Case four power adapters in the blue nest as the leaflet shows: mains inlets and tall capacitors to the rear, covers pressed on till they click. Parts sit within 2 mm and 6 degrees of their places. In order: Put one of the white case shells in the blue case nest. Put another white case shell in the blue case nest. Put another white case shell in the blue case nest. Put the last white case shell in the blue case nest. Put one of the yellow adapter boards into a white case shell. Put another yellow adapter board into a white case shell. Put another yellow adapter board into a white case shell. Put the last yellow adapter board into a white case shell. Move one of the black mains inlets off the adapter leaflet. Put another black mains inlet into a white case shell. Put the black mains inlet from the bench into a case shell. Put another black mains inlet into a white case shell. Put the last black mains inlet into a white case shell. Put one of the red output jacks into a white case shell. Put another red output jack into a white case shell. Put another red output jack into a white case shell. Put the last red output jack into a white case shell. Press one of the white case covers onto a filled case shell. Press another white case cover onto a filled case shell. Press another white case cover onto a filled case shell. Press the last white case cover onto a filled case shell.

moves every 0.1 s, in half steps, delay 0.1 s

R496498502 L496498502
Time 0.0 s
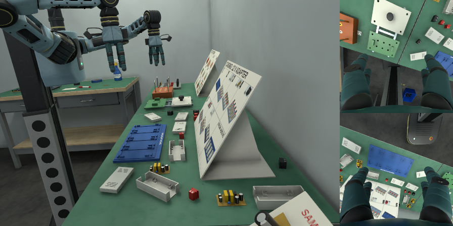C517 R450516456500600500472500596112t519434631i519566631m481566631r481434631e384464417 L479524555500600500528500404112t519566631i519434631m481434631r481566631e424486605

B500497497
B499490490
B498480479
B497470468
B495461459
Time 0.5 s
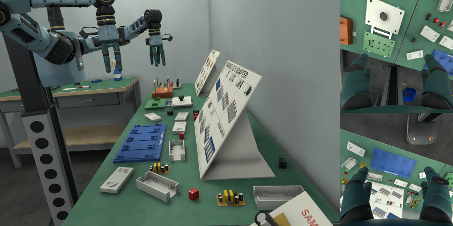C517 R447515444500600500477500597112t519434631i519566631m481566631r481434631e379464408 L482524542500600500522500402112t519566631i519434631m481434631r481566631e430486594

B494453452
B493448446
B492444441
B492442439
B492442439
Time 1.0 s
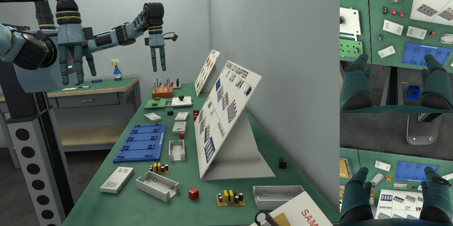C517 R431516399500600500497500600112t519434631i519566631m481566631r481434631e357464378 L485524487500600500502500400112t519566631i519434631m481434631r481566631e444486550

B492444441
B492447444
B494452450
B495459457
R501498506 B496467466
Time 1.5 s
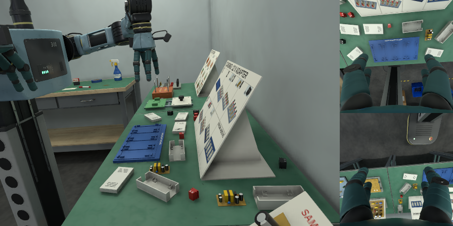C517 R406516359500600501517499599112t519434631i519566631m481566631r481434631e330464355 L476524436500600501483501402112t519566631i519434631m481434631r481566631e449486506

B497477475
L500500507 B499487486
B502496495
B510502500
B522505501
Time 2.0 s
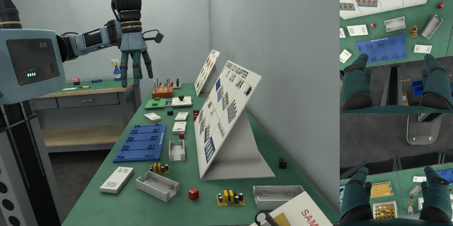C517 R400516351500600500522500598112t519434631i519566631m481566631r481434631e325464349 L474524425500600500478500402112t519566631i519434631m481434631r481566631e451486495

B533506500
B542507499
B549508499
B553509499
B553509499
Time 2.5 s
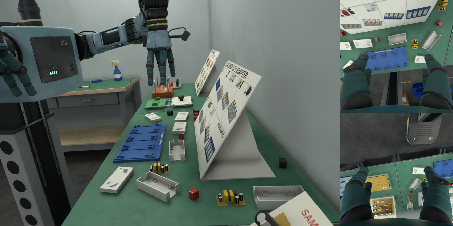C517 R424516350500600500522500598112t519434631i519566631m481566631r481434631e348464348 L498524423500600500478500403112t519566631i519434631m481434631r481566631e474486493

B550509499
B545508499
B537507500
B526505500
B514502500
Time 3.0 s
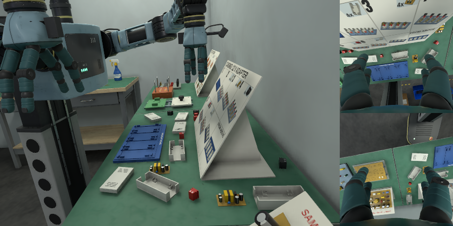C517 R447516349500600500522500598112t519434631i519566631m481566631r481434631e369464348 L520524421499600500477500403112t519566631i519434631m481434631r481566631e496486493

hold
hold
hold
hold
hold
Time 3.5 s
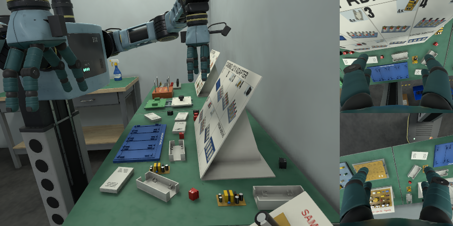C517 R446516349500600500522500598112t519434631i519566631m481566631r481434631e370464347 L520524421500600500477500403112t519566631i519434631m481434631r481566631e497486492

hold
hold
hold
hold
hold
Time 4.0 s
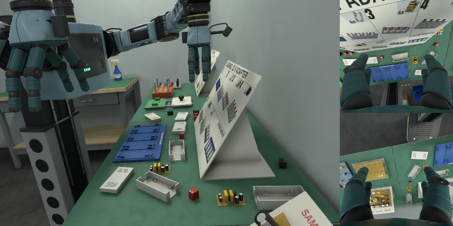C517 R447516349500600500522500598112t519434631i519566631m481566631r481434631e370464347 L520524421500600500477500403112t519566631i519434631m481434631r481566631e497486492

hold
E508501
E531506
E565512
E598518
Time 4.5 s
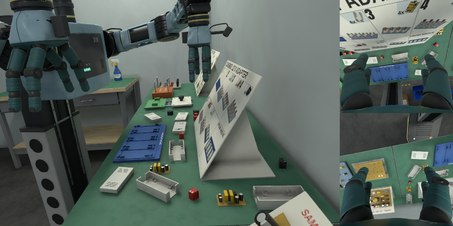C517 R447516349500600500522500598112t519434631i519566631m481566631r481434631e370464347 L520524421500600500477500403112t519566631i519434631m481434631r481566631e497486492

E621521
E627522
E616520
E589516
hold
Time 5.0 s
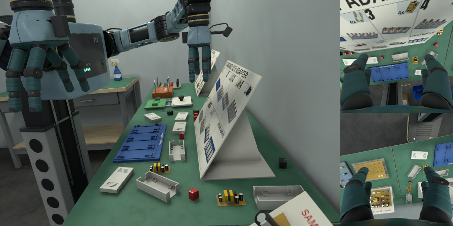C517 R447516349500600500522500598112t519434631i519566631m481566631r481434631e370464347 L521524421500600500477500403112t519566631i519434631m481434631r481566631e497486492

hold
hold
hold
hold
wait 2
L518494509498494492500t500492500i500508500m500508500r500492500
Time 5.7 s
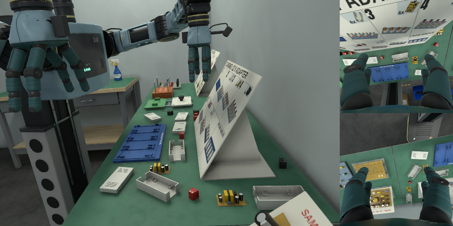C517 R447516349500600500522500598112t519434631i519566631m481566631r481434631e370464347 L521524421500600500477500403112t519566631i519434631m481434631r481566631e497486492

L537490513496488482500t500488500i500512500m500512500r500488500
L563486520494482473500t500489500i500512500m500512500r500488500
L578484525493478467500t500489500i500511500m500511500r500489500
L580484525493478465500t500489500i500511500m500511500r500489500
L571484520496480468500t500489500i500511500m500511500r500489500
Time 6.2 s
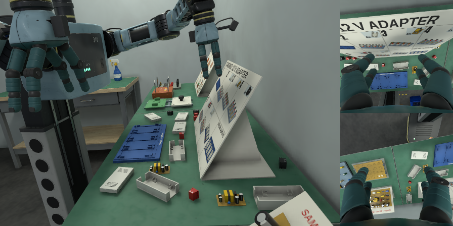C517 R447516349500600500522500598112t519434631i519566631m481566631r481434631e370464347 L533522424516599498489500401083t519549631i519450631m481450631r481550631e497484496

L548488515498486478500t500498500i500500499m500500499r500499500
Lt500493500i500511500m500511500r500489500
Lt500496500i500504500m500504500r500496500
Li500505500m500505500
Lt500494499i500509499m500509499r500492499
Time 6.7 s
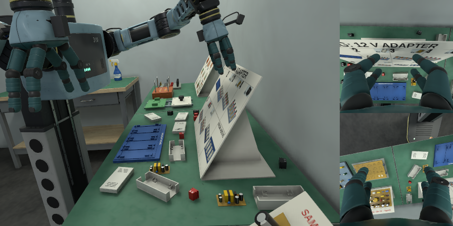C517 R447516349500600500522500598112t519434631i519566631m481566631r481434631e370464347 L539521426525597499495500400065t519540631i519459631m481459631r481541632e497483497

Lt500486498i500521497m500521497r500479497
Lt500501500i500499500m500499500r500500499
Lr500506500
L497498505i500489501m500489501
hold
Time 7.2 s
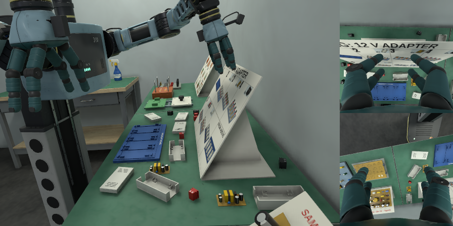C517 R447516349500600500522500598112t519434631i519566631m481566631r481434631e370464347 L539521426526597499495500400061t519539631i519462631m481462631r481538631e498483497

hold
hold
hold
Re504518487
Re506546468
Re515572454
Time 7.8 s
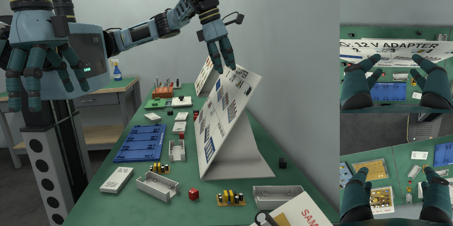C517 R447516349500600500522500598112t519434631i519566631m481566631r481434631e370467346 L539520426526597499495500400063t519540631i519460631m481460631r481540631e498483497

Re520586449
Re525588452
Re528582458
Re530570465
Re531562471
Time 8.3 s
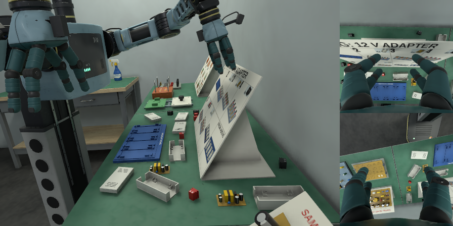C517 R447516349500600501522499597112t519434631i519566631m481566631r481434631e374483337 L539520426526597499495500400063t519540631i519460631m481460631r481540631e498483497

Re530558476
R505506513500494500500t500512500i500488500m500488500r500512500 L493506514
R518518529498482500500 L486516531500498502500
R533536553498464500500t500511500i500489500m500489500r500511500 L477532560501498504500
R550552576500448500500t500510499i500490499m500490499r500510499 L470548586500496508500
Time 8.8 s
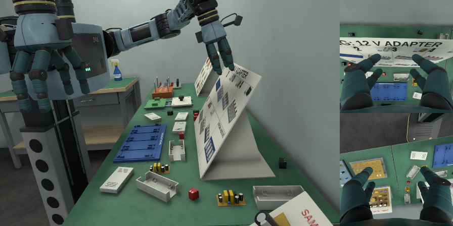C517 R449518352500600500514500599092t519446631i519555632m481555632r481445632e380490333 L537522430525597499495500400063t519540631i519460631m481460631r481540631e499484502

R561564592500436500500t500511500i500490500m500490500r500510500 L464560605500494510500
R569570600500430500500t500511500i500489500m500489500r500511500 L460566614500492512500
R570574604502428500500t500503500i500496500m500496500r500504500 L457568619500492512500
R570574604502428500500t500511499i500483499m500483499r500517499e630532486 L455568619501492514500e491528579
R570576604502428498500t500501500i500499500m500499500r500501500 L455568619501494514500e478538613
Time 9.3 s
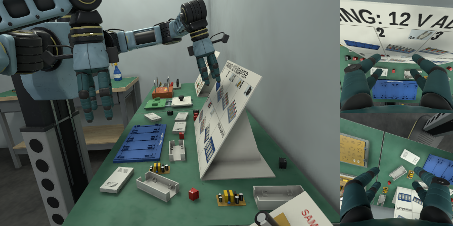C517 R462532370499600500469500595067t519459631i519542631m481542631r481458631e402495328 L530535451519598499500499400063t519540631i519460631m481460631r481540631e499492525

R570574604502428498500t500512499i500484498m500484498r500516498 L453568620501494514500
R570574604502426498500t500498500i500503500m500503500r500497500 L455568621500494512500
R570574606502426498500 L455568621500492512500
R570576604502426498500 L457568619500492512500
R570576604501428496500 L459568619500492512500
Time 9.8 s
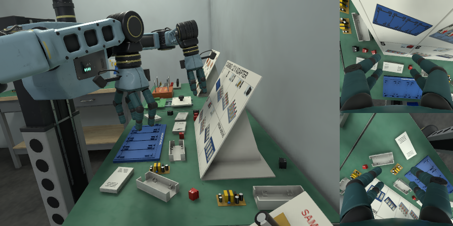C517 R477547391499600500426499568062t519461631i519539631m481539631r481461631e429504333 L521549474512599500505499400063t519540631i519460631m481460631r481540631e491499547

R570576604502428498500 L465570619500494512500
R570576604501428496500 L474570622500494512500
R570576602502428498500 L491570618500494512500
R572576602501428496500 L517568613500492512500
R562576587502436498500 L552558594500494510500
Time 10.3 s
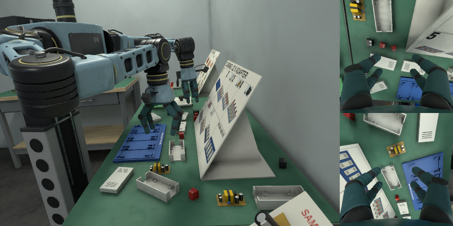C517 R491563411499600500403499524063t519460631i519540631m481540631r481460631e450512347 L517563498504600499509499400063t519540631i519460631m481460631r481540631e476502564

R546574566501450496500 L586544564502494508500
R529560541501468496500 L613528534
R514538518 L629514511
L620514498e562508432
L593524496
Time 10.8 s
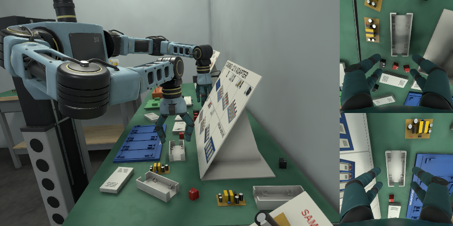C517 R498573420500600500400500501063t519460631i519540631m481540631r481460631e457517356 L538570507499600500512500401063t519540631i519460631m481460631r481540631e482505558

L560526496
L530518498
L512508498
hold
hold
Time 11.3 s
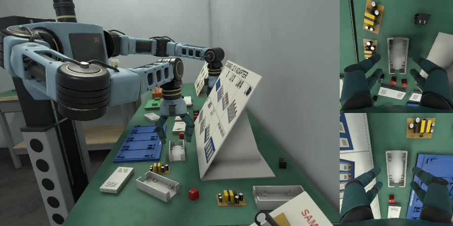C517 R498573421500600500400500501063t519460631i519540631m481540631r481460631e456517356 L546574506500600500512500401063t519540631i519460631m481460631r481540631e486506553

hold
hold
hold
L499498496
R496498499 L499496494
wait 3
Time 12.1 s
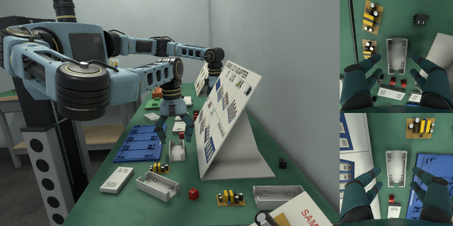C517 R497573420500600500400500501063t519460631i519540631m481540631r481460631e456517355 L546573506500600500512500401063t519540631i519460631m481460631r481540631e487506552

hold
R498518498
R500538498
R500552498
R498554498t500506500i500494500m500494500r500506500
R498540500500500500500t500512500i500488500m500488500r500512500
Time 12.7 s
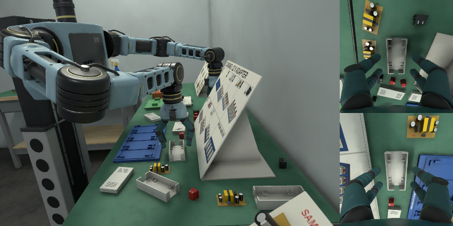C517 R498579420500600500400500501063t519460631i519540631m481540631r481460631e456520356 L546573506500600500512500401063t519540631i519460631m481460631r481540631e487506552

R498522498t500512500i500488500m500488500r500512500
Rt500504500i500494499m500494499r500506499
Rt500511498i500482496m500482496r500517496
R498500498t500521494i500468489m500469489r500531489
R498494498t500525492i500464486m500464486r500536486
R496474501t500523492i500466487m500466487r500533487
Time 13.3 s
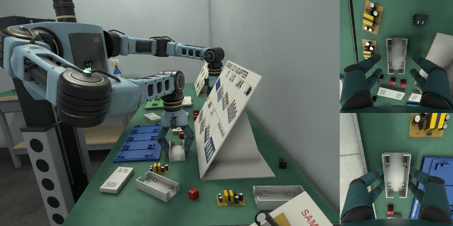C517 R498583420500600500400500501044t519471631i519531631m481530631r481470631e455521357 L546573506500600500512500401063t519540631i519460631m481460631r481540631e487506552

R493450504500494500500t500521494i500468489m500468489r500531489
R476434513500472500500t500519494i500469489m500470489r500529490
R456434523500444500500i500470490m500470490e512466498
R439452533500422500500t500518495i500471490m500471490r500528491
R430474539500408500500r500527491
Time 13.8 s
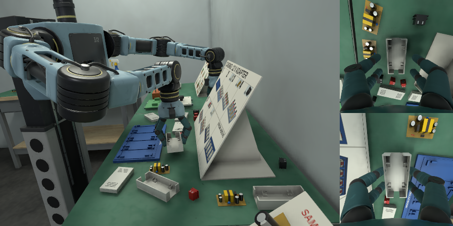C517 R494573423501600500401501484044t519471630i519531631m481530631r481470631e457516355 L546573506500600500512500401063t519540631i519460631m481460631r481540631e487506552

R427488541500402502500
R425496542498402502500
R425498542500402502500
R423500542500402502500
R423500542500400500500i500471491m500472491
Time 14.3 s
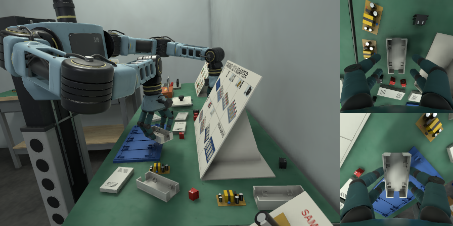C517 R479571431500600500433500426044t519471630i519531631m481530631r481470631e459515358 L546573506500600500512500401063t519540631i519460631m481460631r481540631e487506552

R424502540500402500500
R432516536500412500500
R443530530500428502500
R461534520500452502500
R479528508
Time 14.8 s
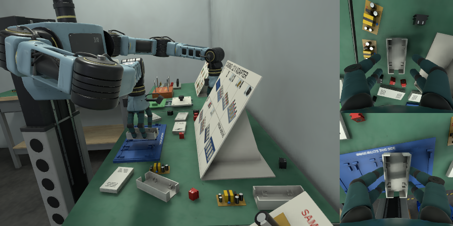C517 R466574438500600499487499401044t519471630i519531631m481530631r481470631e462516363 L546573506500600500512500401063t519540631i519460631m481460631r481540631e487506552

R490516502
R496508499
hold
hold
hold
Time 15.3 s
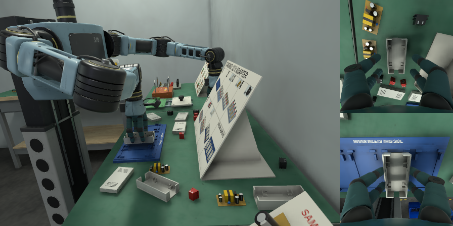C517 R464577439500600500495500400044t519471630i519531631m481530631r481470631e462517363 L546573506500600500512500401063t519540631i519460631m481460631r481540631e487506552

R498506502493500497500
R497510505487498496500
R497510505485498497500
R497506505
R495504503498500498500
R494502501504500499500
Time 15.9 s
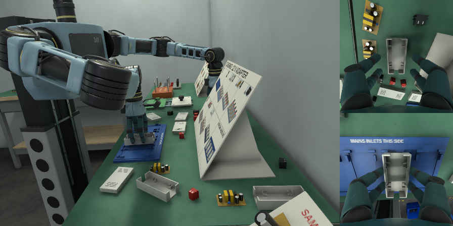C517 R464579440501600493495493400044t519471630i519531631m481530631r481470631e464517368 L546573506500600500512500401063t519540631i519460631m481460631r481540631e487506552

R496504499509500502500
R499504496511500504500
R501504496
hold
hold
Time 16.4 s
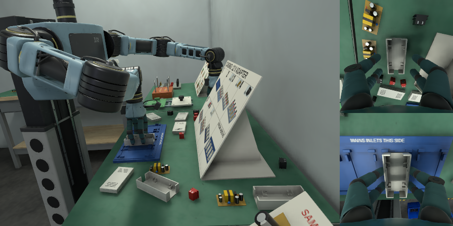C517 R464579440500600498495498400044t519471630i519531631m481530631r481470631e462518365 L546573506500600500512500401063t519540631i519460631m481460631r481540631e487506552

hold
hold
L498520498
L498540498
R498502498 L498554498
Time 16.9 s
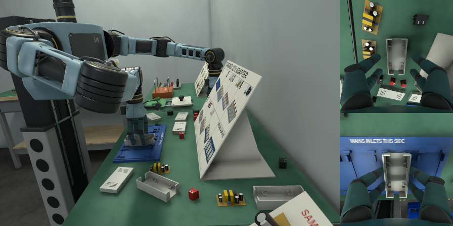C517 R464579440500600498495498400044t519471630i519531631m481530631r481470631e462518365 L546576506500600500512500401063t519540631i519460631m481460631r481540631e487507552

R498506498t500513497i500478494m500479494r500520495 L498554498t500494500i500506500m500506500r500494500
R498506498502500500500t500504499i500492499m500493499r500507499 L496540501t500488500i500512500m500512500r500488500
R498506498t500499500i500501500m500501500r500499500 L498522500t500488500i500512500m500512500r500488500
R498502498t500497500i500503500m500503500r500497500 Lt500494499i500510499m500510499r500490499
R498500500t500496500i500505500m500504500r500496500 L498500498t500486496i500523494m500523494r500477494
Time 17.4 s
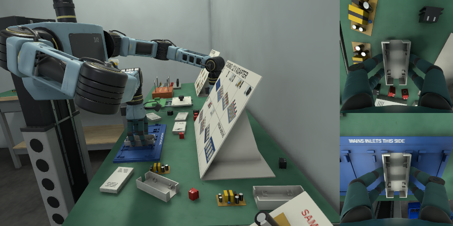C517 R464580440500600499495499400048t519469630i519533631m481533631r481468631e462518364 L546583506500600500512500401046t519531631i519468631m481468631r481531631e487509551

R498498500 Lt500477492i500536486m500535486r500465486
R500492500t500497500i500502500r500497500 L498494498m500535486r500465486
R498472498 L498470498t500479494i500534488m500533488r500467488
R499450496m500501500 L489446498500502500500t500481494i500532488m500532488r500469489
R501440484500504500500t500499501 L460432494t500482495i500531489m500530489r500470490
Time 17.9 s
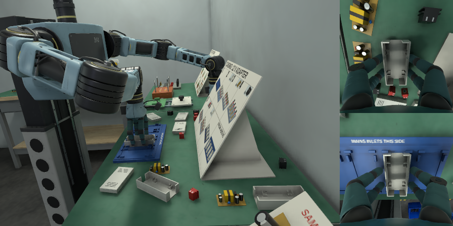C517 R465577440500600499495499400055t519465630i519536631m481535631r481465631e462517364 L546580506500600500511500401044t519529630i519469631m481470631r481530631e487508552

R507442464500510500500t500495501i500504500m500505500r500495500 L422434489500504500500i500530490m500530490r500471490
R518460427500520500500 L389452486500506502500m500529490
R527478392500530500500 L366472484500506502500r500472491
R535490369500536500500 L355488480500506502500t500483495i500529490
R537496358500540500500 L352496475500506502500
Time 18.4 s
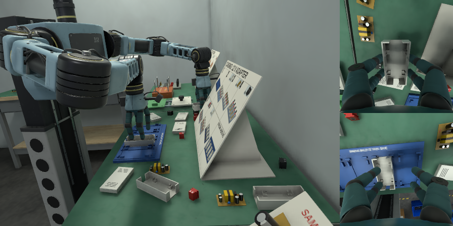C517 R469569425500600500481500402063t519460631i519539631m481540631r481460631e454511350 L526571503501600500508500400044t519529630i519469631m481470631r481530631e478504562

R538498356500540500500 L352498466498508502500
R538500356498540500500 L355500458499508504500
R538500354498540498500 L359500447499508504500e496502501
R538500354498540498500 L364500434501508504500e518506486
R538500354500540498500 L374500419500508502500
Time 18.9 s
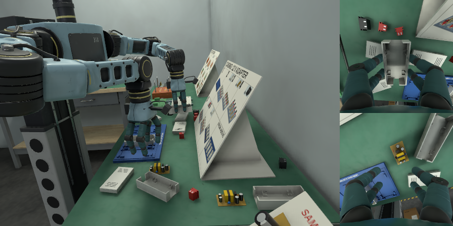C517 R477569397500600500455500411063t519460631i519540631m481540631r481460631e433506335 L499571494501600500503500400044t519529630i519469631m481470631r481530631e474504566

R537504360500540498500 L381500408500508502500
R532516383498534500500 L392500397498508502500
R523526412498524500500 L399498392498508502500
R512526449498514500500 L404498387
L408500386500506502500
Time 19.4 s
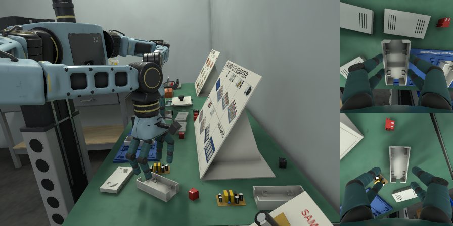C517 R483572375499600500437500422063t519460631i519540631m481540631r481460631e422505331 L478571474500600500498500400044t519529630i519469631m481470631r481530631e488511549

L418514398500506500500e554538365
L432528416498506500500
L454534446
L476528472i500530490r500471490
L490518492
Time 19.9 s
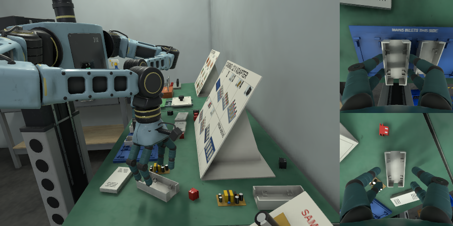C517 R483573373500600500436500423063t519460631i519540631m481540631r481460631e422505331 L465576458500600500495500400044t519529630i519469631m481470631r481530631e495518528

hold
hold
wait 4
R501498504 L499500504
hold
L499500504
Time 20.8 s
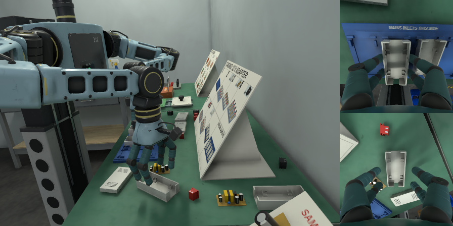C517 R484573374500600500436500423063t519460631i519540631m481540631r481460631e422505331 L465577458500600500495500400044t519529630i519469631m481470631r481530631e495519528

hold
R498498502
L498500502
hold
L498504502498500498500
L498510502493502497500
L498512502491502496500
L496510503
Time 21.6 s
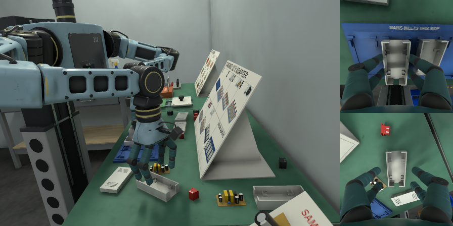C517 R484573374500600500436500423063t519460631i519540631m481540631r481460631e422505331 L465578458501600498494498400044t519529630i519469631m481470631r481530631e494519530

L495506505
L493504506502500500500
L496504503504500501500
L500506500509500504500
L500506498509500504500t500482495i500530489m500530489
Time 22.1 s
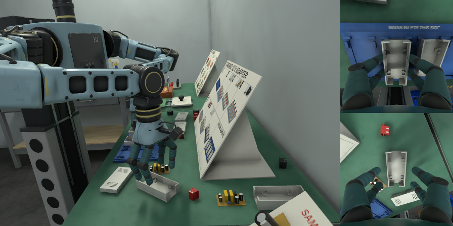C517 R484573374499600500436500423063t519460631i519540631m481540631r481460631e422505331 L465579458501600497494497400044t519530630i519470631m481470631r481530631e494520530

hold
L500500500
hold
hold
R498518502
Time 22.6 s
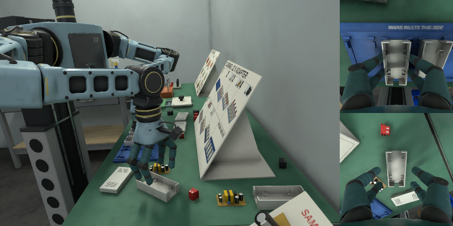C517 R484573374500600500436500423063t519460631i519540631m481540631r481460631e422505331 L465580458500600501494501400044t519529630i519470631m481470631r481530631e494520528

R498538502
R498554502 L498502502
R498554500t500506500i500494500m500494500r500506500 L498506502t500486497i500523493m500523493r500477493
R498540502t500512500i500488500m500488500r500512500e509504502 L498508502t500495500i500508499m500508499r500492499
R498522502t500512500i500488500m500488500r500512500e506498501 Lt500501500i500499500m500499500r500501500
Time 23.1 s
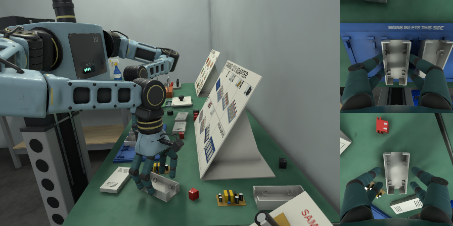C517 R484582374499600500436499423053t519465631i519535631m481535631r481465631e424508332 L465581458500600501494501400045t519530630i519469631m481469631r481530631e494520528

Rt500506499i500490499m500490499r500510499e502498500 Lt500503500i500497500m500497500r500503500
R498500502t500514496i500477494m500477494r500522494 L498500502t500504500i500496500m500496500r500504500
Rt500523492i500464486m500464486r500535487
R498494500t500523492i500464485m500464486r500535486 L500492500t500502500r500503500
R498472502t500521493i500465486m500466487r500533487 L498472500t500502500
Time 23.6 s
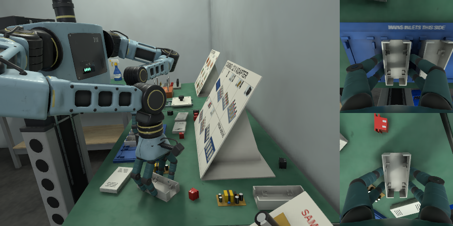C517 R484583374499600500436499423043t519471630i519530631m481530631r481471631e424507332 L465581458500600501494501400053t519534631i519465631m481465631r481534631e494520528

R495448507500498498500t500520494i500467488m500468488r500531489 L500450502m500499500
R485432536500488498500t500519495i500468489m500468489r500530490 L510438508
R469434569500474500500i500469489m500469489 L526436515t500502500i500498500m500498500r500502500
R457452600500462500500r500529490 L555448528
R449474620500454502500 L579460539
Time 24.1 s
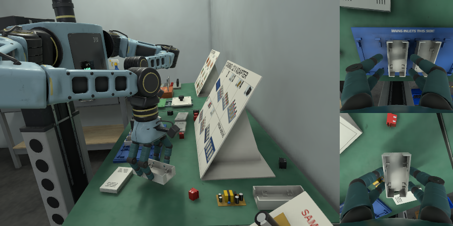C517 R480572382500600500445500416043t519471630i519530631m481530631r481471631e424505331 L469570459500600500494500400057t519537630i519464631m481464631r481536631e495515531

R445490631500450502500 L599470547
R442496636500448502500e580516535 L604474550
R442498636500448500500t500518496i500470490m500470490 L597478548498500498500
R441502632500450500500 L584482540
R446516617502454500500 L555488528
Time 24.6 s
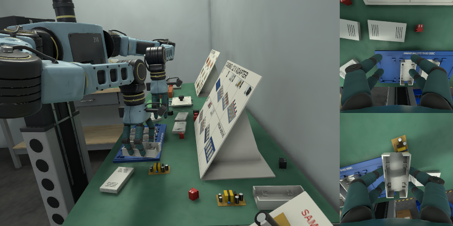C517 R469571409500600499477499403044t519470630i519530631m481530631r481471631e440509339 L488565468499600499494499400058t519537630i519463631m481463631r481537631e491508545

R456530595502462502500 L527494515
R471534561
R484528532t500518495r500528491
R492518512502496500500m500471490
hold
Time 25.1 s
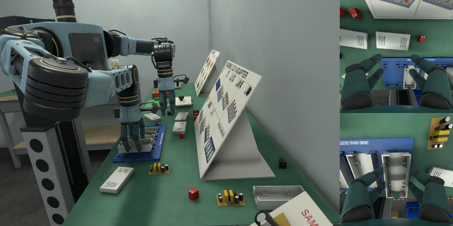C517 R464576421500600500494500400044t519470630i519530631m481530631r481470631e449514347 L492564470500600499494499400058t519537630i519463631m481463631r481537631e490508547

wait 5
R498498498 L498498498
hold
R498500498
hold
hold
hold
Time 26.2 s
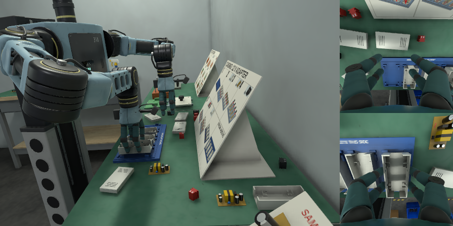C517 R463577421500600500494500400044t519470630i519530631m481530631r481470631e448514346 L492564470500600499494499400058t519537630i519463631m481463631r481537631e490508547

R496504503492500500500
R496510503485500497500
R495510505 L498500500
R495506505
R493502506
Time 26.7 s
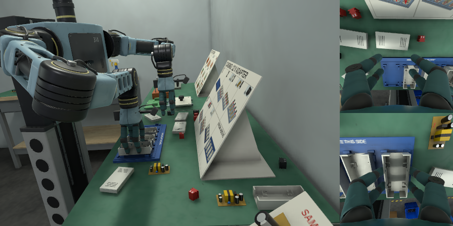C517 R463579421501600494494494400044t519470630i519530631m481530631r481470631e452515350 L492564470500600499494499400058t519537630i519463631m481463631r481537631e490508547

R495502503502500502500
R496504501507500503500
R499506496511500504500
R499504496
hold
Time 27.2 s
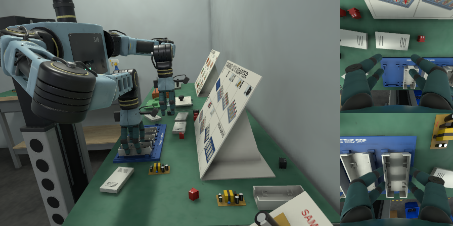C517 R463579421500600498494498400044t519470630i519530631m481530631r481470631e450515348 L492564470500600499494499400058t519537630i519463631m481463631r481537631e490508547

hold
hold
R500502500
R498506500t500513497i500477494m500477494r500522494
R498506500t500505500i500492499m500492499r500508499
R498506500t500499500i500501500m500501500r500499500
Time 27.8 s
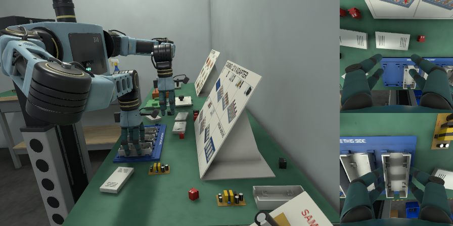C517 R463580421499600499494498400044t519470630i519531631m481531631r481470631e449516348 L492564470500600499494499400058t519537630i519463631m481463631r481537631e490508547

R498502500t500497500i500503500m500503500r500497500
R498498500t500496500i500504500m500504500r500496500
hold
R500492500r500497500
R498472500t500498500
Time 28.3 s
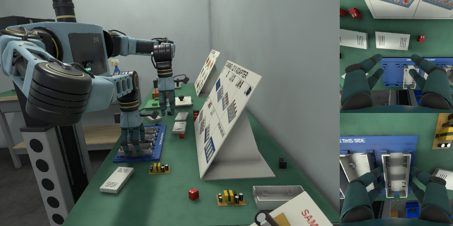C517 R463580421499600499494498400053t519466631i519535631m481535631r481466631e449516348 L492564470500600499494499400058t519537630i519463631m481463631r481537631e490508547

R498452500i500501500m500501500
R498444500r500499500
R498446500t500497500i500503500m500503500r500497500
R498452500
R498458500
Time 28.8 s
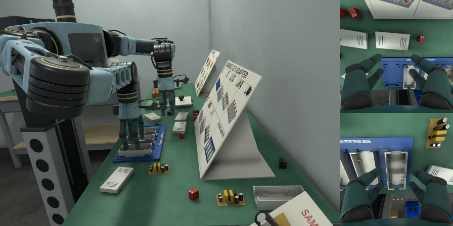C517 R463571421500600499494499400057t519463631i519536631m481537631r481464631e450512347 L492564470500600499494499400058t519537630i519463631m481463631r481537631e490508547

R498470500
hold
R498492500
hold
hold
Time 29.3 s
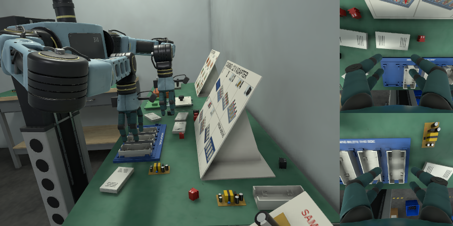C517 R463567421499600499494499400060t519462631i519538631m481538631r481462631e450510347 L492564470500600499494499400058t519537630i519463631m481463631r481537631e490508547

hold
B500499505
B500494518
B501489537
B501484552
B502482559
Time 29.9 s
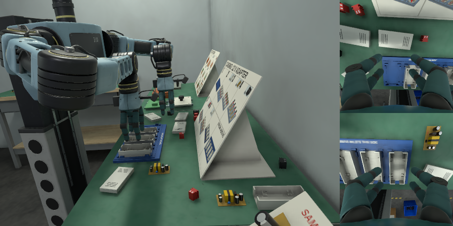C517 R465567423500600498501498400060t519462631i519538631m481538631r481462631e460510348 L490564474500600499501499400058t519537630i519463631m481463631r481537631e480508551

B502482558
R498500498 B501485550
B500490535
B500496516
hold
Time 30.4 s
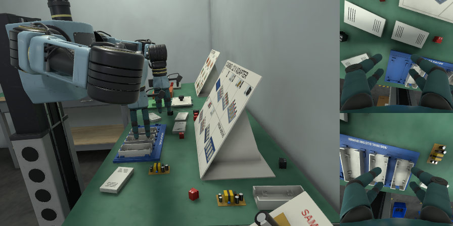C517 R470567426500600499519499402060t519462631i519538631m481538631r481462631e476510352 L485564481500600500518500402058t519537630i519463631m481463631r481537631e465508555

hold
hold
hold
R507500480500518500500t500498500i500502500m500502500r500498500 L517500511500488502500m500499500
R516500459500536500500 L541502526500474504500
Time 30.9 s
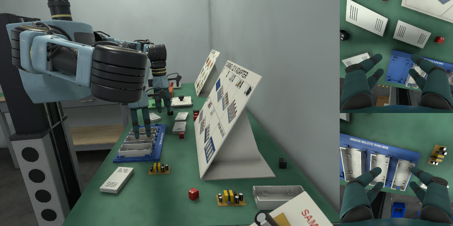C517 R470567427500600498518498402060t519462631i519538631m481538631r481462631e475510351 L486564481500600499518499402058t519537630i519463631m481463631r481537631e465508555

R529502431500562500500r500498500 L572506546498454506500
R538502410500580500500 L595508559498440506500
R545502396500592500500 L609508567496432506500
R547502390500596498500 L615508572496428506500
R547502388498598498500 L617508576496426506500
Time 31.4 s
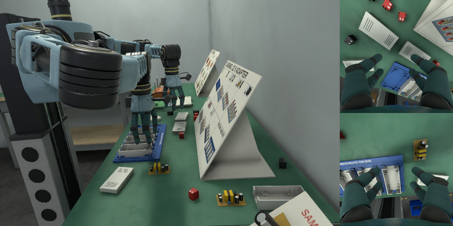C517 R477567412499600499472499404063t519460631i519539631m481539631r481460631e461508335 L502566491496600497550499414058t519537630i519463631m481463631r481537631e463508557

R545502388498600500500 L616508578496426506500
R545502388498600500500 L616508578494424504500
R547500388500600500500 L617508576494426504500
R547502388498598498500 L617508576494426502500
R547500388498598498500 L617508576492426502500
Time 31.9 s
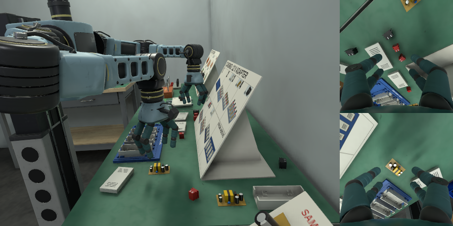C517 R487568389498600501417499444063t519460631i519539631m481540631r481460631e444503325 L525568506494599490586500450058t519537630i519463631m481463631r481537631e466508554

R549502390498598498500 L615514574492426500500
R551500392498600500500 L607520569492430500500
R555502397498600500500 L580536552496448498500
R559502401498600500500 L549546532498466498500
R564502409498598498500 L523540515
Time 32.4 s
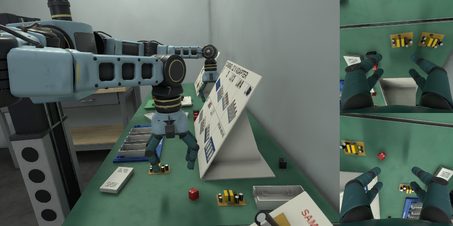C517 R498568368498600501401498510063t519460631i519539631m481540631r481460631e437501323 L546572519498598483600501492058t519537630i519463631m481463631r481537631e473510545

R568500417498598498500 L508524506
R578500426498598498500e539506512
R587500436498598498500e557506519
R602500453498598498500
R615500471498598498500
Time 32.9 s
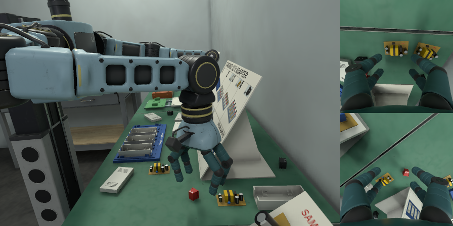C517 R513569352499600501430498571063t519460631i519539631m481540631r481460631e444502325 L548576520500599483600500497058t519537630i519463631m481463631r481537631e473512544

R626500494498592498500
R634500512498586498500
R637502527496580498500
R635504532496574498500
R611514529496560498500
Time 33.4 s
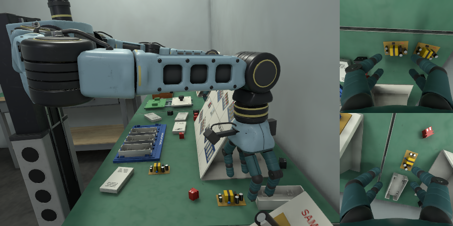C517 R539570351499600501485499599063t519460631i519539631m481540631r481460631e467506340 L548576520500599483600500497058t519537630i519463631m481463631r481537631e473512544

R579526524498542498500
R543524516498524498500
hold
R506504506
hold
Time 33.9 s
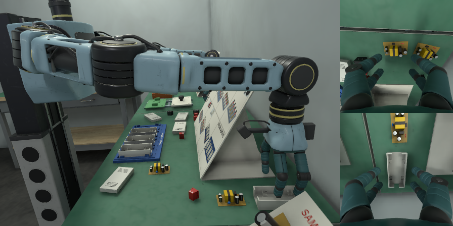C517 R552573355499600501509499600063t519460631i519539631m481540631r481460631e476508352 L548576521500599483600500497058t519537630i519463631m481463631r481537631e473512544

R500500502498500498500
hold
hold
R496498502
hold
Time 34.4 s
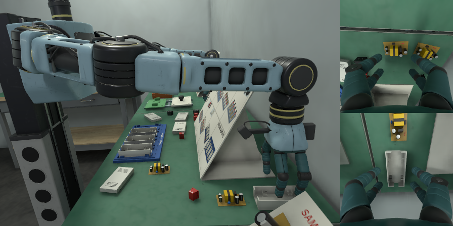C517 R553573355500600500509500600063t519460631i519539631m481540631r481460631e476508352 L548576521500599483600500497058t519537630i519463631m481463631r481537631e473512544

hold
hold
R496518500
R496536498
R496552498
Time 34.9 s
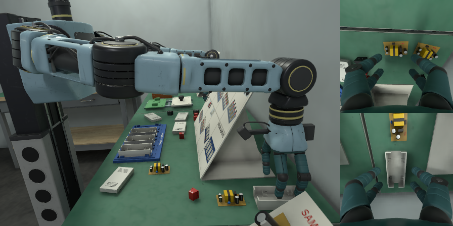C517 R552576355500600500509500600063t519460631i519539631m481540631r481460631e476509352 L548576521500599483600500497058t519537630i519463631m481463631r481537631e473512544

R498552500t500506500i500494500m500494500r500506500
R496540500t500512500i500488500m500488500r500512500
Rt500512500m500488500r500512500
Rt500507500i500490499m500490499r500511499
R496500502t500514497i500477494m500477494r500523494
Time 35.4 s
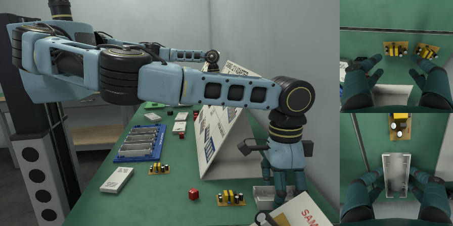C517 R553583355500600500509500600046t519469631i519532631m481532631r481469631e477512355 L548576521500599483600500497058t519537630i519463631m481463631r481537631e473512544

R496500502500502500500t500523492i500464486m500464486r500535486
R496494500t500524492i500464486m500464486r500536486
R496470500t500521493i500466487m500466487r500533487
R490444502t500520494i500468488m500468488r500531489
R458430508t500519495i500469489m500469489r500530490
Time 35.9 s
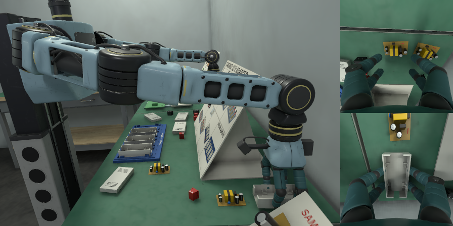C517 R552580355500600500510500600043t519471630i519530631m481530631r481470631e476510353 L548577521500599483600500497058t519537630i519463631m481463631r481537631e473512544

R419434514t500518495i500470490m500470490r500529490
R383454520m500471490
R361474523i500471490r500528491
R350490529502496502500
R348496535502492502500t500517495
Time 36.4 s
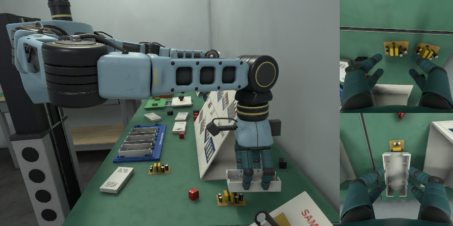C517 R532571358501600499510501600044t519471630i519531631m481530631r481470631e459506334 L548576520499599483600500497058t519537630i519463631m481463631r481537631e473512544

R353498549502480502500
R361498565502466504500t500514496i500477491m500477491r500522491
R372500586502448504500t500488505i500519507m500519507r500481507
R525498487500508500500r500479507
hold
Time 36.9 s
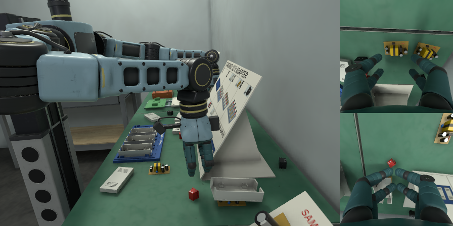C517 R509571368502600499492501600022t519478630i519517629m481518629r481482629e446504326 L548576521500599483600500497058t519537630i519463631m481463631r481537631e473512544

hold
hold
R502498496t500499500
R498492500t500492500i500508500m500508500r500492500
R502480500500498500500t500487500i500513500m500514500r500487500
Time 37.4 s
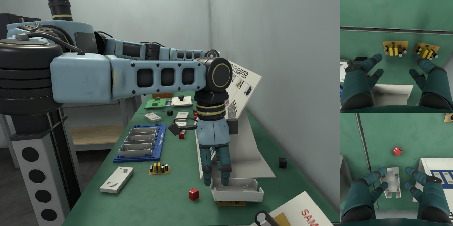C517 R518571362502600499505501600040t519472631i519528631m481528631r481472631e449505328 L548576520500599483600500497058t519537630i519463631m481463631r481537631e473512544

R520468493500496506500t500488500
R551470482501494518500
R573478473503492526500
R573494475503492526500
R559502481503492520500
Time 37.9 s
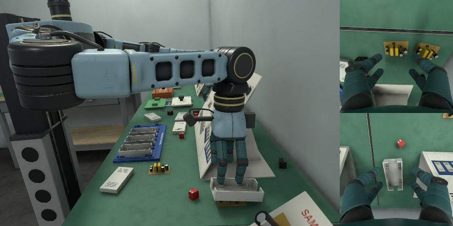C517 R528566358490599500501500600063t519460631i519539631m481540631r481461631e460506334 L548576520500599483600500497058t519537630i519463631m481463631r481537631e473512544

R533504490
hold
R502500498
R498500500498500500500
hold
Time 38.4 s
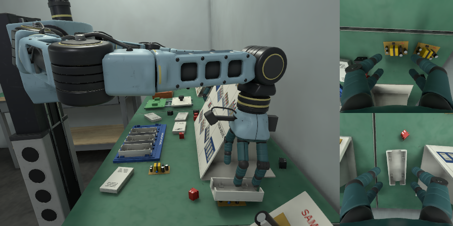C517 R532567357485599501498499600063t519460631i519539631m481540631r481461631e465506339 L548576521500599483600500497058t519537630i519463631m481463631r481537631e473512544

hold
hold
R498498500
R496504500
R492524502502496500500
R486546503
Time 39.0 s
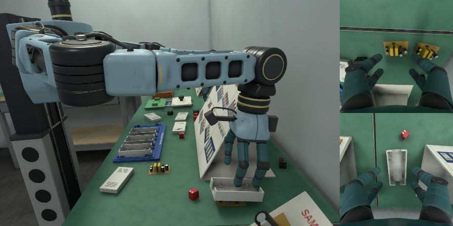C517 R532568357485599500498499600063t519460631i519539631m481540631r481461631e465507339 L548576521500599483600500497058t519537630i519463631m481463631r481537631e473512544

R484558503502496500500
R486556503t500508500i500492500m500492500r500509500
R490540502500498498500t500512500i500488500m500488500r500512500
Rt500512500m500488500r500511500
Rt500505499i500493499m500493499r500507499
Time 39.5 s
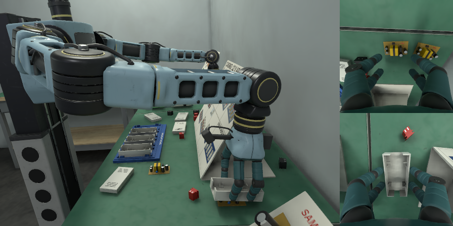C517 R530578358485599501496499600047t519469631i519532632m481532632r481469631e464510339 L548576520500599483600500497058t519537630i519463631m481463631r481537631e473512544

R498500500t500512497i500480495m500480495r500520495
Rt500521493i500466487m500467488r500533488
R498496500t500523492i500464485m500465486r500535486
R498486500t500521494i500466487m500467488r500533488
R498474502t500520494i500468488m500468488r500531488
R498464502t500519495i500469489m500469489r500531489
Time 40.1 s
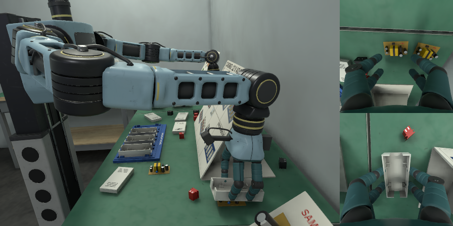C517 R530577357485599501496499600043t519471630i519530631m481531631r481471631e464510338 L548576520500599483600500497058t519537630i519463631m481463631r481537631e473512544

R498460500r500530489e504480498
R498462500m500470490r500530490
R496466500t500518495i500470490r500529490
R496470500
R496474502
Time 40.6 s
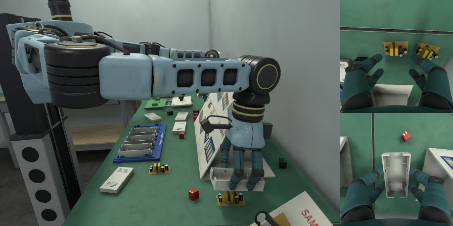C517 R530570357485599501496499600044t519470630i519530631m481531631r481471631e464506337 L548576521500599483600500497058t519537630i519463631m481463631r481537631e473512544

R498482502
hold
hold
hold
hold
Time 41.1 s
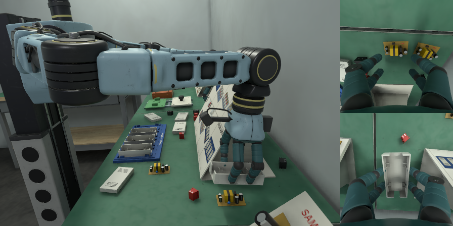C517 R529567358485599501496499600044t519470630i519530631m481531631r481471631e464506337 L548576521500599483600500497058t519537630i519463631m481463631r481537631e473512544

hold
hold
hold
R496498502
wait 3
R472498495
R444498491500496500500
R412500506500480500500
R388502529500462498500
R387502565500440498500
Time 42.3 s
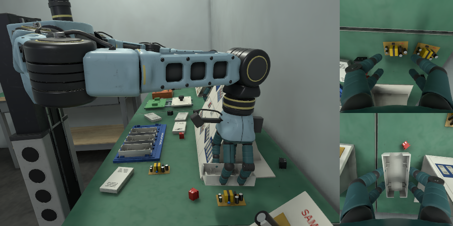C517 R521567357486599500491499600044t519470630i519530631m481531631r481471631e455505331 L548576520500599483600500497058t519537630i519463631m481463631r481537631e473512544

R395502593502424498500
R410502616502412498500
R422504628502406498500
R433504637502402498500
R439504639504402498500
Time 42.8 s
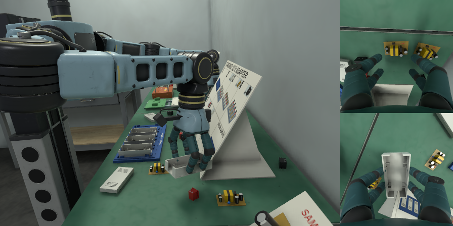C517 R502568377491599493440500580044t519470630i519530631m481531631r481471631e452505329 L548576521499599483600500497058t519537630i519463631m481463631r481537631e473512544

R443502641504400498500e566516545
R447502642506402498500
R449502642506402500500
R449504640506402500500
R449504640506402500500
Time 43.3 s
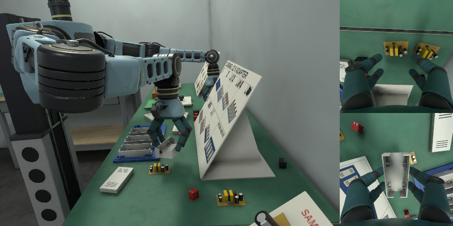C517 R492569405497600491403500525044t519470630i519530631m481531631r481471631e466510340 L548576521500599483600500497058t519537630i519463631m481463631r481537631e473512544

R447504640506402500500
R449502640506402500500
R447502640506402502500
R449502640506402502500
R449502640508402502500
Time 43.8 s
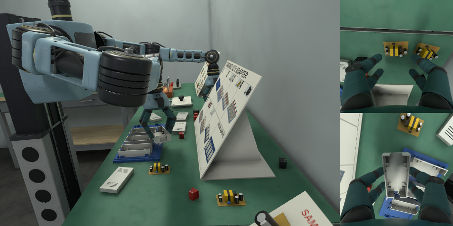C517 R482570432502600493409499458044t519470630i519530631m481531631r481471631e480514362 L548576521500599483600500497058t519537630i519463631m481463631r481537631e473512544

R451504640508402502500
R451504640506402504500
R449504638506402504500
R451504636504404504500
R456516622506414504500
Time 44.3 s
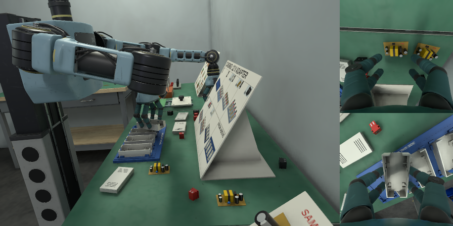C517 R472571460502600497456498410044t519470630i519530631m481531631r481471631e486515390 L548577521500599483600500497058t519537630i519463631m481463631r481537631e473512544

R463530600504428504500
R475534565504452502500
R486530531
R496518510
hold
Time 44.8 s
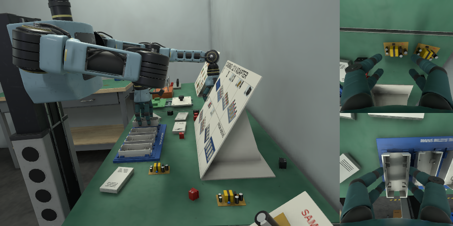C517 R466576477500600499495499400044t519470630i519530631m481531631r481471631e484516403 L548577521500598483600500497058t519537630i519463631m481463631r481537631e473512544

hold
hold
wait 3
R500500496
hold
hold
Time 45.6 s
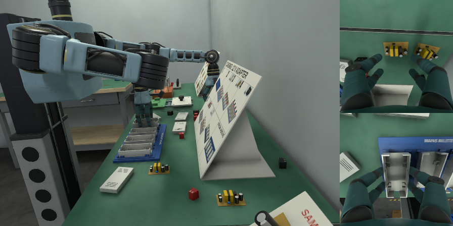C517 R467577477500600500495500400044t519470630i519530631m481531631r481471631e484516403 L548577521500598483600500497058t519537630i519463631m481463631r481537631e473512544

hold
R496504498494500498500
R496508498488502495500
R496508500
R494504502
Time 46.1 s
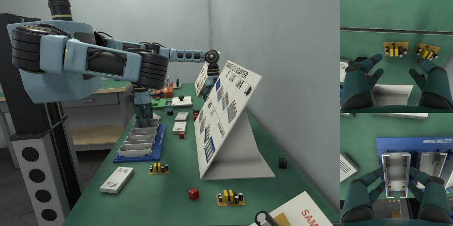C517 R466578476502600495494495400044t519470630i519530631m481531631r481471631e483516405 L548577521500598483600500497058t519537630i519463631m481463631r481537631e473512544

R494502502
R494504502502500502500
R498504498508500502500
R500504494510500504500
hold
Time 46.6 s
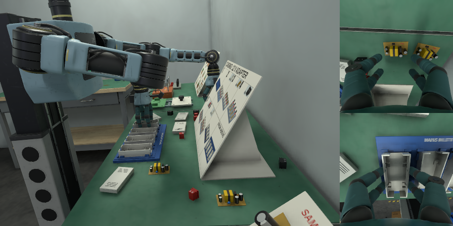C517 R466579477501600497494497400044t519470630i519530631m481531631r481471631e483517404 L548577521500598483600500497058t519537630i519463631m481463631r481537631e473512544

hold
R498500496502500500500
hold
hold
hold
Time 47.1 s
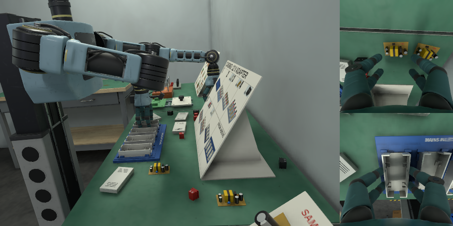C517 R466579476500600499494499400044t519470630i519530631m481530631r481471631e484517403 L548577521500598483600500497058t519537630i519463631m481463631r481537631e473512544

L496512498
L496528496500502500500
R498502498 L498540496
R498506498t500513497i500477493m500477493r500523493 L498542496t500494500i500506500m500506500r500494500
R498508498t500504500i500492499m500492499r500508499 L498532498t500488500i500512500m500512500r500488500
Rt500499500i500501500m500501500r500499500 Lt500488500i500512500m500512500r500488500
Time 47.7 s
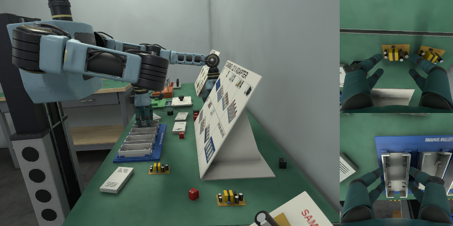C517 R466580476500600499494499400044t519470630i519530631m481531631r481470631e484517403 L548583520499598482600500496053t519534631i519465631m481465631r481535631e474514542

Rt500497500i500503500m500503500r500497500 Lt500501500i500499500m500512500r500488500
R498500498t500496500i500504500m500504500r500496500 L496502498t500502500m500512500r500488500
R500498498 Lt500494499i500509498m500506498r500494498
R500492498i500503500r500497500 L498494498t500482496i500525494m500518493r500483493
R498472498t500499500 L496470498t500474492i500538487m500528485r500473486
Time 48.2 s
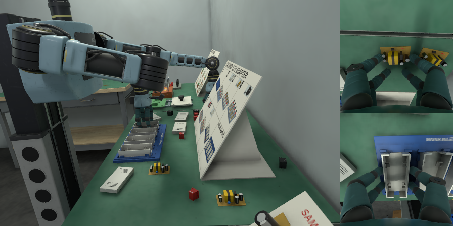C517 R466580476500600499494499400053t519466631i519535631m481535631r481466631e484517403 L548584521499598483600500496049t519532631i519467631m481481630r481519630e474515541

R498450496t500499500m500501500 L492442494t500473491i500541484m500527485r500473486
R503438482500506500500 L467428472t500472490i500543482m500519489
R510442462500514502500t500496500i500504500m500504500r500496500 L436430449t500472491m500516491r500484491
R522458427502528504500 L407450425500502500500
R535478392502540504500 L390472413
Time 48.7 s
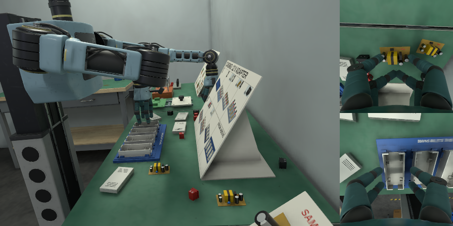C517 R467571473500600499490499401058t519463631i519537631m481537631r481463631e486514397 L543574516500599483600499496046t519529630i519467631m481495625r481505625e469511550

R544492366502548506500m500502500 L380488404500504502500
R547498356500552506500 L377496400
R547500352500554506500 L377498400498504504500
R545500352500554506500 L377498402
R547500352502554506500 L377500402
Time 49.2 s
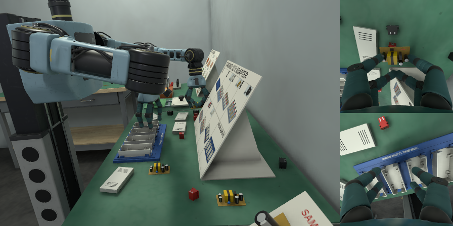C517 R477569447496600502458500409062t519461631i519539631m481539631r481461631e482513367 L520571497500599484600499495046t519529630i519467631m481495625r481505625e462512557

R547500352502554504500 L377500402
R547500350502556504500 L377500400500504502500
R547500350502556504500 L377498400
R547500352502556504500 L377498402e526516469
R545500352502554504500 L377498402498504502500
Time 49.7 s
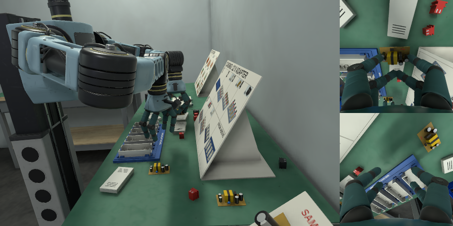C517 R487569418494600507427500431062t519461631i519539631m481539631r481461631e465509340 L496571478500599483600499493045t519529630i519467631m481495625r481505625e463515555

R547500352504554504500 L378498404
R547500354504554502500 L378500404
R549500354504554502500 L384506408500502502500
R549500356504554502500 L394512417500502502500
R553498356504554500500 L425516442
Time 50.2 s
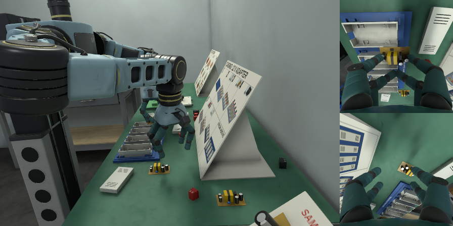C517 R497569389495599512407500463062t519461631i519539631m481539631r481461631e446504326 L473572458499599483600499492045t519529630i519467631m481495625r481505625e471521542

R559498361504554500500 L457518470
R572498369504554500500 L483514489
R586498386504552500500e510494502
R606502429502542498500
R617508472500530498500
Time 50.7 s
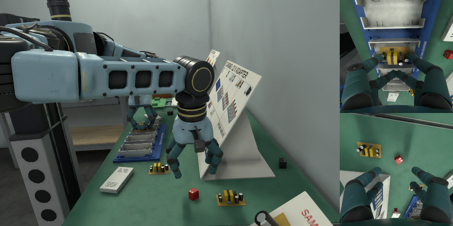C517 R511569363499598518400499499062t519461631i519539631m481539631r481461631e443502325 L466574452499599483600500491045t519529630i519467631m481495625r481505625e472524538

R600528503
R567544513498508498500
R533540512498504498500
R512524509
hold
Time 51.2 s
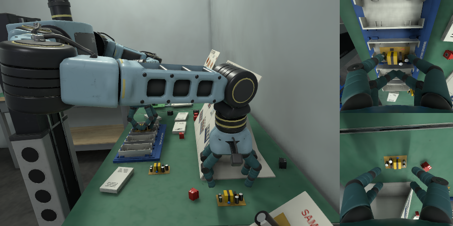C517 R527575362501598518400499510062t519461631i519539631m481539631r481461631e454506331 L466574452498599483600500491045t519529630i519467631m481495625r481505625e472524538

L498500502
hold
hold
hold
hold
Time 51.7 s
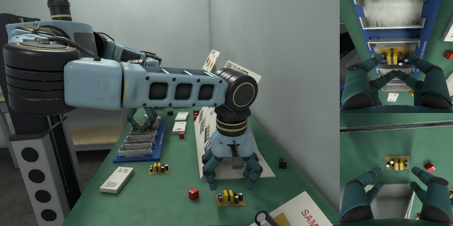C517 R527576362502598517400500510062t519461631i519539631m481539631r481461631e454506331 L466575452498599483600500491045t519529630i519467631m481495625r481505625e472524538

R498498506 L498500504
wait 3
L498498502
hold
hold
L498506504494500498500
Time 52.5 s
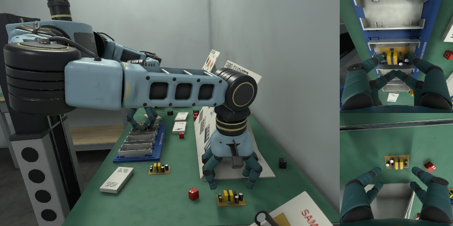C517 R527576363502598517400500510062t519461631i519539631m481539631r481461631e454506331 L466575453498599483600500491045t519529630i519467631m481495625r481505625e472524538

L498514508488500495500
L496518508488500495500
L496518506
L498514504
L496508504
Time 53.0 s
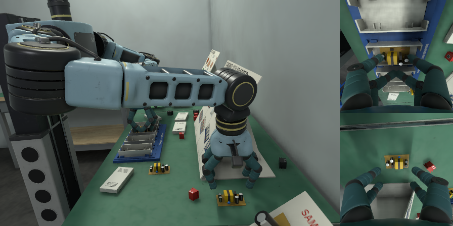C517 R527576363502598517400500510062t519461631i519539631m481539631r481461631e454506331 L466578453500597478600497491045t519529630i519467631m481495625r481505625e469525542

L496504506502500500500
L494502506504500502500
L496504502506500506500
L498506498510500508500
hold
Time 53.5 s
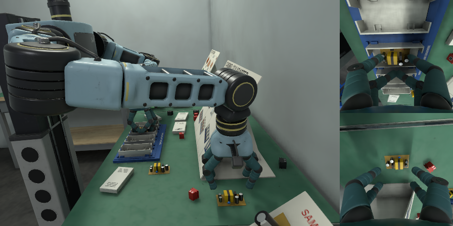C517 R527576363502598517400500510062t519461631i519539631m481539631r481461631e454506331 L465579454498598480600500491045t518529630i519467631m481495625r481505625e469525541

L498502500
hold
hold
L498498502506500500500
L500496500510500498500
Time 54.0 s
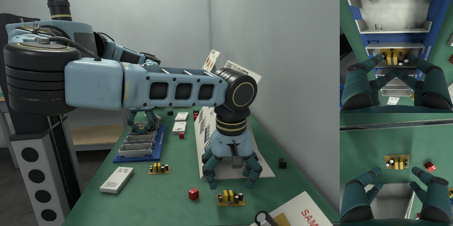C517 R527576363502598517400500510062t519461631i519539631m481539631r481461631e454506331 L466579453497598483600502491045t519529630i519467631m481495625r481505625e471525539

L500496500510500498500
L500498498
L498500498
L498502498500500500500
L498502502494500502500
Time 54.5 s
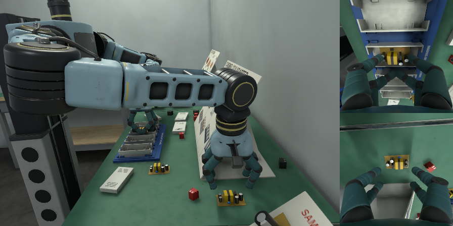C517 R527576363502598517400500510062t519461631i519539631m481539631r481461631e454506331 L466579453497599487600502491045t519529630i519467631m481495625r481505625e472525536

L498500506490500502500
hold
L498498506494500500500
hold
hold
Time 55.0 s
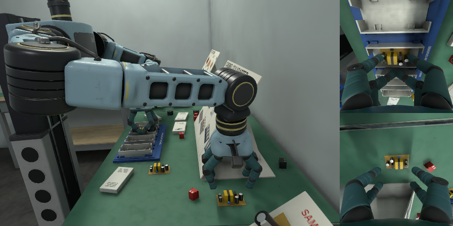C517 R527576363502598517400500510062t519461631i519539631m481539631r481461631e454506331 L466579453497598483600502491045t519529630i519467631m481495625r481505625e470525539

hold
hold
R498512502
R498526502 L498500502
R498538500 L500502500498500500500
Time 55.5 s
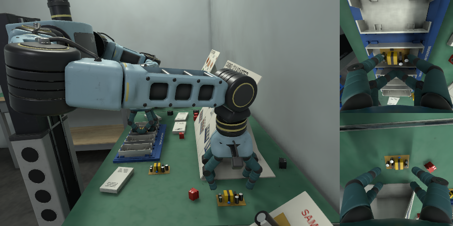C517 R527578363502598517400500510062t519461631i519539631m481539631r481461631e455507331 L466579453497598483600502491045t519529630i519467631m481495625r481505625e470525539

R498540500t500506500i500494500m500494500r500506500 L500506500496500500500t500479494i500534488m500512493r500488493
R498530502t500513500i500488500m500488500r500512500 Lt500493499i500512498m500504498r500496498
R496518502i500488500m500488500r500512500 L498506502t500501500i500499500m500499500r500501500
Rt500508501i500488500m500488500r500512500 L496502502t500503500i500497500m500497500r500503500
R496500502t500498500i500500499m500488500r500512500 L498500502t500505500i500496500m500495500r500505500
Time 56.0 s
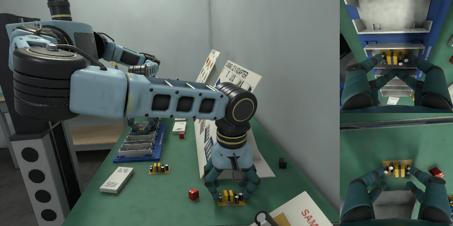C517 R527583363502598517400500510048t519469631i519534632m481528631r481473631e455509332 L466580453497598481600502491050t519531630i519465631m481493625r481507625e470526540

Rt500501500i500499499 L498496502t500511500i500490500m500477504r500522504
R498494500t500512497i500484496m500488496r500511496 L500492502i500491500m500475505r500525505
R498470500t500522494i500469491m500477489r500522490 L498472502t500502501i500498500m500478505r500522505
R492442502t500528490i500459484m500470483r500529483 L500452502i500505500m500487503r500513503
R466428504i500459484m500478487r500522487 L508440508m500493501r500507501e512470505
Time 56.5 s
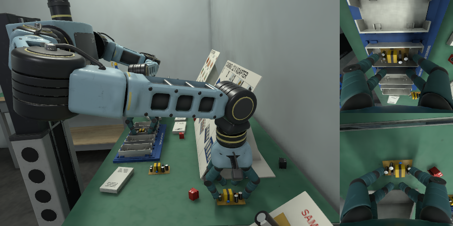C517 R527580363502598517400500510046t519471630i519533631m481505625r481494625e454508331 L466576453497598481600502491064t519539631i519459631m481467631r481533631e470525540

R435430513t500528490i500456482m500484491r500517491 L523444519504500498500t500495500i500505500m500505500r500495500e512462511
R412452544i500457482r500516491 L546458536508500498500t500488500i500512500m500505500r500495500
R402472577 L568470553510500498500i500512500m500505500
R403490607 L583480564512500499500t500495500i500506500m500505500r500495500
R408496622 L589484568512500499500t500497500i500505500
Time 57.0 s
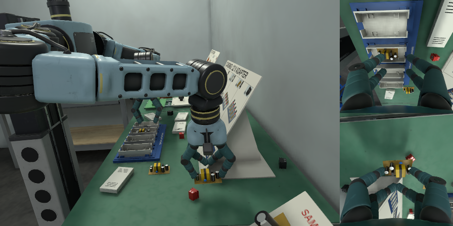C517 R512571372503599517401501510045t519472630i519533631m481505625r481495625e445503326 L475568460497599486600501491040t519527631i519471631m481471631r481529631e471517545

R412498628 L591486570514500497500t500496499i500505499m500506499r500494499
R414498630 L591486568514500497500t500499500i500501500m500501500r500499500
R414498632 L591486568514500497500i500501500m500501500
R414498632e547518524 L589486568514498497500r500501500
R416498632e560518533 L581488562512500497500
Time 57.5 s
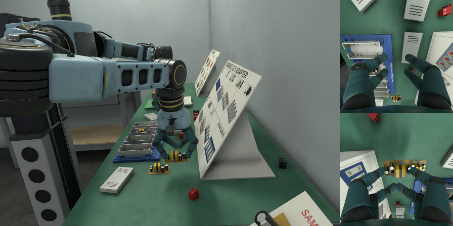C517 R495571397502599517401501510045t519472630i519533631m481505625r481495625e448506327 L494565474498600495600501491036t519526631i519474631m481474631r481526631e469512549

R416498632 L568490553510500496500
R416500630 L544492534508500496500
R416498630 L523494519
R416498630
R418500630
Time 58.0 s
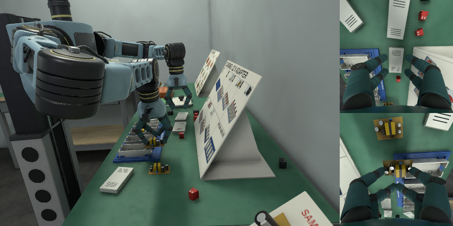C517 R479571423502599517401500510045t519472630i519533631m481505625r481495625e464512339 L503564481500600500600500491036t519526631i519474631m481474631r481526631e469510550

R422504624
R429510613e569540613
R448516580
R470518543
R485514515
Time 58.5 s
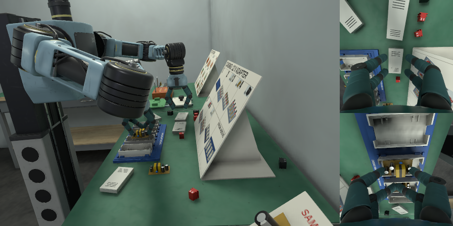C517 R466573443502599517401500510045t519472630i519533631m481505625r481495625e476519358 L503564482500600500600500491036t519526631i519474631m481474631r481526631e469510550

hold
hold
hold
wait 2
R500500498
R500500496 L498498498
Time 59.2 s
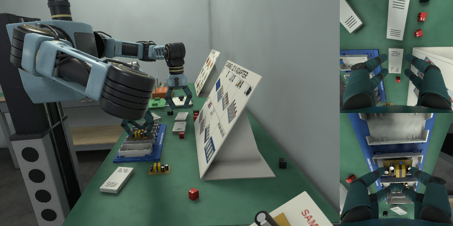C517 R466574443502598517400500510045t519472630i519533631m481505625r481495625e476520359 L503564482500600500600500491036t519526631i519474631m481474631r481526631e469510550

L498498496
R498500498
L498500498
hold
hold
R498508500494500498500
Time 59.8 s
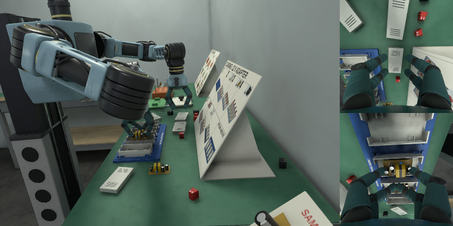C517 R466574443502598517400500510045t519472630i519533631m481505625r481495625e476520358 L503564481500600500600500491036t519526631i519474631m481474631r481526631e469510550

R498516502490498496500
R498520502490498496500
R498520502
R496514502
R494510502
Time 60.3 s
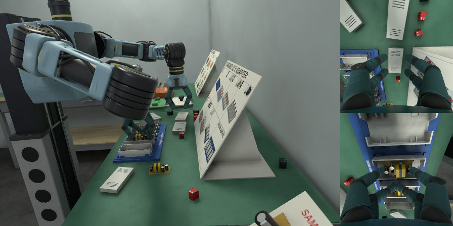C517 R466578443504599512400503509045t519472630i519533631m481505625r481495625e477521361 L503564481500600500600500491036t519526631i519474631m481474631r481526631e469510550

R494504504502500500500
R494502504504500502500
R498502500508500504500
R500502496510500506500
R500500494
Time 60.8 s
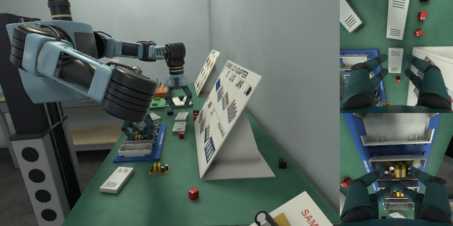C517 R465579444502599516400500509045t519472630i519533631m481505625r481495625e476522360 L503564481500600500600500491036t519526631i519474631m481474631r481526631e469510550

hold
hold
hold
R498502500502500500500
R498504498t500521494i500466489m500488493r500512493
R498504498502498500500t500507499i500488498m500496498r500504498
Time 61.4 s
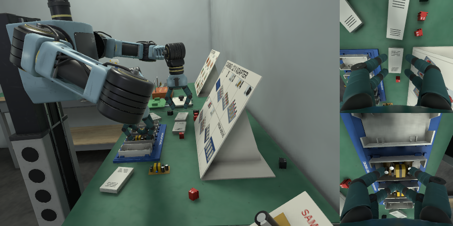C517 R466579443500598518400499509045t519472630i519533631m481505625r481495625e475522358 L503564481500600500600500491036t519526631i519474631m481474631r481526631e469510550

R498504498t500499500i500501500m500501500r500499500
R498502500t500497500i500503500m500503500r500497500
R498498500t500495500i500504500m500505500r500496500
Rt500489500i500510500m500523504r500478504
R498492500t500491500m500525505r500475505
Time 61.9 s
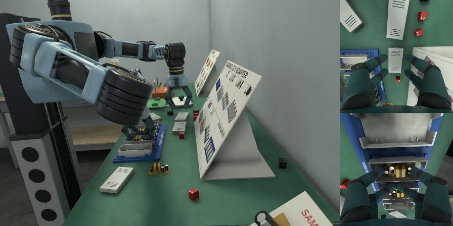C517 R465579443500598518400499508054t519467630i519537631m481510625r481491625e475522358 L503564481500600500600500491036t519526631i519474631m481474631r481526631e469510550

R498472500t500498501i500503500m500522505r500478505
R500452498i500496500m500513502r500486502
R505444486i500493500m500507501
R512450469496500500500t500499500i500497500m500506500r500493500
R525468437492500500500m500505500
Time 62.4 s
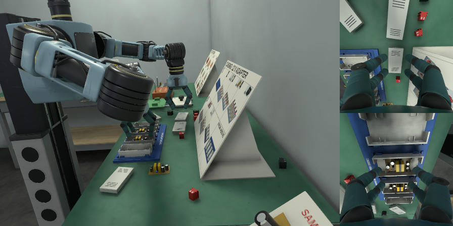C517 R466572442500598518400499508060t519463631i519539631m481535631r481465631e475519356 L503564481500600500600500491036t519526631i519474631m481474631r481526631e469510550

R536482408488498499500
R545492388486498501500t500499500
R550496378484498501500
R552498376484498499500e434456423
R552502376482498499500
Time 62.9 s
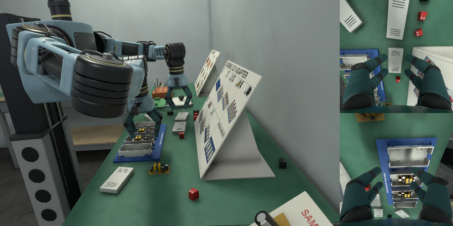C517 R474569423500599511400499507062t519461631i519539631m481539631r481461631e465511340 L503564481500600500600500491036t519526631i519474631m481474631r481526631e469510550

R550510380484498499500
R545520390484498499500
R532536417
R518546449492500500500
R507540476
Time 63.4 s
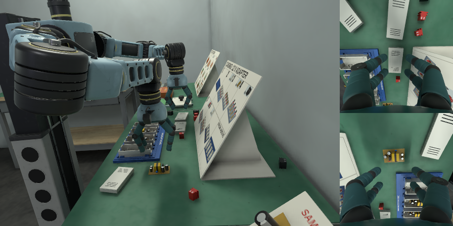C517 R484573402500600502400500506062t519461631i519539631m481539631r481461631e454507331 L503564481500600500600500491036t519526631i519474631m481474631r481526631e469510550

hold
hold
hold
hold
R498514500
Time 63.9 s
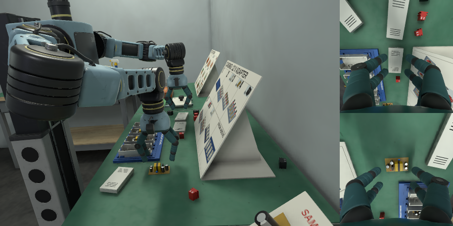C517 R484577400500600500400500506062t519461631i519539631m481539631r481461631e454508331 L503564481500600500600500491036t519526631i519474631m481474631r481526631e469510550

R498528500
R498540500
R498540500t500506500i500494500m500494500r500506500
R498530500t500512500i500488500m500488500r500512500
R498518500t500512500i500488500m500488500r500512500
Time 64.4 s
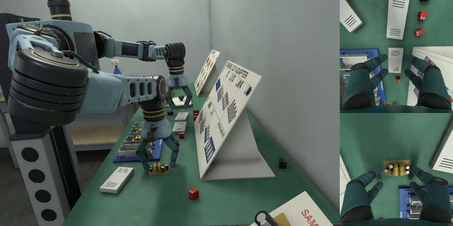C517 R484584400500600500400500506052t519466631i519535631m481535631r481465631e454511332 L503564481500600500600500491036t519526631i519474631m481474631r481526631e469510550

Rt500512500i500488500m500488500r500512500
R498502502t500499499i500501499m500488500r500512500
R498500502t500498499i500500499m500489500r500512500
R498494500t500511497i500484497m500489497r500511497
R498470502t500523494i500469491m500479490r500521490
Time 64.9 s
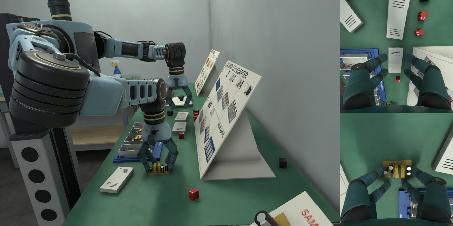C517 R484584400500600500400500506049t519468631i519534631m481518631r481483630e454511332 L503564481500600500600500491036t519526631i519474631m481474631r481526631e469510550

R496444508t500530490i500459484m500471483r500528483
R490430540i500459484m500477487r500522487
R484432577500502500500t500529490i500457482m500484491r500516491e562494541
R477452613i500457483r500515492e591512572
R473474635e605520599
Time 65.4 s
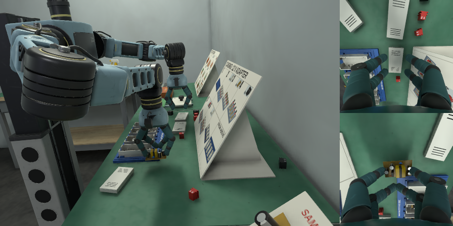C517 R482573409500600500400500507045t519472630i519533631m481505625r481495625e461510336 L503564481500600500600500491036t519526631i519474631m481474631r481526631e469510550

R469488645500502500500
R467496649
R465498650
R467498651
R467498653502502500500
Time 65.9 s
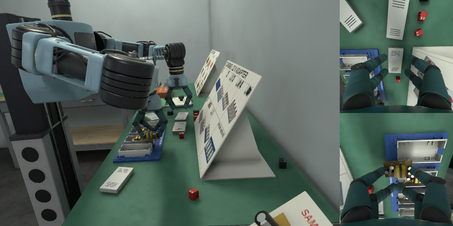C517 R476572439500600499400500508045t519472630i519534631m481505625r481495625e480516363 L503564481500600500600500491036t519526631i519474631m481474631r481526631e469510550

R467498651
R467498651
R467500649502502498500
R469504643
R472510631
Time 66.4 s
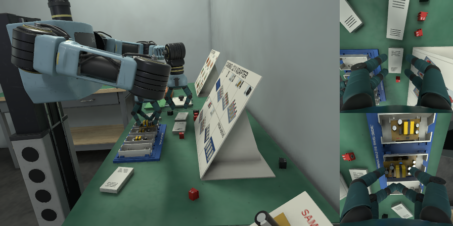C517 R470572469500600499400500509045t519472630i519534631m481505625r481495625e484519394 L503564481500600500600500491036t519526631i519474631m481474631r481526631e469510550

R480516591
R488520549
hold
hold
hold
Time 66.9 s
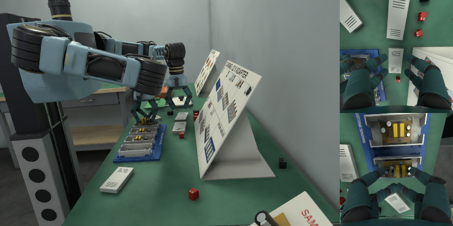C517 R468575480500600499400500509045t519472630i519534631m481505625r481495625e482520406 L503564481500600500600500491036t519526631i519474631m481474631r481526631e469510550

hold
hold
R500510500496502498500
R500518500492502494500
R500522500
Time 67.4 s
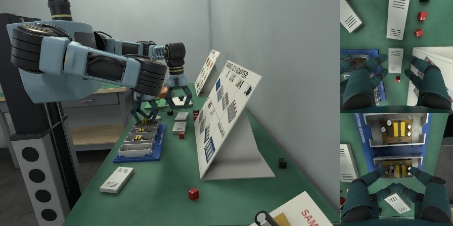C517 R468576480501600498401502510045t519472630i519534631m481505625r481495625e482520407 L503564481500600500600500491036t519526631i519474631m481474631r481526631e469510550

R498522500494500496500
R498516500
R496510500
R494504502502500502500
R494502502504500504500
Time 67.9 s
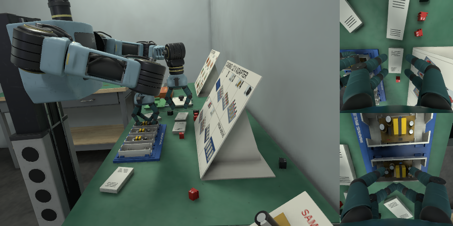C517 R468579481503600495401503510045t519472630i519534631m481505625r481495625e481521408 L503564481500600500600500491036t519526631i519474631m481474631r481526631e469510550

R496502498508500506500
R498500494510500506500
R500500494
R498500496506500502500
hold
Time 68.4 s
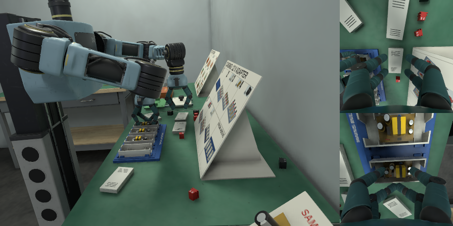C517 R468580481499600500401499510045t519472630i519534631m481505625r481495625e481522405 L503564481500600500600500491036t519526631i519474631m481474631r481526631e469510550

hold
R498498498
hold
hold
hold
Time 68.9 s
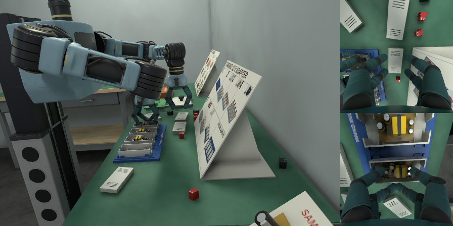C517 R468580481499600501401499510045t519472630i519534631m481505625r481495625e481522405 L503564481500600500600500491036t519526631i519474631m481474631r481526631e469510550

hold
R498500496
hold
Rt500527491i500457482
R498498498
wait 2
R498500498498500500500
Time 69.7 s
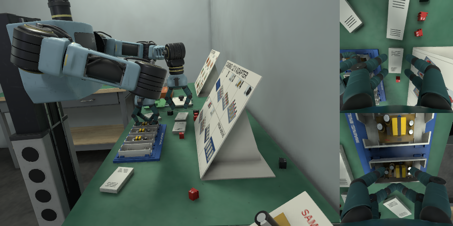C517 R468580480499600501401499510045t519472630i519534631m481505625r481495625e481522405 L503564481500600500600500491036t519526631i519474631m481474631r481526631e469510550

R498502498498498500500t500521494i500466489m500488493r500512493
R498504500t500507499i500488498m500496498r500504498
R498504498t500499500i500501500m500501500r500499500
R498502498t500497500i500503500m500503500r500497500
R498498498t500496500i500505500m500505501r500495501
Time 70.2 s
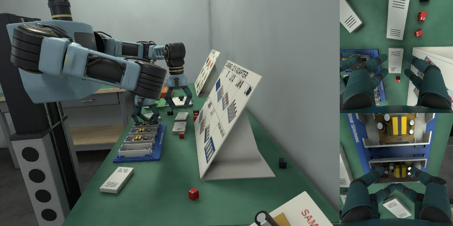C517 R468580480499600500400499509049t519470631i519535631m481507625r481493625e481523405 L503564481500600500600500491036t519526631i519474631m481474631r481526631e469510550

Rt500489500i500510500m500523504r500478504
R498492498m500525505r500475505 L498496498
R498472498t500497500i500502500m500522504r500478504 L498480498
R498452498t500502500i500496500m500513502r500487502 L498458498
R498442498i500493500m500507501r500493501 L498434498
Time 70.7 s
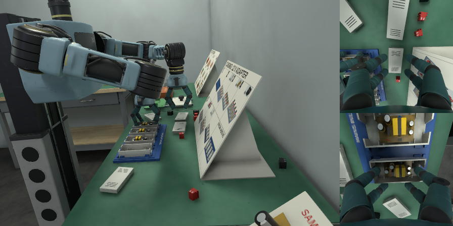C517 R468578480499600500400499509066t519461631i519543631m481531630r481469630e482521405 L503563481500600500600500491036t519526631i519474631m481474631r481526631e469509550

R498446498t500500501i500496500m500505501r500494501 L498414498
R498452498t500499500m500504500 L498404498
R498458498500502500500 L498400498
R498470498 L498410498
R498482498 L496426498
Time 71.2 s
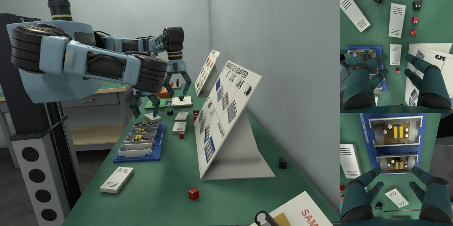C517 R468568480499600500400499510061t519461631i519539631m481538631r481462631e483518405 L503546481500600500600500491036t519526631i519474631m481474631r481526631e471502549

L496452498
L498474498
hold
hold
L498498498
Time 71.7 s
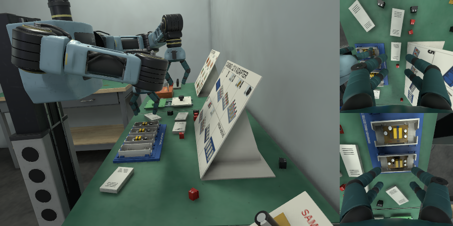C517 R468567480499600500401499510061t519461631i519539631m481538631r481462631e483517406 L503538481500600500600500491036t519526631i519474631m481474631r481526631e472500549

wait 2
B501499499
B508495489
B519487472
R504500494502500502500 B528479456
B532476450
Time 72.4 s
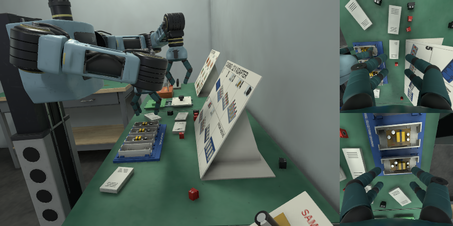C517 R473567474500600500401500516061t519461631i519539631m481538631r481462631e487517394 L509538474501600499599499486036t519526631i519474631m481474631r481526631e486500538

B529478456
B519486472
hold
hold
hold
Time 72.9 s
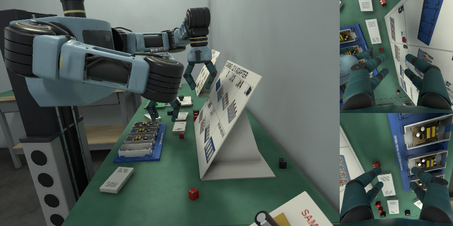C517 R487567457499600501403498526061t519461631i519539631m481538631r481462631e490517381 L522538452500600501597500475036t519526631i519474631m481474631r481526631e502500525

hold
hold
hold
hold
hold
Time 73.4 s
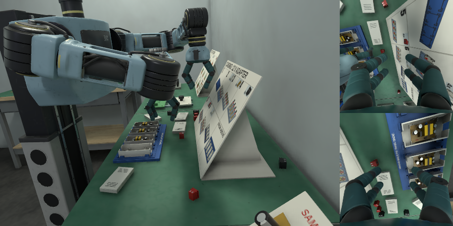C517 R487567457498600501403498526061t519461631i519539631m481538631r481462631e490517381 L522538453500600500597500475036t519526631i519474631m481474631r481526631e502500525

hold
R498500498
hold
hold
hold
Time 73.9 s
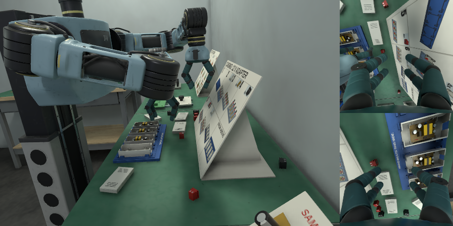C517 R487567458499600501403498526061t519461631i519539631m481538631r481462631e490517381 L522538453500600500597500475036t519526631i519474631m481474631r481526631e502500525

L493506525t500504500i500495500m500495500r500504500
L490514551498500500500t500513500i500486500m500486500r500513500
L486524588496500500500i500487500
L481532615494502503500
L481538631494502503500
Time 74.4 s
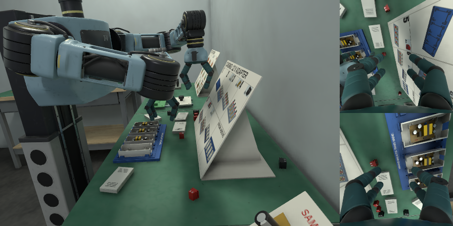C517 R487567458499600501403498526061t519461631i519539631m481538631r481462631e490517381 L521541462500600498597500475058t519537631i519463631m481463631r481537631e494501536

L483542639494502503500
L493542638494502503500
L505544636494502503500
L523546632494502503500
L542550626494502503500
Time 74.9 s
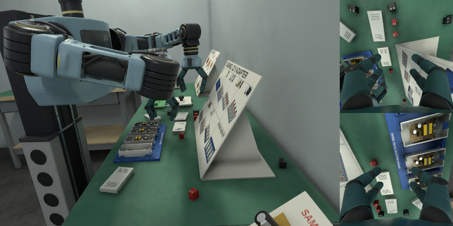C517 R486567458499600501403499526061t519461631i519539631m481538631r481462631e490517381 L519549489498600493597500474062t519539631i519461631m481461631r481539631e472501554

L565550613494502501500
L587550597494502501500
L607548576494500501500
L623546555494500501500
L631542540e585528448
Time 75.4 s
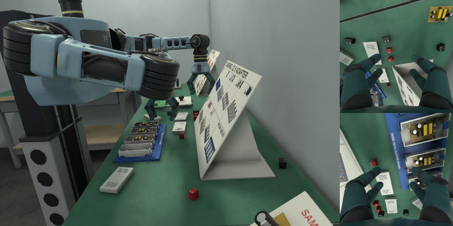C517 R486567458499600501403499526061t519461631i519539631m481538631r481462631e490517381 L535560510496599488596501473062t519539631i519461631m481461631r481539631e472503553

L636542529496502498500
L636542525496502498500
L627548522
L594556514498500498500
L559560505
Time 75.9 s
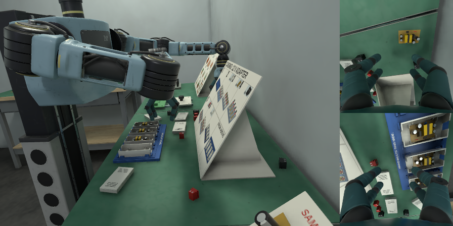C517 R487567458499600501403499526061t519461631i519539631m481538631r481462631e490517381 L561569517494598483596501471062t519539631i519461631m481461631r481539631e491508538

L526546499
hold
L502508496
hold
hold
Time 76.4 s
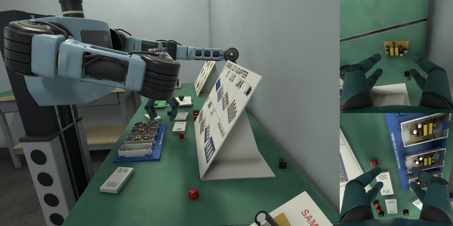C517 R486567458499600501403499526061t519461631i519539631m481538631r481462631e490517381 L567576518494598483596501472062t519539631i519461631m481461631r481539631e494511534

hold
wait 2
L498496496
L497496494
hold
hold
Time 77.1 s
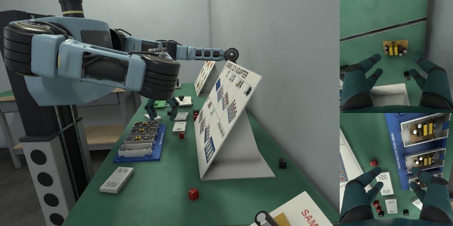C517 R487567458499600501403499526061t519461631i519539631m481538631r481462631e490517381 L567576518495598483596500472062t519539631i519461631m481461631r481539631e494511534

hold
L498498498
hold
L498506500
L496518502
L496532504
L496540504
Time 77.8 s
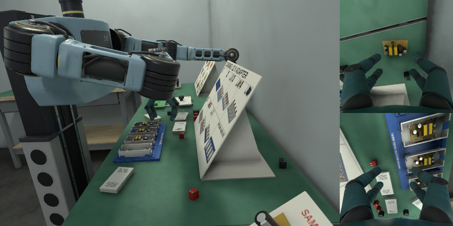C517 R487567458499600501403499526061t519461631i519539631m481538631r481462631e490517381 L567578518495598483596500472062t519539631i519461631m481461631r481539631e494512533

L496536502t500488500i500512500m500512500r500488500
L496524500
Lt500488500i500512500m500512500r500488500
Lt500500499i500499500m500512500r500488500
L498500498m500512500r500488500
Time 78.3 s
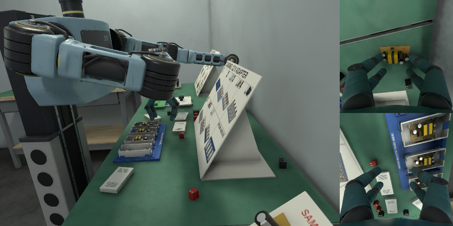C517 R486567458499600501403499526061t519461631i519539631m481538631r481462631e490517381 L567583518495598483596500472049t519531632i519466632m481472631r481527631e494513532

L498498498t500494499i500508499m500506499r500495499
R501498488 L498482498t500483496i500525494m500517493r500484494
R502498466 L496456496t500474492i500538486m500527485r500474486
R505496439 L477434491t500473490i500542482m500528484r500472484
R506496415 L444426482t500471490i500544481m500519489r500480488
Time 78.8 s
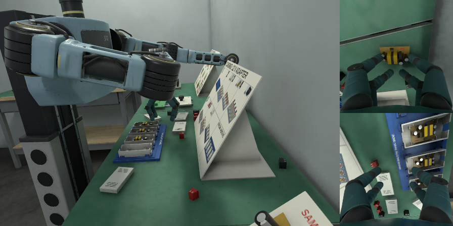C517 R487567455499600501403499526061t519461631i519539631m481538631r481462631e490518377 L567580518495598483596500472046t519529630i519467631m481495624r481506625e493512534

R509494398 L409438474500498500500i500543482m500515492r500484492
R510494392 L380460467500496500500t500472491
R512494388498500500500 L363480459
R512496388 L357494448498494502500
R513496386 L360498435
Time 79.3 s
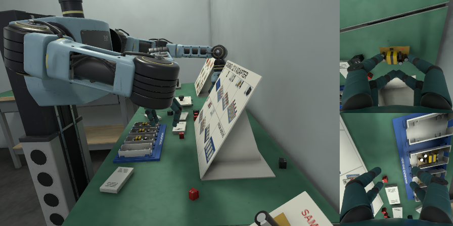C517 R490566436499600501403499526061t519461631i519539631m481538631r481462631e488517356 L548571512497599484596499473046t519528630i519467631m481495625r481505625e477507550

R513496386498500498500 L367498424498494504500
R513496386 L374498414498494504500
R511494386 L380500403
R512494388 L388500396498496502500
R512494388 L393500389498494502500
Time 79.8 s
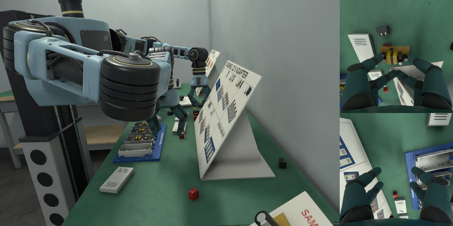C517 R493565413500600501403500526061t519461631i519539631m481538631r481462631e478514335 L523571496497599484597499477046t519528630i519467631m481495625r481505625e468504555

R512496394 L398498385
R510496406 L402498380498494502500e541524475
R506498431 L406498380e555530466
R503498459 L410498379498494502500e567536452
L412498379
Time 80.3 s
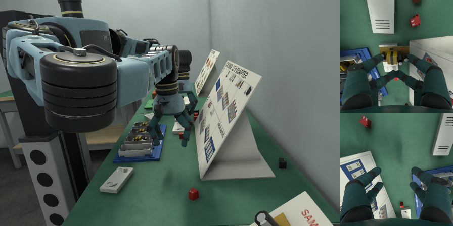C517 R495564395500600501403500526061t519461631i519539631m481538631r481462631e467511323 L504571473497599484598499481045t519528630i519467631m481495625r481505625e476509550

L412498379498494500500
L412500377498494500500
L412498377
L412498377498496500500
L412498379498494500500e566554358
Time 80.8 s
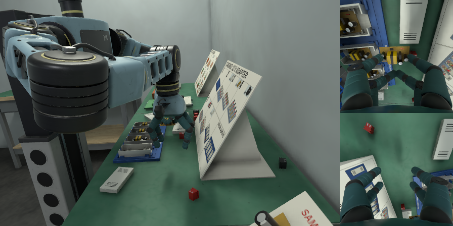C517 R495564393500600500403500526061t519461631i519539631m481538631r481462631e466510323 L487571449498599483599500485045t519528630i519467631m481495625r481505625e492521531

L410498379
L412498379500494500500
L414502383
L419508388498496500500
L434514413498496500500
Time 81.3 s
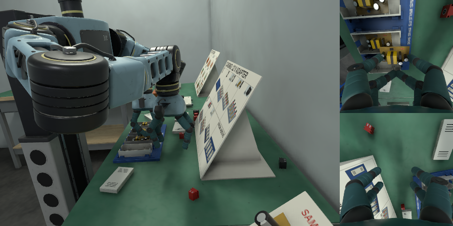C517 R495564393500600500403500526061t519461631i519539631m481538631r481462631e466510323 L470571424498599484599500489045t519528630i519467631m481495625r481505625e500530500

L458518446
L479516476
hold
hold
hold
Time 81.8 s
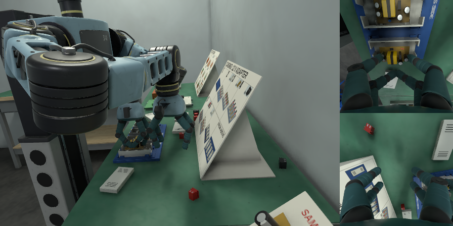C517 R495564393500600500403500526061t519461631i519539631m481538631r481462631e466510323 L464574415499599483600500490045t519528630i519467631m481495625r481505625e499533491

hold
hold
R498498500
L498500504
L501502506
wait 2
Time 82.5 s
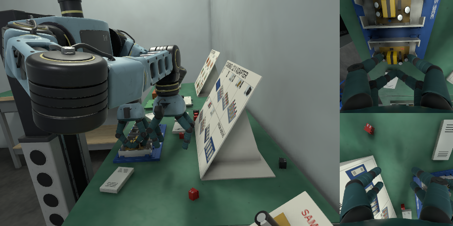C517 R495564393500600501403500526061t519461631i519539631m481538631r481462631e466510322 L464574415498599483600500490045t519528630i519467631m481495625r481505625e499533492

L498500504
hold
hold
L498506504494502497500
L497512506489502495500
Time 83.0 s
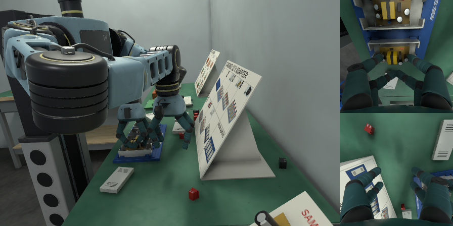C517 R495564393500600501403500526061t519461631i519539631m481538631r481462631e466510322 L464575416499598482599499490045t519528630i519467631m481495625r481505625e499533492

L497516508489502495500
L497518506
L496514504
L496508502
L494504505502500502500
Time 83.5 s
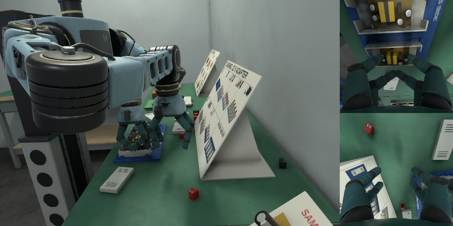C517 R495564393500600500403500526061t519461631i519539631m481538631r481462631e466510322 L464578416501597478599497489045t519528630i519467631m481495625r481505625e498534496

L495502507504500504500
L496504502507500505500
L498504498509500507500
L498504498
L498502500504500504500
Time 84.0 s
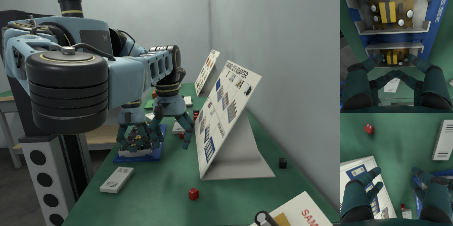C517 R496564393500600500403500526061t519461631i519539631m481538631r481462631e466510322 L463579416497598482599501489045t519528630i519467631m481495625r481505625e498534494

L498500500
hold
hold
L498502500504500500500
L498504500506498497500t500479494i500534488m500512493r500488493
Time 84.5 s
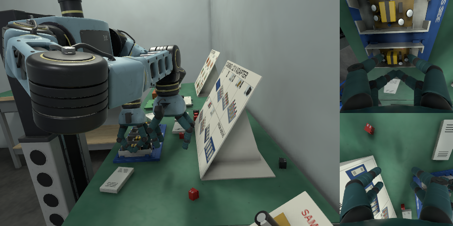C517 R495564393500600500403500526061t519461631i519539631m481538631r481462631e466510322 L463579416497599483599502489045t519528630i519467631m481495625r481505625e498534494

L498506500t500493499i500512498m500504498r500496498
Lt500501500i500499500m500499500r500501500
L500502500t500503500i500497500m500497500r500503500
Lt500505500i500495500m500495500r500505500
L500498500t500511500i500490500m500478504r500523504
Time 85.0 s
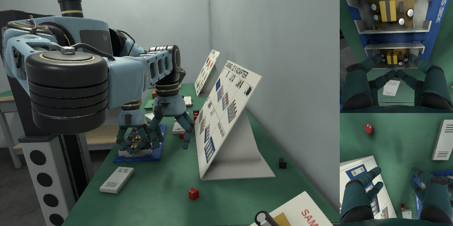C517 R495564393500600500403500526061t519461631i519539631m481538631r481462631e466510322 L464580416498599486600501490053t519532631i519463631m481492625r481508626e498535492

R502500498t500506500i500494500m500494500r500506500 L498492500t500509500m500475505r500525505
R514502478t500512500i500488500m500488500r500512500 L498472502t500502500i500497500m500478505r500522504
R529506454502500498500t500512500i500488500m500488500r500512500 L500450502500498500500i500504499m500487502r500513501
R550508422504502498500t500511500i500488500m500488500r500512500 L509434509500488500500i500507500m500493501r500507501
R560510405504502498500t500506499i500490498m500490498r500510498 L516430514500480500500e518470502
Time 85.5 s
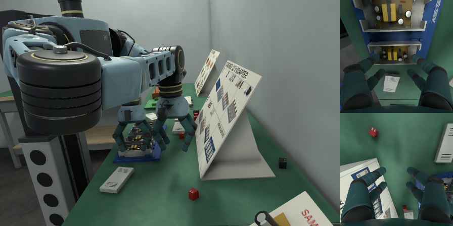C517 R500565387500600501403500526037t519474631i519527631m481527631r481473632e462510320 L464573416498599485600501492062t519538631i519460631m481466631r481535630e499533491

R550508422504502498500t500504500i500496500m500496500r500505500 L516448514500480500500i500503500m500497500e530442501
R529504454t500507499i500489497m500490498r500512497 L509470509r500501500e546406499
Rt500514496i500479493m500480493r500521492 Lr500501500e549378490
Rt500499501i500501501m500501501r500498501 Le544360483
Le534352480
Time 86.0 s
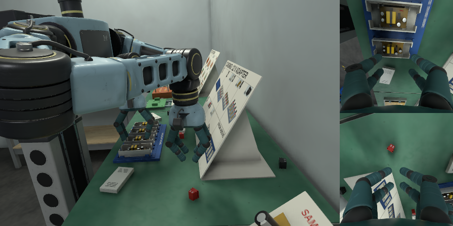C517 R506566377501600503404500527008t519486629i519510627m481511627r481490627e457508316 L466567418500599485600500500058t519537631i519463631m481463631r481537631e507515490

Le521348473
R498498500r500494501 Le507348471
Rt500499500 Le490346461
Le475346459
Le460350452
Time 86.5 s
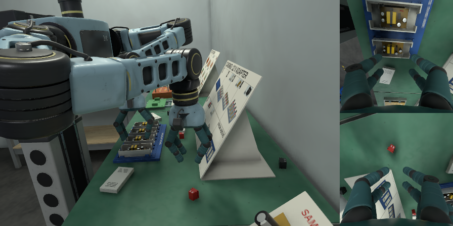C517 R506566377501600503404500527027t519478631i519521631m481521631r481478631e457508316 L466567418500599485600500500058t519537631i519463631m481463631r481537631e508485483

Le446358450
L502496504t500498500i500502500m500503500r500498500e432366447
R517502476502500500500 L522478518500476500500t500495500i500505500m500505500r500495500e438384487
R545506439504502500500 L549450539500444500500t500495500e453404544
R575510411508504497500 L573428556498416500500t500495500i500505500m500505500r500495500e460418589
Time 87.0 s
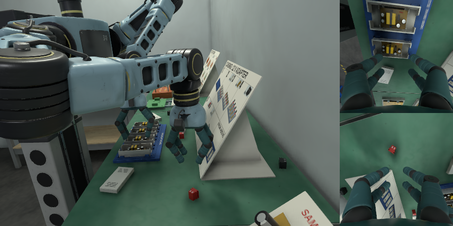C517 R509567374501600504404500527027t519478631i519522631m481522631r481478631e456508316 L469564420501599485599501511051t519533631i519466631m481466631r481534631e497459478

R596510405512504497500 L586416565498402500500t500495500i500505500m500505500r500495500e460428611
R616506426517506492500 L588412567498396500500t500499500i500502500m500501500r500498500
R630500457523508489500 L588410569500394498500t500493499i500512498m500512498r500488498
R635494501529510487500 L588408569500394498500t500499500i500502500m500502500r500498500
R635488535531510486500 L590408568502394498500t500492499i500511498m500511498r500489498
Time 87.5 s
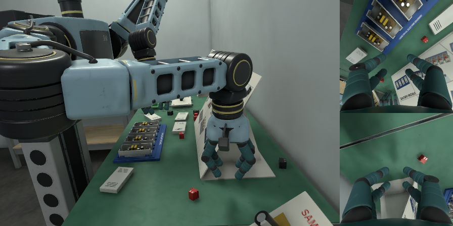C517 R532568361505598517405499531028t519478631i519522631m481522631r481478631e460509318 L487547433511599488569501572036t519527630i519475630m481475630r481525630e488447501

R630488562536512484500 L590408568502394498500t500501501i500497501m500497501r500503501
R627490576542514479500 L588410569502392500500
R620502581553520474500 L588410571502392500500i500495501e429458532
R614512582565524467500 L590410568502392498500e405438495
R592530570565524467500 L594410570502398498500e400434469
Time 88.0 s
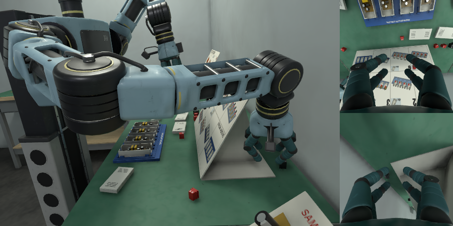C517 R557567376519587546408499540028t519478631i519522631m481522631r481478631e473515330 L505529447516599499503501600039t519528631i519473631m481472631r481527631e475440512

R568544551553520470500 L598412569502406496500e419448459
R542542530536516478500 L605422575502426498500e464478482
L612436582504450498500e512510515
L619456587504482500500e552542552
L621474591502508500500e573568574
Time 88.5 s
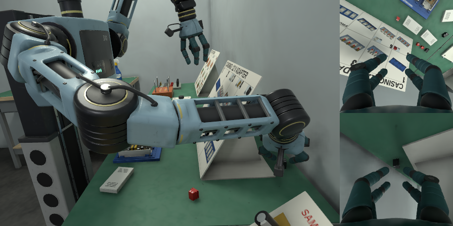C517 R567573383535570563413500549028t519478631i519522631m481522631r481478631e473524335 L526515461516599507458501591039t519528631i519472631m481472631r481528631e469437512

R498500504 L623486593502528500500e580586582
L625494593502536498500e579596576
L625496595502540498500e573600562
L625500595504542498500e570600546
L619516591504540500500e566600531
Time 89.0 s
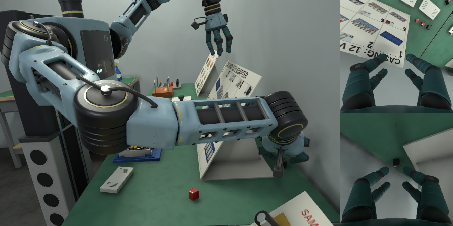C517 R567574383535570563413500549028t519478631i519522631m481522631r481478631e472524335 L551512478517599502480501598039t519528631i519472631m481472631r481528631e483454527

L613542588502538500500e560594517
L591578572502528500500e549582509
L567612555
L542634537
L529646527
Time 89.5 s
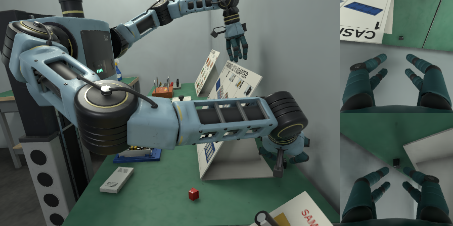C517 R567574383535570563413500549028t519478631i519522631m481522631r481478631e472524334 L569526491516599500497501600039t519528631i519472631m481472631r481528631e493470529

L523652524
L521654522e528572497
L521654522e529574491
L518654520502498498500e527576487
L514640519e526568481
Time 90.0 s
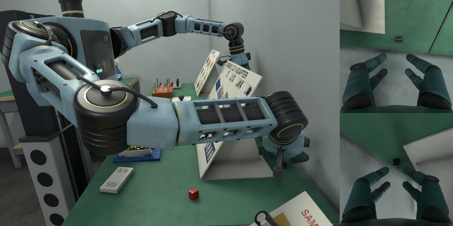C517 R567573383535570563413500549028t519478631i519522631m481522631r481478631e472524334 L574556494517599500497501600039t519528631i519472631m481472631r481528631e498483528

L510620515
L503584510
L499550506
hold
hold
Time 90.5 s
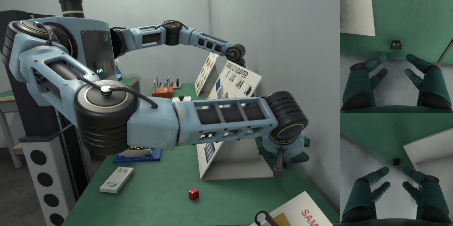C517 R567573383535569563413500549028t519478631i519522631m481522631r481478631e472524334 L576572496517598501497500600039t519528631i519472631m481472631r481528631e501490526

hold
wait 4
R498498502 L496498498
hold
hold
hold
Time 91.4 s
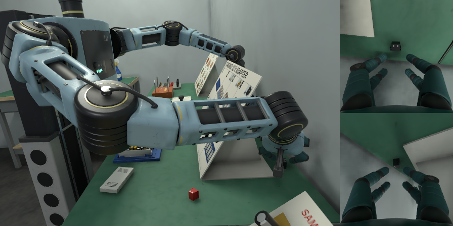C517 R567573383535569563413500549028t519478631i519522631m481522631r481478631e472524335 L576573496518598501497500600039t519528631i519472631m481472631r481528631e501490526

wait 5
R498502502t500501500
R504514514500498500500
R509528525
R516536534
R516538536t500505500i500494500m500495500r500505500
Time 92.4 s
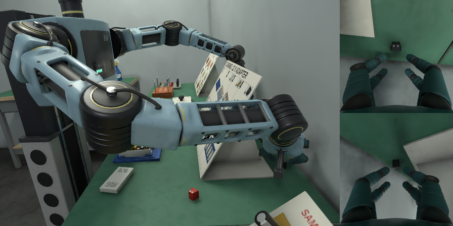C517 R568577386535569563412500548027t519479631i519522631m481522631r481478631e475526338 L576572496518598501497500600039t519528631i519472631m481472631r481528631e501490526

R511526527
Rt500506500i500494500m500495500
Rt500506500i500494500m500495500r500505500
R498500500t500506500i500494500m500495500r500505500
Rt500500499i500499499m500495500
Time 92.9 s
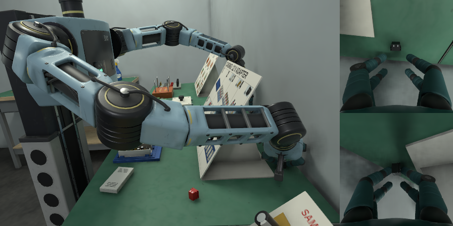C517 R570580390535569563412500548014t519485632i519516632m481515631r481485631e477527342 L576572496518598501497500600039t519528631i519472631m481472631r481528631e501490526

Rt500499499m500495500r500505500
Ri500499499m500495500r500505500
R498494498m500495500r500505500
R496472498m500495500r500505500
R494448497500502500500m500495500r500505500
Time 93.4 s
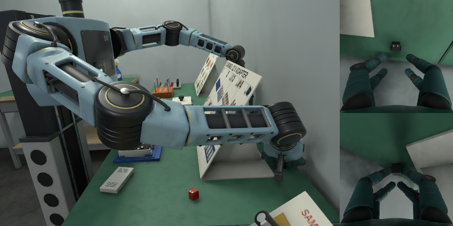C517 R570580390535570563412500548016t519484631i519516632m481508631r481492631e477526342 L576573496517598501497500600039t519528631i519472631m481472631r481528631e501490526

R480428484500512500500t500502499i500496499m500497499r500502499
R462422470500526500500t500507498i500488496m500491495r500509496
R440440448498542500500t500511495i500482492m500484490r500515491
R420464435498554502500t500513495i500480491m500482490r500517490
R407486426500562502500r500517491
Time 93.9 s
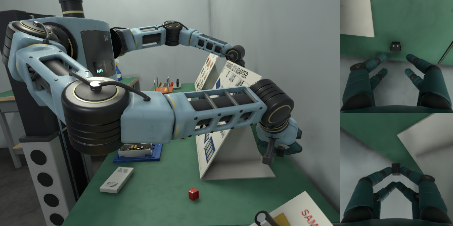C517 R563568382546571553424501565012t519486630i519514631m481505630r481494630e466521326 L576573496517598501497500600039t519528631i519472631m481472631r481528631e501490526

R403494424502564502500
R403498424502566502500
R403498426502566502500
R405498424500566502500
R409504428500564502500
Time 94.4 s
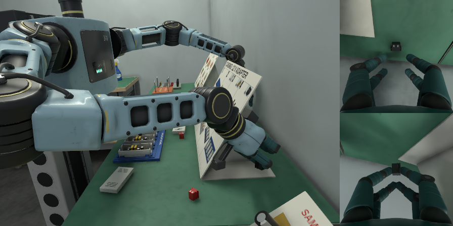C517 R545567366564571528460500592012t519486630i519514631m481505630r481494630e445514312 L576573496517598501497500600039t519528631i519472631m481472631r481528631e501490526

R429530440500552502500
R451556457500538500500
R473560477
R485548490
hold
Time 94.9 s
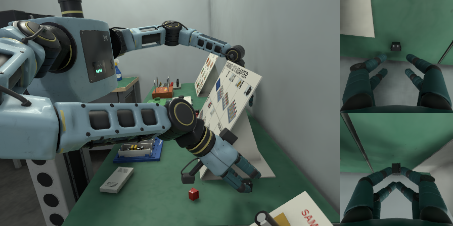C517 R536575357569572511484500599012t519486630i519514631m481505630r481494630e436514310 L576573496517598501497500600039t519528631i519472631m481472631r481528631e501491526

hold
hold
R498500500
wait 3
R498508500e506500501
R498518500e508504503
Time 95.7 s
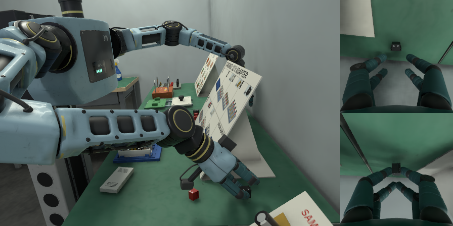C517 R535577357569572511484500599012t519486630i519514631m481505630r481494630e436515310 L576573496517598501497500600039t519528631i519472631m481472631r481528631e501490526

R498520500
R498516500t500509497i500485494m500487494r500513494
Rt500503499i500495498m500496498r500504498
Rt500499500i500501500m500501500r500499500
Rt500497500i500503500m500503500r500497500
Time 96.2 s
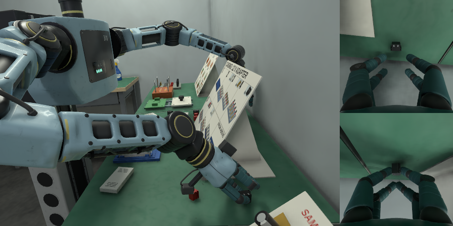C517 R535580357569572511484500599013t519485630i519515631m481506630r481493630e437515311 L576573496517598501497500600039t519528631i519472631m481472631r481528631e501490526

R498498500t500495500i500505500m500505500r500495500
Rt500489500i500509499m500515500r500486500
Rt500493501i500506500
Rt500498500m500511500r500490500
Rt500501500m500506500r500495500
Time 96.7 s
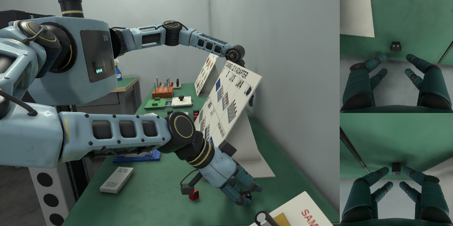C517 R535580357569572511484500599031t519476631i519523631m481519631r481481631e437515311 L576572496517598501497500600039t519528631i519472631m481472631r481528631e501490526

Rt500501500
R496494500
R490482501
R482466500500498502500
R480458502497480512500
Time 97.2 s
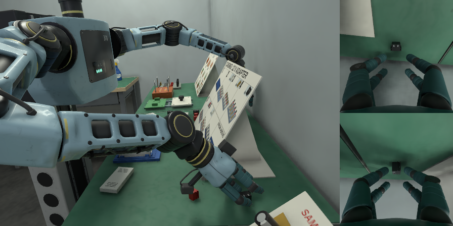C517 R535579357569572511484500599030t519477631i519523631m481523631r481478631e436514310 L576573496517598501497500600039t519528631i519472631m481472631r481528631e501490526

R482456504493460523500t500495500i500505500m500505500r500494500
R491462509489438531500
R498470514486424536500
R502478520482414536500
R504484522480410534500
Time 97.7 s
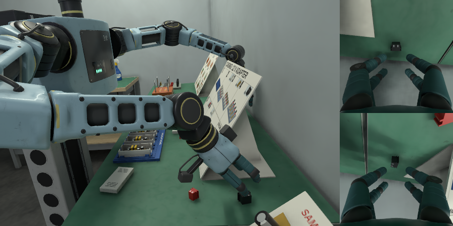C517 R532572358549584524454502589039t519472631i519528631m481527631r481472631e440510310 L576572496518598501497500600039t519528631i519472631m481472631r481528631e501490526

R504488522475408531500
R504492520475406527500
R504496516474406519500
R503498512474406515500
R501502510475406509500e569498537
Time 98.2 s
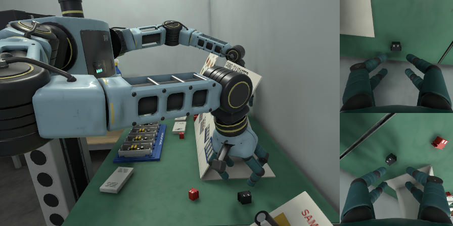C517 R532571362514595529410500543040t519472631i519528631m481528631r481472631e455512316 L576573496518598501497500600039t519528631i519472631m481472631r481528631e501490526

R501504508476408505500
R500506504480418502500
R500504502486432500500
R498504500490456499500
hold
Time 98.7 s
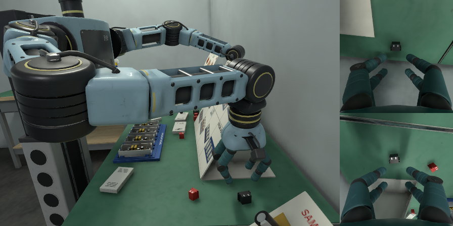C517 R533572363497598519401500487040t519472631i519528631m481528631r481472631e464512321 L576573496518598501497500600039t519528631i519472631m481472631r481528631e501490526

hold
hold
hold
L496518498500500496500
L496536496499500492500
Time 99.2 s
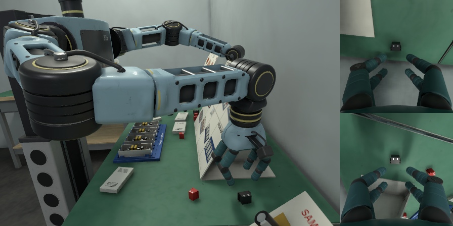C517 R532573363497599517402500481040t519472631i519528631m481528631r481472631e464512322 L576573496518598501497500600039t519528631i519472631m481472631r481528631e501490526

R498498500 L496550498499500492500
L496550498t500493500i500506500m500506500r500493500
L496538500t500487500i500512500m500512500r500487500
Lt500488500i500512500m500512500r500487500
Lt500494500i500505500m500505500r500494500e502516500
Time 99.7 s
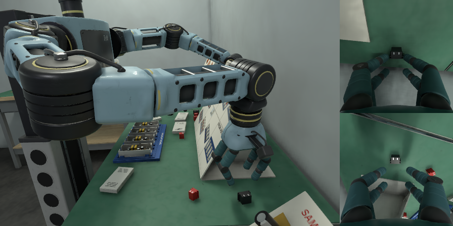C517 R532572363497599517402500481040t519472631i519528631m481528631r481472631e464512322 L576582496521598500497500600024t519519632i519479632m481481631r481518632e501494525

L498500500t500500499i500500499m500505500r500496499
Lt500489496i500515495m500511496r500488495
L498494500t500481492i500527488m500522490r500477489
L496470500t500478490i500533484m500526485r500474485
L490444501500506498500t500480491i500532485m500517490r500483490
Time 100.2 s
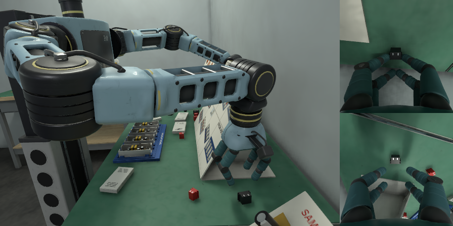C517 R533572363497599517402500481040t519472631i519528631m481528631r481472631e464512322 L576581496521598500497500600021t519517631i519479631m481494627r481504627e501495526

L458430507500528500500t500482492i500530486m500514492r500486492
L423430511500554500500t500483493i500529487m500513493r500487493
L385452517500578500500
L366472521500594500500
L353490521500602502500r500488493
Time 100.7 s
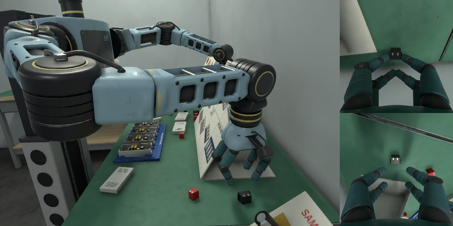C517 R532572363497599517402500481040t519472631i519528631m481528631r481472631e464512321 L561569498521597493532500595021t519517631i519479631m481494627r481504627e489489542

L353496519500606502500
L364498509500606502500
L377500502500606502500
L392500492500608502500
L406500486500608502500
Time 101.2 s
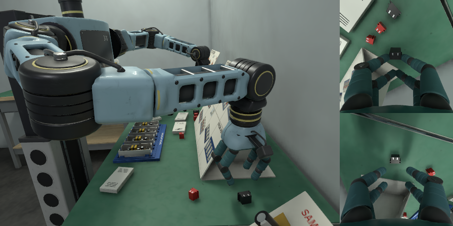C517 R532572363497599517402500481040t519472631i519528631m481528631r481472631e464512322 L535569500512598482587499550021t519517631i519479631m481494627r481505627e470494555

L417500479500608502500t500484494i500528488m500512494
L427500474500608502500
L432498469500608502500
L440498465500606502500
L445498462500606502500
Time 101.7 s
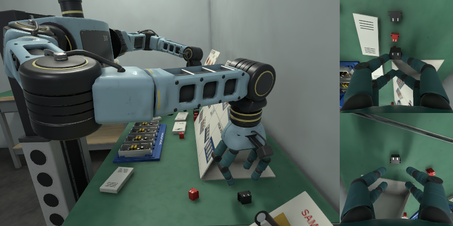C517 R532572363497599517402500481040t519472631i519528631m481528631r481472631e465512322 L520569494496598479598499478022t519517631i519479631m481493627r481504627e468495556

L449498459500606502500m500512494r500489494
L453498457498606502500e544484477
L455498455498606500500m500511494
L459500454500606500500i500527488
L458500452500604500500
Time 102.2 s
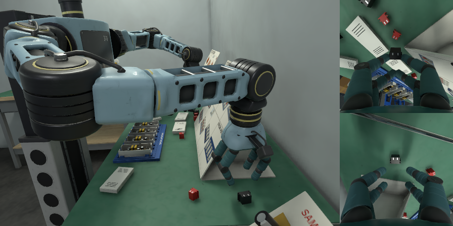C517 R532572363497599517402500481040t519472631i519528631m481528631r481472631e465512322 L511569486483598488557500418022t519517631i519479631m481493627r481505627e476493551

L460498452500604500500t500485494
L460498450500604500500
L460498450500606500500
L462498452500606500500e560484443
L460500452500606502500
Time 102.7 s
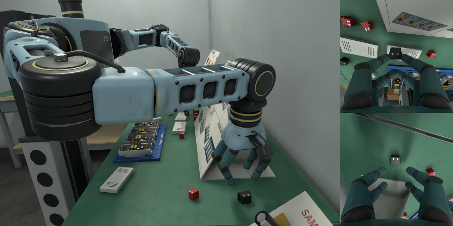C517 R532572363497599517402500481040t519472631i519528631m481528631r481472631e464512322 L503569476479598503487501401022t519517631i519479631m481493627r481505627e488491542

L460500452498604502500
L460500450498604502500
L460498450498604500500
L460498450500604500500e546488428
L460498448500604500500e544488423
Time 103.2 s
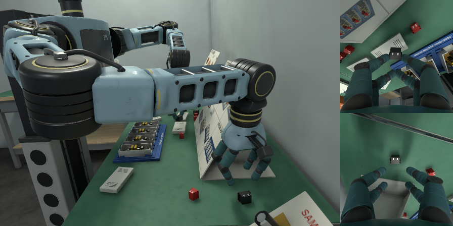C517 R532572363497599517402500481040t519472631i519528631m481528631r481472631e464512322 L496569467486598517424500435022t519517631i519479631m481493627r481505627e499489529

L462498448500606500500e539488421
L462498446498606500500e535490418
L464500446498606500500
L463500444498604500500
L465500440500604500500
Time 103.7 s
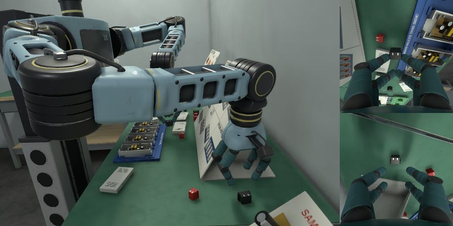C517 R532572362497599517402500481040t519472631i519528631m481528631r481472631e464511322 L489569456501598522400500502022t519517631i519479631m481493627r481505627e506487512

L465498438500604500500
L468498433500604500500
L470498431498604502500i500528487m500512494
L473500425498606502500
L477500420498606500500
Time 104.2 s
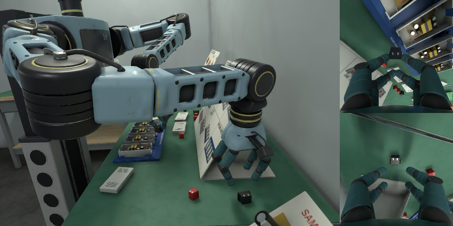C517 R532572362497599517402500481040t519472631i519528631m481528631r481472631e464511322 L484569442515598516427500568022t519517631i519479631m481493627r481505627e509486495

L478500416498606500500
L480500414500604500500
L482504413500600500500
L485510421498592500500
L490516445498566500500
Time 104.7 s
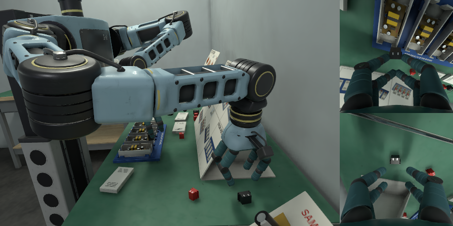C517 R532572362497599517402500481040t519472631i519528631m481528631r481472631e465511322 L481569424521598503489499599022t519517631i519479631m481493627r481505627e508486481

L493520471498538500500
hold
hold
L498502502
hold
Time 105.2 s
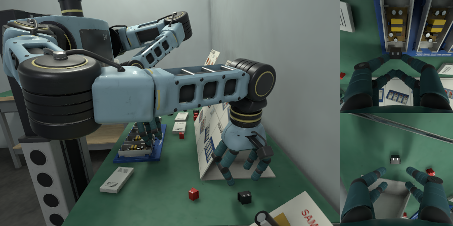C517 R532572362497599517402500481040t519472631i519528631m481528631r481472631e465511322 L480572420521598499506500600022t519517631i519479631m481493627r481505627e508487478

hold
hold
hold
L500500504
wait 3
L498502504502500502500
L498506504504500504500
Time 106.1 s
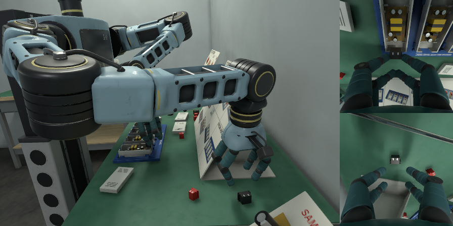C517 R532572362497599517402500481040t519472631i519528631m481528631r481472631e465511322 L480572420521598499506500600022t519517631i519479631m481493627r481505627e508487478

hold
L498504500
L498502498
L498502498498500500500
L498504502494500501500
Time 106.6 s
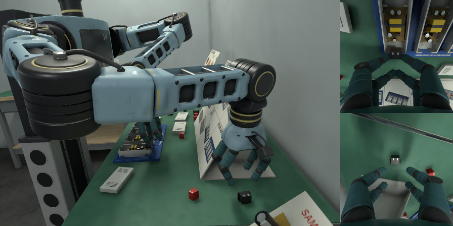C517 R532572362497599517402500481040t519472631i519528631m481528631r481472631e465511322 L480573420520598501506498600022t519517631i519479631m481493627r481505627e508488478

L498504504t500484494i500529486r500488493
L499504506494500501500
hold
hold
hold
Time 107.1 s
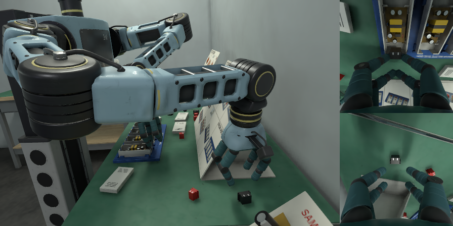C517 R532572362497599517402500481040t519472631i519528631m481528631r481472631e465511322 L480574420519598498506501600021t519517631i519480631m481493627r481504627e508488479

hold
L498504502502498500500t500492498i500515495m500506497r500494497
L498506502t500499500i500499500m500501500r500501500
Lt500502500i500498500m500498500r500502500
Lt500504499i500496500m500496500r500504500
Lt500509500i500492500m500487502r500513502
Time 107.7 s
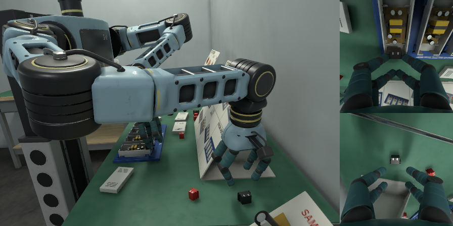C517 R532572362497599517402500481040t519472631i519528631m481528631r481472631e464511322 L480575420519598499505500600026t519519631i519477631m481492628r481507627e508489479

R498498502500496500500 L498494502t500509500i500492500m500485503r500516503
R494498501500480500500 L498480502t500504500i500497500m500487503r500515503
R490498497498460500500 L499466506500498502500i500502500m500491502r500510502
R485500494496436498500 L509466523500486504500
R481500490496416498500 L521476544500470504500t500497500i500505500m500499500r500501501
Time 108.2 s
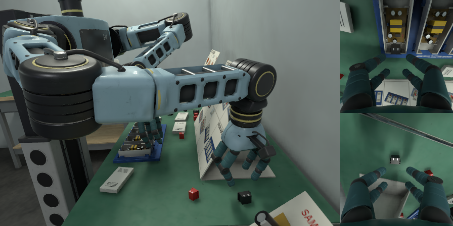C517 R532572362495599516405500469040t519472631i519528631m481528631r481472631e465511322 L480572421519598499505500600039t519527631i519472631m481476631r481524630e508487481

R479500490496402496500 L536484568499454506500t500496500i500505499m500506499r500495500
R479498490496396496500 L544488588499440508500t500499500i500501499m500501500r500500501
R479498488496396496500 L549488599499434510500t500499500i500501500
R479498488495396494500 L552488605497430510500r500502500
R479500488497396494500 L552488607497428510500
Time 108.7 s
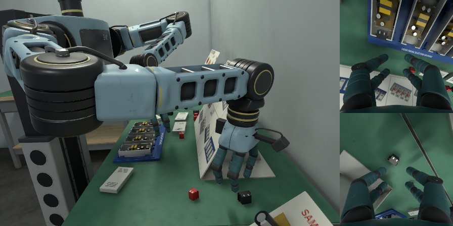C517 R528573359489599507445500417040t519472631i519528631m481528631r481472631e465510322 L488568435513599503470501595032t519524631i519476631m481477631r481524631e508485501

R479500488497394494500 L552488607497428510500
R481500488499394494500 L552488607495428509500
R481500488500394496500 L552488607495428509500e440500628
R483500488500394496500 L552488607493428507500
R483500490502396496500 L552488603493428507500
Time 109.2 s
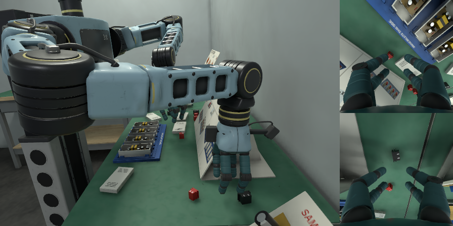C517 R524573356491600499515500401040t519472631i519528631m481528631r481472631e462509319 L498566457504600504428501570031t519524631i519476631m481476631r481524631e498485529

R487498487504396496500 L547490593492436505500
R489500489504396496500 L537492580494446505500
R491500489504394496500 L524494554498464502500
R495500489504394496500 L513496529
R501500488506394497500e489488491
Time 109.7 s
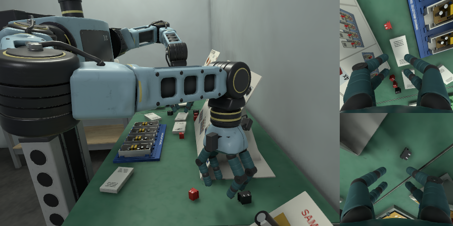C517 R522573354497600496577500436040t519472631i519528631m481528631r481472631e458508317 L506564473500600499408500538031t519524631i519476631m481476631r481524631e486488544

R507500489506396497500
R523500493506396499500
R538500496506402499500
R557498504504422500500
R565498507502448500500
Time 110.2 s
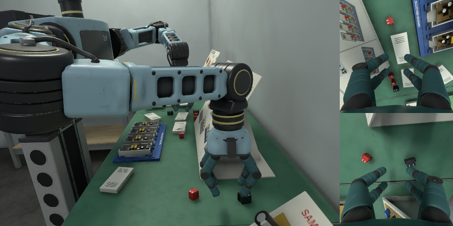C517 R526573353500600499600500502040t519472631i519528631m481528631r481472631e460507318 L507564473500600500407500536031t519524631i519476631m481476631r481524631e486488544

R551498508
hold
hold
hold
hold
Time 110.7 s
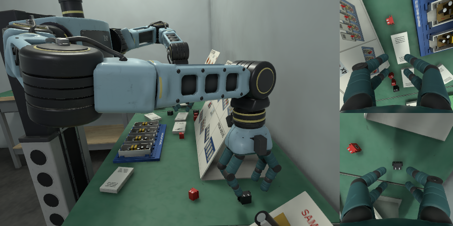C517 R534573354499600500598501518040t519472631i519528631m481528631r481472631e465508321 L507564473500600500407500537031t519524631i519476631m481476631r481524631e486488544

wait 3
R498500500
L498500498
hold
hold
L500498500
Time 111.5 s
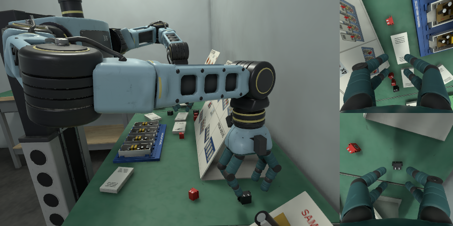C517 R534573353500600500598500518040t519472631i519528631m481528631r481472631e465508321 L507564473500600500407500537031t519524631i519476631m481476631r481524631e486488544

hold
hold
R500518502
R502536502500504500500
R502552502
R500552500t500506500i500494500m500495500r500505500
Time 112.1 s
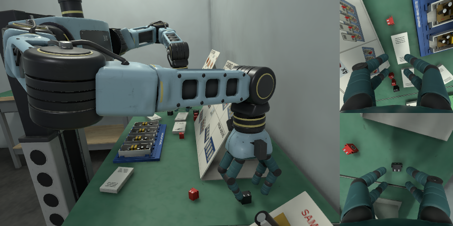C517 R535578354499600500599501517040t519472631i519528631m481528631r481472631e466510322 L507564473500600500407500537031t519524631i519476631m481476631r481524631e486488544

R498540500t500512500i500488500m500488500r500511500
R498522500500500498500t500512500i500488500r500511500
Rt500505500i500494500m500490500r500510500
Rt500499499i500500499m500495500r500504500
R498500500t500502499i500497499m500499500 L498500500
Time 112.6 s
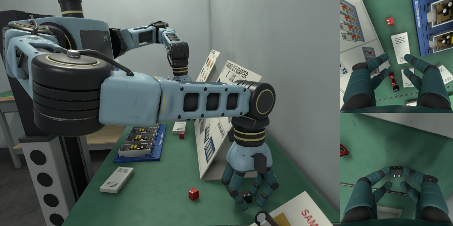C517 R535583354500600500599500517025t519480631i519521632m481515631r481484631e466511323 L507564473500600500407500537031t519524631i519476631m481476631r481524631e486488544

R498494500t500511496i500483494m500488495r500512495
R496468500t500521492i500470486m500476487r500524487
R490444497t500527488i500461478m500468480r500532480
R462430482500504500500t500525488m500477485r500523485
R430432472500508500500t500523489i500463480m500480487r500520488
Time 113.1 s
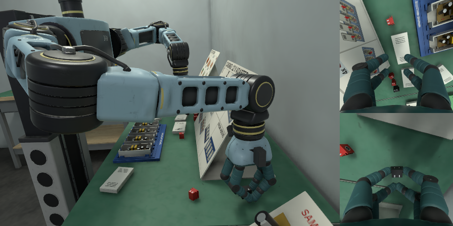C517 R533576353500600500599500516021t519483630i519520631m481505626r481494626e464509321 L507564473500600500407500537031t519524631i519476631m481476631r481524631e486488544

R400452487500524500500t500522490i500464481m500481488r500519489
R383472519500540500500t500521491i500465482m500482489r500518490
R384488561500556502500
R396496596500566502500t500520491i500466483m500483490r500517490
R411498619502572502500
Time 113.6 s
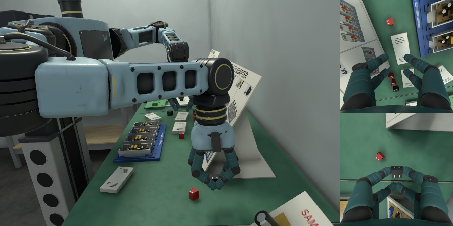C517 R513570358501600499599499490021t519483630i519520631m481505626r481494627e452506313 L507564473500600500407500536031t519524631i519476631m481476631r481524631e486488544

R420498630502574502500e530512517
R425498637502576502500e549516527
R429500639502574502500
R431500641502574502500t500519492i500467484m500484491r500516491
R431498641502574502500
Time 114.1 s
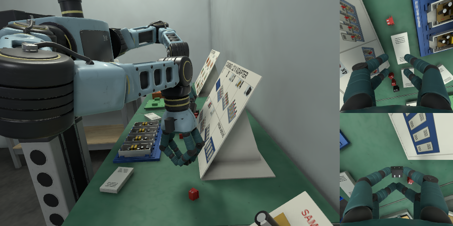C517 R498570384500600499581499442021t519483630i519520631m481505627r481494627e461510318 L507564473500600500407500537031t519524631i519476631m481476631r481524631e486488543

R431498641502574500500
R433498640502574500500
R433498638502574500500
R433498638502574500500
R433498638502574500500
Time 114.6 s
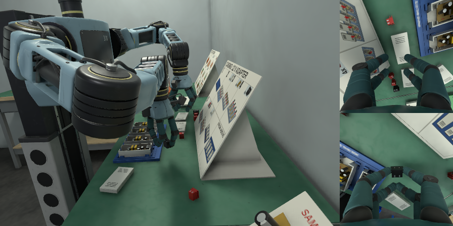C517 R485570412500600499543499410021t519483630i519520631m481505627r481494627e477519337 L507564473500600500407500537031t519524631i519476631m481476631r481524631e486488543

R435498638502574500500
R436504632502570500500e548524640
R443510619502564500500e536514627
R459516583502546500500
R477518545
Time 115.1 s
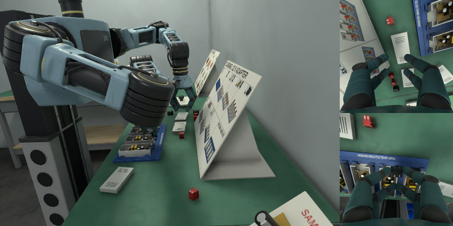C517 R474571437500600499499499400021t519483630i519520631m481505627r481494627e486525363 L507564473500600500407500537031t519524631i519476631m481476631r481524631e486488543

R490514515
hold
hold
hold
hold
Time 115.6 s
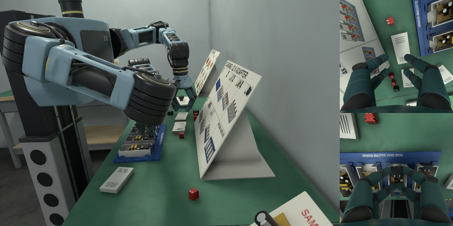C517 R472573440500600500494500400021t519483630i519520631m481505627r481494627e486526365 L507564473500600500407500537031t519524631i519476631m481476631r481524631e486488544

R498504498502500500500
R498510496
R498510496
R498506496502500500500
R497504494
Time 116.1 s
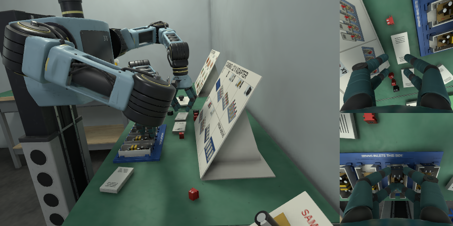C517 R472575439500600501494501400021t519483630i519520631m481505627r481494627e486526364 L507564473500600500407500537031t519524631i519476631m481476631r481524631e486488544

R497504494498500500500
R498504496496500500500
R498506500494500501500
R498504502494498501500
hold
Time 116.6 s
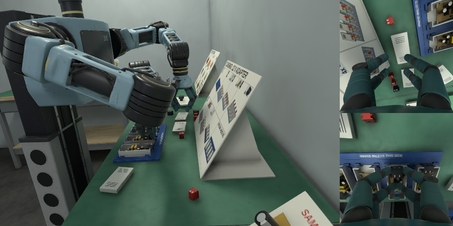C517 R472576439500600499494499400021t519483630i519520631m481505627r481494627e486526365 L507564473500600500407500536031t519524631i519476631m481476631r481524631e486488544

hold
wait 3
R498500498
R498500496
hold
hold
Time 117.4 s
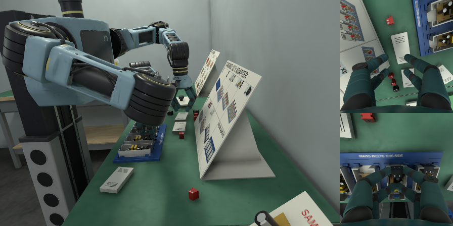C517 R472576439499600498495498400021t519483630i519520631m481505627r481494627e486526365 L507564473500600500407500537031t519524631i519476631m481476631r481524631e486488544

hold
R498500498500500498500t500514495i500474489m500488494r500512494
R496502500t500505498i500491497m500496498r500504498
Rt500499500i500501500m500501500r500499500
R498500500500500498500t500497500i500503500m500503500r500497500
R498496498t500496500i500505500m500505500r500495500
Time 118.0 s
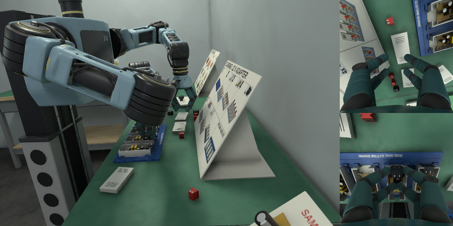C517 R472576439500600498495498400025t519481631i519522632m481507627r481493627e486526366 L507564473500600500407500537031t519524631i519476631m481476631r481524631e486488544

R498492498t500491500i500508499m500514502r500486502 L498498500500496500500t500502500i500498500m500498500r500502500
R498480498t500493500i500505499m500516503r500485503 L499500508502482500500
R500466496t500497500i500501500m500514503r500487503e512474499 L498500516504462500500t500502500m500498500
R509466477m500509502r500492502e514458478 L497502528506436499500e485500514
R521474453t500503500i500496500m500503501r500497501e507458451 L498504538508416499500e482500516
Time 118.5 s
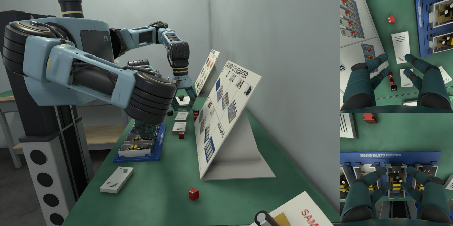C517 R472573439501600498495498400038t519473631i519528631m481523630r481477630e487523365 L507564475500600501403499525035t519526631i519474631m481475631r481526631e485488545

R534482426i500494499m500494500r500505500 L501504544510404499500
R544484407i500497500m500499501r500500501 L501504546510398501500
R551484396502500502500t500505499i500492498m500493498r500507498 L503504546510398501500
R550484392t500500501i500501500m500503500r500498500 L503504546510396503500
R552482391 L505504546511396505500
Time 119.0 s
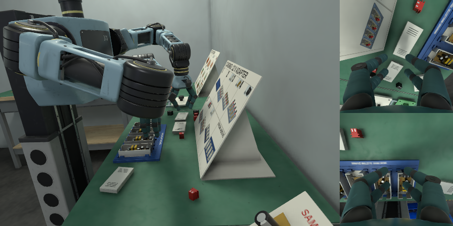C517 R480569424500600499495499400027t519478630i519521630m481520630r481479630e483517346 L507565484497600506408499460035t519526631i519474631m481474631r481526631e480490549

R552482391t500498501m500504501r500496501 L505504546509396507500
R552484391500500500500 L507504545507398507500e477504515
R550484392 L509504545507398509500
R545486402 L513504545505398509500
R539488417500502500500 L515504545505396509500
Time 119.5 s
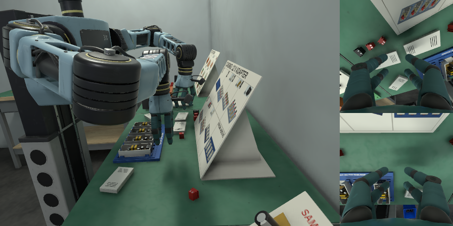C517 R491566402500600500495500400032t519476631i519524631m481524631r481476631e471510327 L509566493487599505458499409035t519526631i519474631m481474631r481526631e475491552

R526490445 L517504544503396510500
R513494470 L519504544501398510500
L521504542499398510500
L523504542499398510500
L525504539497396508500
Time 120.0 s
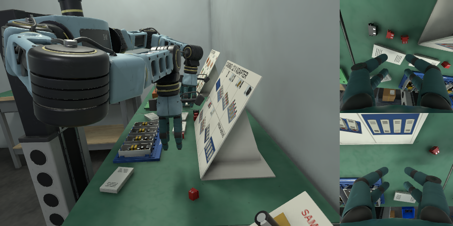C517 R496564393500600500494500400032t519476631i519524631m481524631r481476631e467508323 L513568502480598493528499404035t519526631i519474631m481474631r481526631e468494556

L529504539497398508500
L530504537495398507500
L530504537493398507500
L530506537492396505500
L528508537492400503500
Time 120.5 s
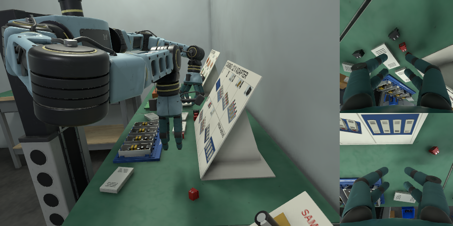C517 R496564393500600500494500400032t519476631i519524631m481524631r481476631e467508323 L519569509485596476584500446035t519526631i519474631m481474631r481526631e461496558

L524514532492412503500
L519518524494430501500
L512516515496454500500
hold
hold
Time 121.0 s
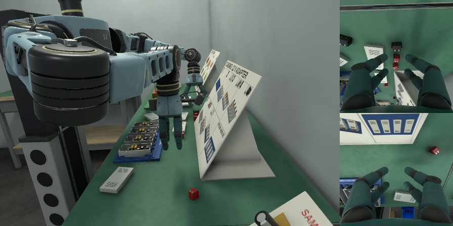C517 R496564394500600500494500400032t519476631i519524631m481524631r481476631e467508323 L524572515498595467600500495035t519526631i519474631m481474631r481526631e456498559

hold
hold
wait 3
L496498496
hold
hold
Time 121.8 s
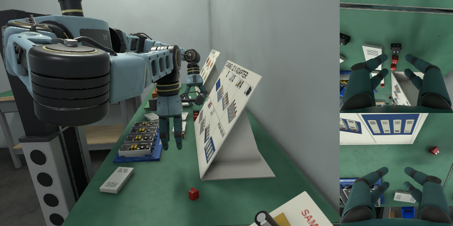C517 R496564394500600500494500400032t519476631i519524631m481524631r481476631e467508323 L524572515499595467600500497035t519526631i519474631m481474631r481526631e456498560

L498498498
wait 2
L498518498
L498536496500502500500
L496550496
L498552496t500494500i500506500m500506500r500494500
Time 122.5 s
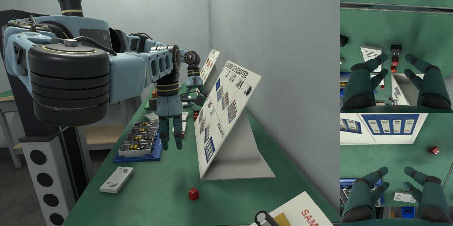C517 R496564393500600500494500400032t519476631i519524631m481524631r481476631e467508323 L523576514498594467600501497036t519526631i519474631m481474631r481526631e457498559

L498538498t500488500i500512500m500512500r500488500
L498522498t500496500i500504500m500504500r500496500
Lt500494498i500511497m500511497r500489497
L498500498t500486493i500525488m500521490r500479490
Lt500477488i500536479m500532481r500468481
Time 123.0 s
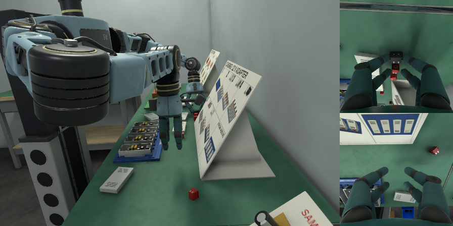C517 R496564393500600500494500400032t519476631i519524631m481524631r481476631e467508323 L523581514498594467600500496023t519519630i519480631m481489628r481512628e459498559

L498492498t500477489i500536479m500526484r500474484
L498470498t500476489i500537479r500480488
L493448495500504498500m500520488
L477432472500520498500
L454430449500540500500
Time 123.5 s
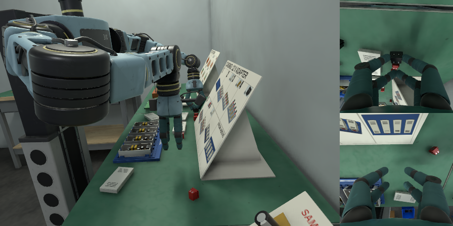C517 R496564394500600500494500400032t519476631i519524631m481524631r481476631e467508323 L522575513498594467600500494021t519518630i519481631m481495626r481505626e457498559

L433448421500562500500
L417470405500576502500
L408486396500584502500
L403494392500588502500
L403496390500590500500
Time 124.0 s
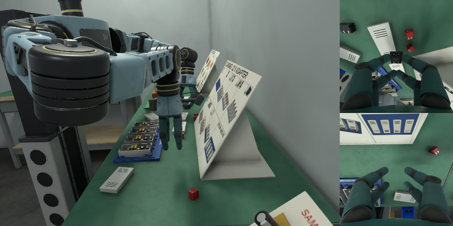C517 R496564393500600500494500400032t519476631i519524631m481524631r481476631e467508323 L507569496483595473585500448021t519518630i519481631m481495626r481505626e460497559

Re500500498 L403498390500590500500e585484466
L401498388498590502500e600478457
L401498390498588502500e614472439
L401498390500588502500
L401500392500588502500
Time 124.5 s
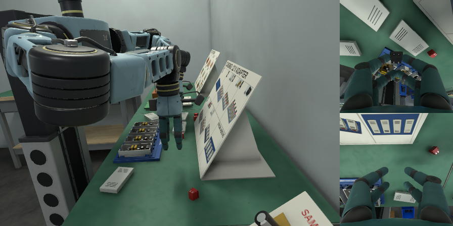C517 R496564393500600500494500400032t519476631i519524631m481524631r481476631e467508323 L489568474470595488540500408021t519518630i519481631m481495626r481505626e480493549

L406506398498582500500
L415512409498574502500
L440518436498550500500
L464518464498528500500
hold
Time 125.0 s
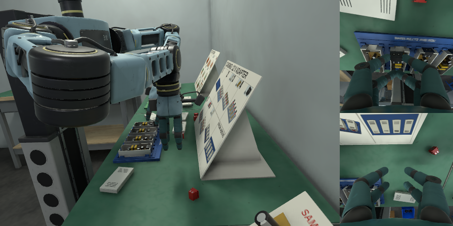C517 R496564393500600500494500400032t519476631i519524631m481524631r481476631e467508323 L475571458468595502496501400021t519518630i519481631m481495626r481505626e499493529

hold
hold
hold
hold
L498508498504500502500
L498512496508502501500e515498472
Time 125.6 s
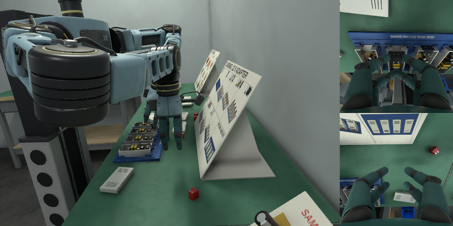C517 R496564393500600500494500400032t519476631i519524631m481524631r481476631e467508323 L474572457468595502495501400021t519518630i519481631m481495626r481505626e500494528

L498512496
L500508496506502499500
L500504496
L498502496500500498500
L498502498496500498500
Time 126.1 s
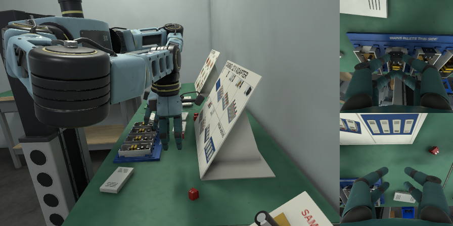C517 R496564393500600500494500400032t519476631i519524631m481524631r481476631e467509323 L474573457468594506494504400021t519518630i519481631m481495626r481505626e502493524

L498504502492500501500
hold
L498502502496500500500t500477490i500538477
hold
hold
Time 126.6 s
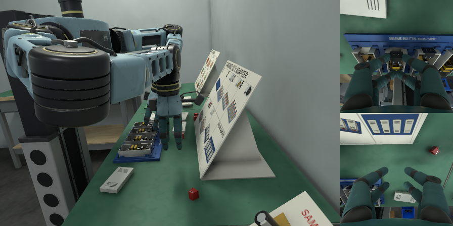C517 R496564393500600500494500400032t519476631i519524631m481524631r481476631e467509323 L474574457467594503494501400021t519518630i519481631m481495626r481505626e501494526

hold
hold
L498502500502502500500t500482493i500530485m500516491r500484491
Lt500494498i500511496m500505497r500495497
Lt500501500i500499500m500499500r500501500
Lt500503500i500497500m500497500r500503500
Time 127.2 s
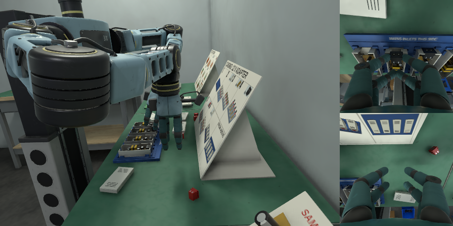C517 R496564393500600500494500400032t519476631i519524631m481524631r481476631e467509323 L474574457468594504493502400023t519519630i519480631m481494626r481506626e502494525

L498498500500502500500t500505500i500495500m500496500r500505500
L498494500t500508501i500494500m500487503r500513503
L498480500t500506501m500485504r500515504
L498464500t500502501i500498500m500486504r500513504
L498458500500498500500m500491502r500509502
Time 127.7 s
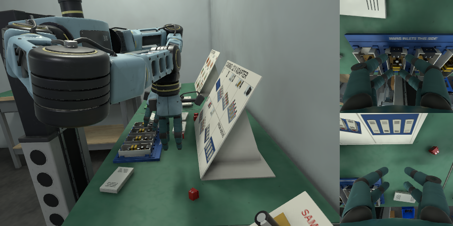C517 R496564393500600500494500400032t519476631i519524631m481524631r481476631e467509323 L474573457467594504492502400037t519527631i519473631m481481629r481519629e501493525

L498460500498496500500m500494501r500505501
L498474500r500503501
L498486500
hold
hold
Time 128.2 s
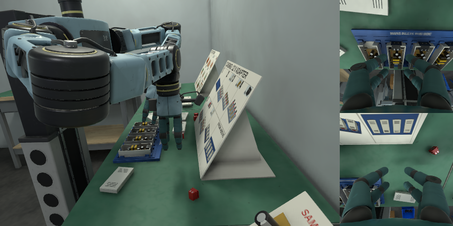C517 R496564393500600500494500400032t519476631i519524631m481524631r481476631e467509323 L474567457467594503494501400037t519526631i519473631m481474631r481526631e500491527

hold
hold
hold
L498500502
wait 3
B499500500
B492502502
B480506505
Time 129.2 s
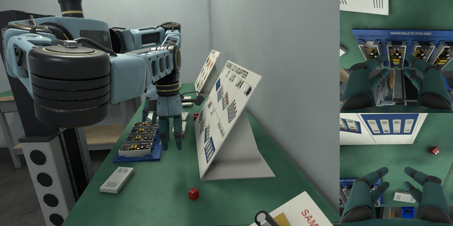C517 R495565394499600500494500400032t519476631i519524631m481524631r481476631e466509323 L473567457467594503494501400037t519526631i519473631m481474631r481526631e499491528

L494498503 B466510509
B454512511
B446514513
B442516514
B443516515
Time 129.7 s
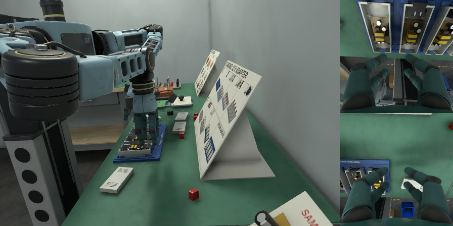C517 R473564407500600500498500400032t519476631i519524631m481524631r481476631e447509335 L448567470467594502498501400037t519526631i519473631m481474631r481526631e471491541

B447514513
B456512511
B467509508
B481505505
hold
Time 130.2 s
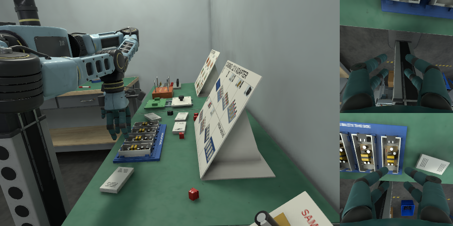C517 R453564418500600499502499400032t519476631i519524631m481524631r481476631e431509345 L427567480467595500502501400037t519526631i519473631m481474631r481526631e448491551

hold
hold
hold
hold
hold
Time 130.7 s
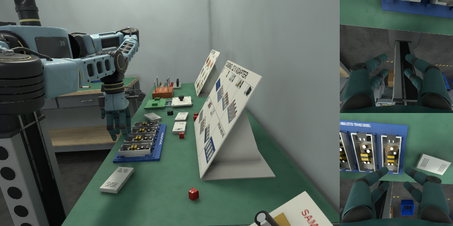C517 R454564417500600500502500400032t519476631i519524631m481524631r481476631e431509345 L428567479467594500502501400037t519526631i519473631m481474631r481526631e448491551

hold
hold
hold
hold
hold
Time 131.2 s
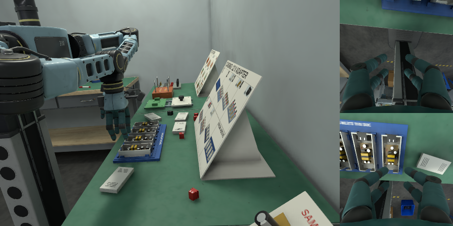C517 R454564417500600500502500400032t519476631i519524631m481524631r481476631e431509345 L428567479467594500502501400037t519526631i519473631m481474631r481526631e448491551

R517502515 L516500513500490496500t500502500i500499500m500498500r500502500
R539504531500502500500 L539500529500478494500
R568508554500504500500 L570502548502464490500
R586508569 L590504563502454486500i500499500
R601510581500506498500 L602504573503446484500
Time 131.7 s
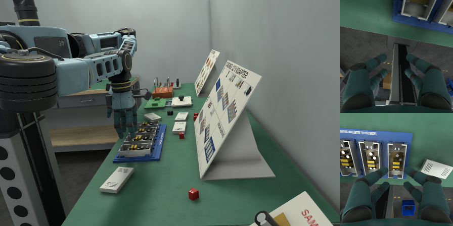C517 R463565424499600500500500400032t519476631i519524631m481524631r481476631e438510352 L437567485471596496518501402039t519528631i519473631m481472631r481528631e441491559

R605510585 L607502577505442482500
R607512585502506498500 L609502577507440482500
R607512585 L611502576507440482500
R609512585502506496500 L612504574509442484500e473498519
R605514581 L612504574511442484500e484494511
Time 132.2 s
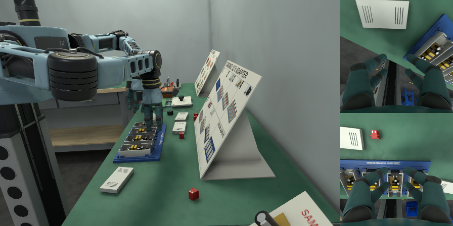C517 R484568441498600499497499400032t519476631i519524631m481524631r481476631e449511374 L459568500485598491556500417040t519528631i519472631m481472631r481528631e430492569

R584524565 L610504574513442484500
R560532546502504496500 L610502574514440486500
R533528525 L610502572514440486500
L608504571516442487500
R504506502500500496500 L588516557514454490500
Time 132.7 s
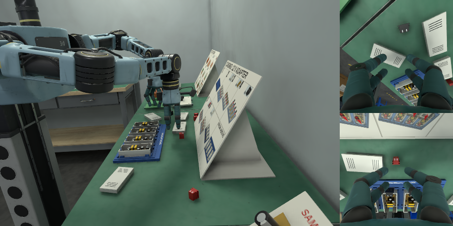C517 R497573451499600500495500400032t519476631i519524631m481524631r481476631e452512389 L481569516497600495584500446040t519528631i519472631m481472631r481528631e430491569

L563528540510466492500
L535526521
L516516507504490496500
hold
L500500498
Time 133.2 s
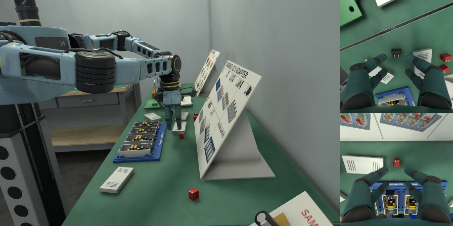C517 R497573451500600500495500400032t519476631i519524631m481524631r481476631e452512389 L490573521500600500591500459040t519528631i519472631m481472631r481528631e433492566

hold
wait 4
L496496496
hold
hold
L498498498
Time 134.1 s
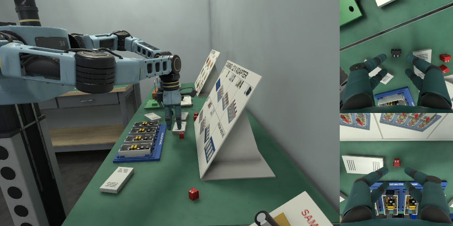C517 R497573451500600500495500400032t519476631i519524631m481524631r481476631e452512389 L490573521500600500591500459040t519528631i519472631m481472631r481528631e433492566

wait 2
L498518498
L496538496
L496552496
L496554498500502500500t500494500i500506500m500505500r500494500e516512487
L496540498t500488500i500512500m500511500r500488500
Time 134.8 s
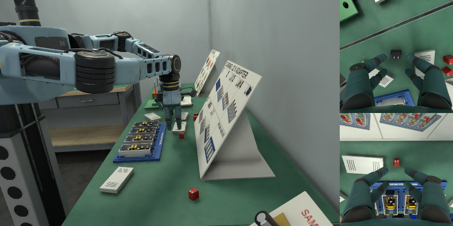C517 R497573451500600500495500400032t519476631i519524631m481524631r481476631e452512389 L490579521500600500591500459039t519528631i519472631m481472631r481528631e435494565

L498522498t500488500i500512500m500511500r500488500
Lt500495500i500505500m500510500r500495500
L498500498t500501500i500499500m500504501r500495500
L498498500t500497499i500504499m500499500r500498500
L498492498t500488496i500518494m500512495r500485494
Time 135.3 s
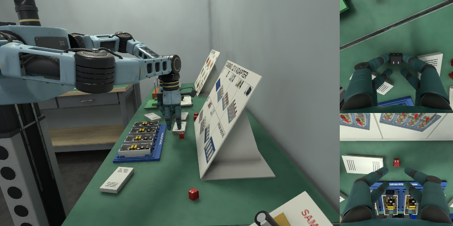C517 R497573451500600500495500400032t519476631i519524631m481524631r481476631e452512389 L490583520500600500591500458026t519520632i519478632m481484631r481516631e436495564

L498472498t500479491i500530486m500525487r500474486
L496450492500502500500t500476489i500536481m500530483r500470482
L487432470500522500500t500478490i500534482m500519489r500481489
L478428441500544500500t500480491i500533483m500517490r500484490
L467446411500568500500t500481492i500532484m500516491r500485491
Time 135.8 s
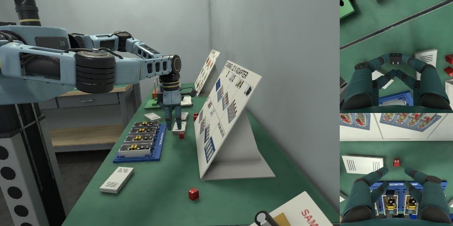C517 R497573451500600500495500400032t519476631i519524631m481524631r481476631e452512389 L489576518500600500589500454021t519517630i519480631m481494627r481504626e435492565

L460468391500582500500m500515491
L456486381500592500500i500531485m500515492r500486492e549488452
L454494377500596500500e554488442
L454496375500596500500e558490432
L454498377500596500500t500482492i500530485m500514492e556490428
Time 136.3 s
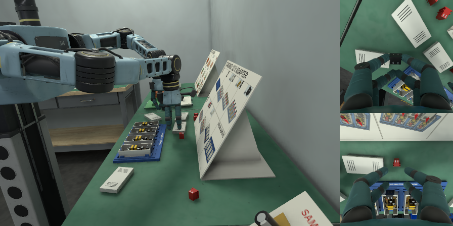C517 R497573451500600500495500400032t519476631i519524631m481524631r481476631e452512389 L482570497500600500548500412021t519517630i519480632m481494627r481504626e444489556

L456504385500588500500
L461512399498578502500t500482493i500530486
L472518429498554502500
L485518460
hold
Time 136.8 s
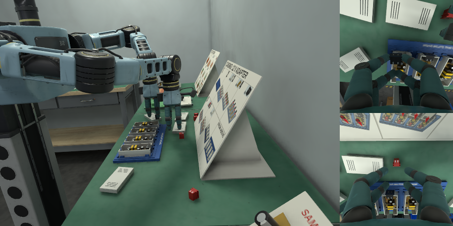C517 R497573451500600500495500400032t519476631i519524631m481524631r481476631e452512389 L475572477500600500497500400021t519517631i519480632m481494627r481504626e452490544

hold
hold
L498500500
hold
hold
Lt500483493r500487493
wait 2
L498500502
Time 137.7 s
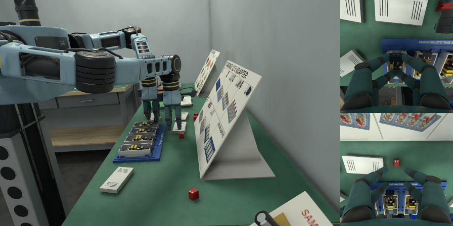C517 R497573451500600500495500400032t519476631i519524631m481524631r481476631e452512389 L474573476499600500494500400021t519517631i519480632m481494627r481505627e452490544

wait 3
L498498498
hold
L498498496504500500500
L498500494510502500500
L498504492512502502500
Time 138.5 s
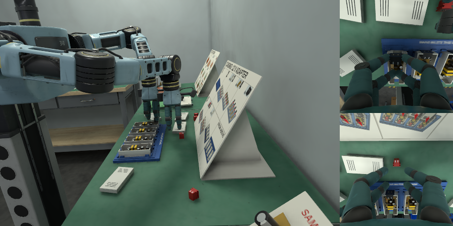C517 R497573451500600500495500400032t519476631i519524631m481524631r481476631e452512389 L474573476499600501494501400021t519517631i519480632m481494627r481505627e453490543

L496508492
hold
L498504496502500500500
L498502496
L498502496
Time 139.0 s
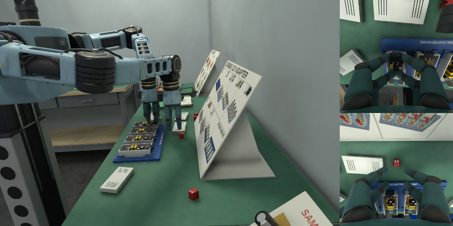C517 R497573451500600500495500400032t519476631i519524631m481524631r481476631e452512389 L474575475499600505493505400021t519517631i519480632m481494627r481505627e454490540

L498502496496500500500
L498504500494500500500
L498504502494500500500
hold
hold
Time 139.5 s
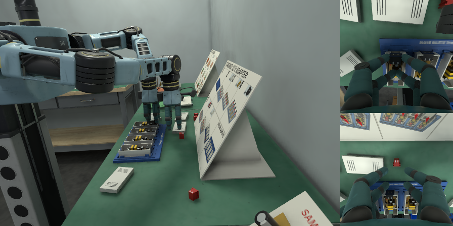C517 R497573451500600500495500400032t519476631i519524631m481524631r481476631e452512389 L474575475498600503493503400021t519517630i519480632m481494627r481505627e454491541

hold
R498518498500498500500
R496536496
R496550496
R496550496500498500500t500507499i500495500m500494500r500505500 Lt500487496i500524490m500510495r500490495
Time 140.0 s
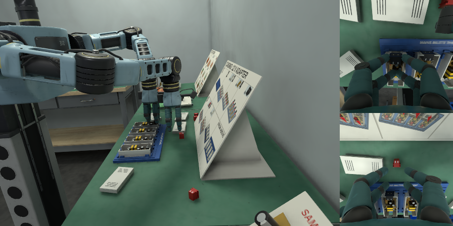C517 R497577451500600499496499400032t519476631i519524631m481524631r481476631e451514389 L474576475498600503493502400021t519517630i519480632m481494627r481505627e454491541

R498538498t500513499i500489500m500488500r500511500 L498502500t500496499i500508498m500504499r500497499
Rt500512500i500489500m500488500r500511500 Lt500501500i500499500m500499500r500501500
Rt500504500i500490500m500495500r500510500 Lt500503500i500497500m500497500r500503500
Rt500498500i500501500m500495500r500505500 Lt500504500i500495500m500495500r500505500
R498498498t500506498i500493497m500494498r500505498 L498498500t500509500i500492499m500486502r500515502
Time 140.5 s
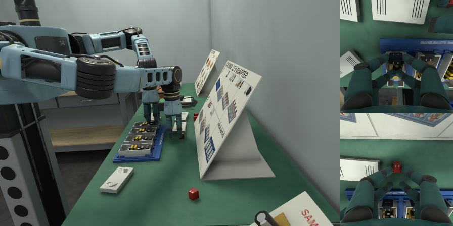C517 R497582450500600499496499400016t519485632i519517632m481513631r481488631e451516390 L474576475498600503493502400027t519520631i519477632m481491628r481507627e454491541

Rt500516494i500480491m500481491r500516492 L500494500t500506500i500495499m500485503r500516503
Rt500524489i500468483m500472483r500526484 L498478498i500499500m500487503r500514503
Rt500524488i500465480m500474483r500526483 L500466500500502498500i500501500r500509502
Rt500521489i500466481m500478485r500522486 L516468511500518498500m500496501
R496494500t500520490i500468483m500479487r500521487 L537478527500538498500m500500501r500501501
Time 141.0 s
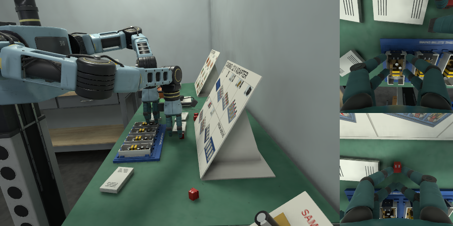C517 R497582450500600500496500400013t519488631i519517631m481504628r481494628e451516390 L474573475499600502493502400038t519527631i519473631m481476631r481524631e453490542

R496474500t500519490m500480487r500520487 L562488546498562500500t500496499i500507499m500506499r500494499
R492450498t500519491i500469484m500480488r500520488 L582494559498582500500t500497500i500503500m500501500r500499500
R468434493m500481488 L594496569498594500500t500495499i500508498m500507498r500493498
R434430486 L598496573498600498500t500500501i500499500m500498500r500502500
R401446479502502502500 L598494575500604498500i500499500e494506510
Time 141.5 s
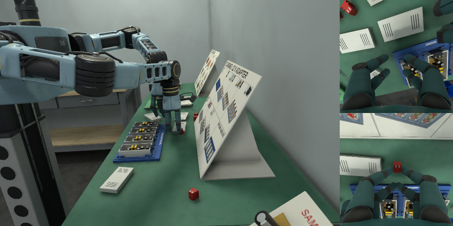C517 R494575450501600500496500400013t519488631i519517631m481504628r481494628e451512385 L489571486499600501448501415028t519523630i519478630m481479630r481521630e451491547

R377468474500502502500 L600494575500604498500e500506500
R365486472500502502500 L600494575500604498500r500502501
R359496472500502502500 L602496575500604498500
R357498473 L600496573500604498500
R357500473498502504500t500518491r500519489 L598498571500602498500
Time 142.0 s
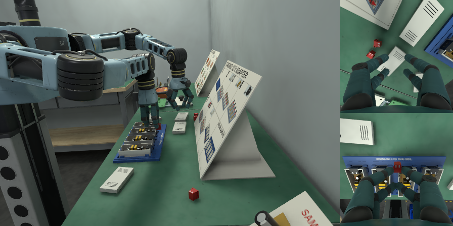C517 R471570445502600501495501400013t519488631i519517631m481504628r481494628e447513370 L509570501500600500405500470032t519524632i519476631m481476631r481524631e451493546

R365506472498502504500 L580512559500586498500
R381514476 L559522544500564498500
R417520483500502504500 L535524527500538498500
R454518489 L516514511502520498500
R480514495
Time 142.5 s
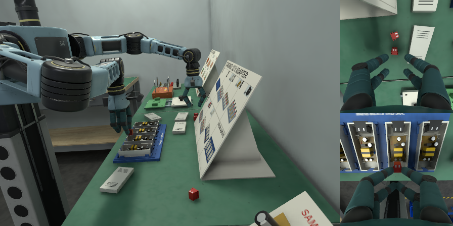C517 R448572441501600500494500400013t519488630i519517631m481504628r481494628e444516364 L523573511499600499402500518032t519524632i519476631m481476631r481524631e454498540

L500502500
R496502500
hold
hold
hold
R498506504492500500500
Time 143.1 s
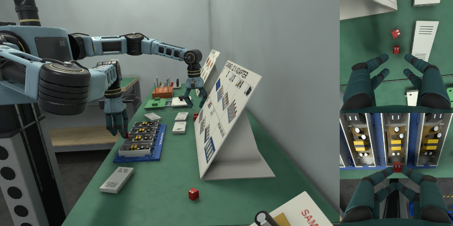C517 R447573440500600500493500400013t519488630i519517631m481504628r481494628e444517364 L523574511500600500402500520032t519524632i519476631m481476631r481524631e455498540

R500510506488498500500
R500510508488498500500
R500508506
R498504504498500498500
R498502504502500498500
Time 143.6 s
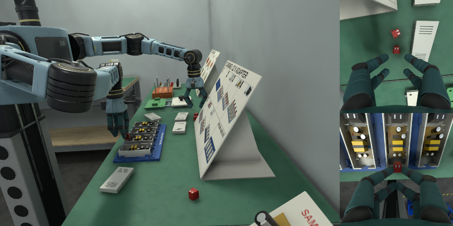C517 R447575442499600494494494400013t519488630i519517631m481504628r481494628e445517368 L523574511500600500402500520032t519524632i519476631m481476631r481524631e455498540

R498502500506500498500
R498504498508500500500
R498504496508500500500
hold
hold
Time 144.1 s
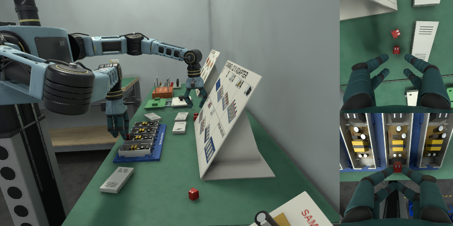C517 R447575441500600498494498400013t519488630i519517631m481504628r481494628e444517366 L523574511500600500402500520032t519524632i519476631m481476631r481524631e455498540

hold
hold
L498516500
L498534502500498500500
L498550502
Rt500513495i500475489m500485492r500515492 L498550502t500493499i500505500m500505500r500494500
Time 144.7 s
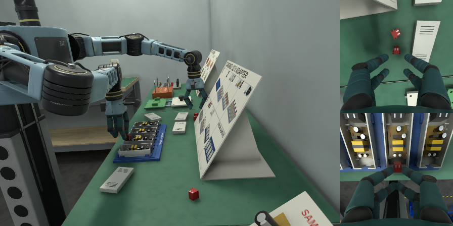C517 R447575441500600499494499400013t519488630i519517631m481504628r481494628e444518366 L523577511500600500402500520032t519524632i519476631m481476631r481524631e455501539

R498502498500498500500t500505498i500491497m500495497r500505497 L498538500t500487499i500511500m500511500r500488500
R498504498498496500500t500499500i500501500m500501500r500499500 L498522500t500487500i500511500m500511500r500488500
Rt500497500i500503500m500503500r500497500 L498508500t500499500i500503500m500503500r500497500
R498500498t500495500i500505500m500505500r500495500 L498500500t500495497i500511496m500509496r500491496
R498498498500498500500t500491500i500508500m500512502r500489502 Lt500486492i500525487m500521489r500479488
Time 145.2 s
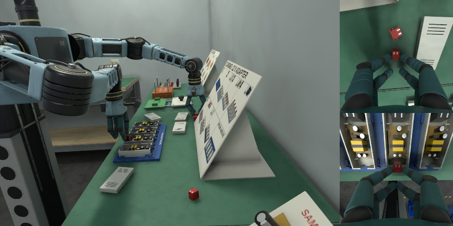C517 R447576441500600498496498400019t519485631i519520632m481507628r481492628e444518366 L524583512500600500402500519017t519516632i519482632m481485631r481514631e455503538

R498494498i500505499m500513502r500489502 L498492498t500477487i500534479m500531480r500469479
R498480498t500496500i500500499m500511502r500490502 L496472498m500524485r500476484
R500466496500502500500 L492448496500498500500t500477488i500535479m500523485r500477485
R511468482500516500500m500504501r500496501 L470432487500482500500t500478489
R529478463500534500500t500499500i500500501m500504500r500496500 L441428476500464500500
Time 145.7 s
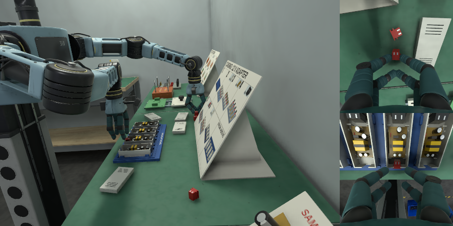C517 R447573441500600498496498400030t519477631i519524631m481521630r481479630e444516365 L523578511500600500402500519013t519513629i519484630m481495626r481505626e454500540

R550490436500558500500i500501500m500503500r500497500 L411446461500444500500e470450557
R567494416500576500500m500502500r500498500 L388468452500430500500
R579496401500590498500t500499500 L376486444498422502500
R583498395500594498500 L370496442498418502500
R585498393500596498500 L368498442498416504500
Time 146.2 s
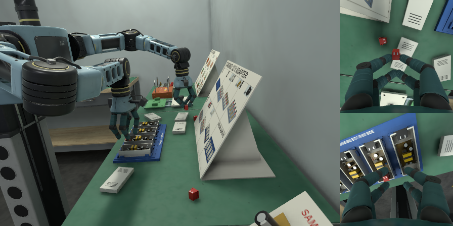C517 R459571427499600499453498412032t519476631i519524631m481524631r481476631e437514353 L505570503502600500402502478013t519513629i519484630m481495626r481505626e448492552

R585496393500596498500 L368500442498416504500
R587496393500598498500 L368500442498416504500
R587496393500598498500 L370500442498416502500e492490508
R585496393500596498500 L370498442500416502500e498490502
R585496393498596498500 L370498442500416502500e506492492
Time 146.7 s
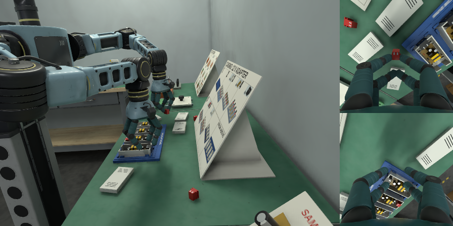C517 R477570406499600500408499461032t519476631i519524631m481524631r481476631e430512345 L480570491501600500430501428013t519513629i519484630m481495626r481505626e445490555

R585496395498596498500 L368500442500416502500e512496486
R585496395498596498500 L370502444498418502500e517502475
R585496395498596498500 L380508448498424502500e523504469
R587496395498596498500 L395516455498434504500
R587496395498596498500 L427520468498454504500
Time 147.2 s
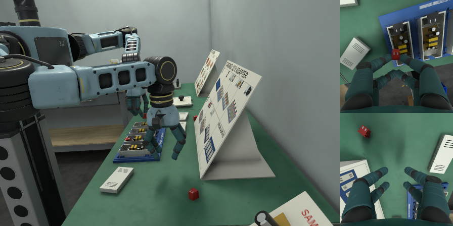C517 R494570385499600501404499526032t519476631i519524631m481524631r481476631e430511344 L455570480501600500479500402013t519513629i519484630m481495626r481505626e448490551

R583500401498594496500 L459518483
R567512420498578496500 L482512495
R548524442498556498500
R527524467498532498500
L498500502500500500500
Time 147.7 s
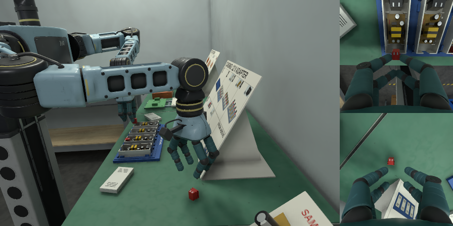C517 R509572368499600501432499573032t519476631i519524631m481524631r481476631e435511349 L448573477500600500494500400013t519513629i519484630m481495626r481505626e450492549

hold
Lt500479490i500536478
hold
hold
hold
hold
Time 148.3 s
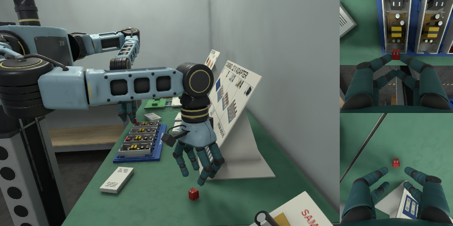C517 R510573367500600500434500575032t519476631i519524631m481524631r481476631e435512349 L449573477500600500494500400013t519514629i519484630m481495626r481505626e449492549

R498496504
hold
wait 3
L500506500500500498500
L500510500498500498500
L500510500
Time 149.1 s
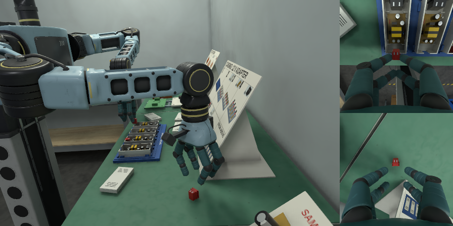C517 R510573367500600500434500575032t519476631i519524631m481524631r481476631e435512349 L449574477500600500494500400013t519514629i519484630m481495626r481505626e450492549

L500506504
L500504504502500498500
L498502506
L498504502506500500500
L498506498508500500500
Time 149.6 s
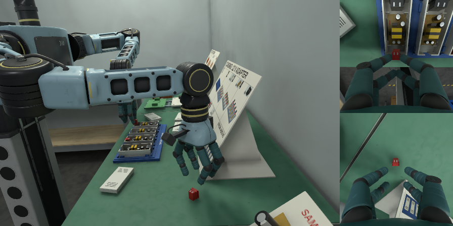C517 R510573367500600500434500575032t519476631i519524631m481524631r481476631e435512349 L449575477501600500494500400013t519514629i519484630m481495626r481505626e450492549

hold
hold
hold
hold
hold
hold
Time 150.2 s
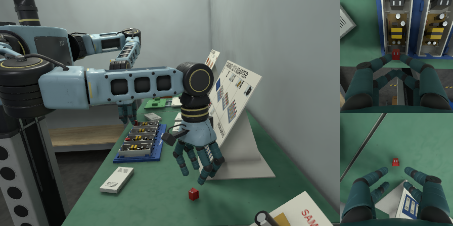C517 R510573367500600500434500575032t519476631i519524631m481524631r481476631e435512349 L449576477501600503494503400013t519514630i519484630m481495626r481505626e451493546

R498518500
R500538502500498500500 Li500536477
R500552502
R500552500t500506500i500495500m500495500r500505500 Lt500484493i500529484m500517490r500482489
R498538500t500512500i500489500m500489500r500511500 L498502500502500500500t500494498i500510496m500506497r500494497
R498522502t500512500i500489500m500489500r500511500 Lt500501500i500499500m500499500r500501500
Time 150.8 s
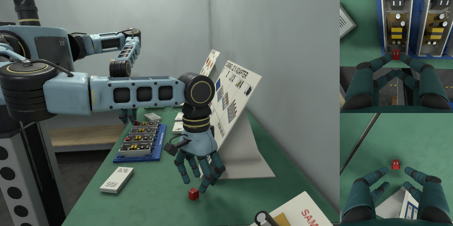C517 R510581367499600500434499575027t519479631i519522631m481522631r481478631e436515351 L449576477501600503494503400013t519514630i519484630m481495626r481505626e451493546

Rt500505500i500490500m500490500r500510500 Lt500503500i500497500m500497500r500503500
R496500500t500499500i500501500m500496500r500504500 L498498500t500505500i500495500m500496500r500505500
Rt500506498i500493497m500496498r500504498 Lt500507500i500494500m500490502r500510502
R498494500t500516494i500480491m500484492r500516492 L498494500t500505501i500496500m500489503r500512503
R498472500t500523489i500468483m500473484r500527484 L498480500m500490503r500510503
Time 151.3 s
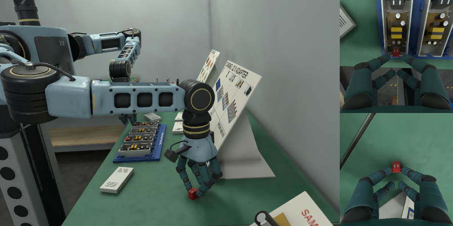C517 R510583367500600500434500575016t519485631i519517631m481510630r481490630e436515351 L449576477501600504494504400026t519521630i519478631m481487628r481513628e452493546

R494448504500496500500t500524487i500465479m500474483r500526483 L500466502500496500500m500493502r500507502
R475430521500476500500t500522488i500465480m500477485r500523485 L512468504502482500500
R453428542500450500500t500521489i500466481m500478486r500522486 L528480507502462500500t500502500i500499500m500495501r500504501
R430448560500428500500t500520490 L548490512504436502500
R416470571500412500500 L565496518504416502500r500503501
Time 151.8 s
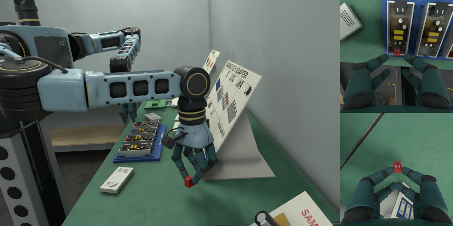C517 R506572371500600500423500564013t519488630i519517631m481505628r481495628e432511346 L452571477500600505506505400030t519523631i519477631m481478630r481522631e451491547

R406488579500406502500 L575496520504404502500e496500508
R405494581500402502500 L579498521504400502500e498500504
R403498583500400502500 L579498521504398502500
R403498583500400502500 L579498521504396502500
R403500583500400502500 L579498521504396502500
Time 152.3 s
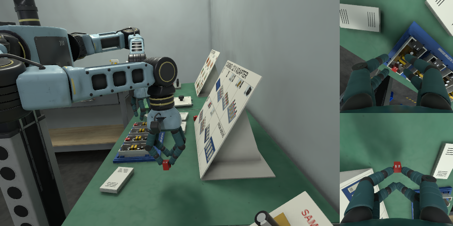C517 R488570386501600499400501504013t519488630i519517631m481505628r481495628e426511340 L467571481494600506566508425032t519524631i519476631m481476631r481524631e450491548

R403498583500400504500 L579496523502396502500
R403498581502400504500e500500500 L581496523502398502500
R403498583502400504500e506498504 L581496523502398504500
R403500583502400502500 L581498521500398504500
R403498583502400502500 L579498521500398504500
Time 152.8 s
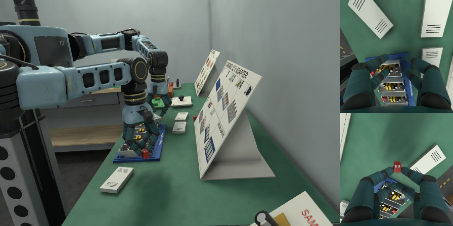C517 R469570402501600499420500440013t519488630i519517631m481505628r481495628e425511340 L483570486488599501598512488032t519524631i519476631m481476631r481524631e451493547

R403498581500398502500 L579498521500396504500e508502486
R405500581500400502500 L579496523498396502500
R410508577500406502500 L579496523498396502500
R420514569500416502500 L579496523498398502500
R444518548502442502500 L579498521496398502500
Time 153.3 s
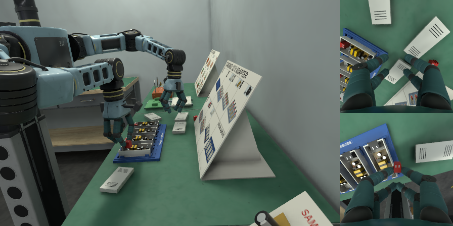C517 R451570418501600499475499403013t519488630i519517631m481505628r481495628e431514345 L499570490487599491582515556032t519524631i519476631m481476631r481524631e452494545

R467518525 L577498522496398502500
L577496522496396500500
R494506502 L577496522496396500500
L577496520496396498500
L575502522496400498500
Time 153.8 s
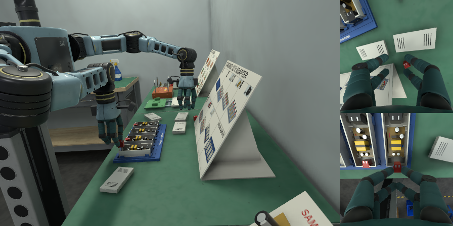C517 R446573422500600500494500400013t519488630i519517631m481505628r481495628e432515347 L515570494495598482525519595032t519524631i519476631m481476631r481524631e454496541

L563516518496416498500
Rt500519491m500479487r500521487 L546528513496436498500
L528526507498460498500
L512516504
hold
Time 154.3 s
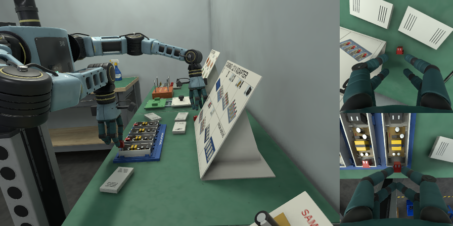C517 R446573422500600500494500400013t519488630i519517631m481505628r481495628e432515347 L526573497504598480477521595032t519524631i519476631m481476631r481524631e455499538

hold
R498500500
hold
hold
hold
R498500498
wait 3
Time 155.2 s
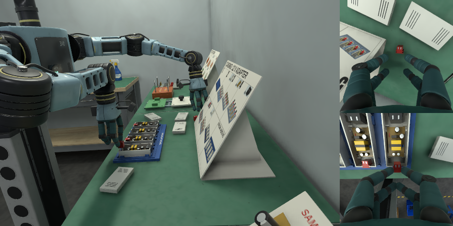C517 R446573422500600500494500400013t519488630i519517631m481505628r481495628e432515347 L526574497505598480475521595032t519524631i519476631m481476631r481524631e455499538

R498506502492500500500
R498510504486500500500
R500510506486500498500
R500506506
R498504506498498498500
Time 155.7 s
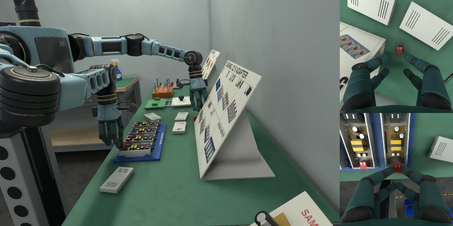C517 R446574423500600494494494400013t519488630i519517631m481505628r481495628e435516351 L526574497505598480475521595032t519524631i519476631m481476631r481524631e455499538

R498504504502500500500
R498506502506500500500
R498508498508500500500
hold
hold
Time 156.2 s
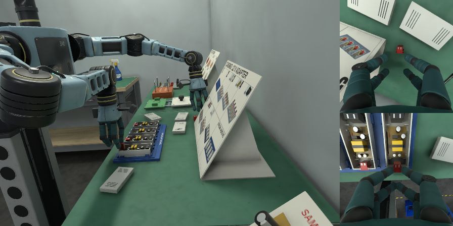C517 R446575423500600497494497400013t519488630i519517631m481505628r481495628e434517349 L526574497505598480475521595032t519524631i519476631m481476631r481524631e455499538

hold
R498500500502500500500
hold
hold
hold
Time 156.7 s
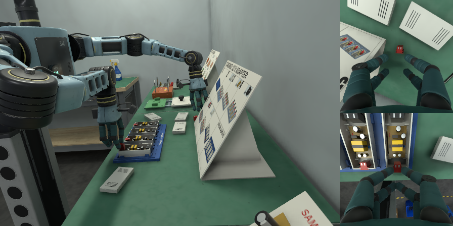C517 R446575423500600498494498400013t519488630i519517631m481505628r481495628e433517349 L526574497505598480475521595032t519524631i519476631m481476631r481524631e455499538

L498518500
L498536502
L498550500
Rt500514495i500473487m500484491r500516491 L496552500t500495500i500505500m500505500r500494500
R498502500502498502500t500505498i500490496m500494497r500506497 L496538500t500488500i500511500m500511500r500488500
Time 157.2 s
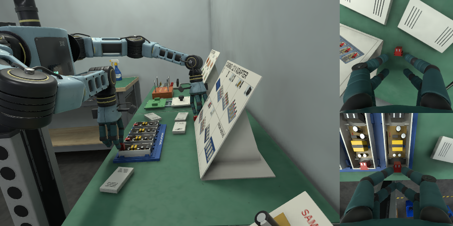C517 R446575423500600498494498400013t519487631i519517631m481505628r481495628e433517349 L527580497505598480475521595030t519523631i519477631m481477631r481523631e456503536

R498504498t500499500i500501500m500501500r500499500 L496522502i500511500m500511500r500487500
R498502498502498502500t500497499i500503500m500503500r500497500 Lt500497500i500503500m500503500r500498499
Rt500495500i500505500m500505500r500495500 Lt500494497i500511495m500509496r500490495
R500498500t500492500i500508500m500511502r500489502 L498500500t500485493i500526487m500521489r500478488
R500494500i500505499m500512502r500488502 L498492500t500478488i500536478m500532480r500468479
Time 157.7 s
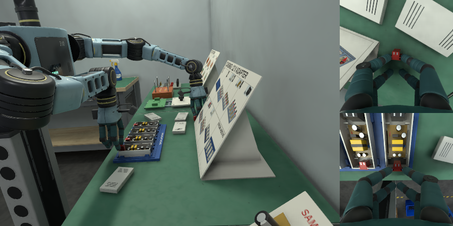C517 R446576423499600499495499400025t519481631i519522631m481511628r481489629e432517348 L526583498505598480475521595015t519515630i519484630m481492628r481506627e456504536

R498480500i500500499m500510502r500490502 L498470498i500534479m500524484r500476484
R498466496500498500500m500507501r500493501 L492444496500506500500t500477489i500535479m500524485r500476485
R501468484500484500500i500498500m500504501r500496501 L474428487502530500500t500478489r500477485
R507478468500464500500t500494501i500505501m500509501r500491501 L449430478502560500500
R512488444500440500500t500483501i500517501m500519501r500481501 L431450466504584500500e495468518
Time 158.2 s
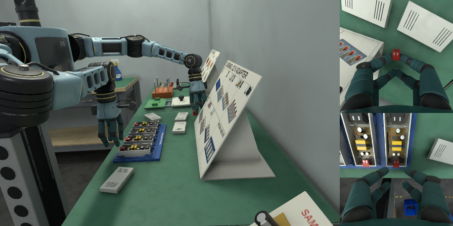C517 R446571421499600499502499400031t519476631i519524631m481523631r481477631e432514346 L523574496503598480488520597013t519514630i519485630m481494627r481504627e455499539

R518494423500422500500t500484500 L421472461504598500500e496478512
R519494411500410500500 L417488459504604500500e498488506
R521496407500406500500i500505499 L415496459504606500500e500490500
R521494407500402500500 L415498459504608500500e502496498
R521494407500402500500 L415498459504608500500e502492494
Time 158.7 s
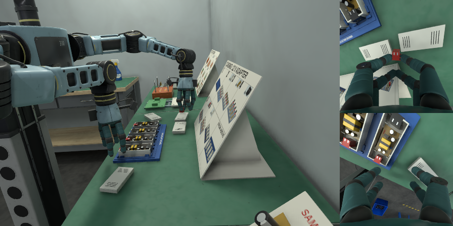C517 R451570404500600499558500418063t519460631i519539631m481539631r481460631e419508335 L508571488492599485553517583013t519514630i519485630m481494627r481504627e454495542

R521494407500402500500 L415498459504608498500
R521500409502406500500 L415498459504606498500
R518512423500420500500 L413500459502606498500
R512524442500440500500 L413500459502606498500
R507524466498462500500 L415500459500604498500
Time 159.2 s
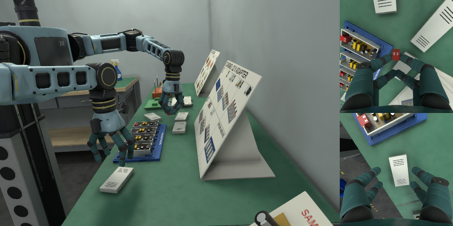C517 R455571388500600500594500465063t519460631i519540631m481540631r481460631e407504329 L491570480487599496596514526013t519514630i519485630m481494627r481504627e454494541

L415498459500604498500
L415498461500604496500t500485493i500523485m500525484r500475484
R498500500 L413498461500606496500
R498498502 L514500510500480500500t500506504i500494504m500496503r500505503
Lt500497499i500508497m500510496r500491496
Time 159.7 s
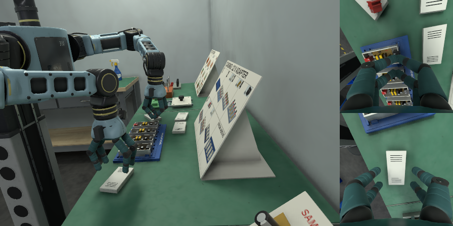C517 R455573385500600500596500473063t519460631i519540631m481540631r481460631e406504329 L477570472490599504593511466000t519506628i519495627m481493628r481504628e455493538

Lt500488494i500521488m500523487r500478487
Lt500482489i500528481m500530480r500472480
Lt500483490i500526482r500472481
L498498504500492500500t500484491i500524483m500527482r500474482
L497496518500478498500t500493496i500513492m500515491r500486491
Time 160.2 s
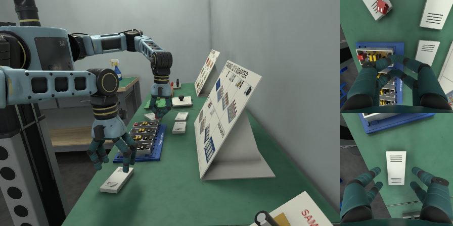C517 R456573385500600500596500473063t519460631i519540631m481540631r481460631e406504329 L483570476488599501599512492000t519506628i519497627m481494628r481504628e455494540

L495496536500458496500t500507501i500493501m500496500r500506500
L494494556500434494500t500515503i500482504m500484503r500518503e472488553
L492492570500418494500t500514503i500481504m500484503r500517503e460486567
L491490578502406494500t500510502e454484570
L491490582504402494500
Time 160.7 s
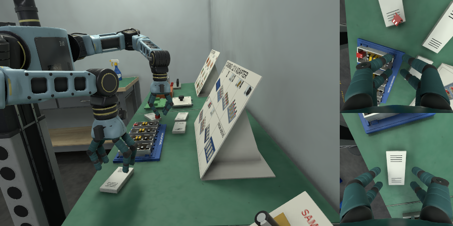C517 R456573386500600500596500473063t519460631i519540631m481540631r481460631e406504329 L482569486492600497594509534025t519521631i519480631m481480631r481520631e448492551

L491492582504400496500
L491492578504404496500i500499500
L490494568504416498500
L492494552504434498500
L495496532504460500500
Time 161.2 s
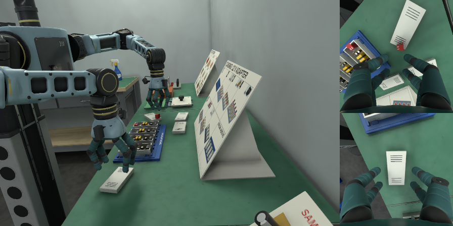C517 R456573386500600500596500473063t519460631i519540631m481540631r481460631e406504329 L481568500498600496556505583029t519523631i519477631m481478631r481522631e438491562

hold
L498498506502494500500
hold
hold
L498512500502498498500
L500528498504494496500
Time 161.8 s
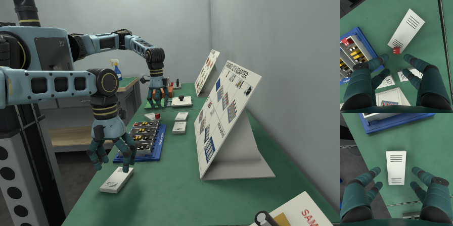C517 R456573386500600500596500473063t519460631i519540631m481540631r481460631e406504329 L480568503498600497549504587029t519523631i519477631m481478631r481522631e437491563

L500544498506492496500
L500552498506492496500
L498550500
L498544500t500495500i500505500m500505500r500495500
hold
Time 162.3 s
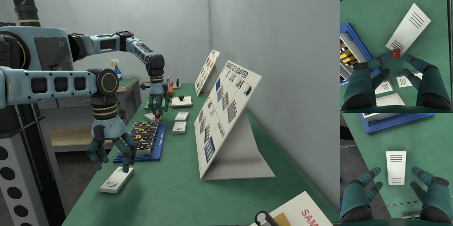C517 R456573386500600500596500473063t519460631i519540631m481540631r481460631e406504329 L481577502500600500545500589029t519523631i519477631m481478631r481522631e440495561

L498514500t500495500i500505500m500505500
Lt500495500i500505500m500505500r500495500
Lt500495500i500505500m500505500r500496500
Lt500495500i500505500m500505500r500496500
Lt500501500i500501500m500505500r500495500
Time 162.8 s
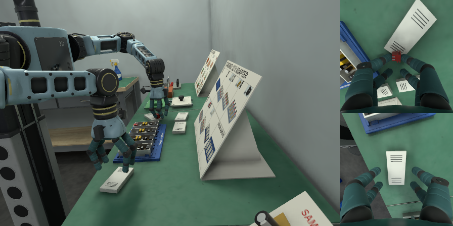C517 R456573386500600500596500473063t519460631i519540631m481540631r481460631e406504329 L481579502501600500545500589015t519515631i519484632m481486631r481515631e440495561

Lt500501500i500500499m500505500
L498496500m500505500r500496500
L498490500m500505500r500495500
L498480500m500505500
L498472502m500504500r500495500
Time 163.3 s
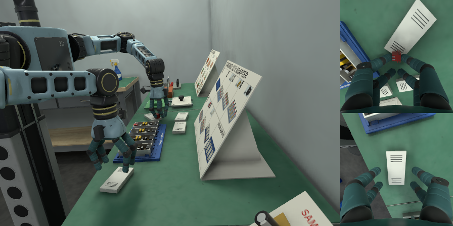C517 R456573386500600500596500473063t519460631i519540631m481540631r481460631e406504329 L481579502501600500545500589016t519516631i519483631m481492631r481509631e440495561

L498464502500498500500t500497499i500503499m500503499r500498499e498482500
L500460510500492500500t500492497i500510496m500510495r500491495
L505460522500482500500t500488495i500517493m500517490r500484491
L509468544500464500500t500488495i500519492m500518489r500482490
L514478562500446500500i500519492
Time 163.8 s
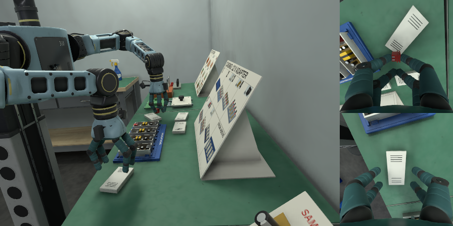C517 R456573386500600500596500473063t519460631i519540631m481540631r481460631e406504329 L481572504501600500540500592012t519513630i519485630m481495630r481506630e437492563

L518488577500434500500
L519496583500428500500
L519504583500428500500
L517514580500432500500
L512538560500448500500
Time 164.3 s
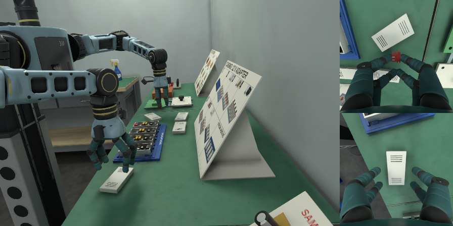C517 R456573386500600500596500473063t519460631i519540631m481540631r481460631e406504329 L485570519501600500496500600012t519513630i519485630m481496630r481506630e430493569

L507556536502468500500
L503554516
L500538506
hold
hold
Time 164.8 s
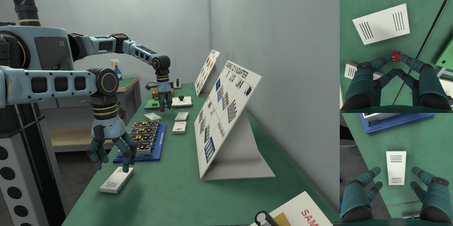C517 R456573386500600500596500473063t519460631i519540631m481540631r481460631e406504329 L486579525500600501477499597012t519513630i519485630m481496630r481506630e430496569

hold
hold
L498510500e506498494
L498518500500500498500e508498494
L498522500
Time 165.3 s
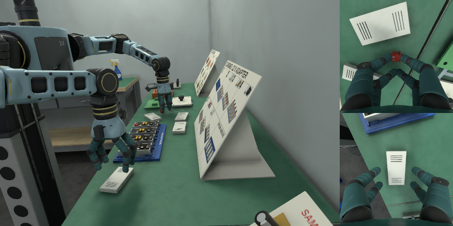C517 R456573386500600500596500473063t519460631i519540631m481540631r481460631e406504329 L486580525500600501477499597012t519513630i519485630m481496630r481506630e430496569

L500520500
L498514500
L498510500t500492497i500514494m500513493r500487494
L498504500t500497499i500505498m500504498r500496498
Lt500501500i500499500m500499500r500501500
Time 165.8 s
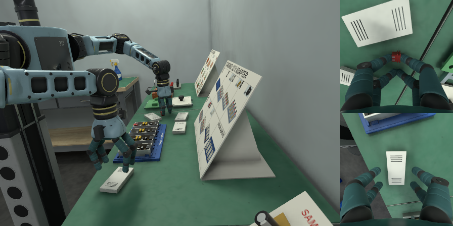C517 R456573386500600500596500473063t519460631i519540631m481540631r481460631e406504329 L486583525501600501477499597012t519513630i519485630m481495630r481506630e431496568

Lt500503500i500497500m500497500r500503500
Lt500505500i500495500m500495500r500505500
Lt500510500i500490500m500485500r500513500
Lt500507500i500492500r500513500
Lt500503500i500498500m500489500
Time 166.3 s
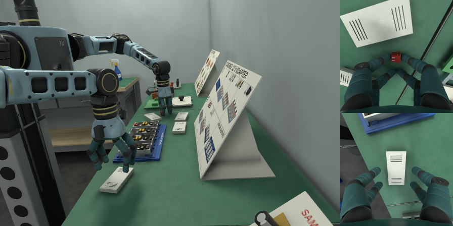C517 R456573386500600500596500473063t519460631i519540631m481540631r481460631e406504329 L486584526501600501477499597028t519522630i519478630m481486631r481515631e431496568

Lr500505500
L498498500t500499501i500502501
L498494500
L498482500m500499500
L498468498
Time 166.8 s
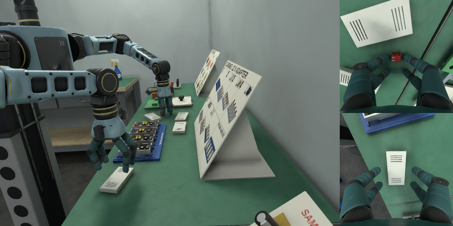C517 R456573386500600500596500473063t519460631i519540631m481540631r481460631e406504329 L486583526501600501477499597029t519522631i519477631m481478631r481522630e431496568

L494450498
L486438496
L476440495498500502500
L470448493
L474466493
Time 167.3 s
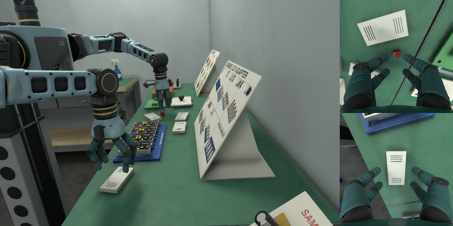C517 R456573386500600500596500473063t519460631i519540631m481540631r481460631e406504329 L484573525501600500477500597029t519522631i519477631m481477631r481522631e427494571

hold
hold
hold
hold
L498500502500516500500t500502500i500499500m500498501r500502501
L498500502500536500500
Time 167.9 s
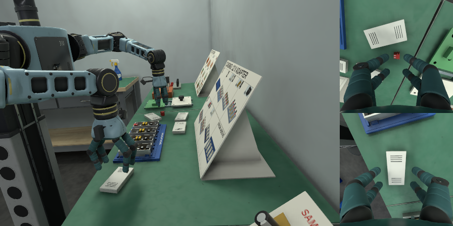C517 R456573386500600500596500473063t519460631i519540631m481540631r481460631e406504329 L482570524500600500477500597029t519522631i519477631m481477631r481522631e425494572

L498500504500562500500m500499500
L498500504500582500500r500501500
L498502504500596500500
L496502504500602500500e502496498
L496502504500604500500
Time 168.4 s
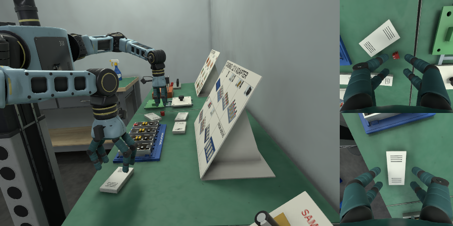C517 R456573386500600500596500473063t519460631i519540631m481540631r481460631e406504329 L482571525500600500525500597032t519524631i519476631m481476631r481524631e425494572

L496500504500606498500
L496502504500606498500
L496502504500608500500
L498502504500608500500
L498500504500606500500
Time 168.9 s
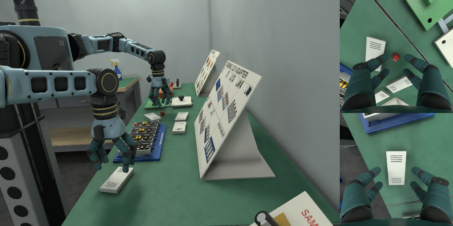C517 R456573386500600500596500473063t519460631i519540631m481540631r481460631e406504329 L481571526500600499583501555032t519524631i519476631m481476631r481524631e424494572

L498500504500606498500e500494498
L496500506500606498500
L498500504500606498500
L498500504500606498500
L496502504500606500500
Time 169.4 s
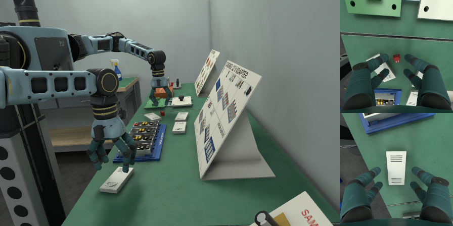C517 R456573386500600500596500473063t519460631i519540631m481540631r481460631e406504329 L481572527500600499599500485032t519524631i519476631m481476631r481524631e424494572

L496502504500608500500
L496502506500608500500
L498500506500608498500
L498500504500606498500e502496498
L496500504500606498500
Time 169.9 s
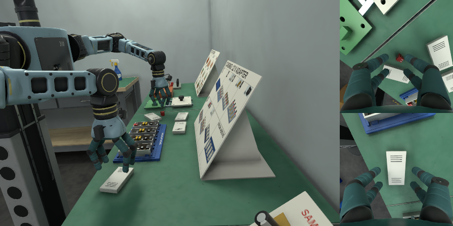C517 R456573386500600500596500473063t519460631i519540631m481540631r481460631e406504329 L481572528500600500562500422032t519524631i519476631m481476631r481524631e423494573

L496502504500606498500
L496502504500606498500
L498502504500606500500
L498500504500606500500
L498500504500608500500
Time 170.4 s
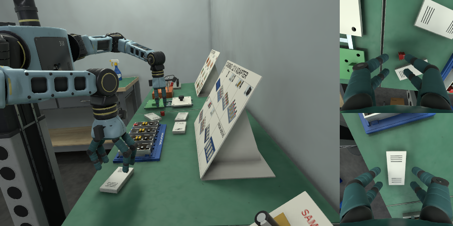C517 R456573386500600500596500473063t519460631i519540631m481540631r481460631e406504329 L481573528500600500494500400032t519524631i519476631m481476631r481524631e423494573

L496500504500608500500e498496500
L496502506500608498500
L496502504500606498500
L498502504500606500500
L498500504500602500500
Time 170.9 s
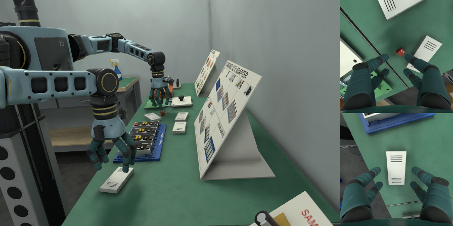C517 R456573386500600500596500473063t519460631i519540631m481540631r481460631e406504329 L481573529500600500428500431032t519524631i519476631m481476631r481524631e422494573

L498500504500588500500
L496500504500570500500
L496500502500544500500
hold
hold
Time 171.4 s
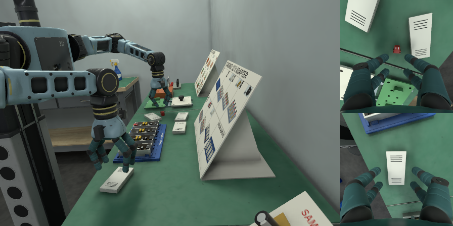C517 R456573386500600500596500473063t519460631i519540631m481540631r481460631e406504329 L480573530500600500403500476032t519524631i519476631m481476631r481524631e422495574

hold
hold
hold
L498518500
L498536500e512500494
L498552502
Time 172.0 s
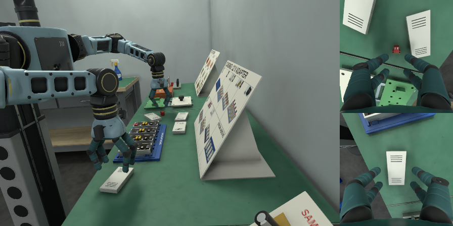C517 R456573386500600500596500473063t519460631i519540631m481540631r481460631e406504329 L480576530500600500403499477032t519524631i519476631m481476631r481524631e422495573

L498552502t500493500i500507500m500506500r500494500
L498538500t500487500i500513500m500512500r500488500
L498522500t500487500m500512500r500488500
Lt500496499i500506498m500505499r500495499
L498502500t500489494i500519491m500515493r500485493
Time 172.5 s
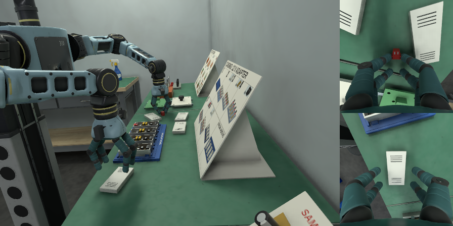C517 R455573386500600500596500473063t519460631i519540631m481540631r481460631e406504329 L480583530500600500403500477016t519515632i519483632m481487631r481513631e425496572

L498500500t500481489i500531482m500525485r500475485
L498492500t500479489i500533481m500525485r500474484
L498470500t500478489i500535479m500521486r500478486
L496444494500496500500t500478489i500535478m500521486r500478486
L483430467500482500500r500478485
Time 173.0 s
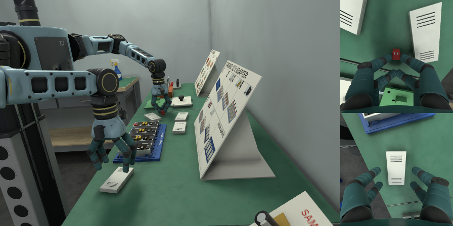C517 R456573386500600499596500473063t519460631i519540631m481540631r481460631e406504329 L480579530500600500403500477013t519514630i519485631m481495627r481505627e423495573

L466432433500466500500i500535477
L453450401500450500500
L444472382500440500500e543482475
L440488370500434500500e561480462
L436494366500430502500
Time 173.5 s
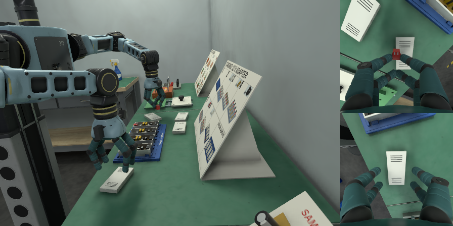C517 R456573386500600499596500473063t519460631i519540631m481540631r481460631e406504329 L472570512501600500415501447013t519514630i519485631m481495627r481505627e428492570

L434498364498430502500
L434498364498430502500
L434498364498430500500
L434498364498430500500e585494401
L434498364498430500500
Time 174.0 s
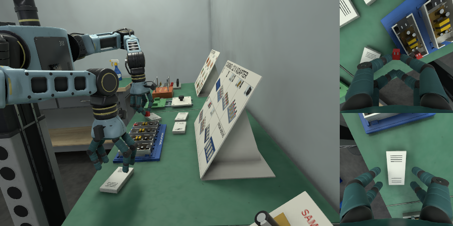C517 R456573386500600499596500473063t519460631i519540631m481540631r481460631e406504329 L460570485500600501449501414013t519514630i519485631m481495627r481505627e445491555

L434500366498430500500
L438506372498434500500
L444512384498440500500
L459518419496458500500
L477518455
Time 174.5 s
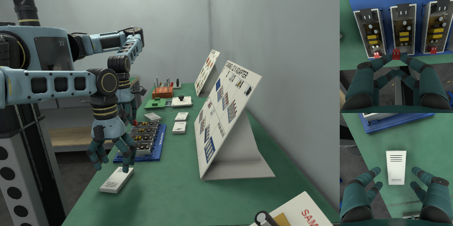C517 R456573385500600500596500473063t519460631i519540631m481540631r481460631e406504329 L449571461500600501490501401013t519514630i519485631m481495627r481505627e457493533

L489514484
hold
hold
hold
L498500500
hold
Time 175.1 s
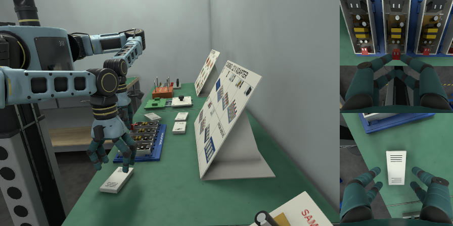C517 R456573385500600500596500473063t519460631i519540631m481540631r481460631e406504329 L448573458500600499494499400013t519514630i519485631m481495627r481505627e458494531

L498504502
L498510502498498500500
L498512504496498500500
L498510504
L498506506
L498502506502500500500
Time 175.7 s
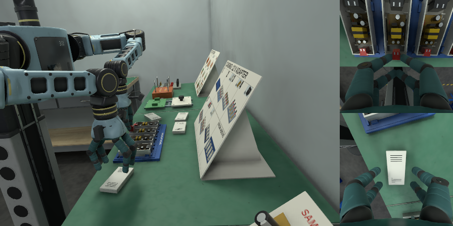C517 R456573385500600500596500473063t519460631i519540631m481540631r481460631e406504329 L448575458500600498495498400013t519514630i519485631m481495627r481505627e458495532

L498504504504500500500
L500506500508500500500
L500506498508500500500
hold
hold
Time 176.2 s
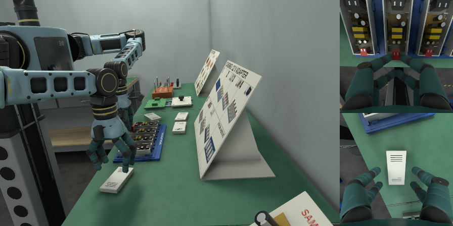C517 R455573385500600500596500473063t519460631i519540631m481540631r481460631e406504329 L448575459501600501495501400013t519514630i519485631m481495627r481505627e458495529

hold
hold
L498500502496500502500
L498498502492500502500t500480490i500536476
L498498504
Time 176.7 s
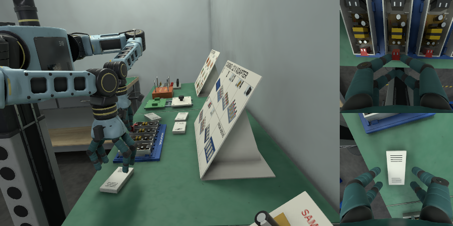C517 R456573385500600500596500473063t519460631i519540631m481540631r481460631e406504329 L448575459500600501495501400013t518514630i519485631m481495627r481505627e458495530

L498500506494500500500
hold
L498502504
L498504500504500500500
L498504496508500500500
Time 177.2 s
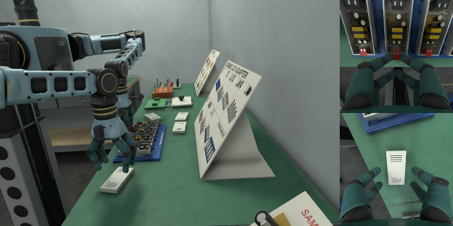C517 R456573385500600500596500473063t519460631i519540631m481540631r481460631e406504329 L448575459500600498495498400013t518514630i519485631m481495627r481505627e458496532

L498504496508500500500
L498502498506500500500
L498500500
hold
hold
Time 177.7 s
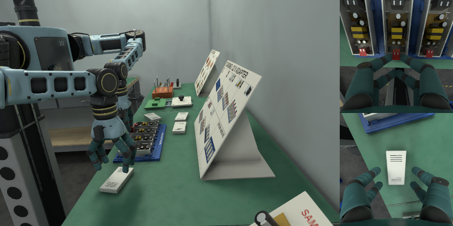C517 R456573385500600500596500473063t519460631i519540631m481540631r481460631e406504329 L448576458500600502495502400013t518514630i519485631m481495627r481505627e458496529

hold
hold
L498500502
L498500504
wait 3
R496522502
R496544502502502500500
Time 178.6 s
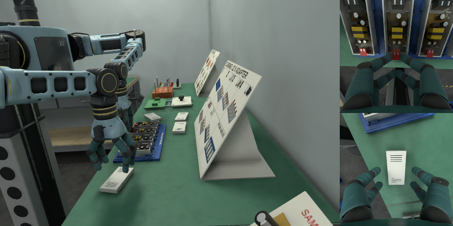C517 R456573385500600500596500473063t519460631i519540631m481540631r481460631e406504329 L448576459500600502495502400013t518514630i519485631m481495627r481505627e458496529

R496560502
R498560502t500506500i500494500m500495500r500505500 Lt500484493i500528484m500517490r500483490
R498544502t500512500i500488500m500489500r500511500 L498502502t500494498i500510496m500506497r500494497
Rt500512500i500488500m500488500r500512500 L498504502t500501500i500499500m500499500r500501500
Rt500501500i500498500m500498500r500502500 L498504502502502500500t500503500i500497500m500497500r500503500
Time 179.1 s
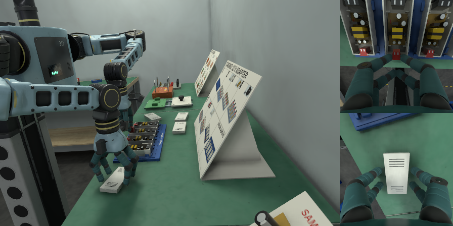C517 R455584386499600501596501472049t519468631i519533631m481534632r481466632e408507330 L448576459500600502495502400015t518515630i519484631m481494627r481506627e458496529

Rt500507498i500488497m500488497r500511497 L498500502t500505500i500496500m500495500r500505500
R498500500t500518495i500473492m500473492r500525492 Lt500507500i500494500m500490502r500510502
R498494500t500527491i500461484m500461484r500538484 L498494502t500505501m500488503r500511503
R498474500r500536485 L498480502t500502501i500497500m500490503r500510503
R498450504500502500500t500525492 L500466504498498498500m500493502r500507502
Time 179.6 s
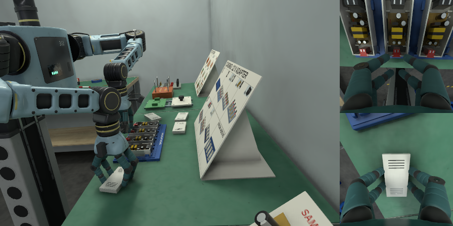C517 R455584385500600501596501472043t519471630i519530630m481530631r481471631e407507330 L448576459500600503494503400029t518523631i519478631m481484629r481516629e459495529

R501424516500516500500t500524492 L517468515498488498500
R505410534500534500500 L535478531498474500500t500506500i500494500m500491501r500509501
R512428554500558500500 L562490552500456500500t500518500i500483500m500481501r500519501e482488555
R516454572498576500500 L582494569500442500500
R519478583498588500500 L597496581498432500500i500488500
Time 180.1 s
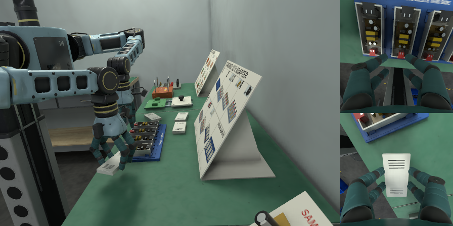C517 R456570391500600501588500453043t519471630i519530630m481530631r481471630e412505331 L454571464500600502509502400049t518533631i519468631m481469631r481531632e456493537

R519490587500592500500e579516543 L601496587498428500500
R517496590500594500500e580516549 L603496587498426498500
R517498588500596500500 L601496587500426498500
R517498588500596500500 L603496587500426498500m500499500
R517502586502594500500 L603494587500426498500
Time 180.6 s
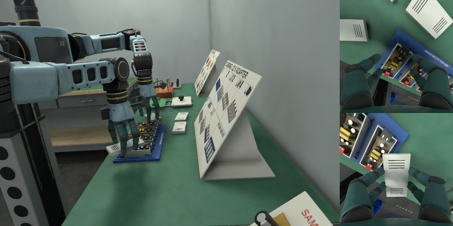C517 R460569408500600500543500410043t519471630i519530630m481530631r481471630e427509341 L475571480499600501556501417063t518540631i519460631m481461631r481539631e449493550

R514516576502582500500 L603494587500426498500
R510532562502568498500 L603496587500426498500
R505534538500544498500 L601496585500426498500
R501528520 L599500581500428498500
L580512565502442496500
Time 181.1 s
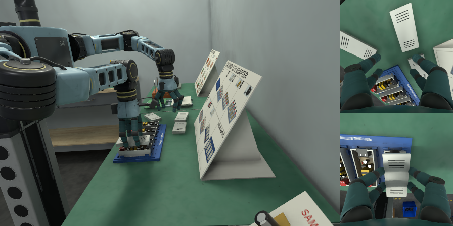C517 R463573421500600500495500400043t519471630i519530630m481530631r481471630e435514350 L495570498499600499590501456064t518540631i519460631m481460631r481539631e447494553

L558524546502458496500
L531524525
L512514512
hold
hold
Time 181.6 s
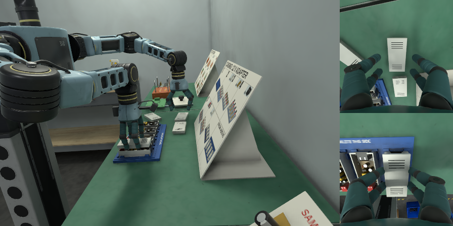C517 R463574421500600500494500400043t519471630i519530630m481530631r481471630e435514350 L505573506500600500597500478064t518540631i519460631m481460631r481539631e448496552

hold
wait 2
L498498496
hold
L498498496
hold
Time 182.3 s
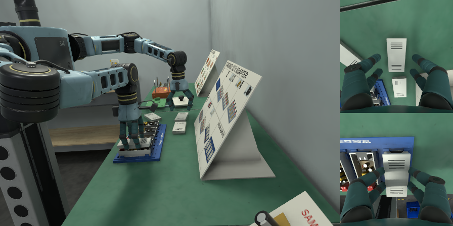C517 R463574421500600500494500400043t519471630i519530630m481530631r481471630e435514350 L505573505500600500597500478064t518540631i519460631m481460631r481539631e448496552

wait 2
R500506500
R500512500498498500500
R500516500
R498514500
R498512500
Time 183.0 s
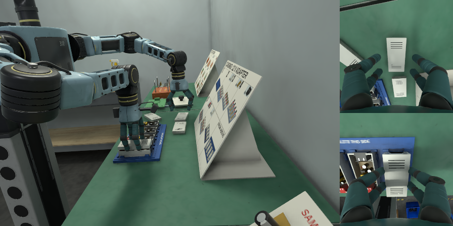C517 R463576421500600499494499400043t519471630i519530630m481530631r481471630e435515351 L505573505500600500597500478064t518540631i519460631m481460631r481539631e448496552

R498510500
hold
hold
hold
L500512500
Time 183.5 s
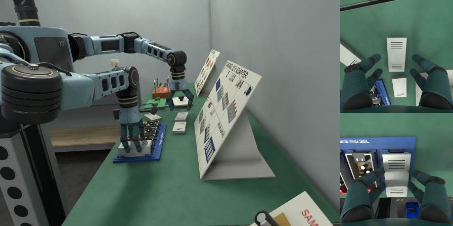C517 R463577421500600499495499400043t519471630i519530630m481530631r481471630e435515351 L505573505500600500597500478064t518540631i519460631m481460631r481539631e448496552

L500526500500498500500e504506494
L500542500e506510490
L498550500
L498550500
Rt500518495i500470490m500471490r500527491 L498542500t500494500i500506500m500506500r500494500
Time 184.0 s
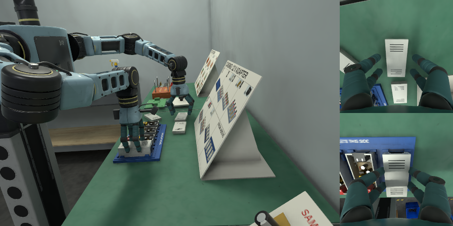C517 R463577421500600499495499400043t519471630i519530630m481530631r481471630e435515351 L505581505500600500598500478064t518540631i519460631m481460631r481539631e449499550

Rt500506499i500489498m500490498r500510498 L498528500t500488500i500512500m500512500r500488500
R498504500t500499500i500501500m500501500r500499500 L498516500t500488500i500512500m500512500
Rt500497500i500503500m500503500r500497500 Lt500497499i500504499m500504499r500496499
R498502498t500495500i500505500m500505500r500495500 L500500500t500490498i500517496m500517496r500483496
R498498498t500494500i500505500r500494500 Lt500480494i500531489m500531489r500469489
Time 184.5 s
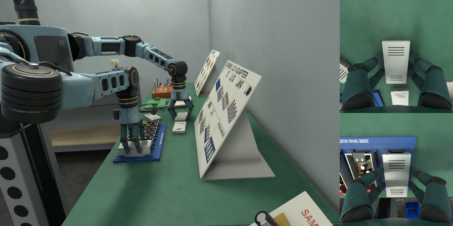C517 R463578421500600499495499400050t519468630i519534630m481534631r481468630e435515351 L505585505500600500598500479046t518531631i519468631m481469631r481531631e449500549

R498492500t500496501i500503500 L498492500t500474491i500539484m500539484r500461484
R498474500 L498472500
R496458498r500499501 L494446498500502500500t500476492r500463484
R491456484 L482422487500516500500
R483464469i500499500r500501500 L463410473500536500500t500477493i500538485r500464485
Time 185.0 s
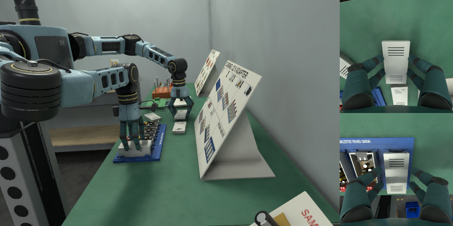C517 R463573421500600499495499400057t519464631i519537630m481536631r481463631e435513350 L505578505500600500597500477043t518529630i519469631m481470631r481529631e448497551

R474472447r500501500 L439428456500560500500
R468474431 L420456443500580502500
R461472421 L408482433500592502500
R461472421 L404494429500598502500i500537485m500537485e502488496
R464474429 L402498429500600502500
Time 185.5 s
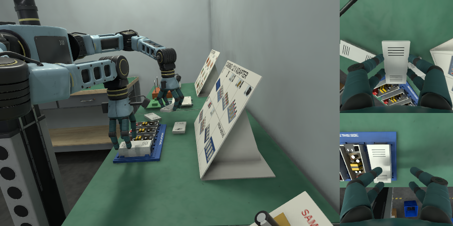C517 R457567408501600500495500400056t519464631i519536631m481536631r481464631e424509339 L490569494501600500573500432043t518529630i519469631m481470631r481529631e446493554

R470480441500500502500 L402500429500600502500
R481486461 L402500429500600502500
L404502431500598500500
L414516439500588500500
L430532450500572502500
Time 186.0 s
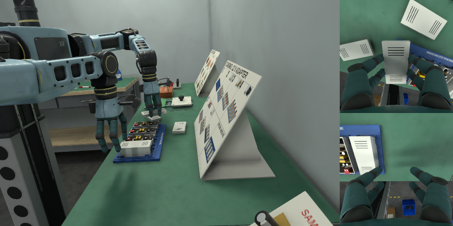C517 R454564400500600500495500400056t519464631i519536631m481536631r481464631e416507333 L472570480501600500514500401043t518529630i519469631m481470631r481529631e449492550

L453536467500546502500
L473528483498524502500
L488516494
hold
L498502502
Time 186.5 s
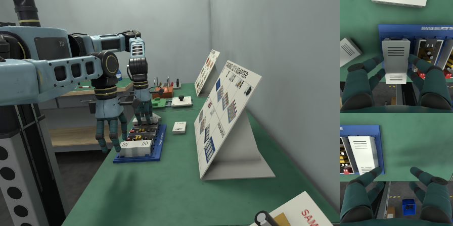C517 R454564400500600500495500400056t519464631i519536631m481536631r481464631e416507333 L466575476500600500494500400043t518529630i519469631m481470631r481529631e451495547

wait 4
L498500502
hold
hold
L498504502
L500508502502502500500
L500514500
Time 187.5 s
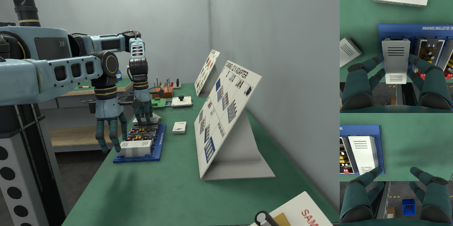C517 R454564400500600500495500400056t519464631i519536631m481536631r481464631e416507333 L466576476500600500494500400043t518529630i519469631m481470631r481529631e451495547

L498514500
L498512500
L498510502
hold
L498508502
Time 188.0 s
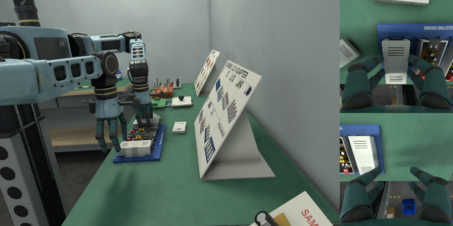C517 R454564400500600500495500400056t519464631i519536631m481536631r481464631e416507333 L466577476500600501493501400043t519529630i519469631m481470631r481529631e451496546

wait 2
L498506502t500488497i500520495m500520495r500481495
Lt500501500i500500501m500501500r500501500
L498504502t500502500i500498500m500498500r500502500
L498502502t500504500i500496500m500496500r500504500
L498498500t500505500i500495499m500495500r500505500
L498492500t500506501i500495500m500495500r500506500
L498474500t500503501i500498500m500498500r500503500
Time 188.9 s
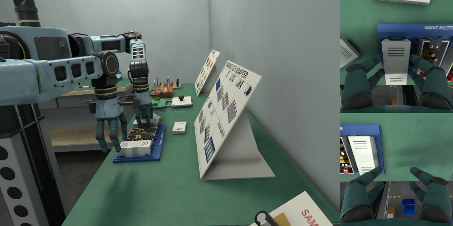C517 R454564400500600500495500400056t519464631i519536631m481536631r481464631e416507333 L466578476499600501493501400054t518534630i519464631m481465631r481534631e451496546

L498460504498502500500
L501462522498516500500
L501474544500534500500t500503500i500497500m500496500r500504500e475478539
L506486574500556500500
L507490598500574500500t500503500m500497500
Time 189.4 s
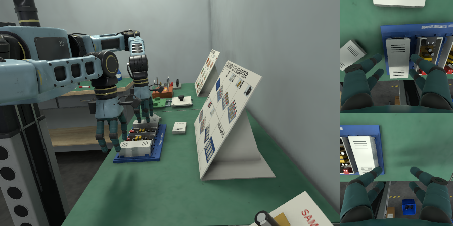C517 R454564400500600500495500400056t519464631i519536631m481536631r481464631e416506333 L467572480500600500483500402060t518538631i519462631m481462631r481538631e448493552

L510492614500586500500
L508492622500592500500
L508492624500594500500
L508496620502592500500
L507510598502576500500
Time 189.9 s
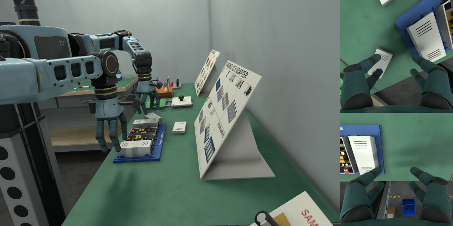C517 R454564400500600500495500400056t519464631i519536631m481536631r481464631e416506333 L469570503500600499430499428063t518540631i519460631m481460631r481540631e431493568

L506524572502556500500
L503524542502532500500
hold
hold
hold
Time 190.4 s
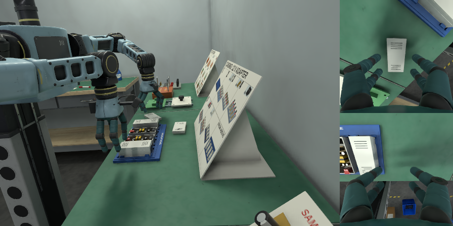C517 R454564400500600500495500400056t519464631i519536631m481536631r481464631e416506334 L470573514500600500412500453063t518540631i519460631m481460631r481540631e425495572

hold
hold
L498522500
L498546500
L498562500
L498560500500502498500t500494500i500506500m500506500r500494500
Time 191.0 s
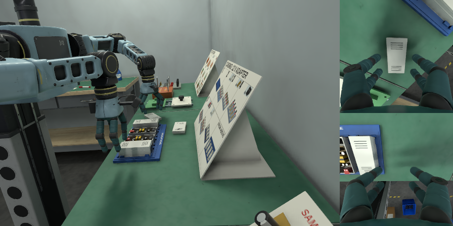C517 R454564400500600500495500400056t519464631i519536631m481536631r481464631e416506334 L470578514499600500412500453063t518540631i519460631m481460631r481540631e427496571

L498544500t500488500i500512500m500512500r500488500
Lt500488500i500512500m500512500r500488500
Lt500497500i500504500m500504500r500496500
Lt500490498i500517497m500516497r500484497
L498500500t500481494i500531490m500530490r500470490
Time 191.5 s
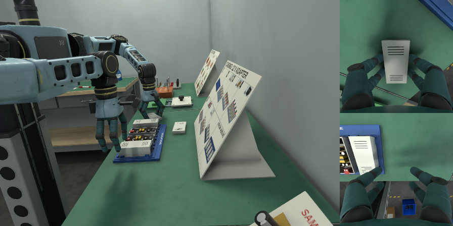C517 R454564400500600500495500400056t519464631i519536631m481536631r481464631e416506334 L470584514500600500411500454047t518531631i519468631m481468631r481532631e428498570

L498494500t500475491i500540484m500539484r500462485
L498474500
Re500500498 L498448496500498500500i500538484r500464485e492480504
L495422478500488500500m500537485r500465486
L495410456500476500500t500478493
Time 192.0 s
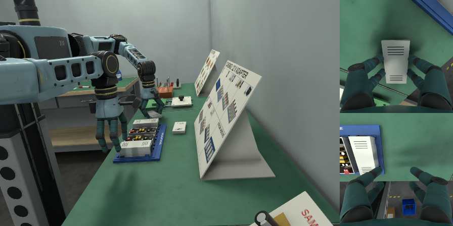C517 R454564400500600500495500400056t519464631i519536631m481536631r481464631e416506333 L470578514501600500412501453043t518529630i519469631m481470631r481529631e427495571

L491428420500458502500
L488456390500444502500
L488482370500434502500
L486494362500428500500e597488407
L485498358498426500500i500537485m500536485e593490397
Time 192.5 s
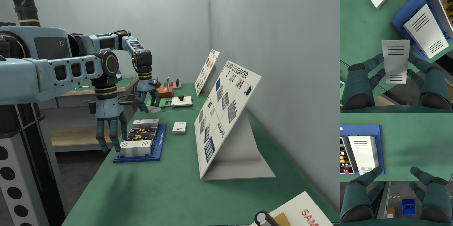C517 R454564400500600500495500400056t519464631i519536631m481536631r481464631e417506334 L468569493500600501435501424043t518529630i519469631m481470631r481530631e440492561

L483498358498426498500
L483500358498426500500
L484502360498428500500
L486516378498436500500
L489530400498448498500
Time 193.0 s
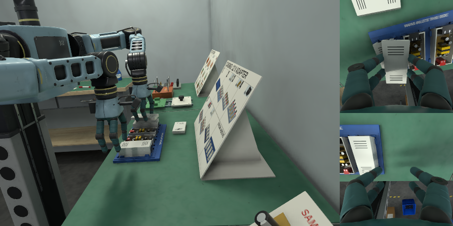C517 R454564400500600500495500400056t519464631i519536631m481536631r481464631e416506334 L466570466499600501479501402043t518529630i519469631m481470631r481529631e455492538

L492534438498468498500
L495528468
L498518490
hold
hold
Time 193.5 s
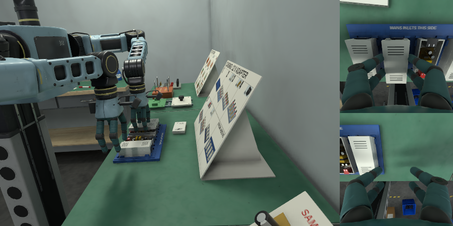C517 R454564400500600500495500400056t519464631i519536631m481536631r481464631e416506333 L465575458500600501493501400043t518529630i519469631m481470631r481529631e458496530

hold
hold
L496504500
L496508500502502502500
L496512500
L498514500
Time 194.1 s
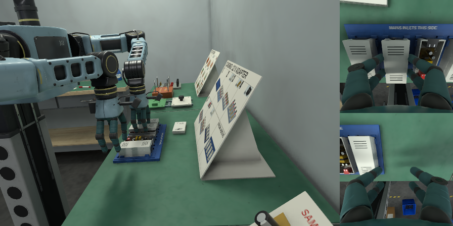C517 R454564400500600500495500400056t519464631i519536631m481536631r481464631e416506333 L465576458499600501493501400043t518529630i519469631m481470631r481529631e458496529

L498512500
L498510500
hold
hold
hold
Lt500489497i500520495m500520495r500482495
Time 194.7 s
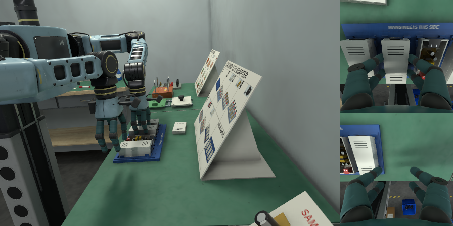C517 R454564400500600500495500400056t519464631i519536631m481536631r481464631e416506334 L465577457499600501492501400044t518529630i519469631m481469631r481530631e458497529

L498504502t500501500i500501500m500501500r500501500
Lt500502500i500498500m500498500r500502500
L498502502t500504500i500496500m500496500r500504500
L498500500t500505500i500495500m500495500r500505500
L498492500t500506501i500495500m500495500r500505500
L498474502t500503501i500498500m500497500r500503500
L500458502500498500500m500499500
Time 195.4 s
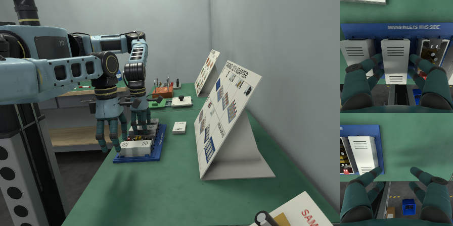C517 R454564400500600500495500400056t519464631i519536631m481536631r481464631e416506333 L465577457499600501492501400057t518536631i519463631m481464631r481536631e458497529

L510460508500486500500
L524474511500468500500t500504500i500497500m500497500r500504500e496482512
L545486521500446500500
L561492526500428498500t500503500m500497500
R498498502 L571494530500416498500
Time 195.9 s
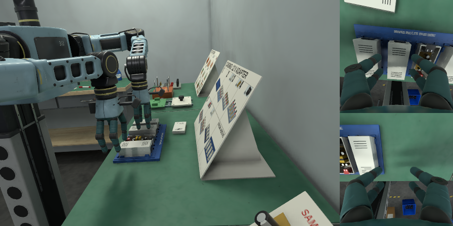C517 R454564400500600500495500400056t519464631i519536631m481536631r481464631e416506333 L470572459499600501511501401063t518540631i519461631m481461631r481539631e458494531

L573494532500410498500
L575494534500408498500
L575494534500408498500
L575494534500408498500
L575496534500408498500
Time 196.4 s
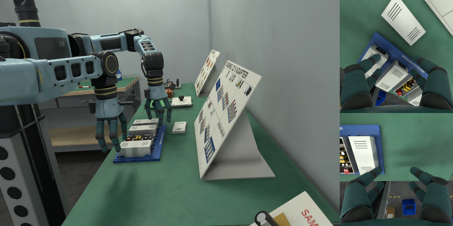C517 R454564400500600500495500400056t519464631i519536631m481536631r481464631e416506333 L485570466499600500567501426063t518540631i519460631m481460631r481540631e457494534

L575496534500408498500
L573500532500412498500
L559512526500428498500
L543522521500446498500
L524522513500468498500
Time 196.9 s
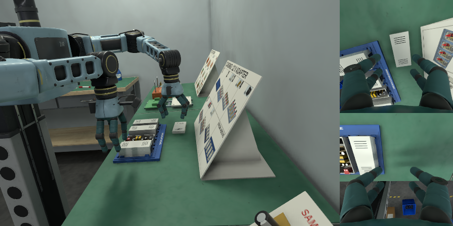C517 R454564400500600500495500400056t519464631i519536631m481536631r481464631e416506333 L499571472499600500597501476063t518540631i519460631m481460631r481540631e457496533

hold
hold
hold
hold
L498512500e502498494
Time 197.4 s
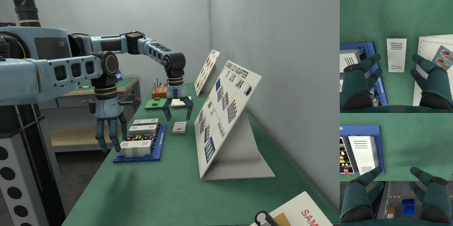C517 R454564400500600500495500400056t519464631i519536631m481536631r481464631e416506333 L501574473500600500599500486063t518540631i519460631m481460631r481540631e457497532

L500526500e504508488
L500542500500498498500
L500550500
L498550500
L498544502t500494500i500506500m500506500r500494500
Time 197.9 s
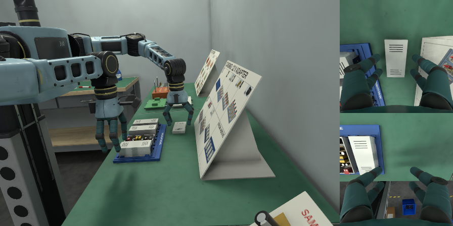C517 R454564400500600500495500400056t519464631i519536631m481536631r481464631e416506333 L502581472500600500599500487063t518540631i519460631m481460631r481540631e458500530

L498530502500500500500t500488500i500512500m500512500r500487500
Lt500488500i500512500m500512500
Lt500497500i500505500m500505500r500495500
L498500502t500490497i500517496m500517496r500484496
L498498502t500480494i500531490m500531490r500470490
L498492502t500474491i500539484m500539484r500462484
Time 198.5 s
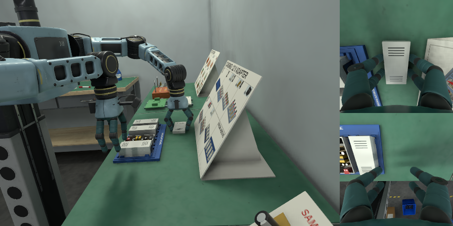C517 R454564400500600500495500400056t519464631i519536631m481536631r481464631e416506333 L502585473500600500599500487045t518530631i519469631m481469631r481530631e458502530

L498470500r500463485
L494444498500504500500t500476492
L480420487500520500500
L463412471500540500500m500537485
L442430450500564500500
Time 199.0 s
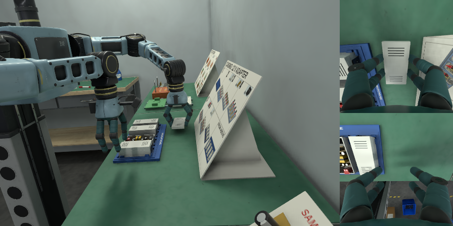C517 R454564400500600500495500400056t519464631i519536631m481536631r481464631e416506333 L500576472500600500598500482043t518529630i519469631m481470631r481529630e458497532

L426458436500584500500
L414482427500596500500
L409494423500602500500
L407498423500602500500e510494452
L407500423500602502500t500477493i500537485r500465486
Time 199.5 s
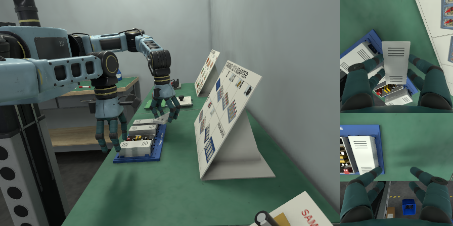C517 R454564400500600500495500400056t519464631i519536631m481536631r481464631e416506333 L486569458501600500571499430043t518529630i519469631m481470631r481529630e459494527

L408500425500602502500
L410502425500600502500
L418516433500592500500
L430528444500578500500
L453532463498552500500
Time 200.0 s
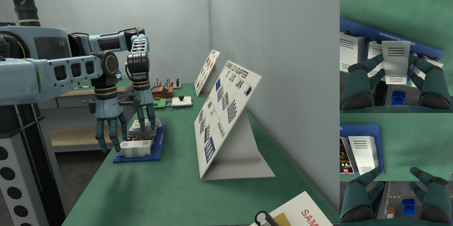C517 R454564400500600500495500400056t519464631i519536631m481536631r481464631e416506334 L468571443500600501511501401043t518529630i519469631m481470631r481529630e461495515

L475528481
L490518494
hold
hold
hold
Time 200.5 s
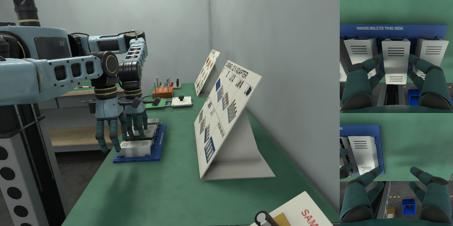C517 R454564400500600500495500400056t519464631i519536631m481536631r481464631e417506334 L464575439500600500493500400043t518529630i519469631m481470631r481529630e461497512

hold
L500504500502500502500
L500508500
L500514500
L500514500
L498512502
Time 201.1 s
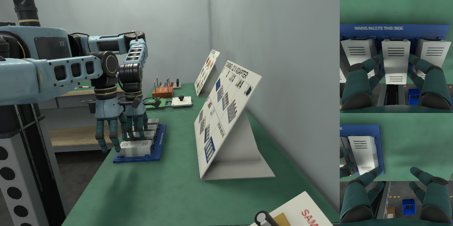C517 R454564400500600500495500400056t519464631i519536631m481536631r481464631e416506333 L464577439499600501493501400043t518529630i519469631m481470631r481529630e461498511

L498510502
hold
L498508502
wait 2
L498506502t500488497i500520495m500520495r500481495
L498504502t500501500i500499500m500499500r500501500
Lt500502500i500498500m500498500r500502500
L498502502t500504500i500496500m500496500r500504500
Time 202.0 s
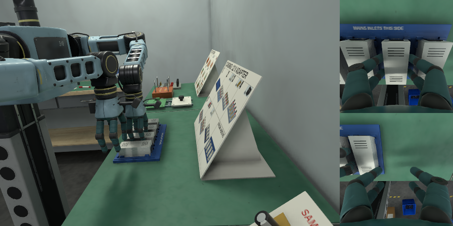C517 R454564400500600500495500400056t519464631i519536631m481536631r481464631e417506334 L464578439499600501494501400046t518530630i519468631m481468631r481531630e461499511

L498500502t500505500i500496500m500496500r500505500
L498492502t500505500i500495500m500495500r500505500
L498474502t500503500i500498500m500498500
L498456506t500502501r500502501
L497448520
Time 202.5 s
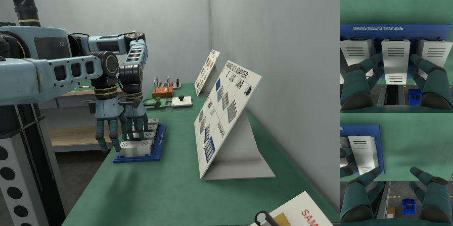C517 R454564400500600500495500400056t519464631i519536631m481536631r481464631e416506333 L464576439499600501493501400057t518536630i519463631m481463631r481536630e461497512

L495450540t500502500i500499500m500499500r500502500
L492460570t500501500r500501500
L489468596
L488472612m500499500
L488474620
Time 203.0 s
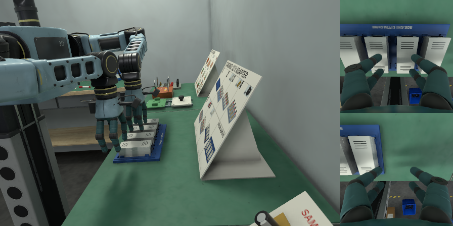C517 R454564400500600500495500400056t519464631i519536631m481536631r481464631e416506333 L463567450500600500493500400059t518538631i519463631m481463631r481538631e459492526

L488476622e460476615
L488478622
L486478621
L486476621
L486476623500500500500
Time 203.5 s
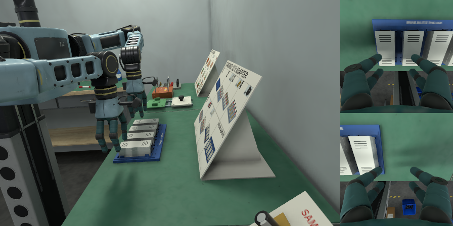C517 R454564400500600500495500400056t519464631i519536631m481536631r481464631e416506333 L461563474500600500493500400059t518538631i519462631m481462631r481538631e449489550

L488478620
L487480608
L489484592
L492488560
hold
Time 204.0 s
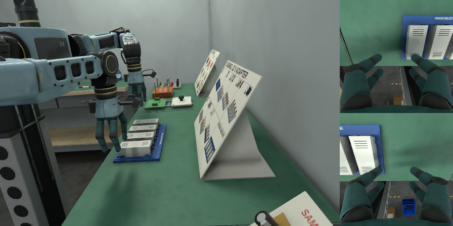C517 R454564400500600500495500400056t519464631i519536631m481536631r481464631e416506333 L459558495500600499494499400059t518538631i519462631m481462631r481538631e432490567

L498498512
hold
hold
hold
hold
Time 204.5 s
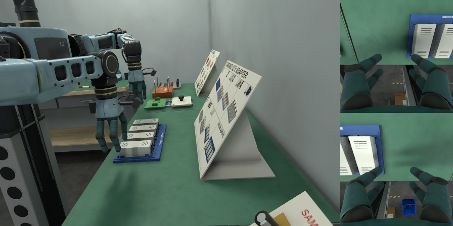C517 R454564400500600500495500400056t519464631i519536631m481536631r481464631e417506333 L459558498500600500493500400059t518538631i519462631m481462631r481538631e431490568

hold
hold
hold
hold
hold
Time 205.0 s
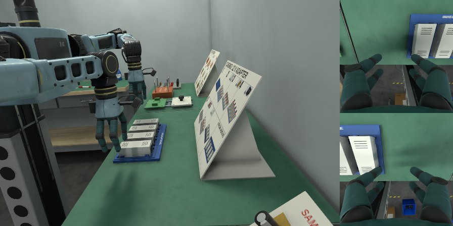C517 R454564400500600500495500400056t519464631i519536631m481536631r481464631e417506333 L459558498500600500494500400059t518538631i519462631m481462631r481538631e431490568

hold
hold
hold
hold
hold
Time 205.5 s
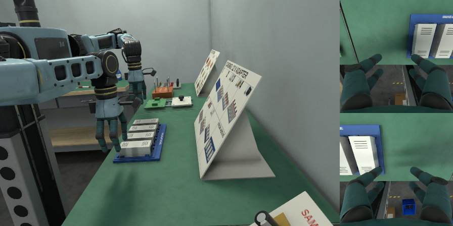C517 R454564400500600500495500400056t519464631i519536631m481536631r481464631e417506333 L459558498500600500493500400059t518538631i519462631m481462631r481538631e431490568

done
